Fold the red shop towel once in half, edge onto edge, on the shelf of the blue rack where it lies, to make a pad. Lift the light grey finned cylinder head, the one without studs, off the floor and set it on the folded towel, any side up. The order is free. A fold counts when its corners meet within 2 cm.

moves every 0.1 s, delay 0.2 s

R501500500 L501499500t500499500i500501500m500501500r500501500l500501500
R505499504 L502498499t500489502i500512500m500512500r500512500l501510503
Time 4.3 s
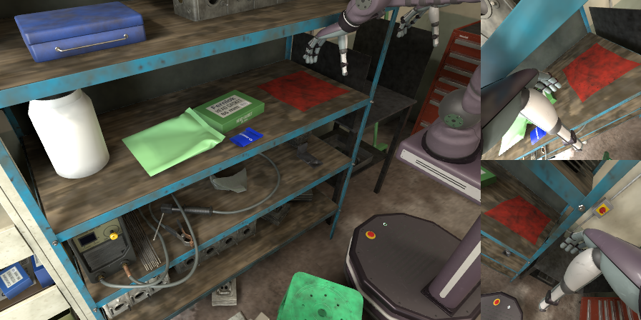C539 R655593539500600500441500581114t515476637i521609641m504609641r487610636l472611618e765534530 L572604504500600500558500419114t515524637i521391641m504391640r487390636l472389618e655536424

R512499510 L503496496501500501500l501511502
R523499519 L505493493502500501500t500483501i500511500m500512500r500512500l500515501
R534499528 L507490490503499502500t500486500i500512500m500512500r500512500l500512500
R541499534 L509488487503499503500t500488500i500512500m500512500r500512500l500512500
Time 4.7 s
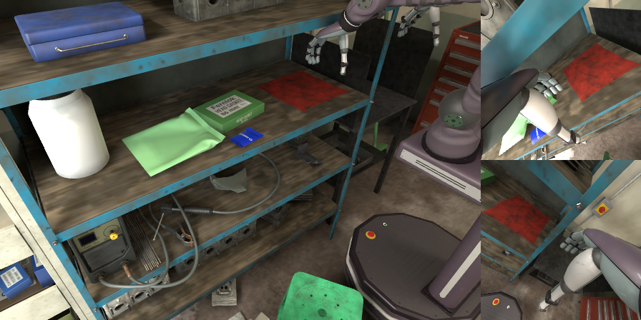C539 R657593541500600500441500581114t515476637i521609641m504609641r487610636l472611618e767534529 L572603503500600500558500419097t515514639i521402641m504402640r487401636l473400621e656536423

R545499538 L510487486504499503500t500488500i500512500m500512500r500512500l500512500
R546499539 L510487485504499503500t500489500i500512500m500512500r500512500l500512500
R546499539 L509487485504499502500t500490500i500512500m500512500r500512500l500512500
R541499535 L508487487503499502500t500493500i500512500m500512500r500512500l500511500
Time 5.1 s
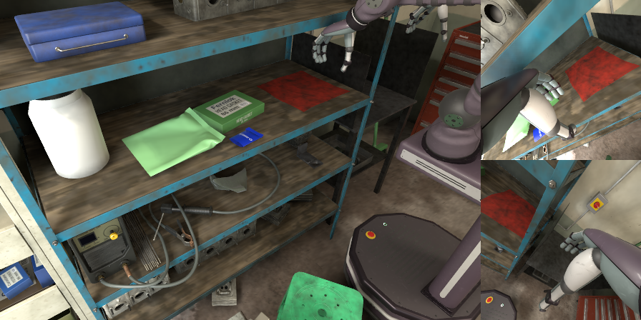C539 R670593552500600500441500581114t515476637i521609641m504609641r487610636l472611618e779539527 L574599499497600504559505420065t515497640i521416641m504416641r488416636l473417621e661538419

R534500529 L506490489503500502500t500495500i500506500m500506500r500506500l500505500
R524500520e517512497 L505493493t500496500i500505500m500505500r500505500l500503500
Lt500498500i500501500m500501500r500503500
Lt500496500i500507499m500504499r500503500
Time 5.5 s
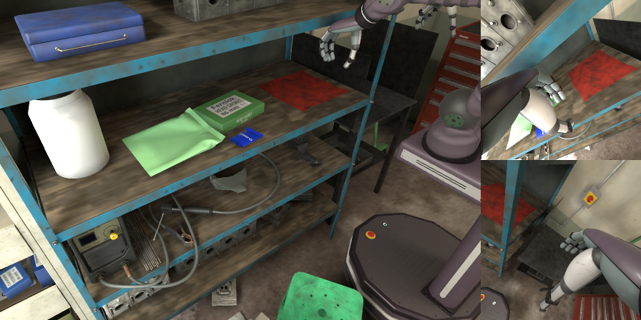C539 R682593563500600500441500581114t515476637i521609641m504609641r487610636l472611618e790545524 L577596495494599508559510420043t515488640i521429641m504429641r488428636l473428621e666540415

Lt500499500i500502500m500502500
Lt500492499i500505499m500503499
Lt501480496i499510497m500506498
L500500500t499500500i500499500m500500501
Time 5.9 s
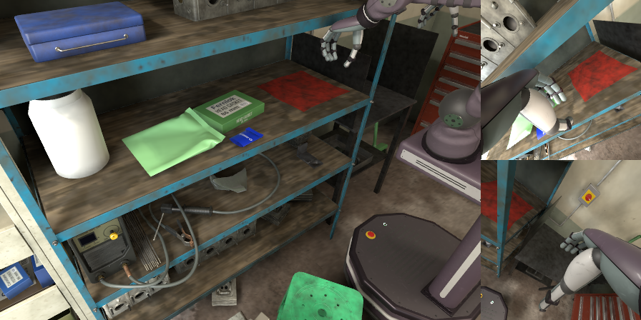C539 R685593564500600500441500581114t515476637i521609641m504609641r487610636l472611618e792546524 L577595495494599509559511420036t515484640i521434640m504432640r488432636l473429621e668541413

R500503500 L500503500t500507501m500498501
R500508500e500508500 L500508500e500508501
R500515500e500516500 L500515500e500516501
R500522500e500524500 L500522500e500524500
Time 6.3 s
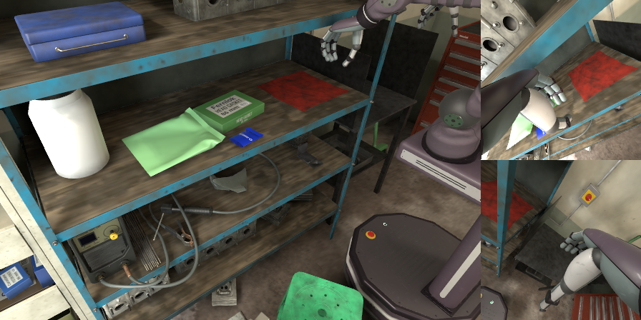C539 R685593564500600500441500581114t515476637i521609641m504609641r487610636l472611618e792546524 L577596495494599509559511420033t515481639i521434640m504433640r488432636l473429621e667541413

R500528500e501527500 L500528500e500527500
R500533500e501528500 L500533500e500528500
R501533501e501529500 L500533500e500528500
R501531501e501529500 L500531500e500528500
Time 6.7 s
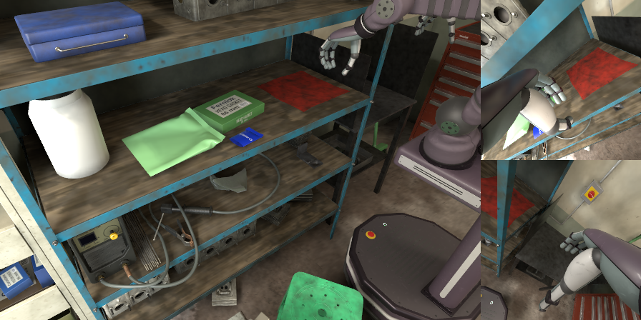C539 R685601564500600500441500581114t515476637i521609641m504609641r487610636l472611618e792552524 L577603495494599508559511420036t515484639i521433640m504432640r488432636l473429621e668547413

R500529500e500528500 L500529500e500528500
R500527500e500528500 L500527500e500528500
R500527500e500528500 L500527500e500528500
R500527500e500528500 L500527500e500528500
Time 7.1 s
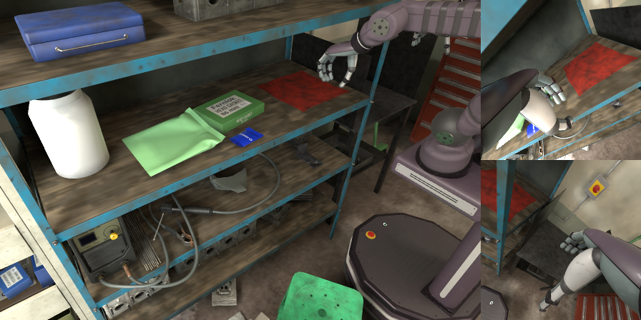C539 R685611564500600500441500581114t515476637i521609641m504609641r487610636l472611618e792562524 L577613495494599508559510420036t515484639i521433640m504432640r488432636l473429621e667556414

R500528500e500528500 L500528500e500528500
R500527500e500528500 L500527500e500528500
R500527500e500528500 L500527500e500528500
R500526500e500528500 L500526501e500528500
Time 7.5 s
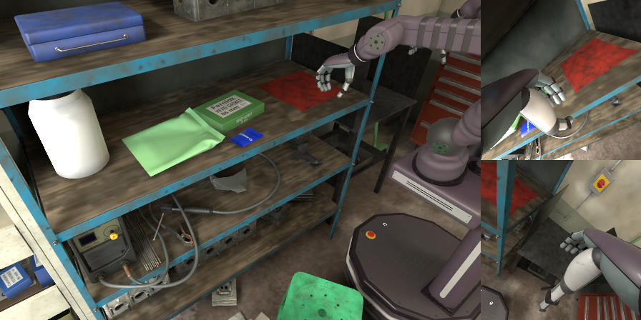C539 R685620564500600500441500581114t515476637i521609641m504609641r487610636l472611618e792571524 L577623495494599508559511420036t515484639i521433640m504432640r488432636l473429621e668565414

R500528500e500528500 L501527501e500528500
R500528500e500528500 L501528501e500528500
R500527500e500528500 L500527500e501528500
R500527500e500528500 L500527500e500528500
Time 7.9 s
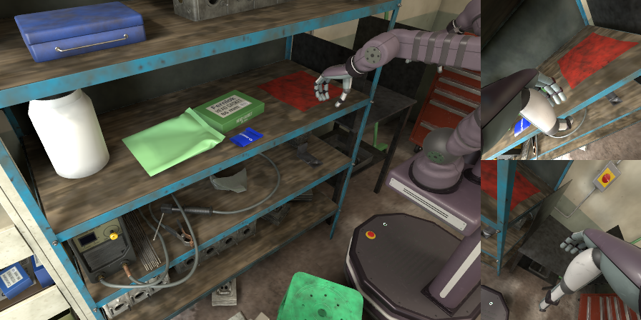C539 R685629564500600500441500581114t515476637i521609641m504609641r487610636l472611618e792580524 L577631495494599508559511420036t515484639i521433640m504432640r488432636l473429621e667574414

R500527500e500528500 L500526500e500528500
R500524500e500528500 L500524500e500528500
R500519500e500525500 L500519500e500525500
R500511500e500517500 L500512500e500517500
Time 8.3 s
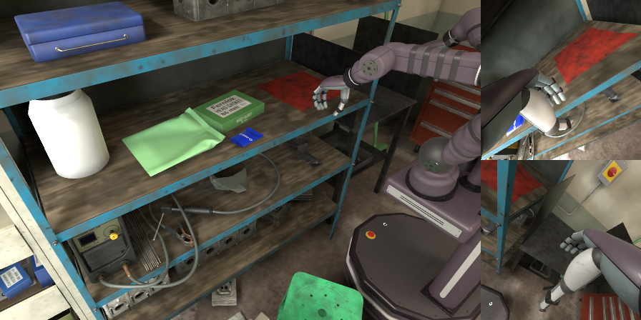C539 R685638564500600500441500581114t515476637i521609641m504609641r487610636l472611618e792589524 L577640495494599508559511420036t515484639i521433640m504432640r488432636l473429621e668583414

Le500509500
hold
hold
hold
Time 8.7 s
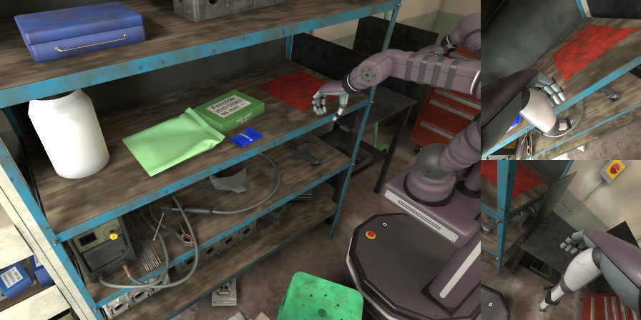C539 R684641564500600500441500581114t515476637i521609641m504609641r487610636l472611618e792595524 L577644495494599509559511420036t515484639i521433640m504432640r488432636l473429621e668590414

L495500507
L488500516499499500500
L479500528499499499500
L472501537498499499500
L467501543498499499500
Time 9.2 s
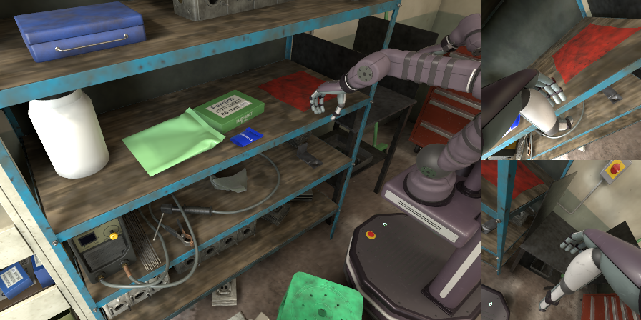C539 R685641564500600500441500581114t515476637i521609641m504609641r487610636l472611618e792595524 L575644497494599508560510420036t515484639i521433640m504432640r488432636l473429621e666589415

L466501544498499499500
L470501539
R501500500 L477501531
R501500500 L486500519500499500500
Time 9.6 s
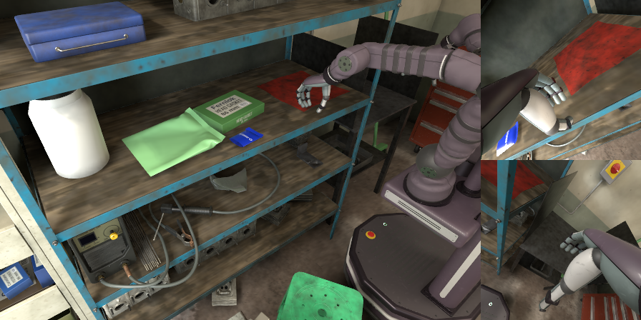C539 R684641564500600500441500581114t515476637i521609641m504609641r487610636l472611618e792595524 L565644510496600505561507421036t515484639i521433640m504432640r488432636l473429621e654584426

hold
hold
L500499501
hold
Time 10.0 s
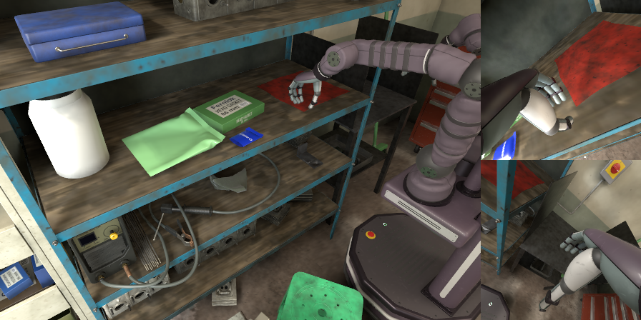C539 R685641564500600500441500581114t515476637i521609641m504609641r487610636l472611618e792595524 L560645517496600505561506421036t515484639i521433640m504432640r488432636l473429621e646583433

hold
L501503505
L501510514498500499500
L502517522497501497500
L502521526496501497500
L502522523497500497500
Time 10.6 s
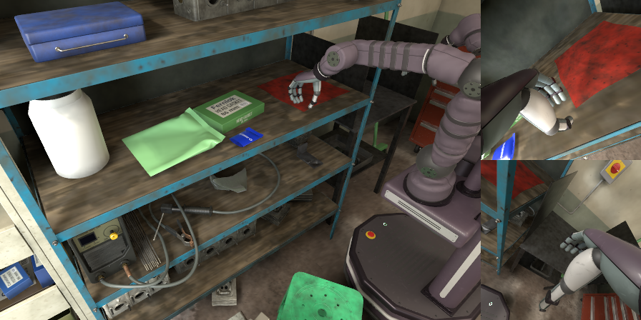C539 R685641564500600500441500581114t515476637i521609641m504609641r487610636l472611618e792595524 L560645518496600505561506421036t515484639i521433640m504432640r488432636l473429621e645583434

L502520517498500498500
L502517510
L501511504
L501506501
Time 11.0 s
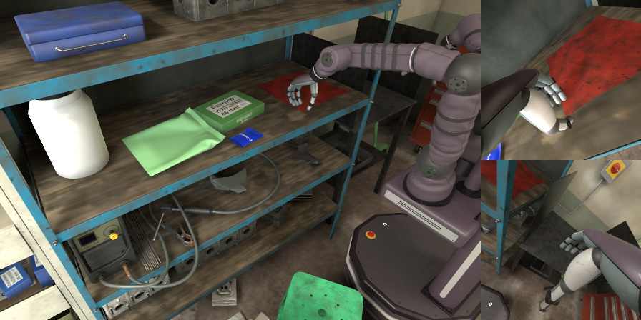C539 R684641565500600500441500581114t515476637i521609641m504609641r487610636l472611618e792595524 L560652526500600501561501421036t515484639i521433640m504432640r488432636l473429621e640583439

L501506500t500499500
Li500499501
hold
Lt501498501
hold
Lt501494501i500504501m500504501r500505500l500505500
L500505501t501495500i500505500
L499504502t501494500i500506500m500505500r500505500l500505500
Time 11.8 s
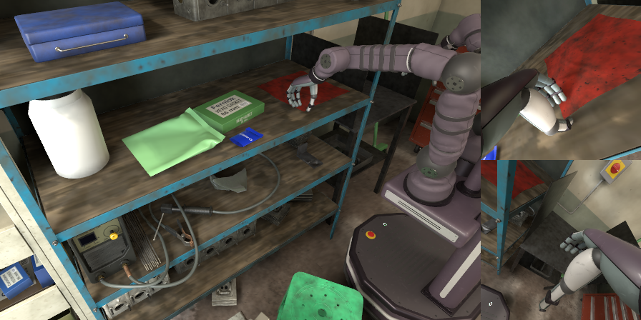C539 R685641564500600500441500581114t515476637i521609641m504609641r487610636l472611618e792595524 L561654527500600501561501421036t514485640i521434641m504433640r488432636l473429621e639583440

L498503503i500506500m500506500r500505500l500505500
L497502503t501494500i500505500m500505500r500505500l500505500
L497502503t501494500i500506500m500505500r500505500l500505500
L497501503t500494500i500506500m500505500r500505500l500505500
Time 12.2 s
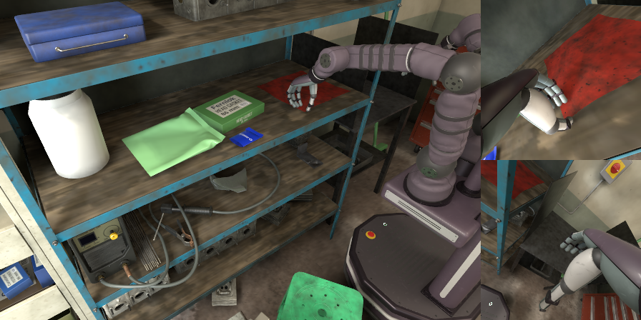C539 R685641564500600500441500581114t515476637i521609641m504609641r487610636l472611618e792595524 L560654527500600501561500421029t514483640i521440641m504439641r488438636l473435621e638583441

L497502503t500493499i500506500m500505500r500505500l500505500
L497502503t500493499i500506500m500505500r500505500l500505500
L498501503t500493500i500506500m500505500r500505500l500505500
L498501503t500495500i500505500m500505500r500505500l500505500
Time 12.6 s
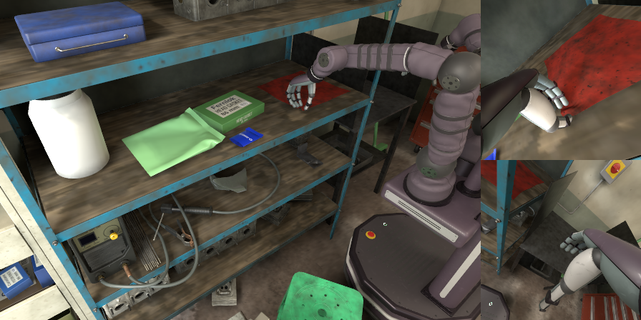C539 R685641564500600500441500581114t515476637i521609641m504609641r487610636l472611618e792595524 L559654529500600501561500421016t515478640i521447641m504445641r488445636l473442621e637583442

L498501503t500495500i500505500m500505500r500505500l500505500
L498502503t500494500i500505500m500505500r500505500l500505500
Lt500494500i500504500m500505500r500505500l500505500
Lt500493500m500505500r500505500l500505500
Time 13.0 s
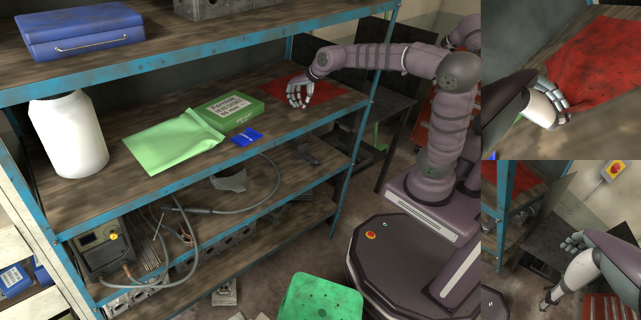C539 R685641564500600500441500581114t515476637i521609641m504609641r487610636l472611618e792595524 L558654530500600501561501421003t515471640i521454641m504452641r487451636l473448621e636583443

L500502500t500491499l500504500
Lt500490499
Lt500491498i500505498
Lt501486496i499507497m500503498
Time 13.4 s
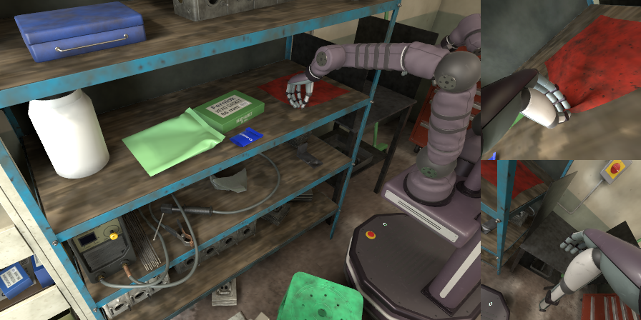C539 R685641564500600500441500581114t515476637i521609641m504609641r487610636l472611618e792595524 L558653530500600501561501421000t515470641i521456642m504457641r487457636l473454621e636583443

Lt501481494i498510495m500505497
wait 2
L499494501503500502500
L497487503506500505500
L493475506511500509500
L491466510515499512500
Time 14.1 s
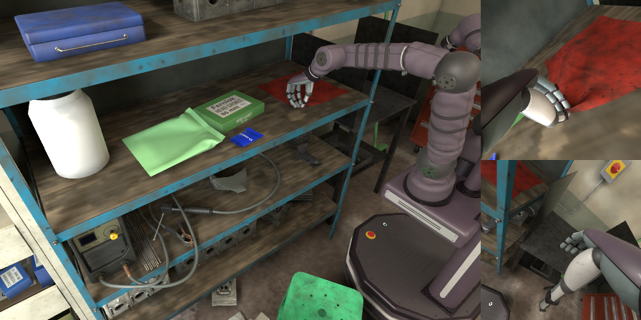C539 R685641564500600500441500581114t515476637i521609641m504609641r487610636l472611618e792595524 L558653531500600501561501421000t515468641i521455642m504458641r487457636l473455621e636583443

L487462515517499513500
L484463520517500513500
L479468525515500512500
L476474529513500510500
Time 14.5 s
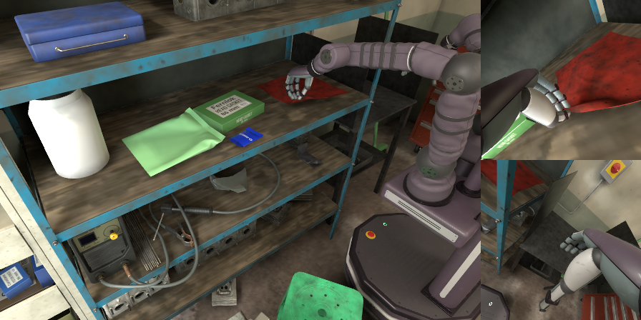C539 R685641564500600500441500581114t515476637i521609641m504609641r487610636l472611618e792595524 L554644534488598515560519423000t515468641i521455642m504458641r487457636l473455621e639583440

L473482533510500508500
L471488535507500506500
L469497536504500503500
L468503537501500500500
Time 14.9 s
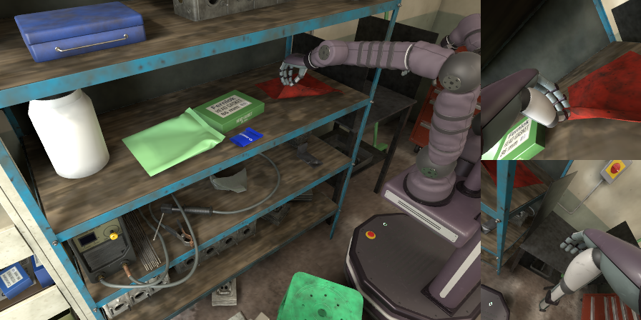C539 R685641564500600500441500581114t515476637i521609641m504609641r487610636l472611618e792595524 L546635544477593529557537427000t515468641i521455642m504458641r487457636l473455621e637583442

L467511535497500498500
L468517534494500496500
L470523532492500494500
L472527530490500493500
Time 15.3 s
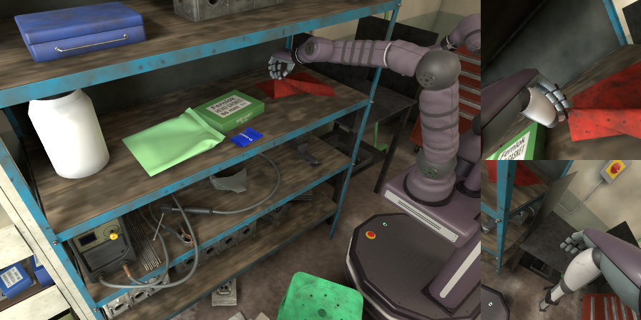C539 R684641565500600500441500581114t515476637i521609641m504609641r487610636l472611618e792595524 L536635556476592531557539427000t515468641i521455642m504458641r487457636l473455621e626585452

L476528526490500492500
L481527521491500493500
L486522515492500494500
L491517510494500496500
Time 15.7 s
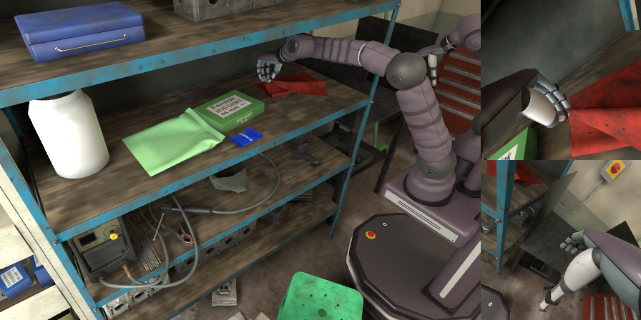C539 R684642565500600500441500581114t515476637i521609641m504609641r487610636l472611618e792595524 L527644565483596521559527424000t515468641i521455642m504458641r487457636l473455621e613592465

L496509506
L498504503
hold
hold
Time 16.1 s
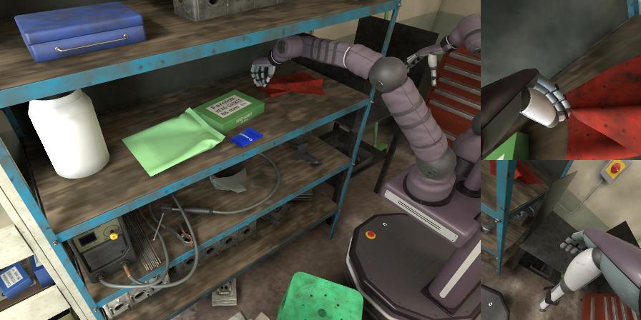C539 R684642565500600500441500581114t515476637i521609641m504609641r487610636l472611618e792595524 L523650569489598514560518422000t515468641i521455642m504458641r487457636l473455621e607598473

L501499499
hold
L500499501
L497499504
L495499508
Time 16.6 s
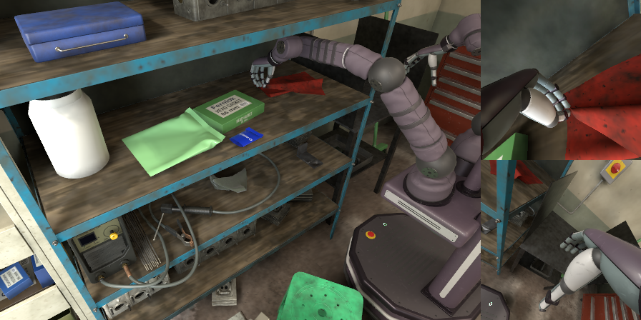C539 R684642565500600500441500581114t515476637i521609641m504609641r487610636l472611618e792595524 L523651570489598514560517422000t515468641i521455642m504458641r487457636l473455621e607598473

L494499510
L495499508
L497499505
hold
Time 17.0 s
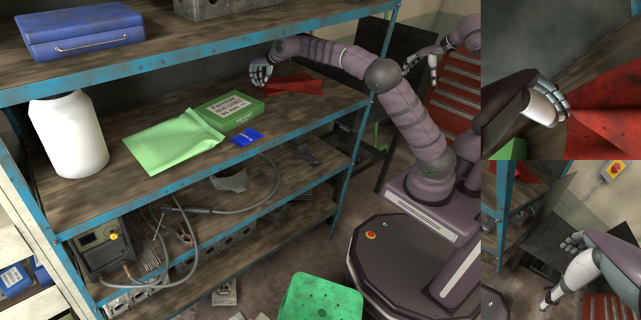C539 R684642565500600500441500581114t515476637i521609641m504609641r487610636l472611618e792595524 L521651572489599513560517422000t515468641i521455642m504458641r487457636l473455621e605600476

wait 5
L501498499
L501497499
hold
L501498499
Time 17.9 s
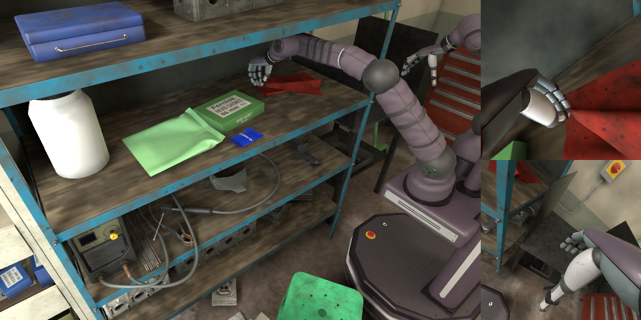C539 R684642565500600500441500581114t515476637i521609641m504609641r487610636l472611618e792595524 L520651573489598514560517422000t515468641i521455642m504458641r487457636l473455621e605601477

hold
hold
L501495499
L500490499502501501500
L498483501503503502500
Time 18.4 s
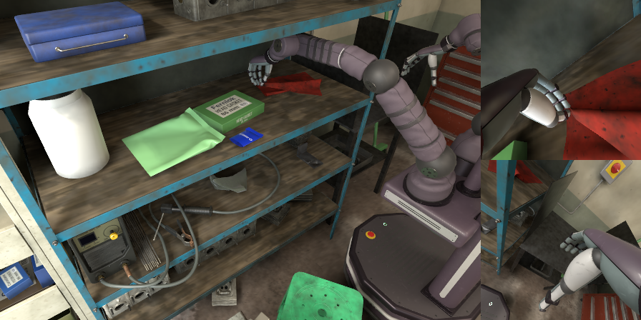C539 R684642565500600500441500581114t515476637i521609641m504609641r487610636l472611618e792595524 L520650573489598514560517422000t515468641i521455642m504458641r487457636l473455621e605601477

L495481503504505503500
L492490506502506501500
L489503508499507499500
L491511508497506498500
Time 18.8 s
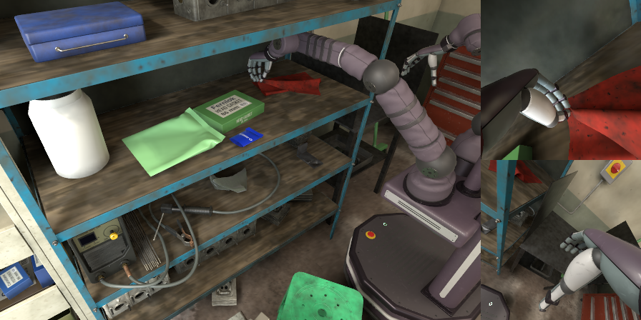C539 R684642565500600500441500581114t515476637i521609641m504609641r487610636l472611618e792595524 L519646574488598517557521421000t515468641i521455642m504458641r487457636l473455621e604601476

L493513505497504498500
L497509502
L500504501499501499500
L501501500
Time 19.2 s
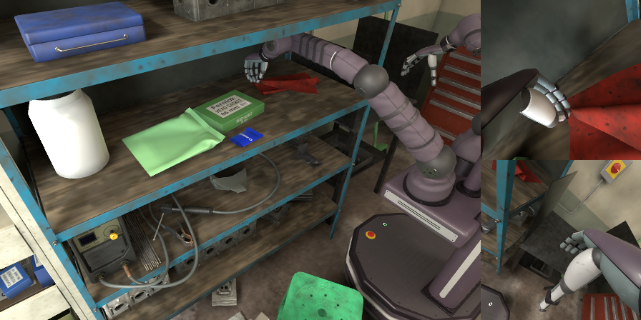C539 R684642565500600500441500581114t515476637i521609641m504609641r487610636l472611618e792595524 L516649576490598515553518417000t515468641i521455642m504458641r487457636l473455621e600607481

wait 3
Lt501485495i499508496m501501499r500498500l500498500
Lt501497497i500496498m500491500r499490500l500493500
Lt500511499i500482500m500483500r499477502l500482501
Lt500517499i499479499m500480500r500482500l500479500
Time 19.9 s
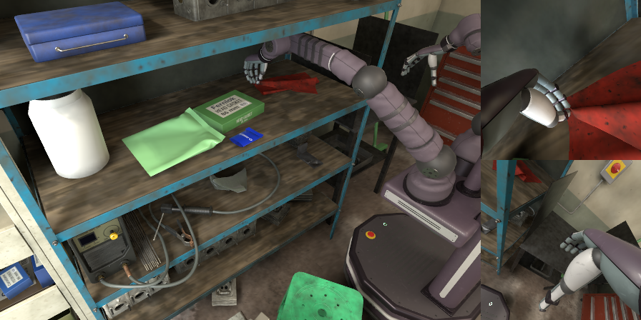C539 R684642565500600500441500581114t515476637i521609641m504609641r487610636l472611618e792595524 L516650576491599514552517416000t515468641i521455642m504458641r487457636l473455621e599608482

Li499482500m500485500r501490499l500486499
Lt500508500i500493499m500490500r501494499l500492499
Ll500495500
Lr500496500
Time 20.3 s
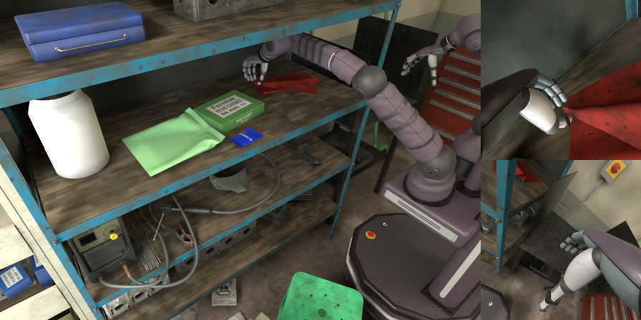C539 R684642565500600500441500581114t515476637i521609641m504609641r487610636l472611618e792595524 L516650576491599514552517416031t515482639i521434641m504437640r487437636l473434621e599608482

hold
hold
L501495499502500501500
L502487497505500503500
L509477493509500506500
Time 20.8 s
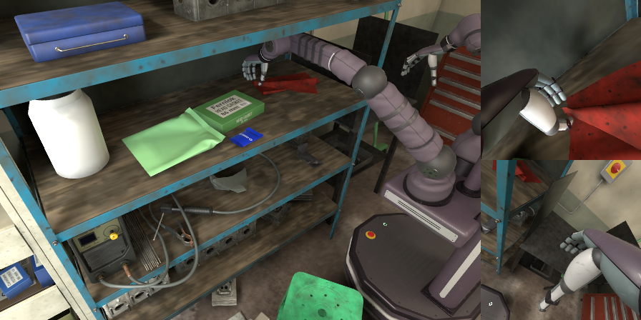C539 R684642565500600500441500581114t515476637i521609641m504609641r487610636l472611618e792595524 L516650576491599514552517416036t515484639i521433640m504432640r488432636l473429621e599608482

L519468487513500508500
L534467481513500509500
L548474477511500507500
L558484475507500504500
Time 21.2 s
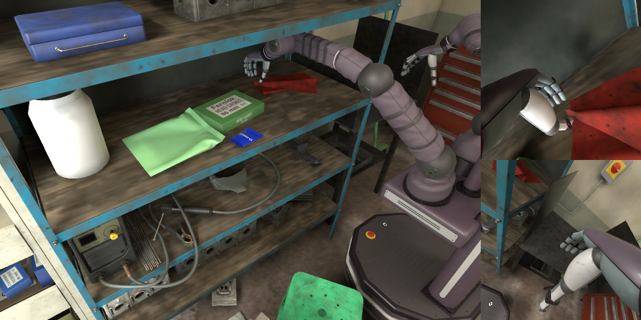C539 R684642565500600500441500581114t515476637i521609641m504609641r487610636l472611618e792595524 L518644575486597522551526418036t515484639i521433640m504432640r488432636l473429621e603602475

L563491476504500502500
L564497476501500500500
L565501478497500497500
L564506479492500495500
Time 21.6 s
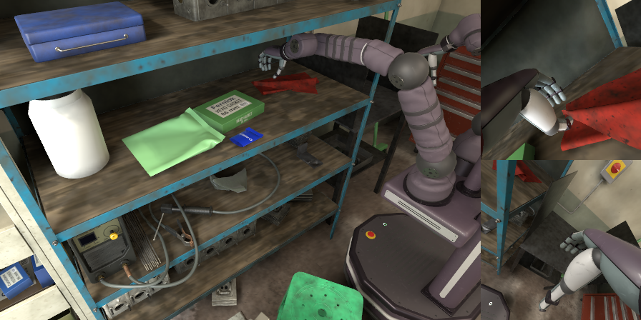C539 R684642565500600500441500581114t515476637i521609641m504609641r487610636l472611618e792595524 L534637569480593532549538422036t515484639i521433640m504432640r488432636l473429621e617589461

L563509481488500492500
L563512482485499491500
L563513482484499490500
L557512484485499491500
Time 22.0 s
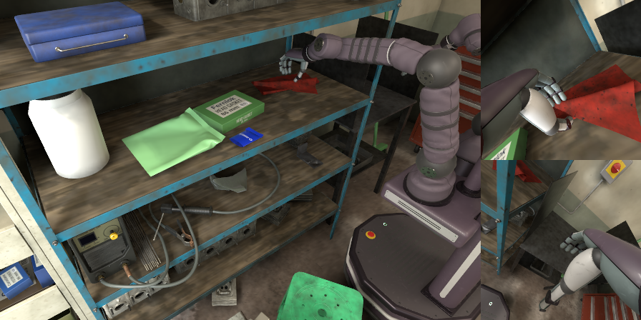C539 R684642565500600500441500581114t515476637i521609641m504609641r487610636l472611618e792595524 L555638562483595526551531420036t515484639i521433640m504432640r488432636l473429621e630584451

L547510486487500492500
L534507490491500494500
L519504494
hold
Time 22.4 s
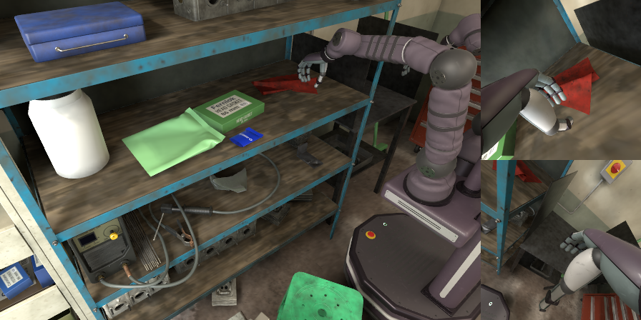C539 R685642565500600500441500581114t515476637i521609641m504609641r487610636l472611618e792595524 L574643556493599511554513417036t515484639i521433640m504432640r488432636l473429621e635583446

hold
hold
hold
hold
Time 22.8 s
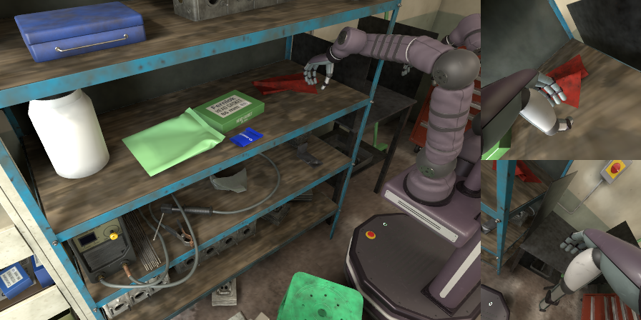C539 R685642565500600500441500581114t515476637i521609641m504609641r487610636l472611618e792595524 L579644554496600506554507416036t515484639i521433640m504432640r488432636l473429621e636582446

hold
hold
L500500500
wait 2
L499503503499499499500
L498510510497497498500
L497517517496496497500
L496522521495495497500
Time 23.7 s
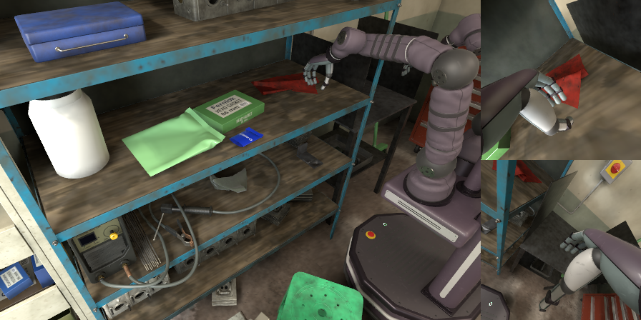C539 R685641564500600500441500581114t515476637i521609641m504609641r487610636l472611618e792595524 L579644555497600506555507416036t515484639i521433640m504432640r488432636l473429621e635583446

L496522519496495498500
L498516513497497499500
L499510507498498499500
L500505503
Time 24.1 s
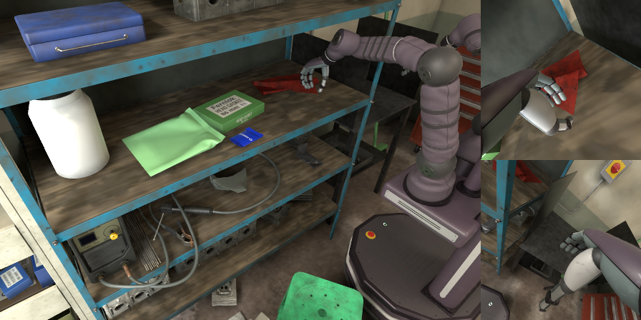C539 R684642565500600500441500581114t515476637i521609641m504609641r487610636l472611618e792595524 L577651561500600500559501419036t515484639i521433640m504432640r488432636l473429621e630584453

hold
hold
hold
hold
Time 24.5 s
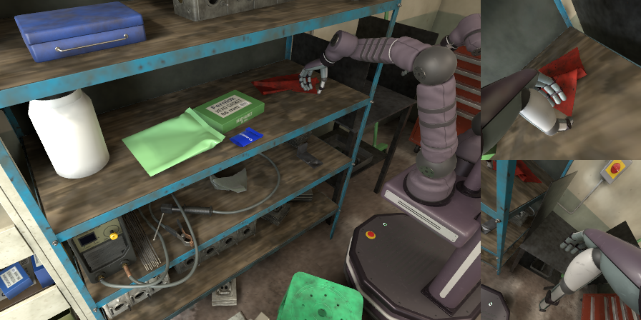C539 R685642565500600500441500581114t515476637i521609641m504609641r487610636l472611618e792595524 L577653562500600499560499420036t515484639i521433640m504432640r488432636l473429621e628584456

L500500499
L500501499
L500502499
L500502499
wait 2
Lt500494500i500504500m500505500r500505500l500505500
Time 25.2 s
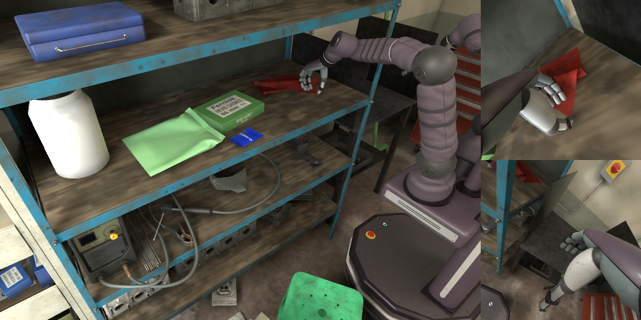C539 R685642565500600500441500581114t515476637i521609641m504609641r487610636l472611618e792595524 L577654562500600500560500420036t515484639i521433640m504432640r488432636l473429621e628584456

L500502500
L499502501r500505500l500505500
L498502502500500500500t500496500i500504500m500504500r500505500l500506500
L498502503t500496500i500503501m500504500r500505500
L497502503t500495500i500503501m500504501r500505500l500506500
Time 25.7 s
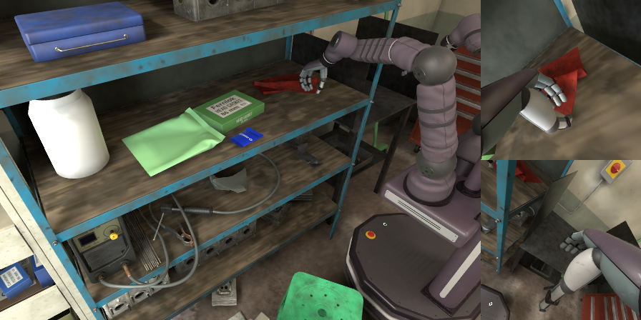C539 R685642565500600500441500581114t515476637i521609641m504609641r487610636l472611618e792595524 L577654562500600500560499420027t515480640i521437640m504437640r488437636l473435621e628584456

L497502504t500495500i500504500m500505500r500505500l500506500
L497502503t500495500i500504500m500505500r500505500l500506500
L498502503t500495500i500504500m500505500r500505500l500506500
L498502503t500494499i500504500m500505500r500505500l500506500
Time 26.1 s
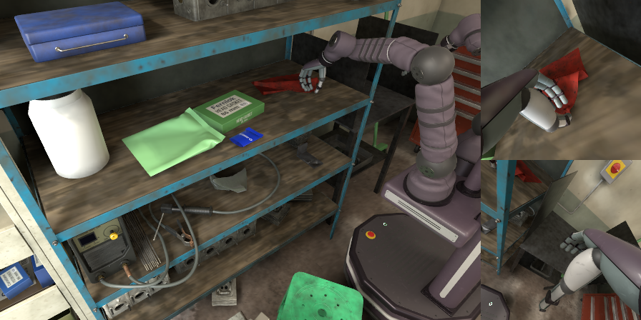C539 R685642565500600500441500581114t515476637i521609641m504609641r487610636l472611618e792595524 L576654564500600500560500420018t515477640i521443640m504443640r487444636l473442621e627585457

L497502504t500494499i500504500m500505500r500505500l500506500
L497502504t500494500i500504500m500505500r500505500l500506500
L497502504i500504500m500505500r500505500l500506500
Lt500495500i500504500m500505500r500505500
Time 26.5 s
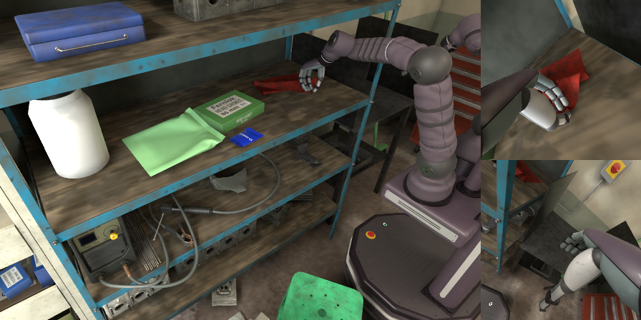C539 R685642565500600500441500581114t515476637i521609641m504609641r487610636l472611618e792595524 L575654565500600500560499420007t515472639i521448640m504450640r487450636l473450621e626585458

Lt500493500i500504501m500505500r500505500
Lt500493499i500504500m500505500
L500502500t500493499i500505500
Lt500492500i500505500
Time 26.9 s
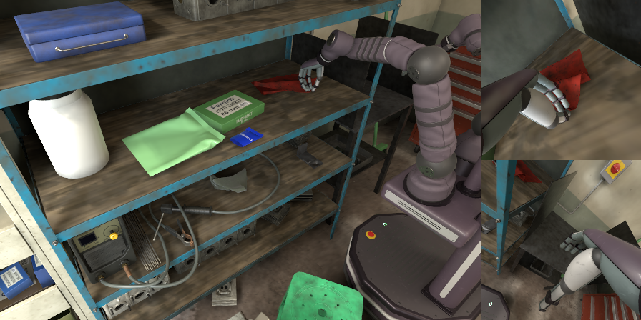C539 R685641565500600500441500581114t515476637i521609641m504609641r487610636l472611618e792595524 L575654566500600500560500420000t515469640i521453641m504456641r487457636l473455621e626585459

hold
Lt500492498i499504498m500502499
Lt501485495i498508496m500504498
Lt501481493i498511495m501505497
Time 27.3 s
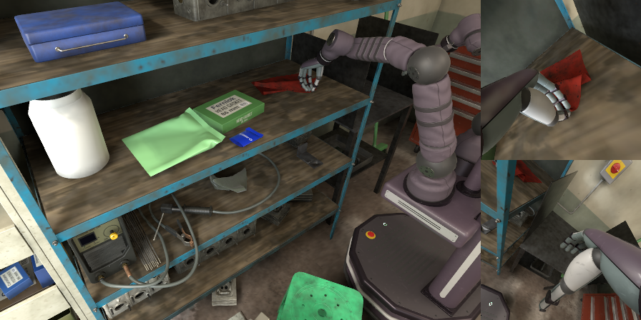C539 R685642565500600500441500581114t515476637i521609641m504609641r487610636l472611618e792595524 L575653566500600500560500420000t515467641i521455642m504458641r487458636l473455621e626585459

hold
L500497501501501501500
L501491503504502503500
L501483508509505506500
L501473514513508509500
L500470520516512510500
L499471525517514509500
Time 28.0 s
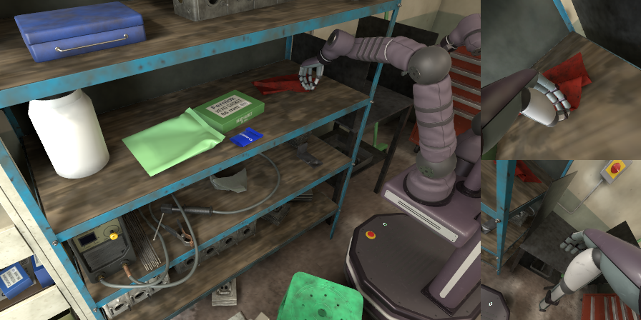C539 R684642565500600500441500581114t515476637i521609641m504609641r487610636l472611618e792595524 L574651567498600503558504419000t515466641i522455642m504457641r487458636l473455621e626585458

L498477529517516508500
L497482532517518507500
L495489536514519506500
L495497541510521505500
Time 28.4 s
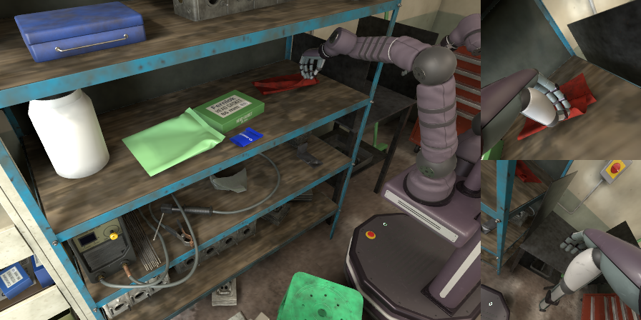C539 R685641565500600500441500581114t515476637i521609641m504609641r487610636l472611618e792595524 L574643576489597522544524414000t515466641i522455642m504457641r487458636l473455621e628585456

L494505545506522503500
L494514546501523501500
L494519543497521499500
L495521536494518499500
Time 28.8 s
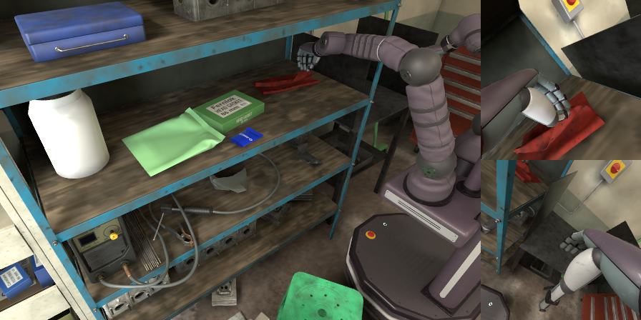C539 R685641565500600500441500581114t515476637i521609641m504609641r487610636l472611618e792595524 L572641589490593536523537410000t515466640i522455642m504457641r487458636l473455621e620588463

L496519528493514499500
L497517521493511500500
L499512514495507500500
hold
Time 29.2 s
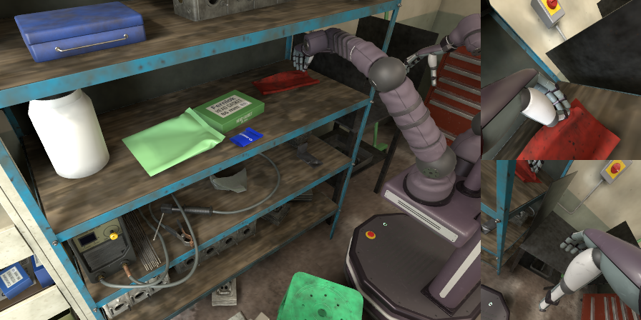C539 R684642565500600500441500581114t515476637i521609641m504609641r487610636l472611618e792595524 L570647602499595532503532405000t515466640i522455642m504457641r487458636l473455621e606599475

hold
hold
hold
L502499497
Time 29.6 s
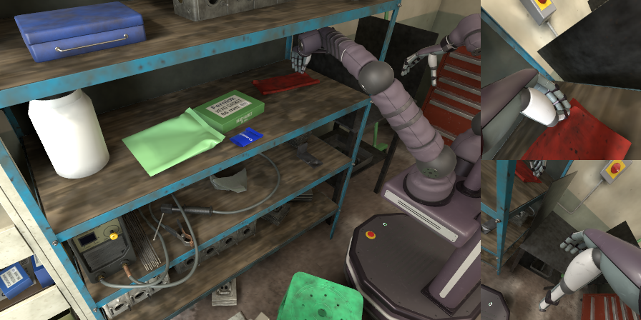C539 R684642565500600500441500581114t515476637i521609641m504609641r487610636l472611618e792595524 L570651605501596528497528404000t515466640i522455642m504457641r487458636l473455621e603604480

L504499494
hold
hold
hold
L501500499
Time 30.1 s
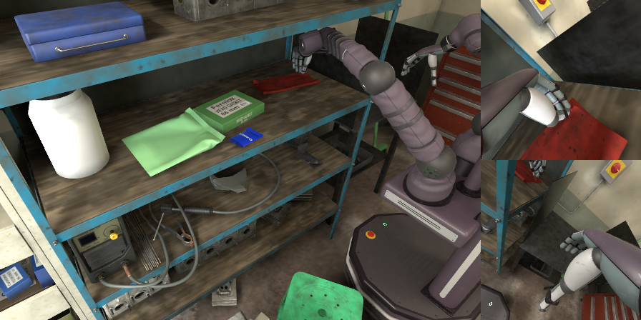C539 R685642565500600500441500581114t515476637i521609641m504609641r487610636l472611618e792595524 L571650604500596528497528404000t515465640i522455642m504457641r487458636l473455621e603603479

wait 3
Li498510495
Lt501490496i499504496m500499498r500495500l499495500
Lt500502498i499493498m499489499r500491499l500491500
Lt500514500i500485500m500483500r500486500l500482500
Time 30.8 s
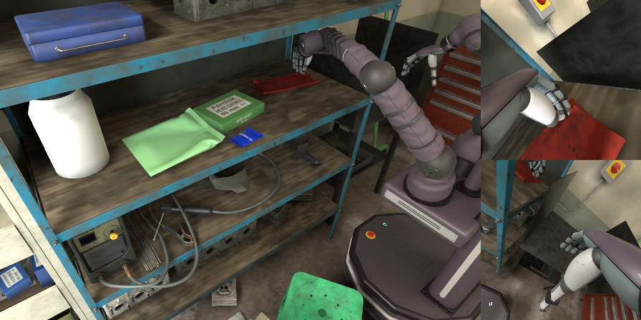C539 R684642565500600500441500581114t515476637i521609641m504609641r487610636l472611618e792595524 L571651604500596528497528404000t515465640i522455642m504457641r487458636l473455621e603603479

Lt500516501i500486500m500484501r501490499
Lt500511501i500490500r500489500l500490500
hold
Li499499500
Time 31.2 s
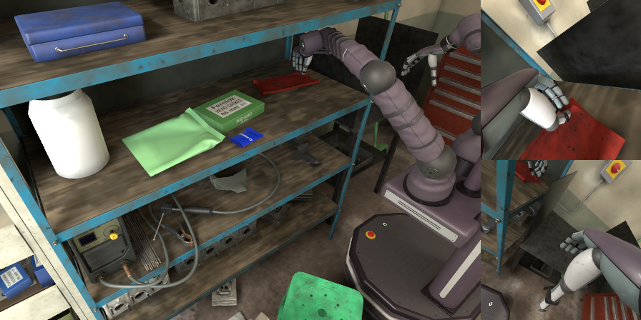C539 R684642565500600500441500581114t515476637i521609641m504609641r487610636l472611618e792595524 L571651604500596528497528404017t515474639i522442641m504441640r488445636l472439621e603603479

L500498499
L500490497503500500500
L500481494506499500500
L498476487510495500500
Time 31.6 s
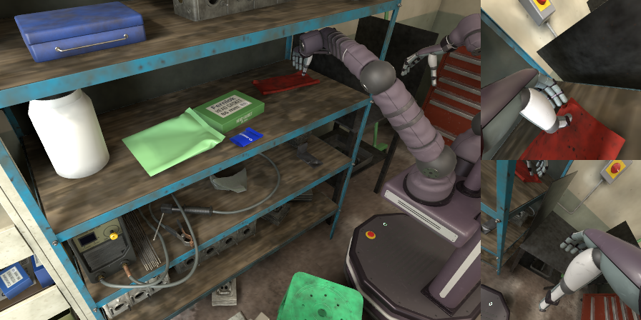C539 R684642565500600500441500581114t515476637i521609641m504609641r487610636l472611618e792595524 L571651604500596528497528404024t515478640i521438641m504438641r487438635l472435621e603603479

L496476482512492500500
L497483484510492500500
L498490490
hold
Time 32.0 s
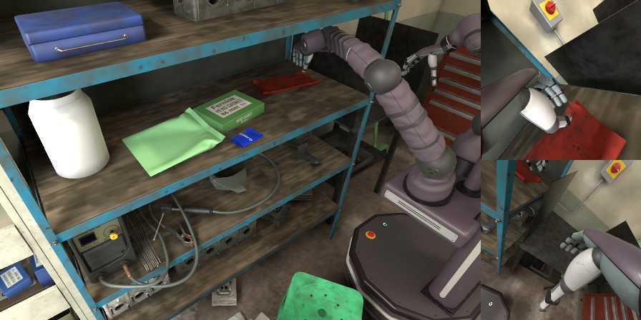C539 R684642565500600500441500581114t515476637i521609641m504609641r487610636l472611618e792595524 L570644601499593536501536407024t515478640i521439641m504438641r487438635l472435621e605599473

hold
hold
L501499499
L504501503t500494500i500505500m500505500r500504500l500506500
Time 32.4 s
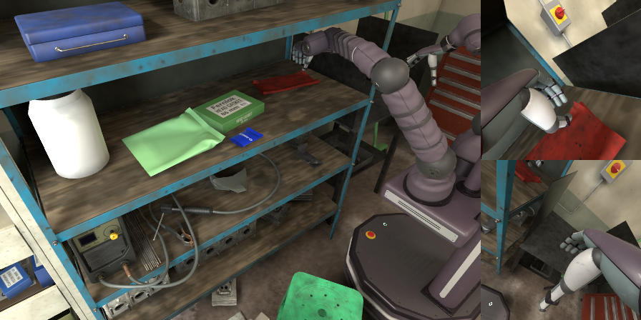C539 R684642565500600500441500581114t515476637i521609641m504609641r487610636l472611618e792595524 L570642599497591541505541409024t515478640i521439641m504438641r487438635l472435621e607597469

L508506510501500500500
L511513519i500505500m500505500r500504500
L509520527502499500500t500497499i500502499m500501499r500503500
L507522531t500501500i500501500
L503520531t500496499i500502499m500502499
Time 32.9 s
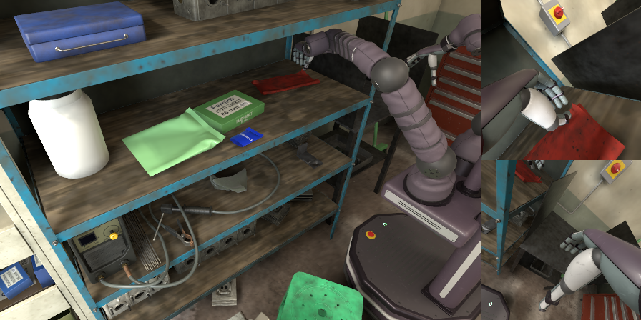C539 R684642565500600500441500581114t515476637i521609641m504609641r487610636l472611618e792595524 L571644602497591541505541409014t515473640i521443641m504443641r487442635l472441621e607598471

L501515527t500492498i500505498m500503499
L501511521t501488497i500506498m500504499
L500507514t500503501i500498501m500498501r500501500l500501500
Lm500498501r500500501l500500499
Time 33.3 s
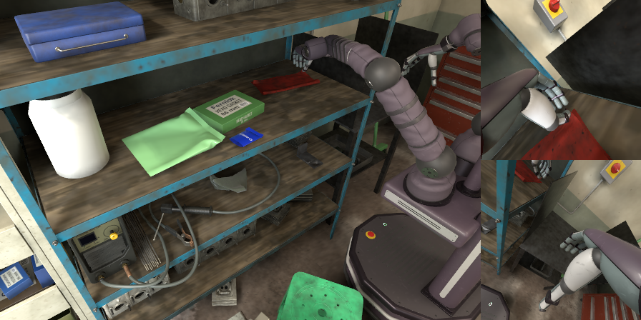C539 R684642565500600500441500581114t515476637i521609641m504609641r487610636l472611618e792595524 L573651612498591542506542409007t515469638i521446639m504445639r487444635l472441621e606601480

L500501503
Ll500499500
L501494498
L501485495t500502500
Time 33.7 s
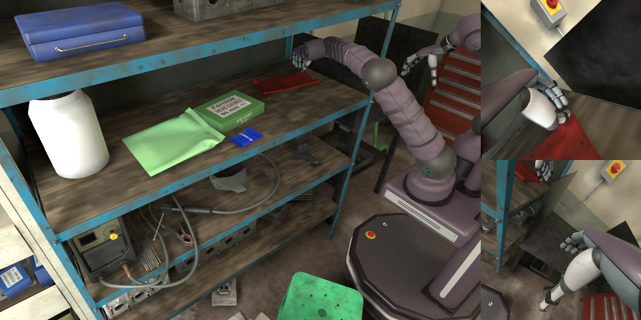C539 R685642565500600500441500581114t515476637i521609641m504609641r487610636l472611618e792595524 L572653616497591542506542410010t515470639i521445640m504444640r487444636l472442620e606603483

L496476487500498500500t499502500
L486472476500495500500t500501500
L472477467500491500500
L459486463500488500500
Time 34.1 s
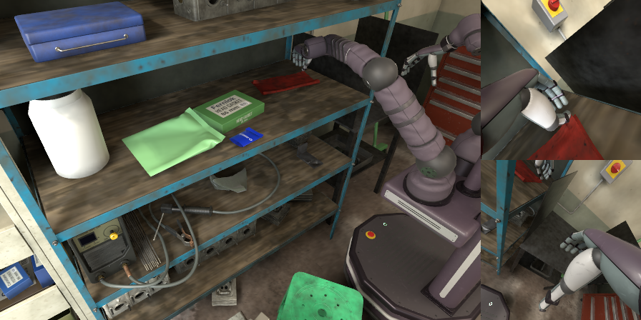C539 R685642565500600500441500581114t515476637i521609641m504609641r487610636l472611618e792595524 L572649615497591542507542410012t515472639i521445640m504444640r487444636l472441621e606601482

L450494463500485500500
L445499464500483500500
L444501464500482500500
L444500464500482500500e503496492
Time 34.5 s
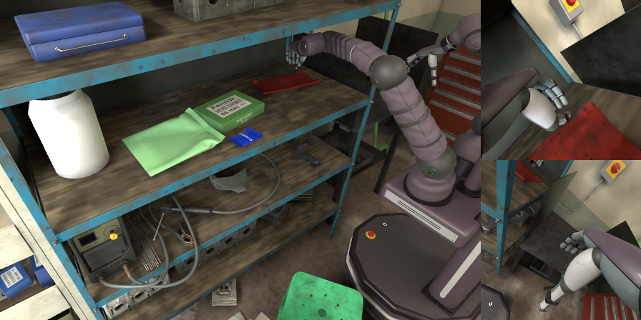C539 R685642565500600500441500581114t515476637i521609641m504609641r487610636l472611618e792595524 L561644604492591542517542411012t515472639i521445640m504444640r487444636l472441621e609598476

L443501464500482500500e501498494
L443501464500482500500
L443501465500482501500
L443500465500482501500
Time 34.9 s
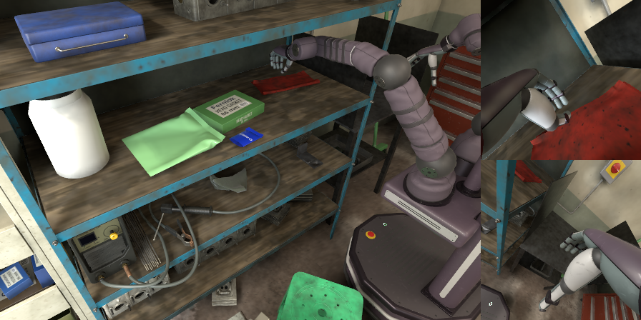C539 R684642565500600500441500581114t515476637i521609641m504609641r487610636l472611618e792595524 L542644593485591539535542416012t515472639i521445640m504444640r487444636l472441621e610596473

L447504472500484501500
L453510485500488500500
L462516500500492500500
L471517512
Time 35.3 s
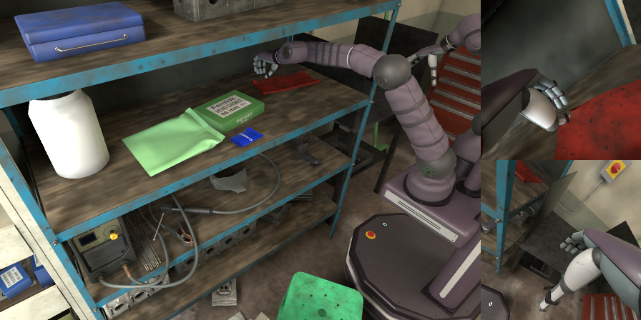C539 R684642565500600500441500581114t515476637i521609641m504609641r487610636l472611618e792595524 L523645582477591536550542425012t515472639i521445640m504444640r487444636l472441621e610596474

L479515516
L486511516500499501500
L491507512
hold
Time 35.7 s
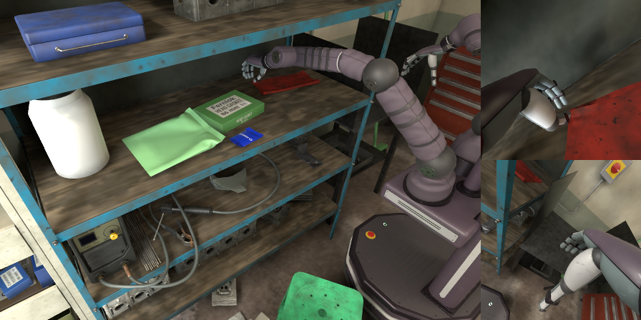C539 R684642565500600500441500581114t515476637i521609641m504609641r487610636l472611618e792595524 L512651583475591534556542428012t515472639i521445640m504444640r487444636l472441621e605602480

L498501503
hold
L501496499
L503487496t500500501
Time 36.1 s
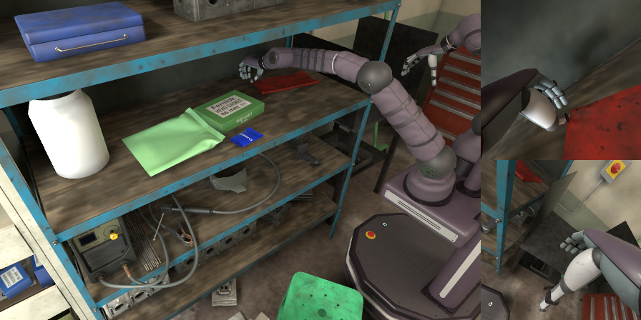C539 R684642565500600500441500581114t515476637i521609641m504609641r487610636l472611618e792595524 L510652586474591534556542428012t515471639i521445640m504444640r487444636l472441621e603605484

L508478488
L516470476499501500500
L523472463498502499500
L527479453497503498500
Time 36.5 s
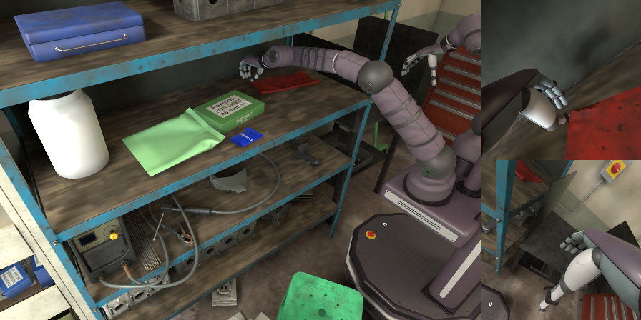C539 R684642565500600500441500581114t515476637i521609641m504609641r487610636l472611618e792595524 L510650585475591533556542428012t515472640i521445640m504444640r487444636l472441621e604604483

L529488448496504497500
L530493446495505497500
L530495446495505496500
L531495446495505496500
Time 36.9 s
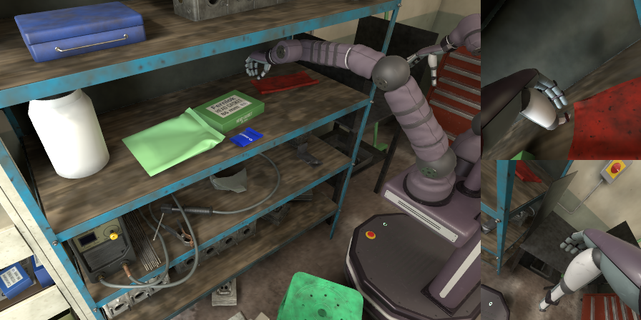C539 R684642565500600500441500581114t515476637i521609641m504609641r487610636l472611618e792595524 L518643572476592532554540426012t515471640i521445640m504444640r487444636l472441621e610596470

L528495451496505496500
L524496458496504497500
L517497471497503498500
L510498483
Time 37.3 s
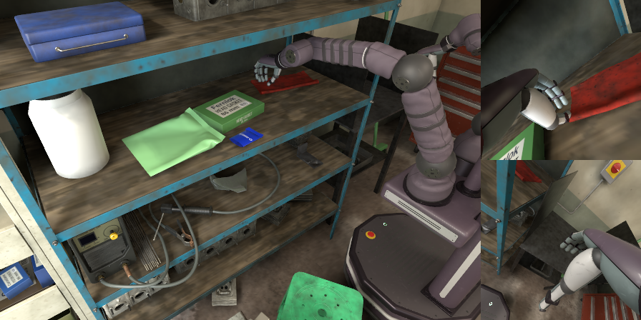C539 R684642565500600500441500581114t515476637i521609641m504609641r487610636l472611618e792595524 L527641555481594528552534421012t515471640i521445640m504444640r487444636l472441621e617589457

hold
hold
hold
hold
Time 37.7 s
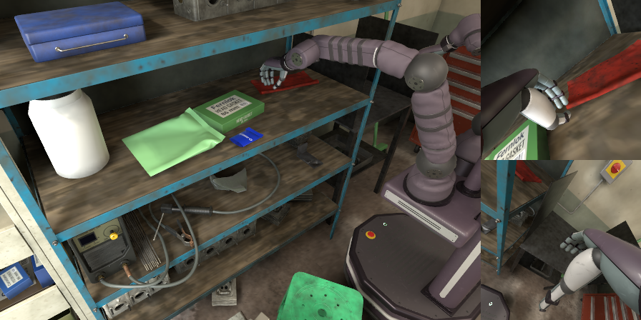C539 R684642565500600500441500581114t515476637i521609641m504609641r487610636l472611618e792595524 L532641548483595527550531419012t515471640i521445640m504444640r487444636l472441621e622587452

L502499488500497499500t500506499i500494500m500495500r500494499l500495500
L504499475500492498500t500518499i500482500m500484500r500483499l501487500
L506498457501486497500t500529499i500472500m500474500r500477500l501478501
L508497443501482496500t500532500i500467500m500471501r500473501l500465500
L509497434501479495500t500531500i500464500m500469502r500469501l499462497
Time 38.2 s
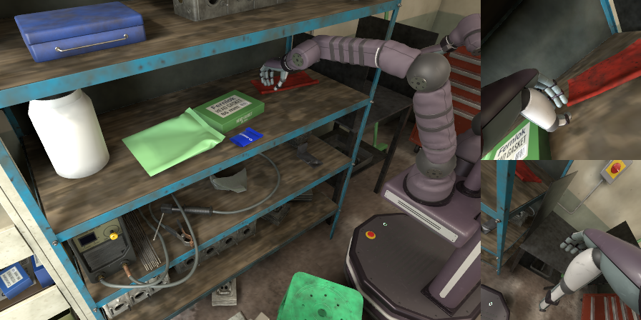C539 R684642565500600500441500581114t515476637i521609641m504609641r487610636l472611618e792595524 L532641544484595526553530421025t515478639i521438640m504438640r487437636l473435621e624587451

L509498430501478495500t500523499i500474500m500474501l499473496
L509498429501477495500t500513498m500482499r500481499
L509498429501477495500t500507497m500491498r500490499l500498499e547492487
L509498429501478495500t500504499
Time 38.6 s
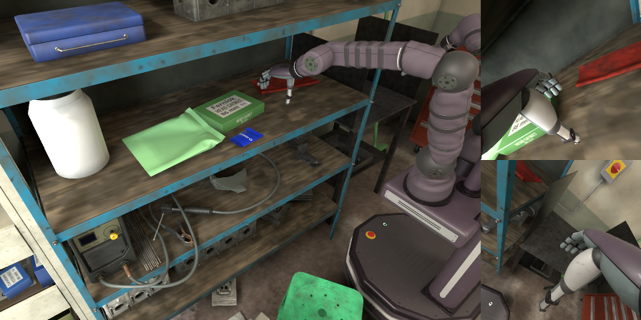C539 R685642564500600500441500581114t515476637i521609641m504609641r487610636l472611618e792595524 L535640525483596524570529435106t515518640i521394641m504399642r487400637l472391619e637583443

L510498429501478495500
L510497429502479494500
L509496429502480494500
L508496428502481494500
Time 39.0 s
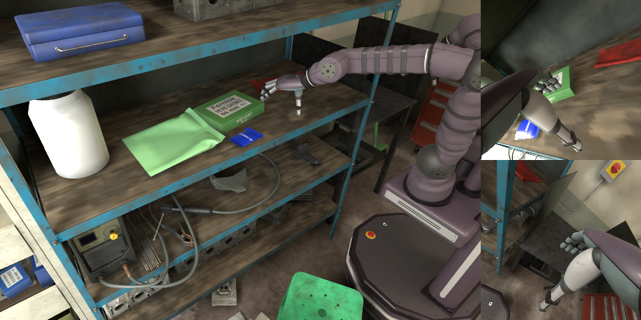C539 R685641564500600500441500581114t515476637i521609641m504609641r487610636l472611618e792595524 L537640502483596521585526455114t515525637i521390641m504390640r487390636l472391619e651580439

L508496429502482494500
L508496428503483493500
L508495428503483493500
L508495429503483493500
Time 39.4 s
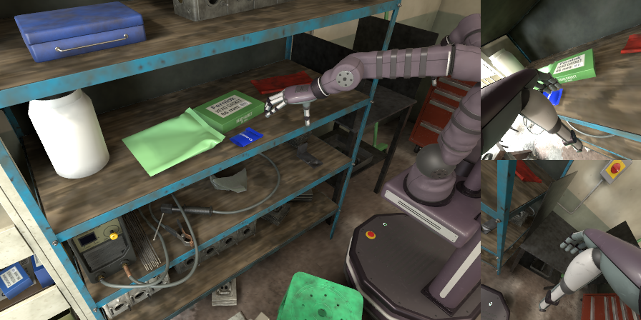C539 R685641564500600500441500581114t515476637i521609641m504609641r487610636l472611618e792595524 L540639479484597520595521475114t515525637i521390641m504390640r487390636l472391619e662580437

L508495431503484494500
L508496440502486495500
L506497452502489496500
L504498470501493497500
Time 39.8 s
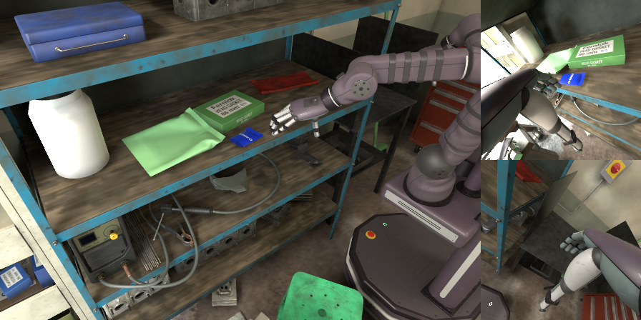C539 R685641564500600500441500581114t515476637i521609641m504609641r487610636l472611618e792595524 L543638456488597522599514495114t515525637i521390641m504390640r487390636l472391619e667581436

hold
hold
hold
hold
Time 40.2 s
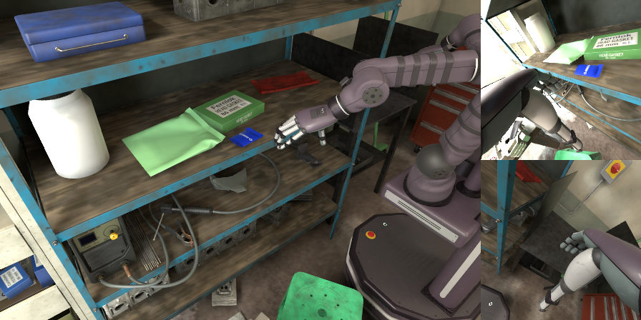C539 R685641564500600500441500581114t515476637i521609641m504609641r487610636l472611618e792595524 L545637444489597523599510505114t515525637i521390641m504390640r487390636l472391619e668581435

hold
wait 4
Lt516514492i500503499m500506500r500507500l498493496
Lt515519489i500503500
Lt514516490
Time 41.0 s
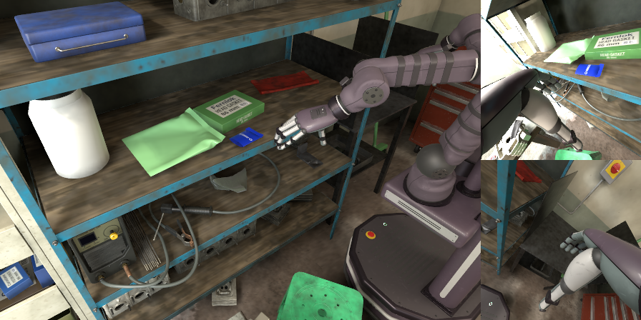C539 R685641564500600500441500581114t515476637i521609641m504609641r487610636l472611618e792595524 L545637444489597522599510505114t516525637i521390641m504391640r487390636l472390619e668581435

Lt511508493
Lt512503496
Lt511501497
Lt509500498
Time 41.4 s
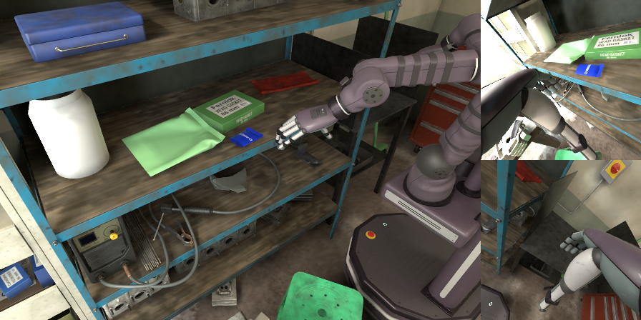C539 R685641564500600500441500581114t515476637i521609641m504609641r487610636l472611618e792595524 L545637444489597522599510505114t536544625i521393641m504396640r487397636l470384615e668581435

Lt509500498
Lt507500498
Lt508500498
Lt509500497
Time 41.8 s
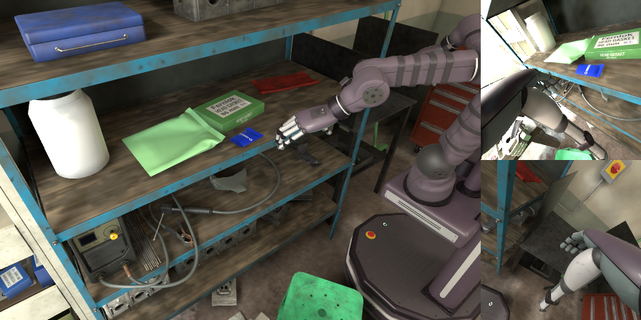C539 R685641564500600500441500581114t515476637i521609641m504609641r487610636l472611618e792595524 L545637444489597522599510505114t549544623i521393641m504396640r487397636l470384615e668581435

Lt509500497
Lt512499495
Lt512499495
R500501500 L500500501t511499495
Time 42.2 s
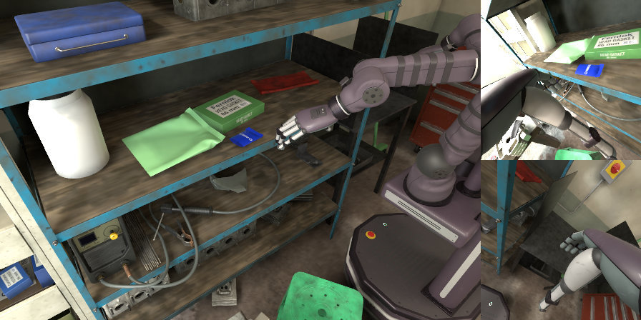C539 R685641564500600500441500581114t515476637i521609641m504609641r487610636l472611618e792595524 L545637444489597522599510505114t560544619i521393641m504396640r487397636l470384615e668581435

R500504500e500504500 L500503501t508499497e500503502
R500508500e500508500 L500508501t509499496e500507502
R501513501e500514500 L500513500t510499494e500513502
R501518501e500519500 L500518500t513498491e500519501
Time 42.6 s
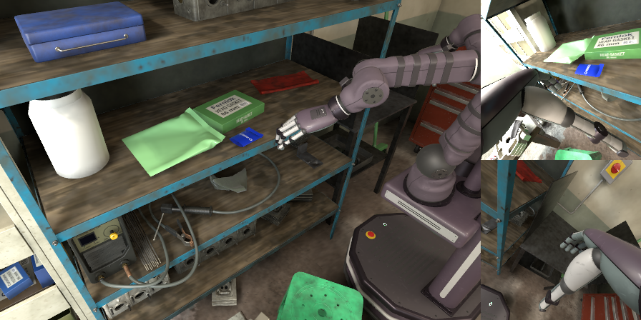C539 R684642564500600500441500581114t515476637i521609641m504609641r487610636l472611618e792595524 L545637444489597522599510505114t573542614i521393641m504396640r487397636l470384615e668581436

R501523501e500524500 L500522500t513498491e500524500
R500527500e500527500 L501527500e501527500
R500532500e500528500 L501532500t506499496e500528500
R500533500e500528499 L501533500t508498494e500528500
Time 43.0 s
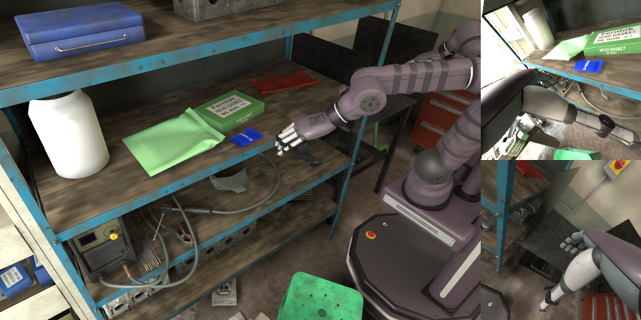C539 R685648564500600500441500581114t515476637i521609641m504609641r487610636l472611618e792601524 L545644444489597522599510505114t589539604i521393641m504396640r487397636l470384615e668586436

R500531500e500528499 L500531500t510497492e500528500
R500530500e500528500 L500530500t511496490e500528500
R500529500e501528500 L500529500t510497490e500528500
R500527500e500528500 L500527500t508497492e500528500
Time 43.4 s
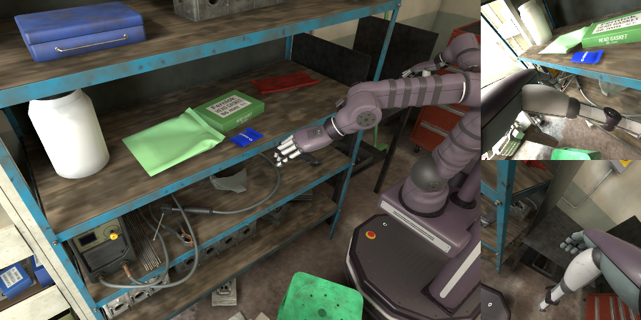C539 R685659564500600500441500581114t515476637i521609641m504609641r487610636l472611618e792610524 L545654444489597522599510505114t600536597i521393641m504396640r487397636l470384615e668595436

R500527500e500528500 L500527500t505498495e500528500
R500528500e500528500 L500528500t507497493e500528500
R501528500e500528500 L501527501t506497493e501528500
R501527500e500528500 L501526501t507497492e501528500
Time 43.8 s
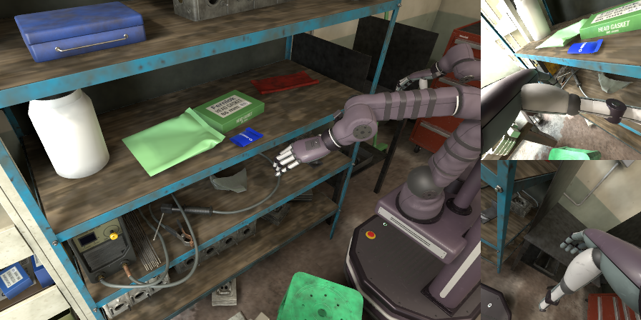C539 R685668564500600500441500581114t515476637i521609641m504609641r487610636l472611618e792619524 L545663444489597522599510505114t610532587i521393641m504396640r487397636l470384615e668604436

R501527500e500528500 L501527500t507497489e501528500
R500527500e500528500 L500527500t506497490e500528500
R500527501e500528500 L500527500t507496488e500528500
R500528501e500528500 L500528500t505496491e500528500
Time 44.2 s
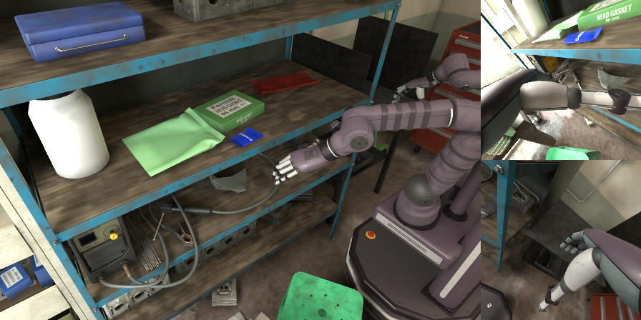C539 R685677564500600500441500581114t515476637i521609641m504609641r487610636l472611618e792628524 L545672444489597522599510505114t620527576i521393641m504396640r487397636l470384615e668613436

R500527501e500528500 L500527500t504497493e500528500
R500528500e500528500 L500528500t504497493e500528500
R500527500e500528500 L500527500e500528500
R500528500e500528500 L500528500t504497493e500528500
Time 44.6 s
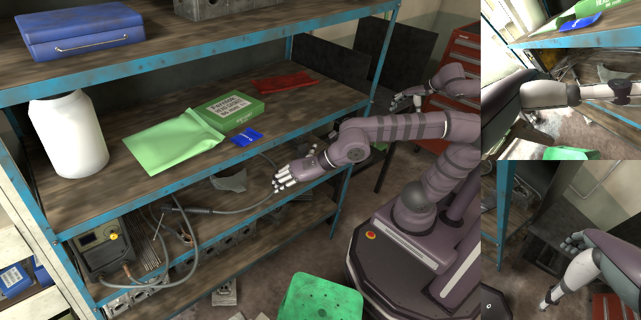C539 R685686565500600500441500581114t515476637i521609641m504609641r487610636l472611618e792637524 L545681444489597522599510505112t626522564i521393641m504396640r487397636l470384615e668622436

R500528500e500528500 L500528500t505495489e500528500
R500528500e500528500 L500528500t505494487e500528500
R500528500e500528500 L501527500t505494484e501528500
R500527500e500528500 L501527501t504494486e501528500
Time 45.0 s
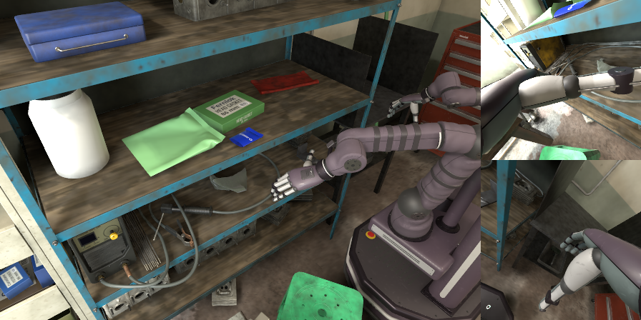C539 R685695564500600500441500581114t515476637i521609641m504609641r487610636l472611618e792646524 L545690444489597522599510505106t632516554i521393641m504396640r487397636l470384615e668631436

R501527500e500528500 L501527501t503495488e501528500
R501527500e501528500 L500527500t502496489e500528500
R501527500e500528500 L500526500e500528500
R500528500e500528500 L500527500e500528500
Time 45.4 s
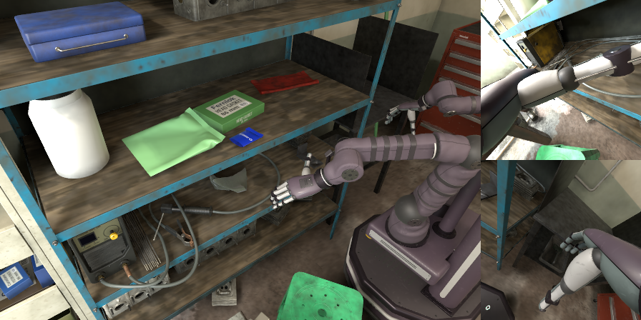C539 R685704564500600500441500581114t515476637i521609641m504609641r487610636l472611618e792655524 L545699444489597522599510505097t638508537i521393641m504396640r487397636l470384615e668641436

R500528500e500528500 L500527500e500528500
R500526500e500528500 L500526500e500528500
R500523500e500528501 L500523500e501528500
R500518500e500525501 L500519500e501525500
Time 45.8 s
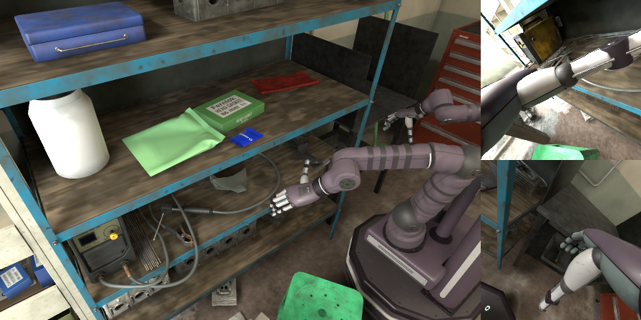C539 R685713564500600500441500581114t515476637i521609641m504609641r487610636l472611618e792664524 L545708444489597522599510505095t639505532i521393641m504396640r487397636l470384615e668650436

R500513500e500518501 L500513500e501519500
R500508501 L500507500
hold
hold
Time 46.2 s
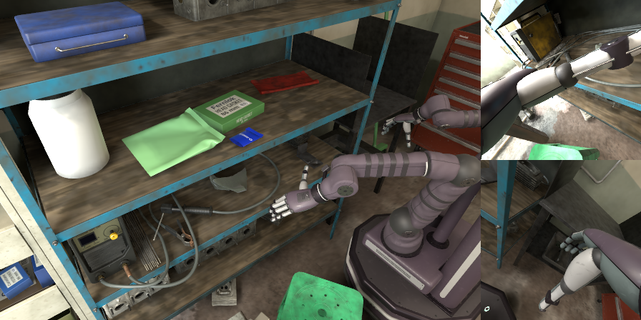C539 R685719564500600500441500581114t515476637i521609641m504609641r487610636l472611618e792672524 L545714444489597522599510505095t639505532i521393641m504396640r487397636l470384615e668658436

hold
R501501500
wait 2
Lt499500500i500499500
Lt502485508i501488497m500494501r500498500
Lt494442529i503469488m500473499r499489499l499498498
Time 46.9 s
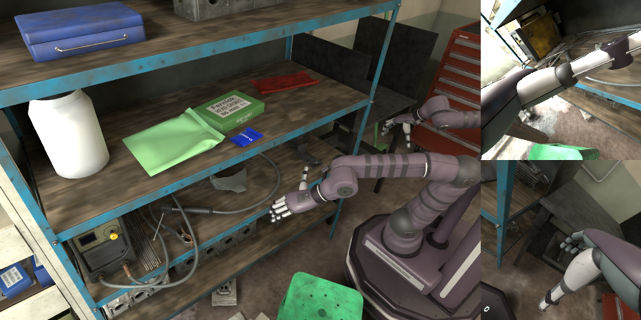C539 R685719564500600500441500581114t515476637i521609641m504609641r487610636l472611618e792673524 L545715444489597522599510505095t639505532i521393641m504396640r487397636l470384615e668659436

Lt467407541i504462481m500456492r497465492l495491493
Lt429400540i505464475m500451483r496456484l492486488
Lt433433523i503480483m500465481r496464483l491484486
R500500500 Lt455468508i502488488m500479483r498480487l493486486
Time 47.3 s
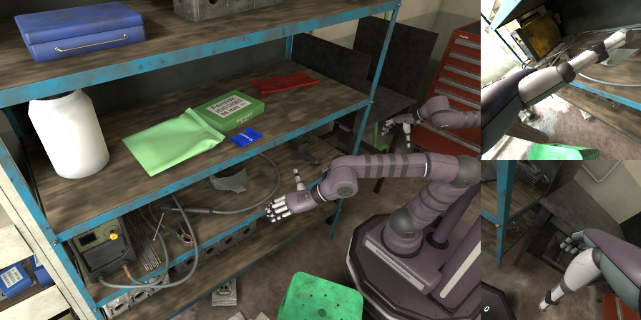C539 R685719564500600500441500581114t515476637i521609641m504609641r487610636l472611618e792673524 L545715444489597522599510505069t634451559i524364630m504369640r486382635l469383615e668659436

Lt483491501m500491491r499491492
Lt491496501m500495495r499492493l498495494
Lt494498501i498512512m500512511r502509507l505506506
Lt496499501i497513513m500515514r503514513l509509509
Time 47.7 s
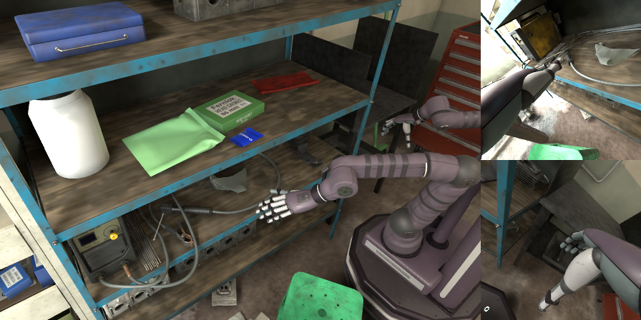C539 R685719564500600500441500581114t515476637i521609641m504609641r487610636l472611618e792673524 L545715444489597522599510505032t567384583i527341611m504331618r482344616l460367600e668659436

Li497514512m500515513r503515513l509510509
Li498515511m500517512r502516511l505510508
Li498516510m500517511r501514509
Li498516509m500516509r501512506
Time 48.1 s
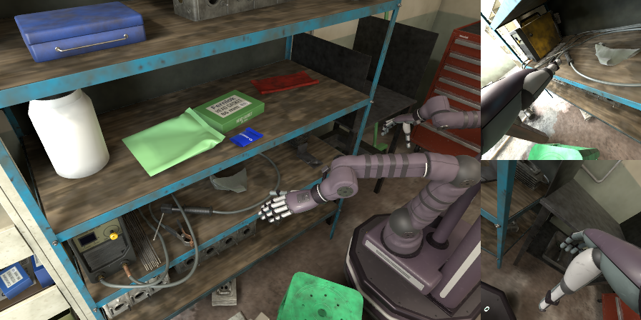C539 R685719564500600500441500581114t515476637i521609641m504609641r487610636l472611618e792673524 L545715444489597522599510505018t561382584i524354623m504345630r485354626l468377611e668659436

Li499517508m500512505r500508503
Li499517507m500508503r500506502
Li499517506m500507502r500507502
Li499512503m500506501r501507501
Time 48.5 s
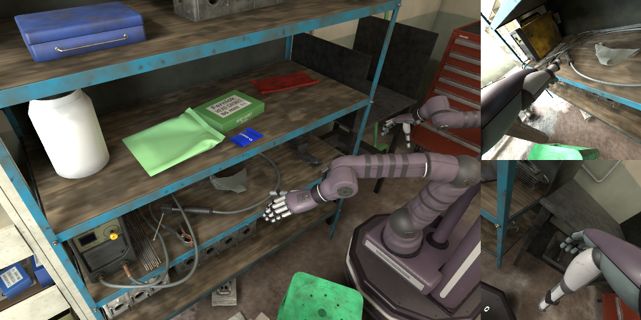C539 R685719564500600500441500581114t515476637i521609641m504609641r487610636l472611618e792673524 L545715444489597522599510505000t561383584i522374635m504365642r486371635l470384615e668659436

Li500508501m500505500r501506501
Li500503500m500505500r501506501
Lm500506500r500506501
Lm500506500r500506500
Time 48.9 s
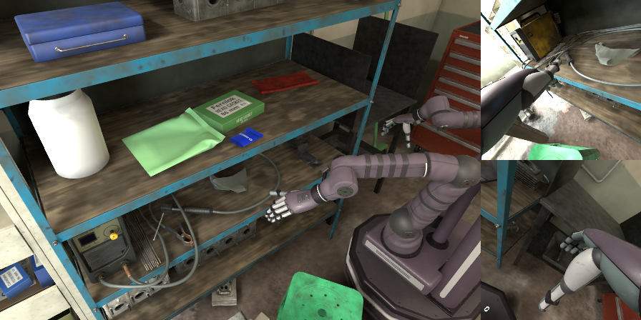C539 R685719564500600500441500581114t515476637i521609641m504609641r487610636l472611618e792673524 L545715444489597522599510505000t561383584i521393641m504373644r487379637l470384615e668659436

Lm500506500r500505500
L501508502m500506500r500505499
L501518503500501501500m500506499r500505499
L501535505m500506499r500505499
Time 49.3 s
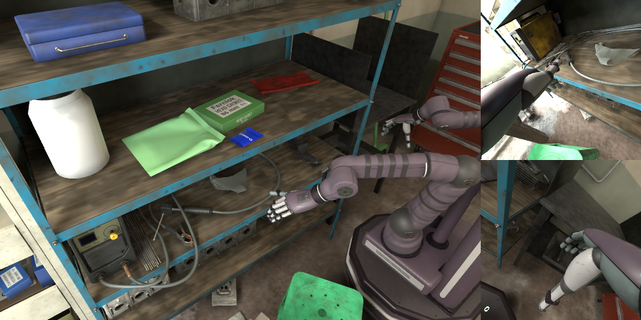C539 R685719564500600500441500581114t515476637i521609641m504609641r487610636l472611618e792673524 L545715444489597522599510505000t561382584i521394641m504381644r487387637l470384615e668659436

L501550507500502502500m500506499r500506499
L501562509m500506499r500505499
L501567510500502502500m500506499
L501569510500502502500m500505498
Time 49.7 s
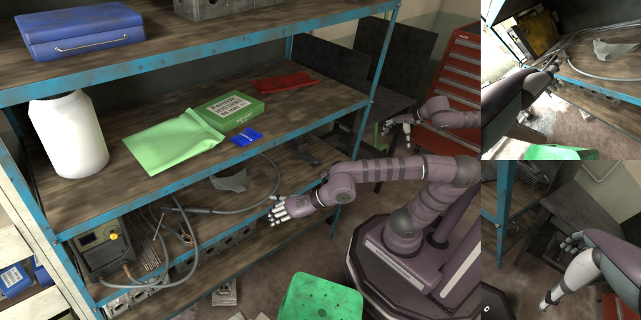C539 R685719564500600500441500581114t515476637i521609641m504609641r487610636l472611618e792673524 L545724445488597522599511504000t561382584i521394641m504389643r487394636l470384615e667659436

L502569510501502502500m500504499
L502569510501502502500
L502569509501502502500
L502569509500502502500
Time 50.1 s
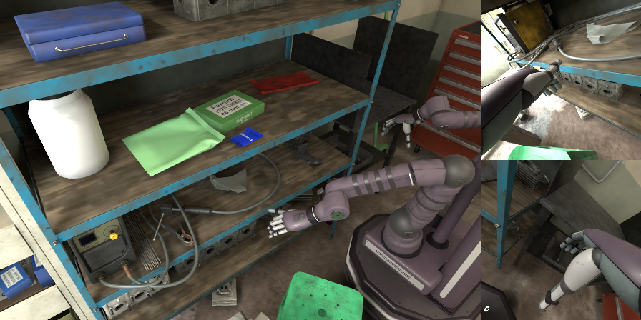C539 R685719564500600500441500581114t515476637i521609641m504609641r487610636l472611618e792673524 L545746448487596523599513501000t561382584i521394641m504396641r487397636l470384615e661658436

L503569510499502503500
L505568510498502503500
L506568509497501503500
L508568509496500502500
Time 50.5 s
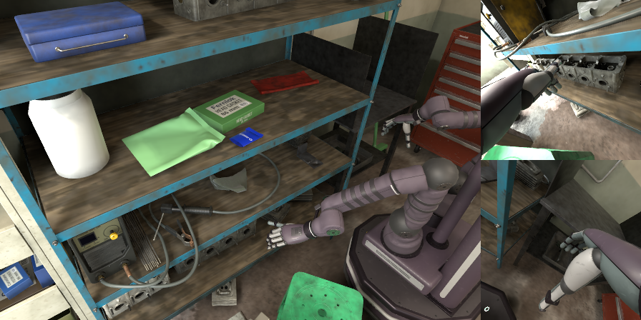C539 R685719564500600500441500581114t515476637i521609641m504609641r487610636l472611618e792673524 L545768451485596524599515499000t561382584i521394641m504397641r487397636l470384615e648660434

L509568509495499503500
L511568509494499503500
L512568508493498503500
L513567508492498503500
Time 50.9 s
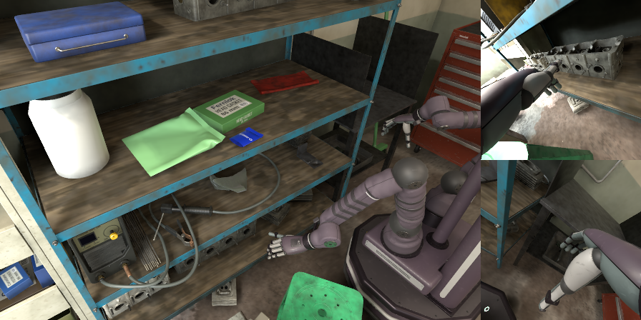C539 R685719564500600500441500581114t515476637i521609641m504609641r487610636l472611618e792673524 L547791454483596520598518497000t561382584i521394641m504397641r487397636l470384615e628664440

L514567508491497503500
L515567508491497503500e435559546
L516567508491496503500
L515560507492497503500
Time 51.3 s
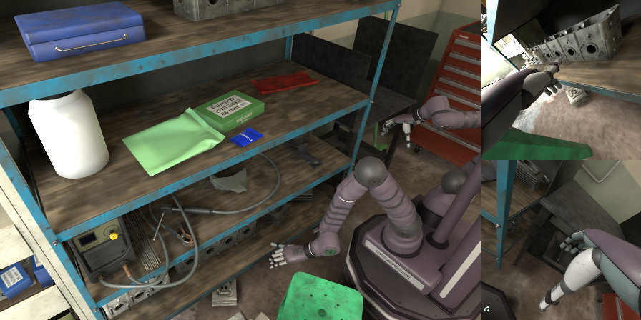C539 R685719564500600500441500581114t515476637i521609641m504609641r487610636l472611618e792673524 L551813457480597512598521498000t561382584i521394641m504397641r487397636l470384615e605676455

L512549506493498503500
L509533504495498502500
hold
L502507501
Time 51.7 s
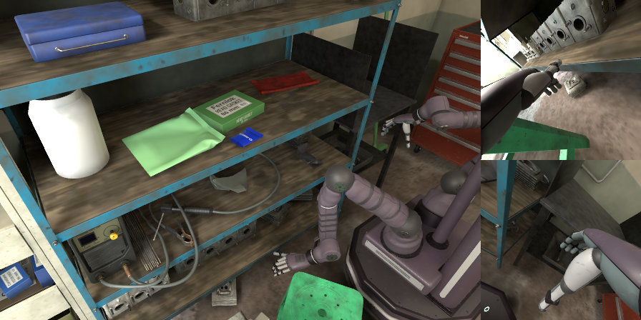C539 R684720564500600500441500581114t515476637i521609641m504609641r487610636l472611618e792673524 L555833459476597502597524499000t561382584i521394641m504397641r487397636l470384615e588696468

hold
hold
hold
L501509502500500501500
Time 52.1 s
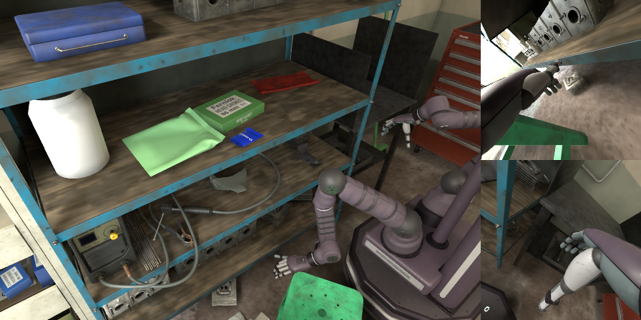C539 R685720564500600500441500581114t515476637i521609641m504609641r487610636l472611618e792673524 L556837459475597500597525500000t561382584i521394641m504397641r487397636l470384615e585702471

L501521504500499502500
L502538507500498504500
L502550510500497505500
L501558511500497506500
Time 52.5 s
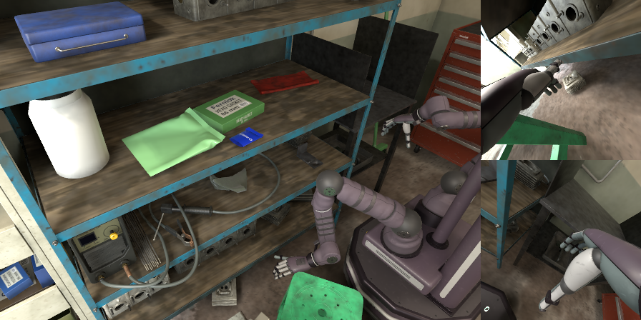C539 R685719565500600500441500581114t515476637i521609641m504609641r487610636l472611618e792673524 L556841460474597499597526500000t561382584i521394641m504397641r487397636l470384615e583705472

L497561511500497508500
L485556510500498511500
L472549508500499513500
L458537505500501516500
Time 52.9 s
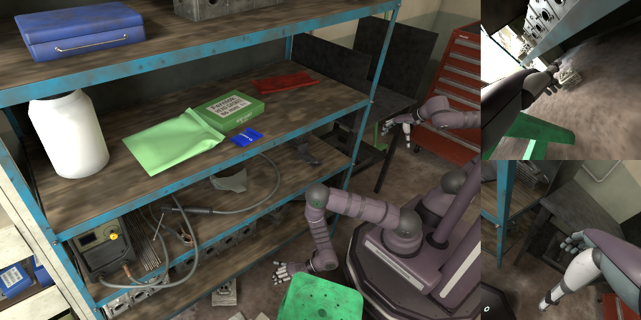C539 R684719565500600500441500581114t515476637i521609641m504609641r487610636l472611618e792673524 L555859463468595498594533504000t561382584i521394641m504397641r487397636l470384615e577727477

L449528502500502517500
L444521500500503518500
L442518500500503518500
L440516500500503517500
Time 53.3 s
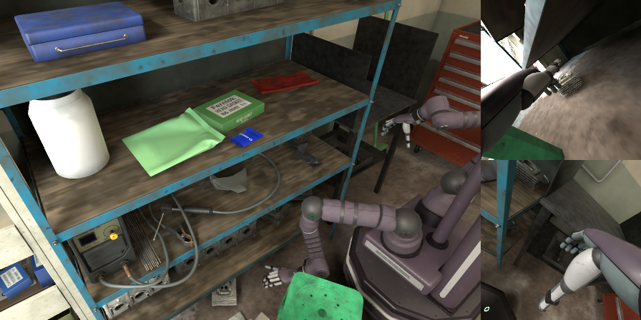C539 R684720565500600500441500581114t515476637i521609641m504609641r487610636l472611618e792673524 L541872465452588499588548503000t561382584i521394641m504397641r487397636l470384615e575747478

L439515502500503515500
L438512504500504511500
L438509507500504508500
L437506509500505505500
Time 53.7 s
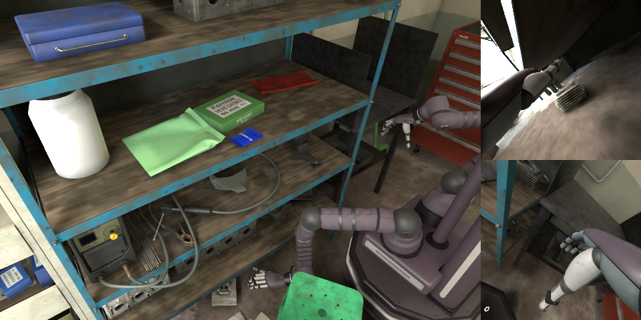C539 R684720565500600500441500581114t515476637i521609641m504609641r487610636l472611618e792673524 L521877465437578500578563500000t561382584i521394641m504397641r487397636l470384615e576760476

L437504510500505503500
L437503506500506501500
L436502500500507500500
L437502489500508499500
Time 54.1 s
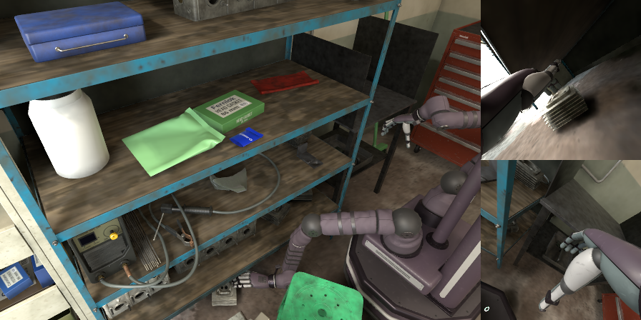C539 R684720565500600500441500581114t515476637i521609641m504609641r487610636l472611618e792673524 L500879468433574504574567496000t561382584i521394641m504397641r487397636l470384615e578769474

L440501481500509498500
L450500478499509498500
L462499479499507498500
L477499486
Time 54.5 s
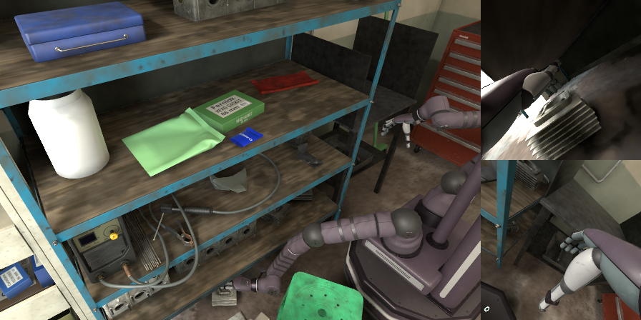C539 R684720564500600500441500581114t515476637i521609641m504609641r487610636l472611618e792673524 L480881465435575510574566489000t561382584i521394641m504397641r487397636l470384615e580778468

hold
L496498497
hold
hold
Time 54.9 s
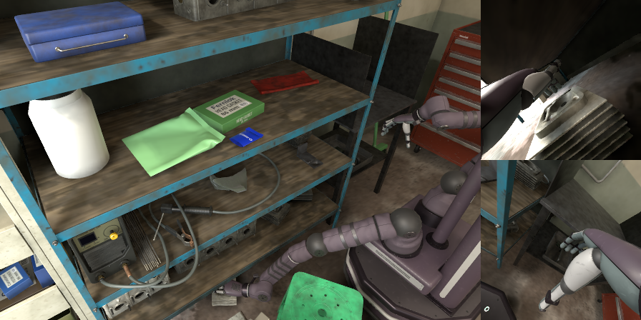C539 R684719564500600500441500581114t515476637i521609641m504609641r487610636l472611618e792673524 L472881461437576512575565485000t561382584i521394641m504397641r487397636l470384615e583786462

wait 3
L500498500
hold
hold
L501505500499500493500
L501513500498499486500
L501515500497499483500
L503514500497498485500
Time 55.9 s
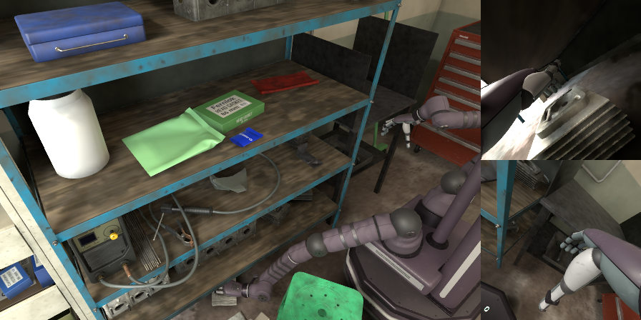C539 R684720564500600500441500581114t515476637i521609641m504609641r487610636l472611618e792673524 L473881460438577512576564485000t561382584i521394641m504397641r487397636l470384615e583786462

L508509502498497492500
L514506504500496499500
L519504505500496504500
L520503506501495506500
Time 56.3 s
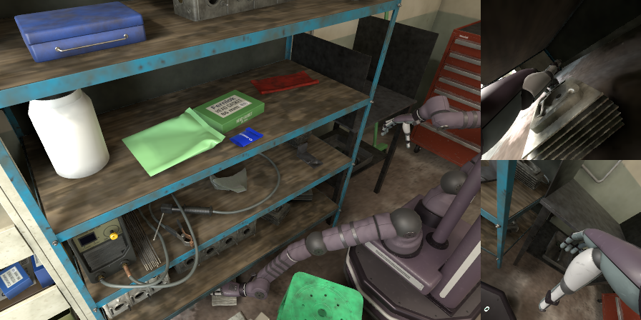C539 R684720564500600500441500581114t515476637i521609641m504609641r487610636l472611618e792673524 L474887460451587509585550485000t561382584i521394641m504397641r487397636l470384615e582784463

L522503506501495506500i500505501
L524504506501495506500i500510502m500501499r501502501
L530503509500496505500i501514502m499501499r501504501
L537502512500497503500i501517502m499502498r502506501
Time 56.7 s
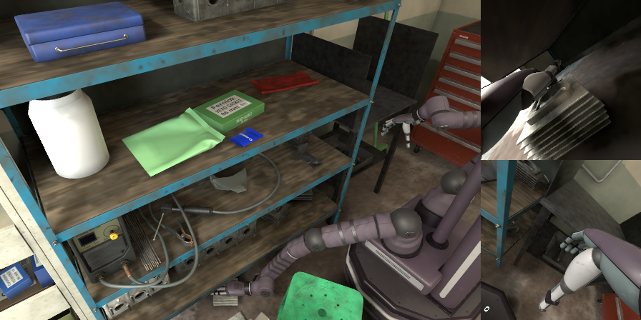C539 R684720564500600500441500581114t515476637i521609641m504609641r487610636l472611618e792673524 L479888462446584507583554490000t561382584i521389640m504396641r487395635l470384615e581781466

L543502514500497501500i501517502m499502499r502508501
L545502515i500514502m500500501r501508500
L546503515i499506502
L546502514i498497501m501499501r499505499
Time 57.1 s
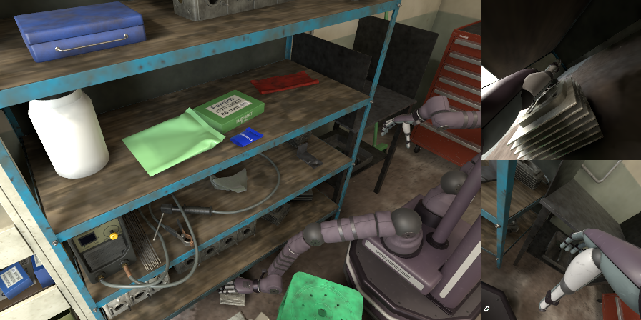C539 R684720564500600500441500581114t515476637i521609641m504609641r487610636l472611618e792673524 L488888465442582505581558493000t561382584i522399641m503398639r488398636l470384615e580777470

L546501512499500499500i497489499r498503499
L546500510499502498500i497482496r498503499
L546498508499505498500i499488497r498503500
L546498505500507497500i502498499r500505501
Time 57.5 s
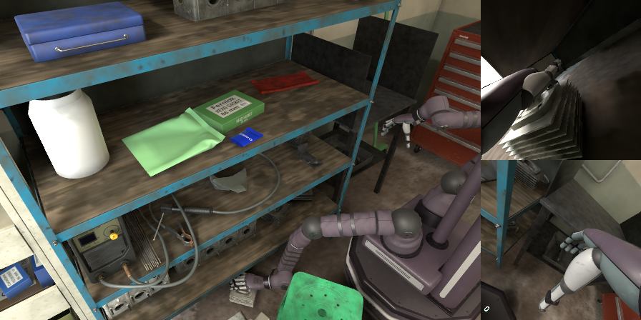C539 R684720565500600500441500581114t515476637i521609641m504609641r487610636l472611618e792673524 L502888470443582505582557494000t561382584i520399642m504397641r487397635l470384615e579772474

L546498503500510497500i502506501r502507502
L545497501500511497500r504509503
L542498499500511497500r504512503
L537498498500510496500r503514502
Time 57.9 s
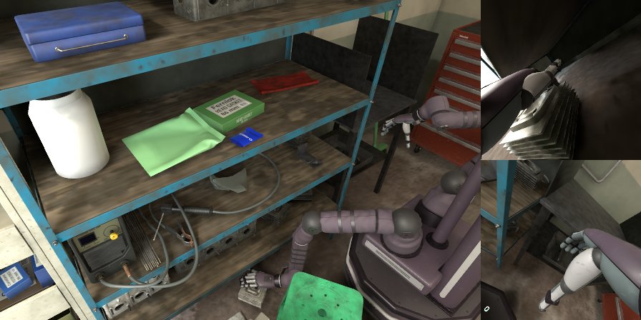C539 R684720565500600500441500581114t515476637i521609641m504609641r487610636l472611618e792673524 L516888473446584508583554487000t561382584i520390640m504397641r486395635l470384615e578768477

L530499498500508497500r501514500
L523499498500506497500r498511500
L515500498r495508499
L509500498r493505498
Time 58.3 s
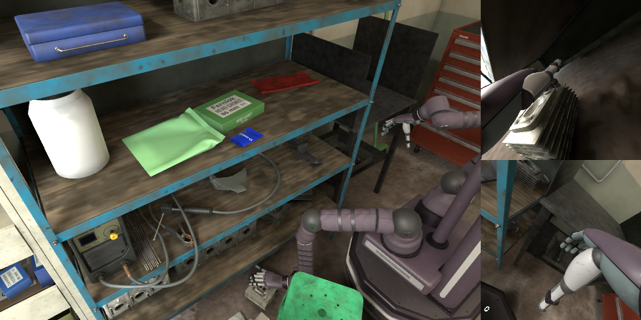C539 R685720565500600500441500581114t515476637i521609641m504609641r487610636l472611618e792673524 L528887473450586514583551477000t561382584i520393640m504397641r491398637l470384615e578766479

Lr492503498
Lr494502498
Lr498501500
Lr504499501
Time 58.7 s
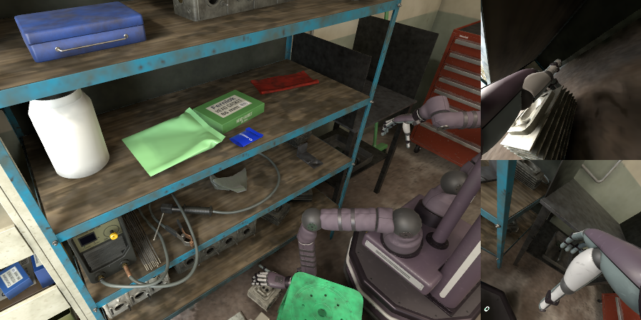C539 R684720565500600500441500581114t515476637i521609641m504609641r487610636l472611618e792673524 L531887473453587515583550474000t561382584i520393640m504397641r484399635l470384615e578765479

Lr508499502
L500496500r509500502
L498490502501499501500r509500502
L496481502501496503500r500500501
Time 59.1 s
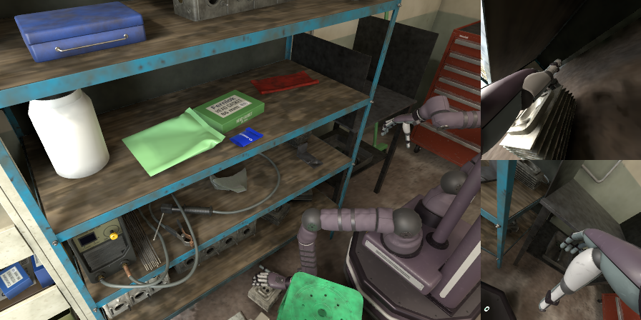C539 R684720564500600500441500581114t515476637i521609641m504609641r487610636l472611618e792673524 L532887473453587515583550474000t561382584i520393640m504397641r487397636l470384615e578766479

L496472500501491506500r496500499
L498471497501487508500
L499479492501483509500r497500499
L500490487501481509500
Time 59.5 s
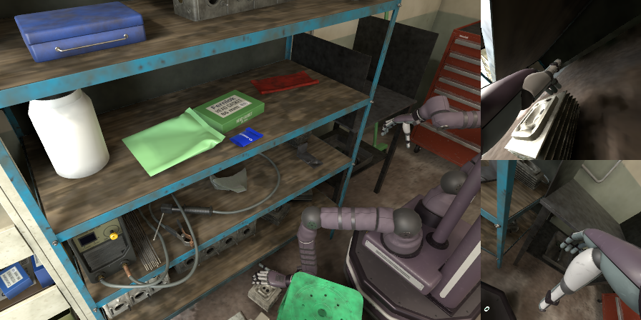C539 R684720565500600500441500581114t515476637i521609641m504609641r487610636l472611618e792673524 L531883473450585514583552478000t561382584i520393640m504397641r490397637l470384615e577762480

L499498481500480508500
L498502476498479505500
L498503473496479500500
L497503470495479496500
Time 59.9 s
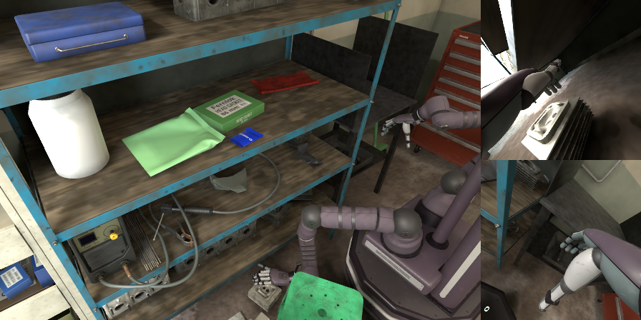C539 R684720565500600500441500581114t515476637i521609641m504609641r487610636l472611618e792673524 L530878469440580504580560495000t561382584i520393640m504397641r488397636l470384615e577761479

L497502468494480494500
L497503470494481493500
L497502475495484494500
L498501482496488496500
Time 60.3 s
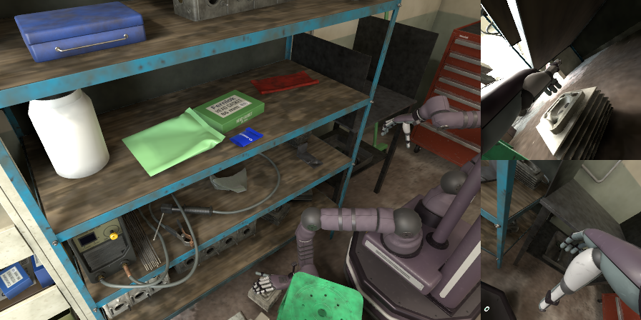C539 R684720565500600500441500581114t515476637i521609641m504609641r487610636l472611618e792673524 L529879459442581486580559511000t561382584i520393640m504397641r488397636l470384615e576761476

hold
L500499495
hold
hold
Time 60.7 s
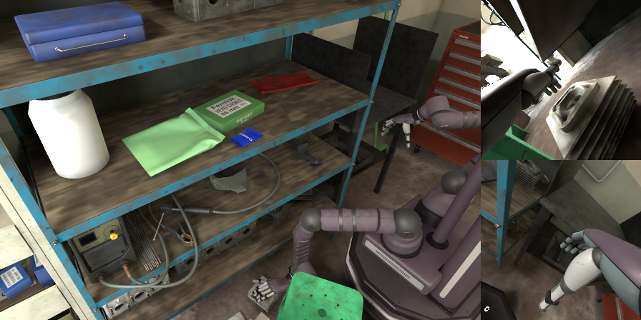C539 R684720565500600500441500581114t515476637i521609641m504609641r487610636l472611618e792673524 L529880451450582474581556520000t561382584i520393640m504397641r488397636l470384615e575759474

hold
Li501490498r500506500l501503502
hold
hold
hold
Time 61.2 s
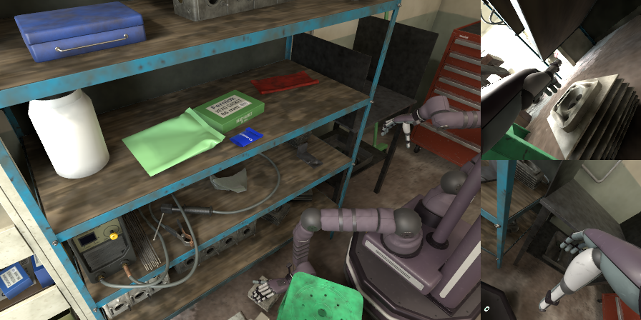C539 R684720565500600500441500581114t515476637i521609641m504609641r487610636l472611618e792673524 L529880451450582473581556520000t561382584i521388640m504397641r488401636l470385616e575759474

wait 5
L500504500
L500510500499500500500
L500518500498501500500
L500523500497501500500
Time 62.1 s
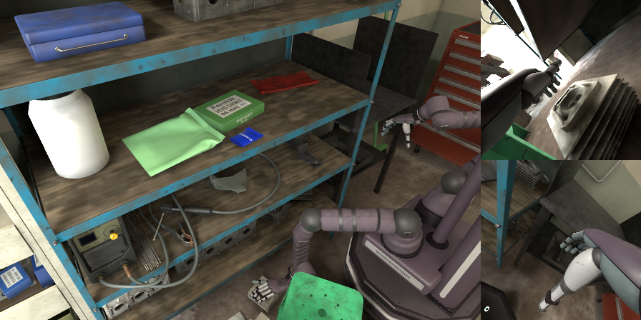C539 R684720565500600500441500581114t515476637i521609641m504609641r487610636l472611618e792673524 L529880451450582473581556520000t561382584i521383638m504397641r488403636l471387617e575759474

L500523500497501500500
L501519500497501500500
L504512503
L508506507
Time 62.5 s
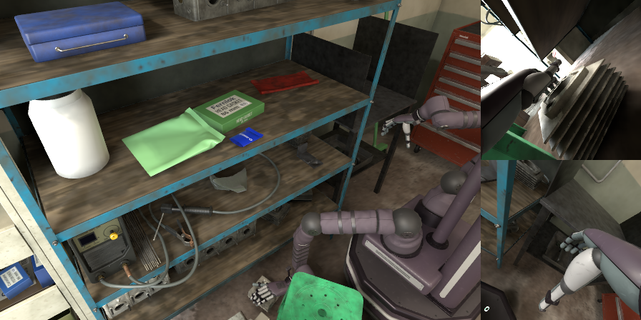C539 R684720565500600500441500581114t515476637i521609641m504609641r487610636l472611618e792673524 L529887451450582471581556518000t561382584i521383638m504397641r488403636l471387617e577766474

L510502511
L511500513
L513500514500500500500i502504502
L515500515i504510503
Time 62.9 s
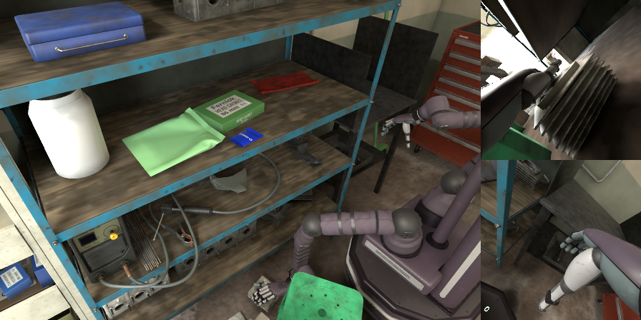C539 R684720565500600500441500581114t515476637i521609641m504609641r487610636l472611618e792673524 L531890452450581470581556517000t561382584i520379637m504397641r488403636l471387617e578770475

L519500519501501500500i506516505
L523501523502501500500i506518506m500502500
L526502526502501500500i506518505m500503500
L528502527502502500500i504518505
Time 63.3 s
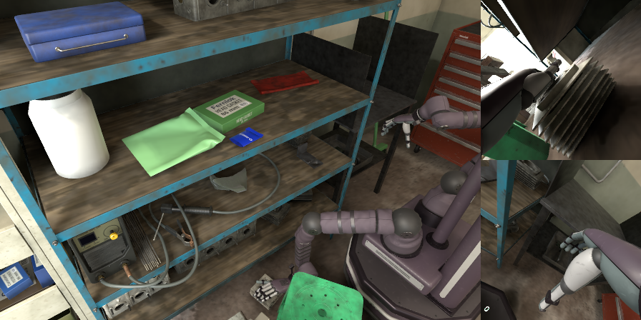C539 R684720565500600500441500581114t515476637i521609641m504609641r487610636l472611618e792673524 L534889456450581470580557518000t561382584i522379637m504396641r488403636l471387617e579770477

L529503528502502500500i501518505
L530503528503502500500i497517504r500501499
L530503528503502500500i494517504m501500499
L529503527503502499500i493516504m501499499r500502499e506506512
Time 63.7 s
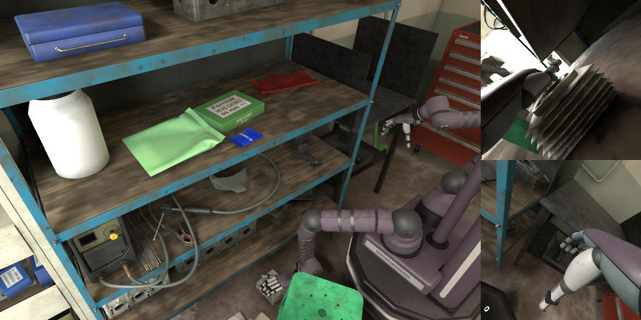C539 R685720565500600500441500581114t515476637i521609641m504609641r487610636l472611618e792673524 L541889464448581473580557519000t561382584i525383638m504398641r487403636l471387617e580770482

L527503525i494514503m501498499r501503499e505506509
L524503522502501499500i498511503m501498500r502504500e505505509
L520503518i503508503m500499501r502505501
L516503515i508506503m500500501r503506502
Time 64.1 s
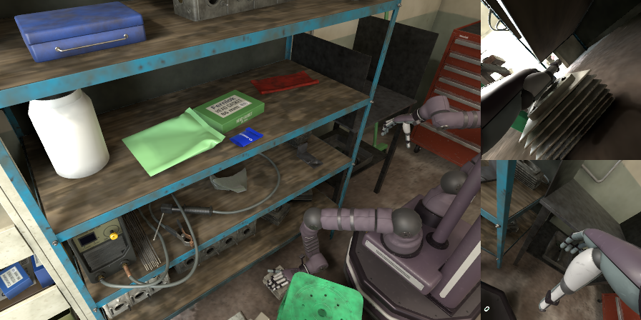C539 R685720565500600500441500581114t515476637i521609641m504609641r487610636l472611618e792673524 L549889472447582476580557520000t561382584i516386639m504396640r487402635l471387617e582771485

L512503510501501499500i509505502m500502501r503508502
L508502507i509505502r503511502
Li509505501r501513501
Li506505501r500513499
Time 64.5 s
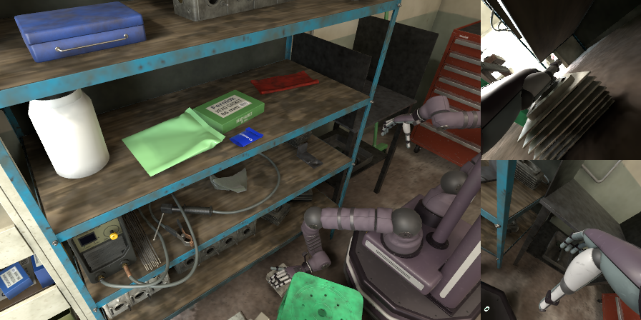C539 R685720565500600500441500581114t515476637i521609641m504609641r487610636l472611618e792673524 L552889475447582477579557521000t561382584i522383639m504396641r489401637l471387617e583772487

Li501504500r498509499
Li495503500r497505498
Li490502500r497501498
Li490501501r498497497
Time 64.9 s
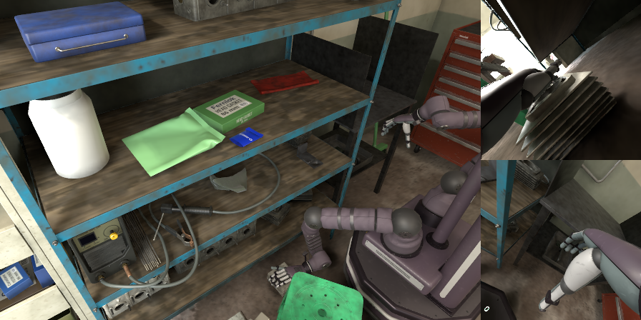C539 R685720565500600500441500581114t515476637i521609641m504609641r487610636l472611618e792673524 L553889476448582478580556521000t561382584i527385638m504397641r488408637l471387617e583772487

L502500501i490500501r500493498
Li495500501r502491500
L499493499500501500500i501498500r504494501
L497482496501502499500i509498500r502500502
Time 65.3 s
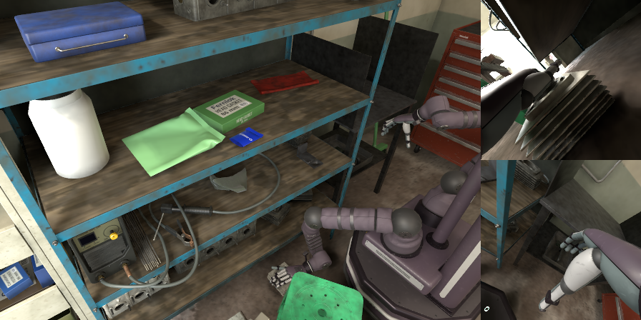C539 R685720565500600500441500581114t515476637i521609641m504609641r487610636l472611618e792673524 L554890477448583478580556521000t561382584i515384639m504397641r486403634l471387617e583772488

L496470495502507497500i510499500r500504501
L497462496503513494500i505500500r499504501
L501464497503518491500i499501500
L504471498503520490500r500501500
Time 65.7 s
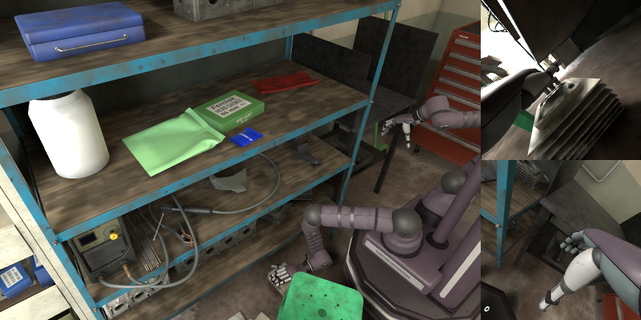C539 R684720565500600500441500581114t515476637i521609641m504609641r487610636l472611618e792673524 L553884476449584481582554518000t561382584i524382639m504397641r488401636l471387617e581768488

L506480498503521489500r500501500
L506485499503522489500
L506487499502522489500
L506487499502522489500
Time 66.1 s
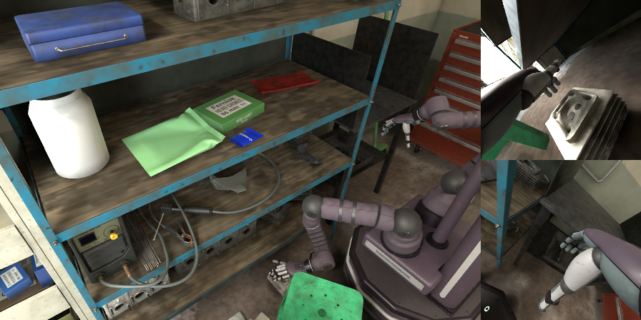C539 R684720565500600500441500581114t515476637i521609641m504609641r487610636l472611618e792673524 L554876476456590495590544500000t561382584i522383639m504397641r488403636l471387617e578753487

L505488500501522489500
L505489500499522490500
L504491500498522490500
L504492499496522490500
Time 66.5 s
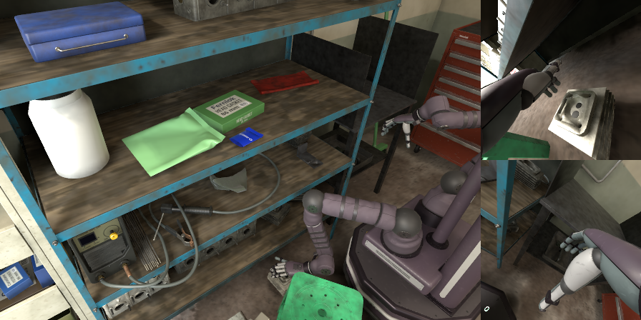C539 R685720565500600500441500581114t515476637i521609641m504609641r487610636l472611618e792673524 L556872477467594506592533478000t561382584i522383639m504397641r488403636l471387617e578745486

L504493499496522490500
L503493500495522490500
L503494500495522490500
L502494501495523491500
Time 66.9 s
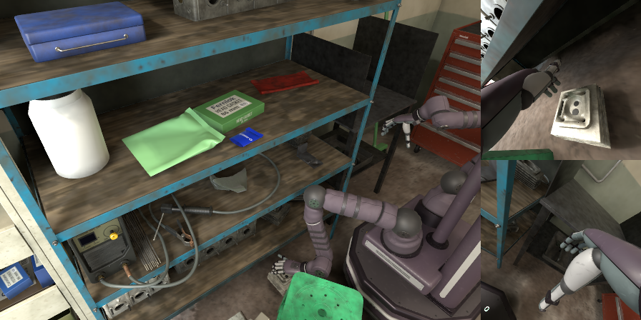C539 R684720565500600500441500581114t515476637i521609641m504609641r487610636l472611618e792673524 L558870477480598509586522454000t561382584i522383639m504397641r488403636l471387617e578738486

L501494502494522491500
L501494503493522492500
L500495503493520493500
L500496503494517494500
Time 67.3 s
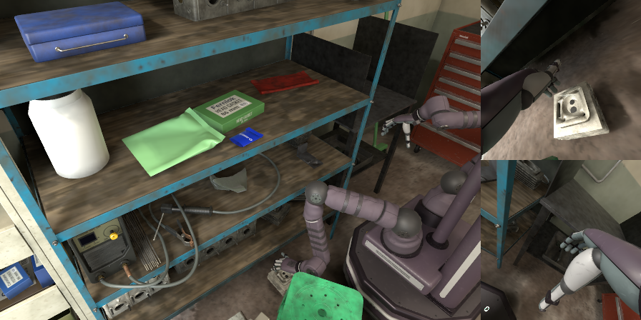C539 R684720565500600500441500581114t515476637i521609641m504609641r487610636l472611618e792673524 L560869477493600506574510433000t561382584i522383639m504397641r488403636l471387617e578732486

L500497501496511495500
L500498501
hold
L500499500500501500500
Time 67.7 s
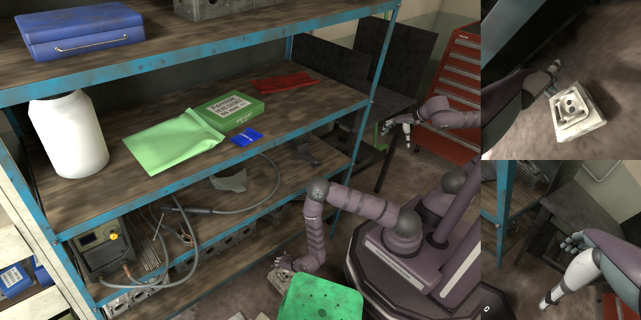C539 R684720565500600500441500581114t515476637i521609641m504609641r487610636l472611618e792673524 L560868478500600500561500421000t561382584i522383639m504397641r488403636l471387617e580727487

hold
L500499500
Lt500501502i500500499
Lt518514507i500497497m500497499r500499500
Lt533554527i500491493m500488495r500492498l500498499
Lt516599543i499487489m500483491r500479493l500492495
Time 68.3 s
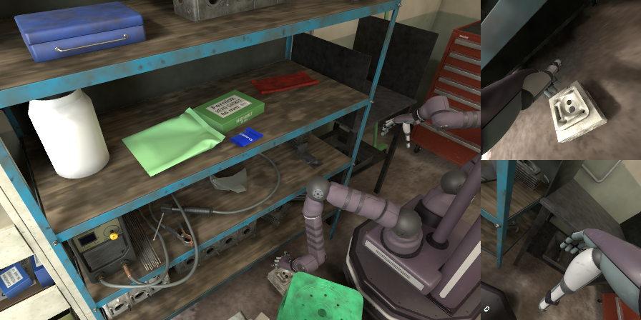C539 R684720565500600500441500581114t515476637i521609641m504609641r487610636l472611618e792673524 L560868478500600500560500420000t561383584i522383639m504397641r488403636l471387617e580727487

Lt464628537i499487488m500475485r500474489l499485488
Lt431611511m500482488r500474487
Lt437567492m500488492l498486488
Lt469530487r500490494
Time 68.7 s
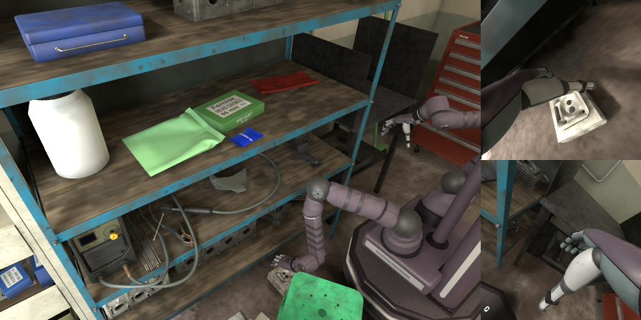C539 R684720565500600500441500581114t515476637i521609641m504609641r487610636l472611618e792673524 L560868478500600500560500420088t580479630i521371628m504379632r488384629l471380613e580727487

Lt488511493l499493493
Lt501505497l500497496
L499501501t497501499
L498505502t497500499
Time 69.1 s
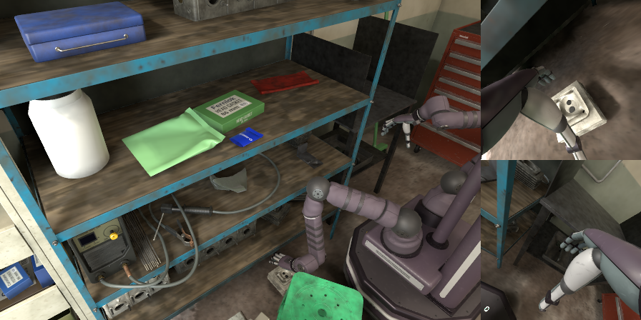C539 R684720565500600500441500581114t515476637i521609641m504609641r487610636l472611618e792673524 L560868478500600500560500420114t519547622i521367624m504367624r487366620l469369602e580727487

L497512503
L496518504
L497523504
L499525502
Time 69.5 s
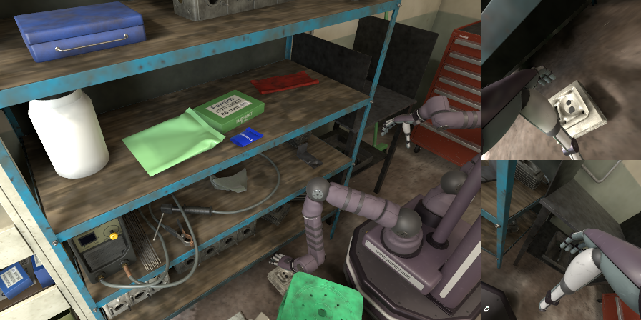C539 R684720565500600500441500581114t515476637i521609641m504609641r487610636l472611618e792673524 L560869478500600500560500420114t515548620i521367624m504367624r487366619l470370603e579728487

L500525500
L502522498
L503518497
L502513496
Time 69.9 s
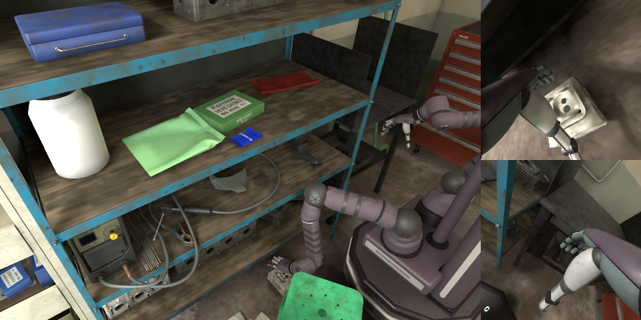C539 R684720565500600500441500581114t515476637i521609641m504609641r487610636l472611618e792673524 L559877479501600500560500420114t515548620i521367624m504367624r487366619l470370604e578736487

L502509497
hold
hold
hold
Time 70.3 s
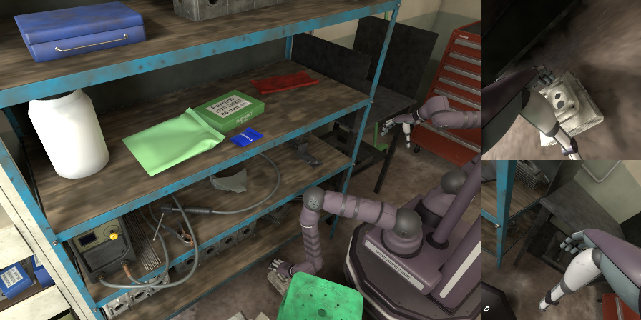C539 R684720565500600500441500581114t515476637i521609641m504609641r487610636l472611618e792673524 L559882478500600500560500420114t515548620i521367624m504367624r487366619l470370604e578741487

L500499500
hold
Lt493496505i502505506m500505507r498505507
Lt494491509m500506507r499508507
Lt497481514i502515507m499511506r498516506
Lt502484510i502517506m499513505r497517506
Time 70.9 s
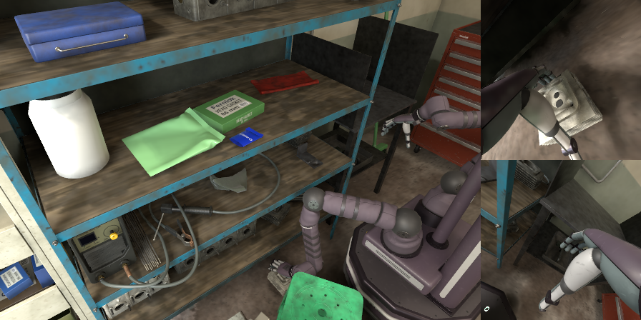C539 R684720565500600500441500581114t515476637i521609641m504609641r487610636l472611618e792673524 L560883478500600500560500420114t513547621i521367625m504367625r487367621l470370604e578742486

Lt503483509i507510506m497507506r492513506
Lt505468510i499506505m498506506r502505506
Lt503459510i496506505m501508506r505505505
Lt500458507i495517504m502517502r505517503
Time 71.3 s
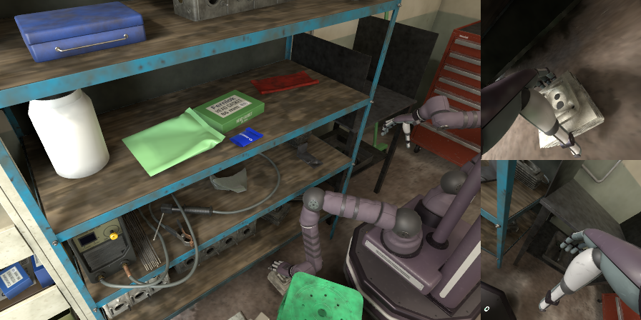C539 R684720565500600500441500581114t515476637i521609641m504609641r487610636l472611618e792673524 L559883479500600500560500420114t511528635i525381633m503380634r483382629l470370604e578742487

Lt497458504i498519504m502518502r501518503
Lt497458503
Lt497461504i499517504
Lt497464504m501517502
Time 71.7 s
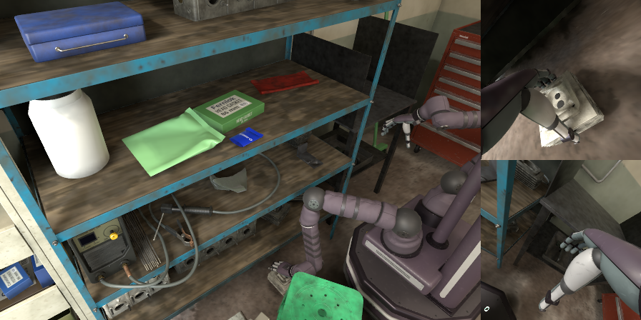C539 R685720565500600500441500581114t515476637i521609641m504609641r487610636l472611618e792673524 L559882478500600500560500420114t514514640i524380635m502380637r485381631l470370604e578741487

Lt498464504i500518504
Li500517504r500516503
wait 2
L501499500
L501497500
L501494500
L500491500
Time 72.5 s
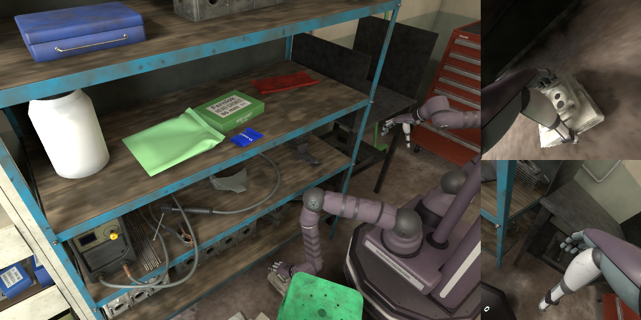C539 R685720565500600500441500581114t515476637i521609641m504609641r487610636l472611618e792673524 L559882478500600500560500420114t513513640i524380634m502381637r484381631l470370604e578741486

L499487501
L499484500
L498484500
L499487500
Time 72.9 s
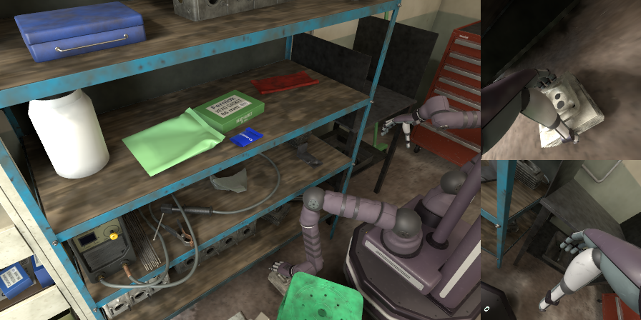C539 R684720565500600500441500581114t515476637i521609641m504609641r487610636l472611618e792673524 L560882478501600500560499420114t513513640i524380635m502381637r484381631l470370604e578740486

L500487500
hold
hold
hold
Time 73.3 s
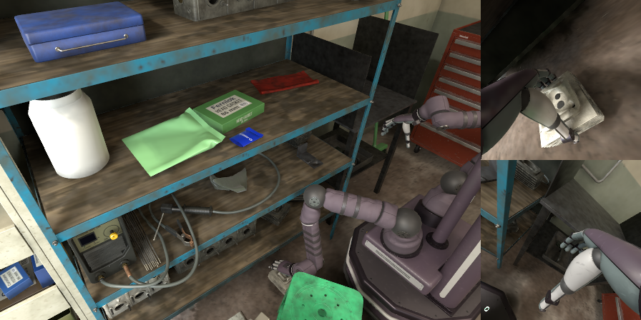C539 R684719565500600500441500581114t515476637i521609641m504609641r487610636l472611618e792673524 L560878478501600500560499420114t513513640i524380635m502381637r484381631l470370604e578737486

hold
L501493498501498501500
L502491496501495502500e501494502
L503487493501491502500e502492503
L505484490501487502500e502489502
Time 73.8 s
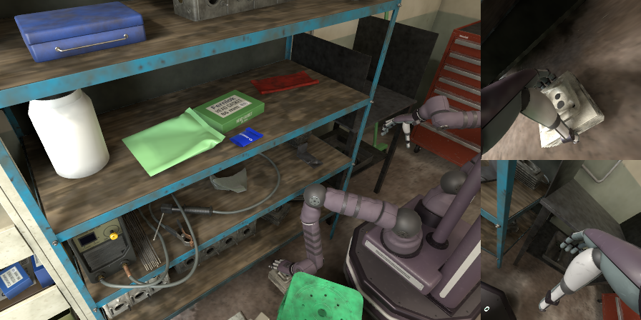C539 R684720565500600500441500581114t515476637i521609641m504609641r487610636l472611618e792673524 L560877478501600500560499420114t513513640i524380635m502381637r484381631l470370604e578736486

L507480486501483502500
L509477483501480502500
L509476482501478502500
L509475481501477501500
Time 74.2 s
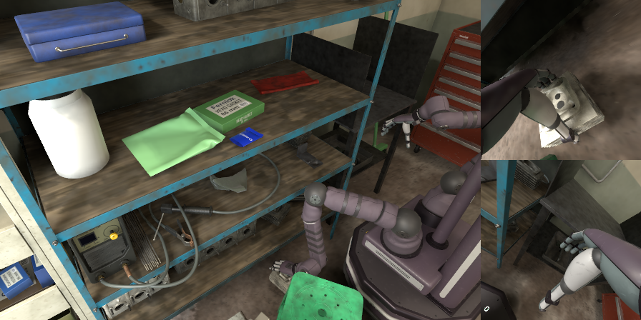C539 R684720565500600500441500581114t515476637i521609641m504609641r487610636l472611618e792674524 L561874475499600501570501428114t514513640i524380635m502381637r484382631l470370604e578734487

L507473483501476501500
L505472484500476501500
L501470486500476501500
L498469488500477500500
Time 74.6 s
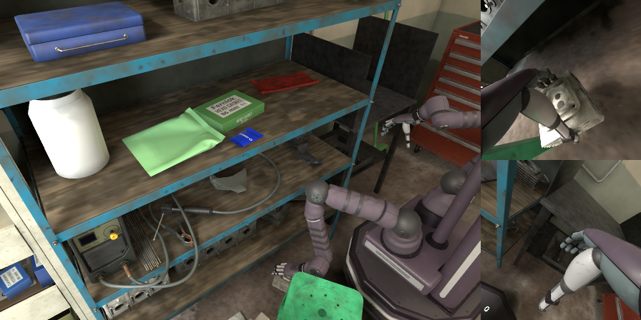C539 R684720565500600500441500581114t515476637i521609641m504609641r487610636l472611618e792674524 L564867469498600501586503448114t514513640i524380635m502381637r484382631l470370604e579728485

L493467490500477500500
L490465491500477499500
L488464492500476499500
L489464492500477499500
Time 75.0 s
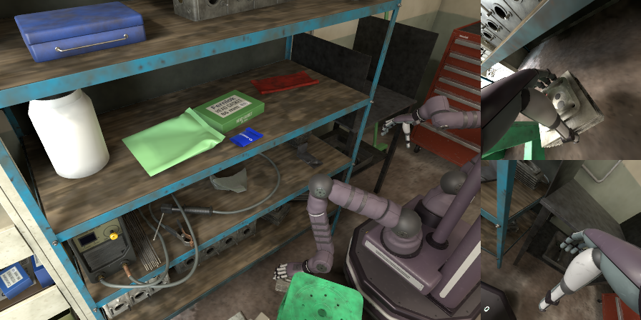C539 R684720565500600500441500581114t515476637i521609641m504609641r487610636l472611618e792674524 L563859465497600501596503473114t514513640i524380635m502381637r484382631l470370604e581719484

L490467494500479499500
L491471495500482499500
L492476496500486500500
L494481497500489500500
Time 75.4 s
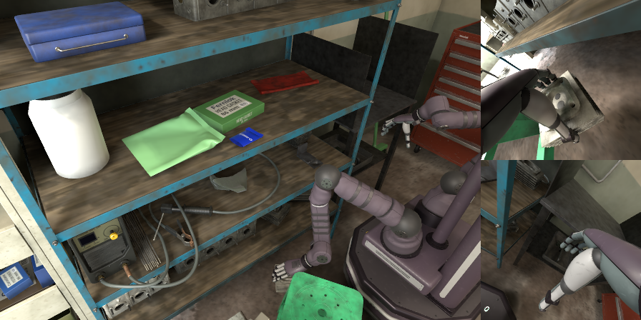C539 R684720565500600500441500581114t515476637i521609641m504609641r487610636l472611618e792674524 L560849462499600500600501498114t514513640i524380635m502381637r484382631l470370604e586707484

L497487498
hold
hold
hold
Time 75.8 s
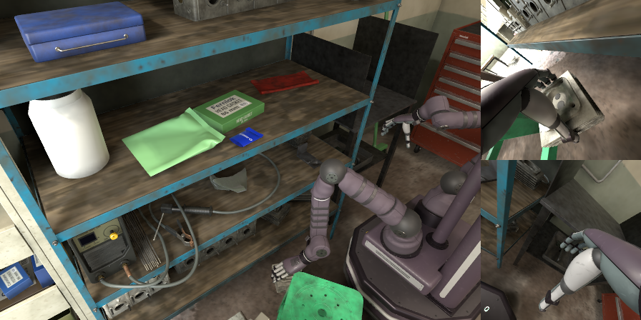C539 R684720565500600500441500581114t515476637i521609641m504609641r487610636l472611618e792674524 L558844461500600501599500512114t514513640i524380635m502381637r484382631l470370603e589701485

L500495500499500501500
hold
hold
hold
R501498500 L500495500
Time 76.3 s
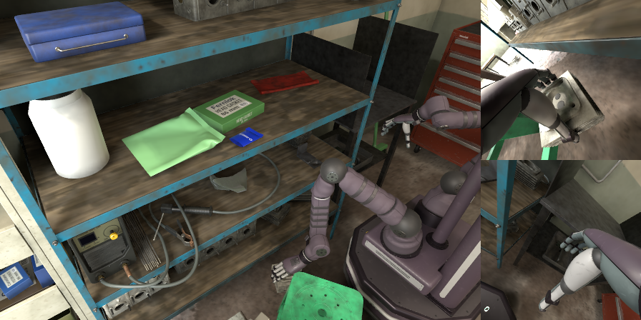C539 R684720565500600500441500581114t515476637i521609641m504609641r487610636l472611618e792674524 L558843461500600500599500513114t514513640i524380635m502381637r484382631l470370603e589701486

R501496500e500495500 L500492500e502493502
R501491500e500490500 L500487500e502488502
R501485500e500484500 L500481500e502483502
R501480500e500479500 L500476500e502477501
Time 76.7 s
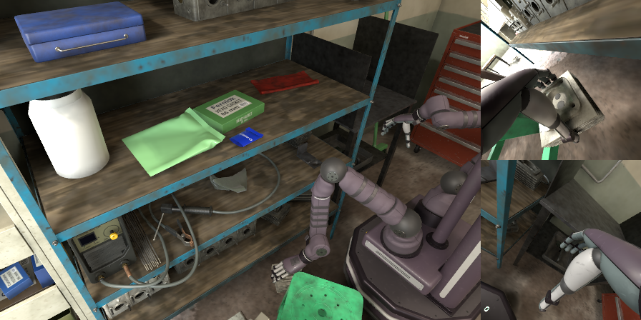C539 R684719565500600500441500581114t515476637i521609641m504609641r487610636l472611618e792673524 L558843461500600500599500513114t514513640i524380635m502381637r484382631l470370603e590701486

R501475500e500476500 L500470500e503472500
R501470499e500474500 L500465500e504466499
R501467499e500473500 L500463500e505464499
R501469499e500473500 L501465499e504466499
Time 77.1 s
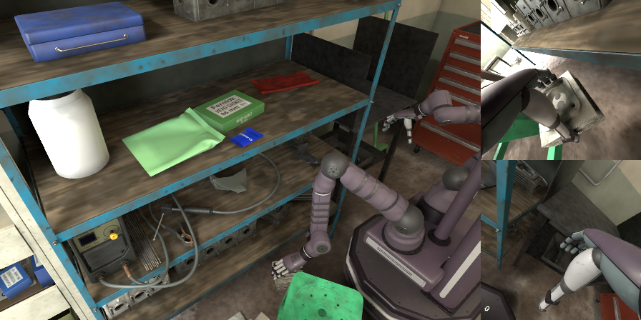C539 R684712565500600500441500581114t515476637i521609641m504609641r487610636l472611618e792668524 L558836461500600500599500513114t514513640i524380635m502381637r484382631l470370603e590695486

R501471500e500473500 L501468499e503469500
R501473500e500473500 L501469499e502470500
R501472500e500473500 L500468500e502469500
R502473500e500473500 L500469500e502470500
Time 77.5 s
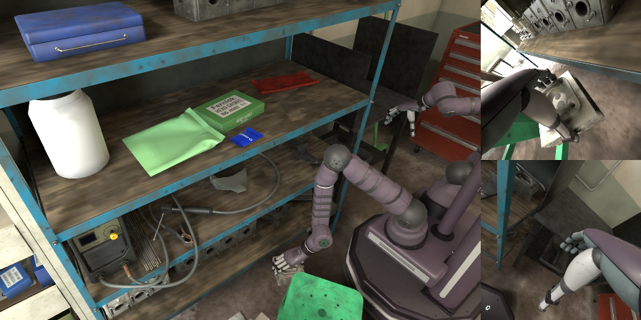C539 R684702564500600500441500581114t515476637i521609641m504609641r487610636l472611618e792659524 L558826461500600500599500513114t514513640i524380635m502381637r484382631l470370603e590685486

R502472500e500473500 L500468500e502469500
R502473500e501473500 L500469500e502470500
R501473500e500473500 L500469500e502470500
R501474499e500473500 L500469500e502471500
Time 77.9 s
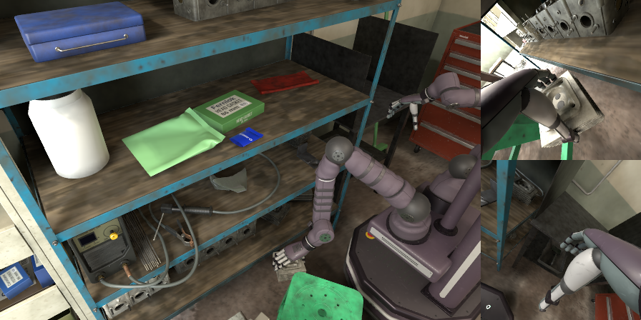C539 R684694565500600500441500581114t515476637i521609641m504609641r487610636l472611618e792650524 L558817461500600500599500513114t514513640i524380635m502381637r484382631l470370603e590676486

R501472499e500473500 L501468500e502469500
R501472499e500473500 L501468500e502469500
R501472500e500473500 L501468500e502470500
R501474500e500473500 L500469500e502471500
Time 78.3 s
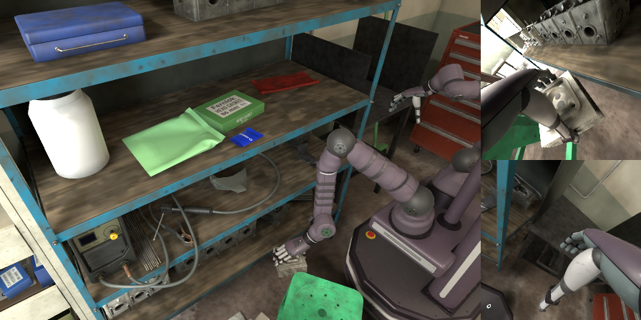C539 R684685564500600500441500581114t515476637i521609641m504609641r487610636l472611618e792642524 L558809461500600500599500513114t514513640i524380635m502381637r484382631l470370603e590668486

R501474500e500473500 L500470500e501471500
R502473500e500473500 L500469499e502470500
R502473500e501473500 L501470499e501471500
R502473500e501473500 L501469499e502470500
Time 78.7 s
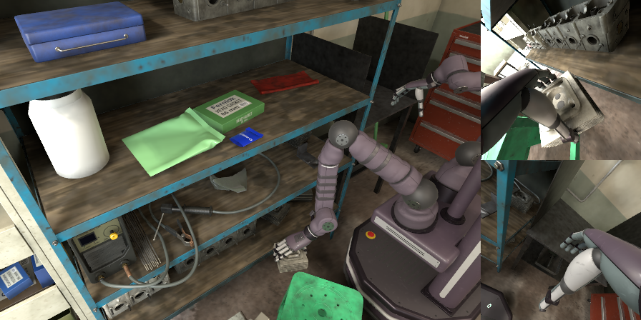C539 R684677565500600500441500581114t515476637i521609641m504609641r487610636l472611618e792633524 L557800461500600500599500513114t514513640i524380635m502381637r484382631l470370603e590659486

R501473500e500473500 L501468500e502470500
R501473499e500473500 L500468500e502469500
R501472499e500473500 L500468500e502469500
R501472499e500473500 L500468500e502469500
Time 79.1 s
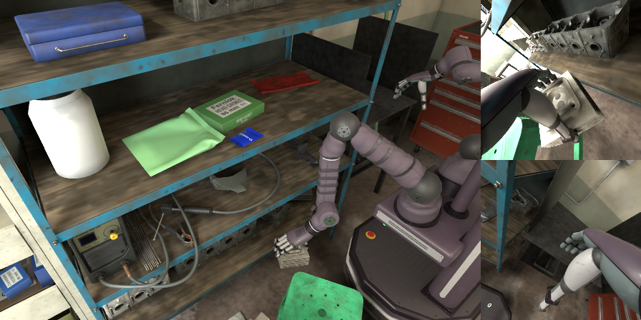C539 R684668565500600500441500581114t515476637i521609641m504609641r487610636l472611618e792624524 L558792461500600500599500513114t514513640i524380635m502381637r484382631l470370603e590651486

R502472500e500473500 L501469500e502470500
R502472500e500473500 L501468500e502470500
R502472500e500473500 L501468500e502470500
R501474500e500473500 L501470500e501471501
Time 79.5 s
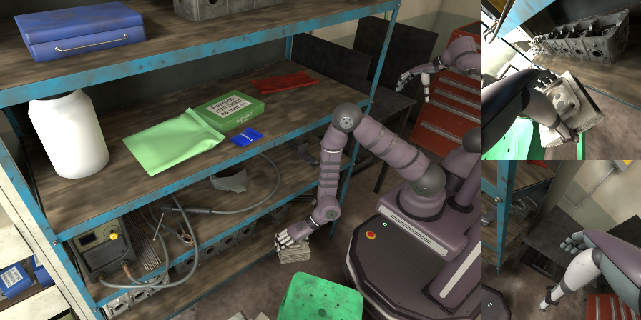C539 R684659564500600500441500581114t515476637i521609641m504609641r487610636l472611618e792616524 L557783461500600500599500513114t514513640i524380635m502381637r484382631l470369603e590642486

R501478500e501473500 L500474500e499475501
R501483500e501477500 L500479500e498481502
R502489500e501485499 L500485499e497490502
Re501493499 Le499495502
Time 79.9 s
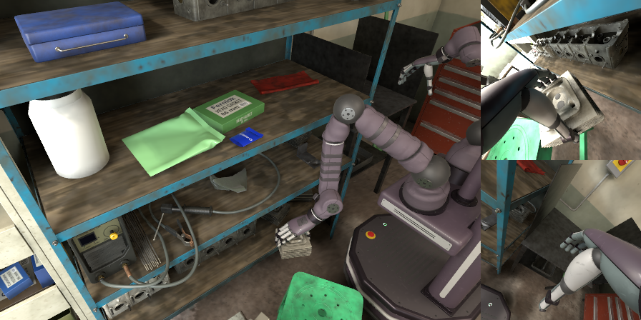C539 R684651565500600500441500581114t515476637i521609641m504609641r487610636l472611618e792607524 L557775461500600500599500513114t514513640i524380635m502381637r484382631l470369603e590634486

L501493500
hold
hold
R501499499
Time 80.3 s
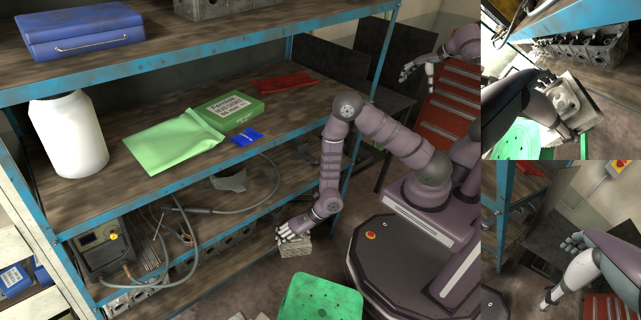C539 R684650565500600500441500581114t515476637i521609641m504609641r487610636l472611618e792603524 L557773461500600500599500513114t514513640i524380635m502381637r484382631l470369603e589632487

hold
L500494499
L499490496
L497483493501501502500
L494474487503502503500
L491466482504504505500
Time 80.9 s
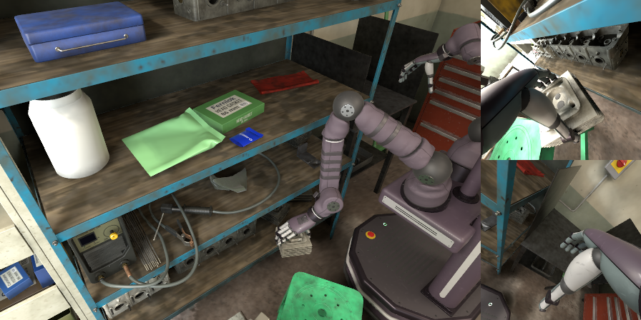C539 R684649565500600500441500581114t515476637i521609641m504609641r487610636l472611618e792603524 L557773461500600500599500513114t514513640i524380635m502381637r484382631l469369603e589631487

L488456475505505506500
L485448471506506507500
L484442468506506507500
L484440467507507507500
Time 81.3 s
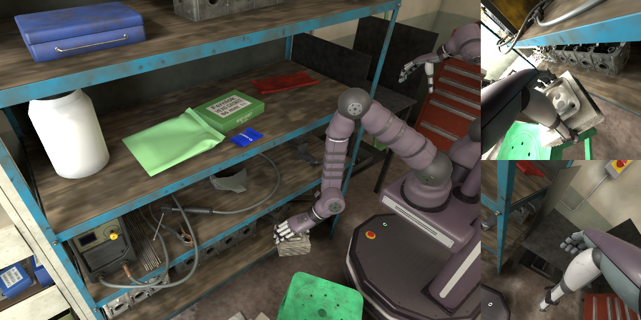C539 R684649565500600500441500581114t515476637i521609641m504609641r487610636l472611618e792603524 L554765456496600504599503510114t514513640i524380635m502381637r484382631l469369603e591623477

L484438468507506508500
L486436471506506508500
L488434477505506507500
L491432482505505506500
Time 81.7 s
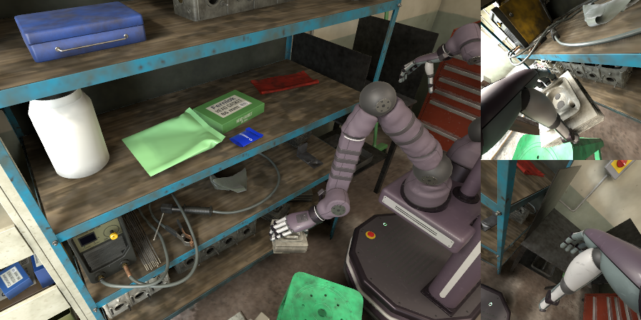C539 R684649564500600500441500581114t515476637i521609641m504609641r487610636l472611618e792603524 L549747446490599511599510503114t513513640i524380635m502381637r484382631l469369603e601609458

L494430488504504505500
L496429494504503505500
L499428500
L502428506502502503500
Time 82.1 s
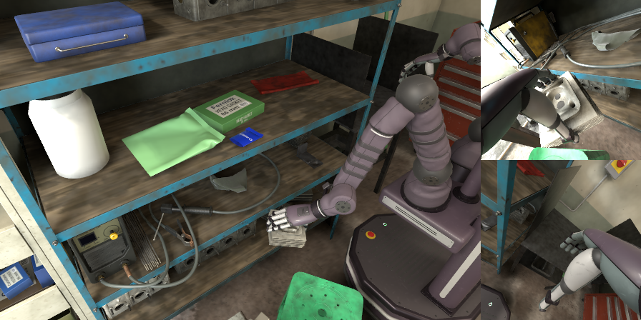C539 R684649564500600500441500581114t515476637i521609641m504609641r487610636l472611618e792603524 L545727440485597518599516498114t513513640i524380635m502381637r484382631l469369603e619597443

L504428510
L506429512501502502500
L506429513501501502500
L506429513501501502500
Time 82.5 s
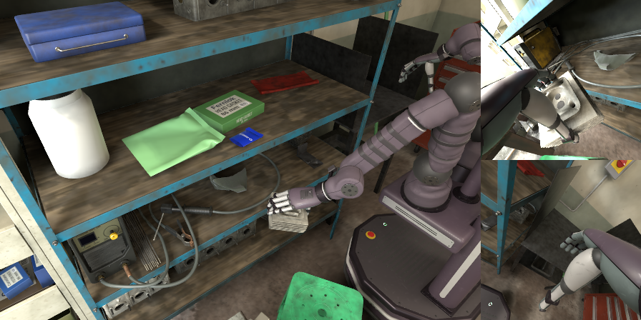C539 R684649564500600500441500581114t515476637i521609641m504609641r487610636l472611618e792603524 L544706441482596520598519496114t513513640i524380635m501381637r484382631l469369603e643591432

L506429514501501502500
L507429514e545508485
L507429514501501502500e539510484
L506429513501501502500
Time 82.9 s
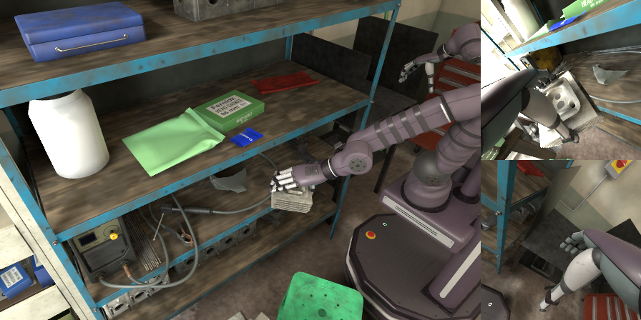C539 R684649564500600500441500581114t515476637i521609641m504609641r487610636l472611618e792603524 L546684446481596522598520495114t513513640i524380635m501381637r484382631l469369603e661590428

L506429514502501502500
L507431515501502502500
L508433521501504502500
L508436527500506502500
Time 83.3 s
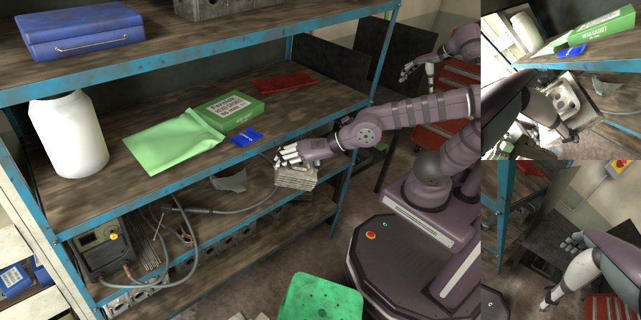C539 R684649564500600500441500581114t515476637i521609641m504609641r487610636l472611618e792603524 L548663450480595523598521495114t513513640i524380635m501381637r484382631l469369603e673593424

L509443537499509503500
L510451545497512503500
L512462554496516504500
L512472560496519504500
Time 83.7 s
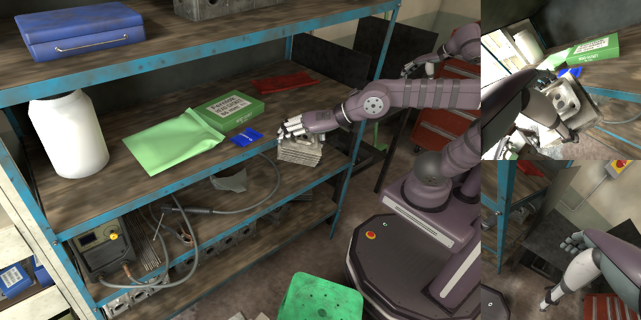C539 R684649564500600500441500581114t515476637i521609641m504609641r487610636l472611618e792603524 L550644458480595524597523489114t513513640i524381635m501381637r484382631l469369603e676595421

L512482564496520505500
L512488565496520505500
L512492566496520505500
L512494566496520505500
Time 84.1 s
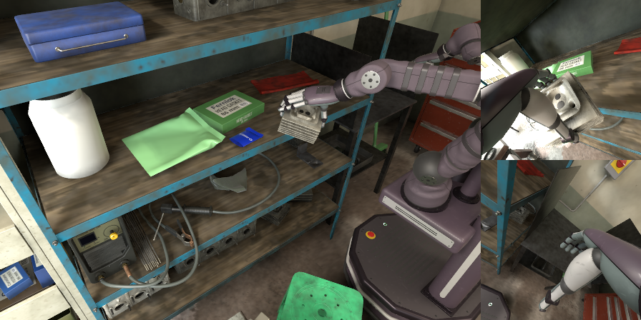C539 R684649564500600500441500581114t515476637i521609641m504609641r487610636l472611618e792603524 L553634476481595523592526470114t513513640i524381635m501381637r484382631l469369603e672595419

L511495566497519505500
L511495566498518505500
L510495566499517505500
L510496566499516505500
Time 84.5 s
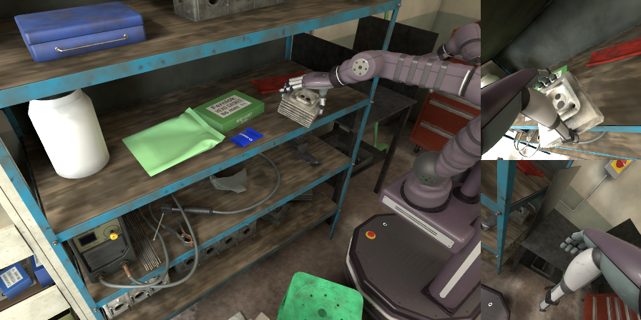C539 R684649564500600500441500581114t515476637i521609641m504609641r487610636l472611618e792603524 L556634498482596523582528449114t513513640i524381635m501381637r484382631l469369603e664594420

L510496566500515504500
R501499500 L510496565500514504500
L510496565501514504500
L510496564501514505500
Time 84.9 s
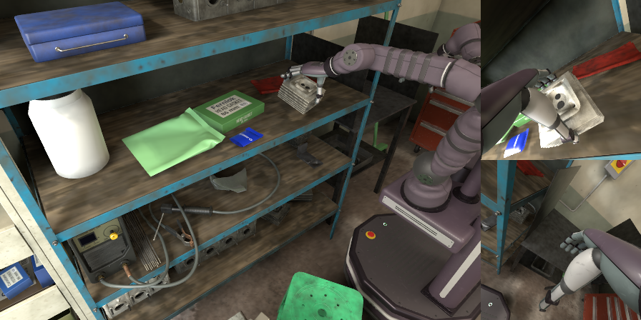C539 R684649564500600500441500581114t515476637i521609641m504609641r487610636l472611618e792603524 L559634519482595524570530435114t513513640i524381635m501381637r484382631l469369603e655592426

L509496559501513504500
L508496552501511504500
L507496541501508503500
L505496530501506503500
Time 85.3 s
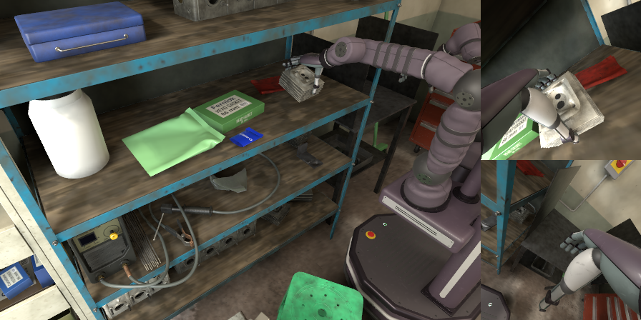C539 R684649565500600500441500581114t515476637i521609641m504609641r487610636l472611618e792603524 L561634540482595527557532425114t513513640i524381635m502381637r484382631l469369603e645590434

L504495518501504502500
hold
L502495502
hold
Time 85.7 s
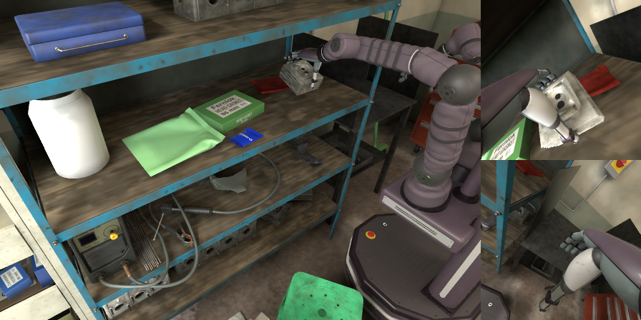C539 R684649565500600500441500581114t515476637i521609641m504609641r487610636l472611618e792603524 L563634552482594528550533420114t513513640i524381635m502381637r484382632l469369603e639590440

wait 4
L502495498
hold
hold
L502496498
hold
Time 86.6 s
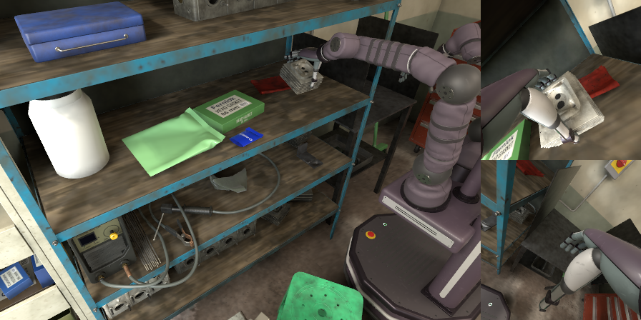C539 R684649565500600500441500581114t515476637i521609641m504609641r487610636l472611618e792603524 L563634553482594528550534420114t513513640i524381635m502381637r484382632l469369603e639590441

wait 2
L498495506502502501500
L494496515502504501500
L488497527502507501500
L484499537501509500500
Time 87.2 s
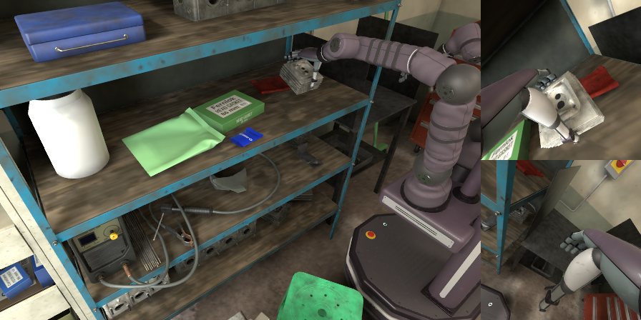C539 R684649565500600500441500581114t515476637i521609641m504609641r487610636l472611618e792603524 L563634554482594529549534420114t513513640i524381635m502381637r484382632l469369603e639590441

L481500543500510500500
L480501546498509499500
L480503547494505497500
L481505546490503496500
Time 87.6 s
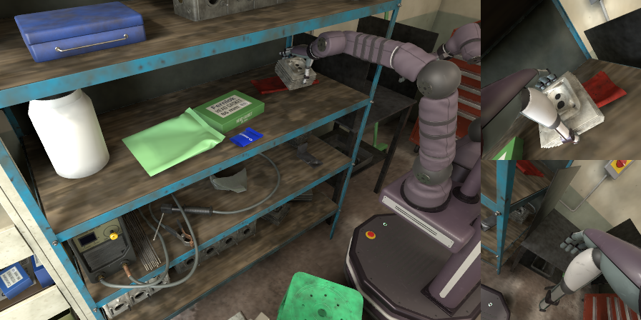C539 R684649565500600500441500581114t515476637i521609641m504609641r487610636l472611618e792603524 L557635566486594531541534415114t513513640i524381635m502381637r484382632l469369603e631591450

L485508537486501494500
L489509526485500494500
L493509516486500495500
L496508510488500496500
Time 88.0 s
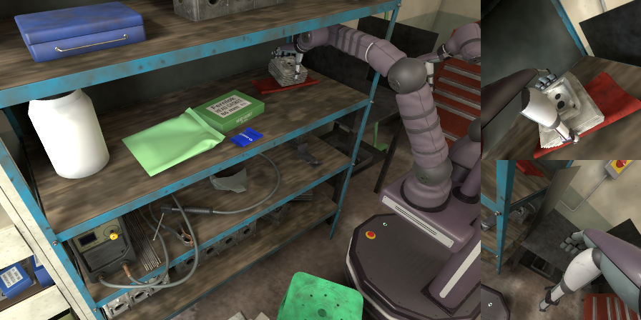C539 R684649565500600500441500581114t515476637i521609641m504609641r487610636l472611618e792603524 L552639579493598519539520410114t513513640i524381635m502381637r484382632l469369603e619597468

L498506506491500497500
L499504503494499498500
L499501501496499499500
hold
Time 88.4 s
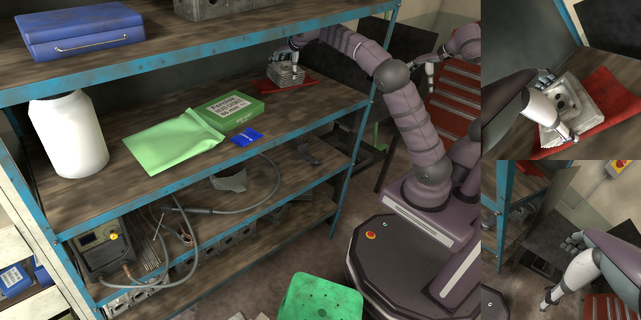C539 R684649565500600500441500581114t515476637i521609641m504609641r487610636l472611618e792603524 L550644582498600505540505409114t513513640i524380635m502381637r484382632l469369602e614602481

L500497500500500500500
hold
hold
hold
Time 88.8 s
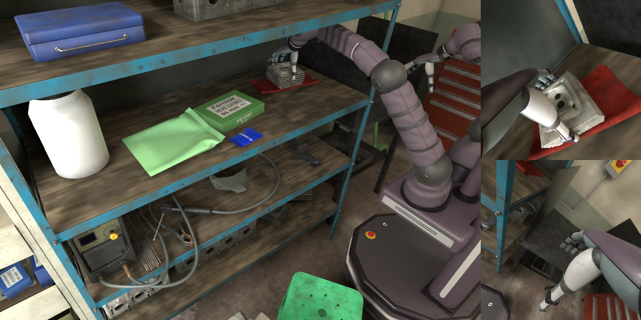C539 R684649565500600500441500581114t515476637i521609641m504609641r487610636l472611618e792603524 L550645582499600502541502409114t514513640i524380635m502381637r484382632l469369602e614604483

L501498499
L501499499
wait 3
L501503500500500500500t498472504i500512503m501512501r500511502l500499499
Lt499491502i500504501m500504500r500504501l500499500
Lt500501499i500499499m500499499r500499499l500499499
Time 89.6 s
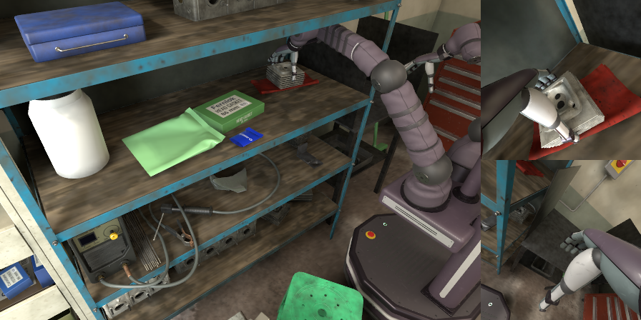C539 R684649565500600500441500581114t515476637i521609641m504609641r487610636l472611618e792603524 L550645582500600502541502409114t513513640i524380635m502381637r484382632l469368602e613604483

L501502499t500504499i500497498m500497498r500497498l500497497
L501500498503500502500t506506498i500495496m500495496r500495497l499497496
L502496497505500503500t500521489i499487489m502484486r502487489l500499498
L502493495509500504500t500527482i498489491m502487488r503490491
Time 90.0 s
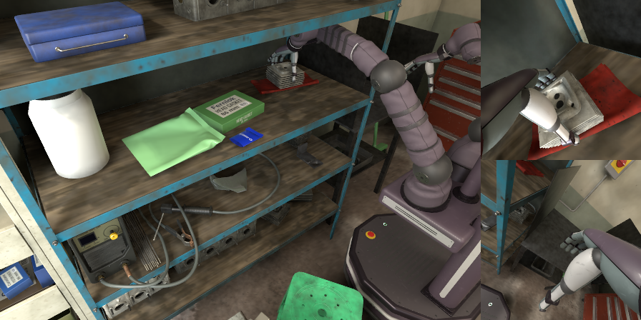C539 R684649565500600500441500581114t515476637i521609641m504609641r487610636l472611618e792603524 L550645583500600502541502409114t513517639i524378633m501378635r484379630l469366600e613604484

L503490494512500506500t498523485i498493494m502493492r503492492l500499499
L503488492517500508500t502511493m501500499r502496497
L505485490520500509500t501504497i499500500
L508485483522500510500t502503498
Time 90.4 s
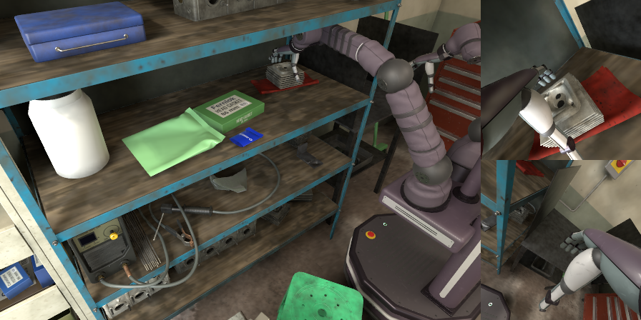C539 R684649565500600500441500581114t515476637i521609641m504609641r487610636l472611618e792603524 L550643582495599512540513409114t515544622i522366623m503366623r487368620l469368602e615601478

L512486474522500509500t499502498
L518489459519500508500
L523491446514500506500
L527494438507500503500
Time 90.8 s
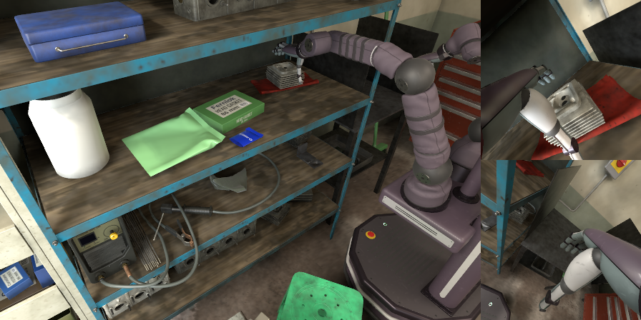C539 R684649565500600500441500581114t515476637i521609641m504609641r487610636l472611618e792603524 L552639578484592535537538415114t516548621i521366623m504366623r487366619l469367601e622595463

L529496435501500500500
L530498435496499498500
L530498434494498497500
L530497434493497496500
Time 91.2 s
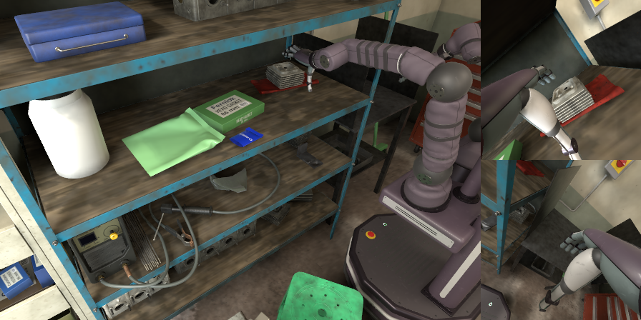C539 R685649565500600500441500581114t515476637i521609641m504609641r487610636l472611618e792603524 L561637559481588543536547419114t515548621i521366623m504366623r487366619l469367601e635591445

L530496434492495496500
L530495435491494495500
L530495435490493495500
L529495435488492494500
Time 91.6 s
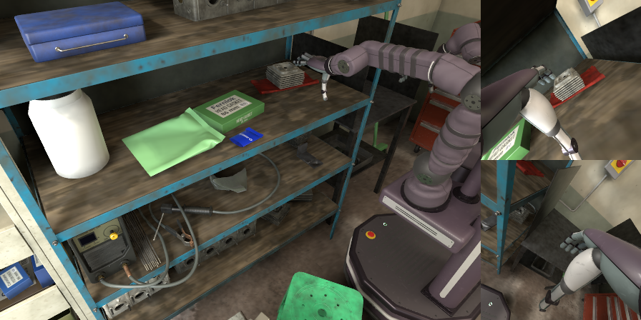C539 R685649565500600500441500581114t515476637i521609641m504609641r487610636l472611618e792603524 L570636537482591536541541418114t515548620i521366623m504366623r487366619l469367601e649591431

L528496437488492493500
L525497446489493493500
L520497457491494494500
L512498473493496496500
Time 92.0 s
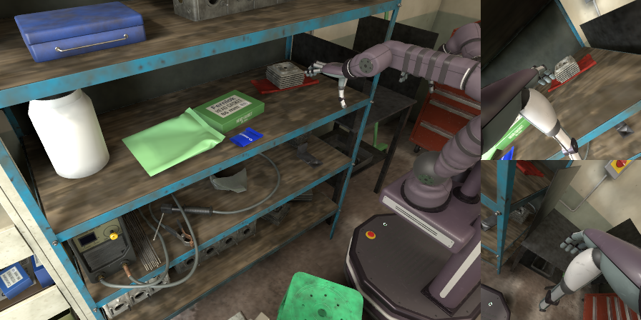C539 R685649564500600500441500581114t515476637i521609641m504609641r487610636l472611618e792603524 L580635516485596525550529418114t515548620i521366623m504366623r487366619l469367601e665594421

L506498486
hold
hold
hold
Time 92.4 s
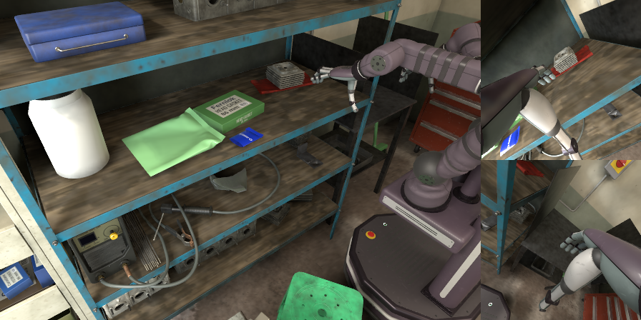C539 R685649564500600500441500581114t515476637i521609641m504609641r487610636l472611618e792603524 L584635507488598517555521419114t515548620i521366623m504366623r487366619l469367601e673596417

hold
hold
hold
L499501501
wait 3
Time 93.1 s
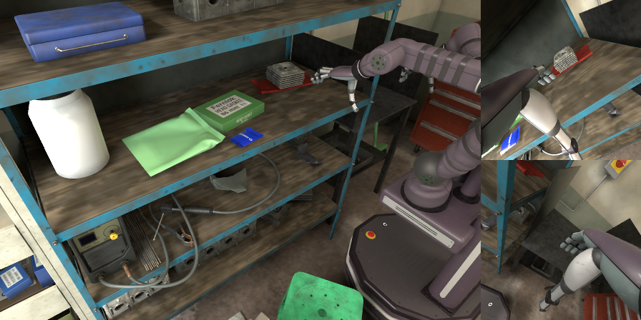C539 R685649564500600500441500581114t515476637i521609641m504609641r487610636l472611618e792603524 L584635507488598517555520419114t515548620i521366623m504366623r487366619l469367601e673596418

hold
hold
hold
hold
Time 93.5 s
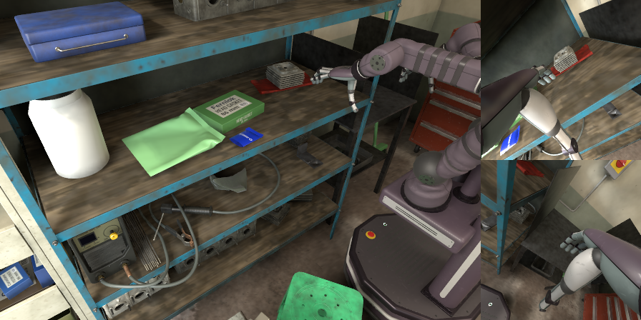C539 R685649564500600500441500581114t515476637i521609641m504609641r487610636l472611618e792603524 L584635507488598517555520419114t515548620i521366623m504366623r487366619l469367601e672596418

hold
hold
hold
hold
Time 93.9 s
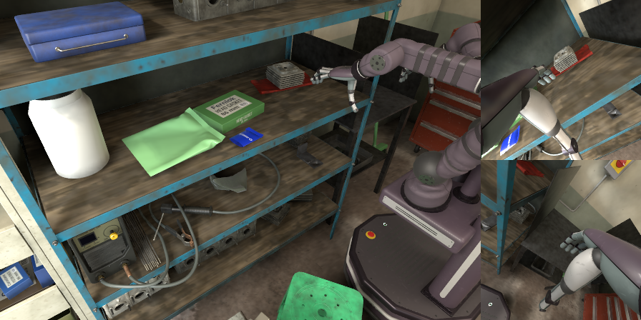C539 R685649564500600500441500581114t515476637i521609641m504609641r487610636l472611618e792603524 L584635507488598517555520419114t515548620i521366623m504366623r487366619l469367601e672596418

done
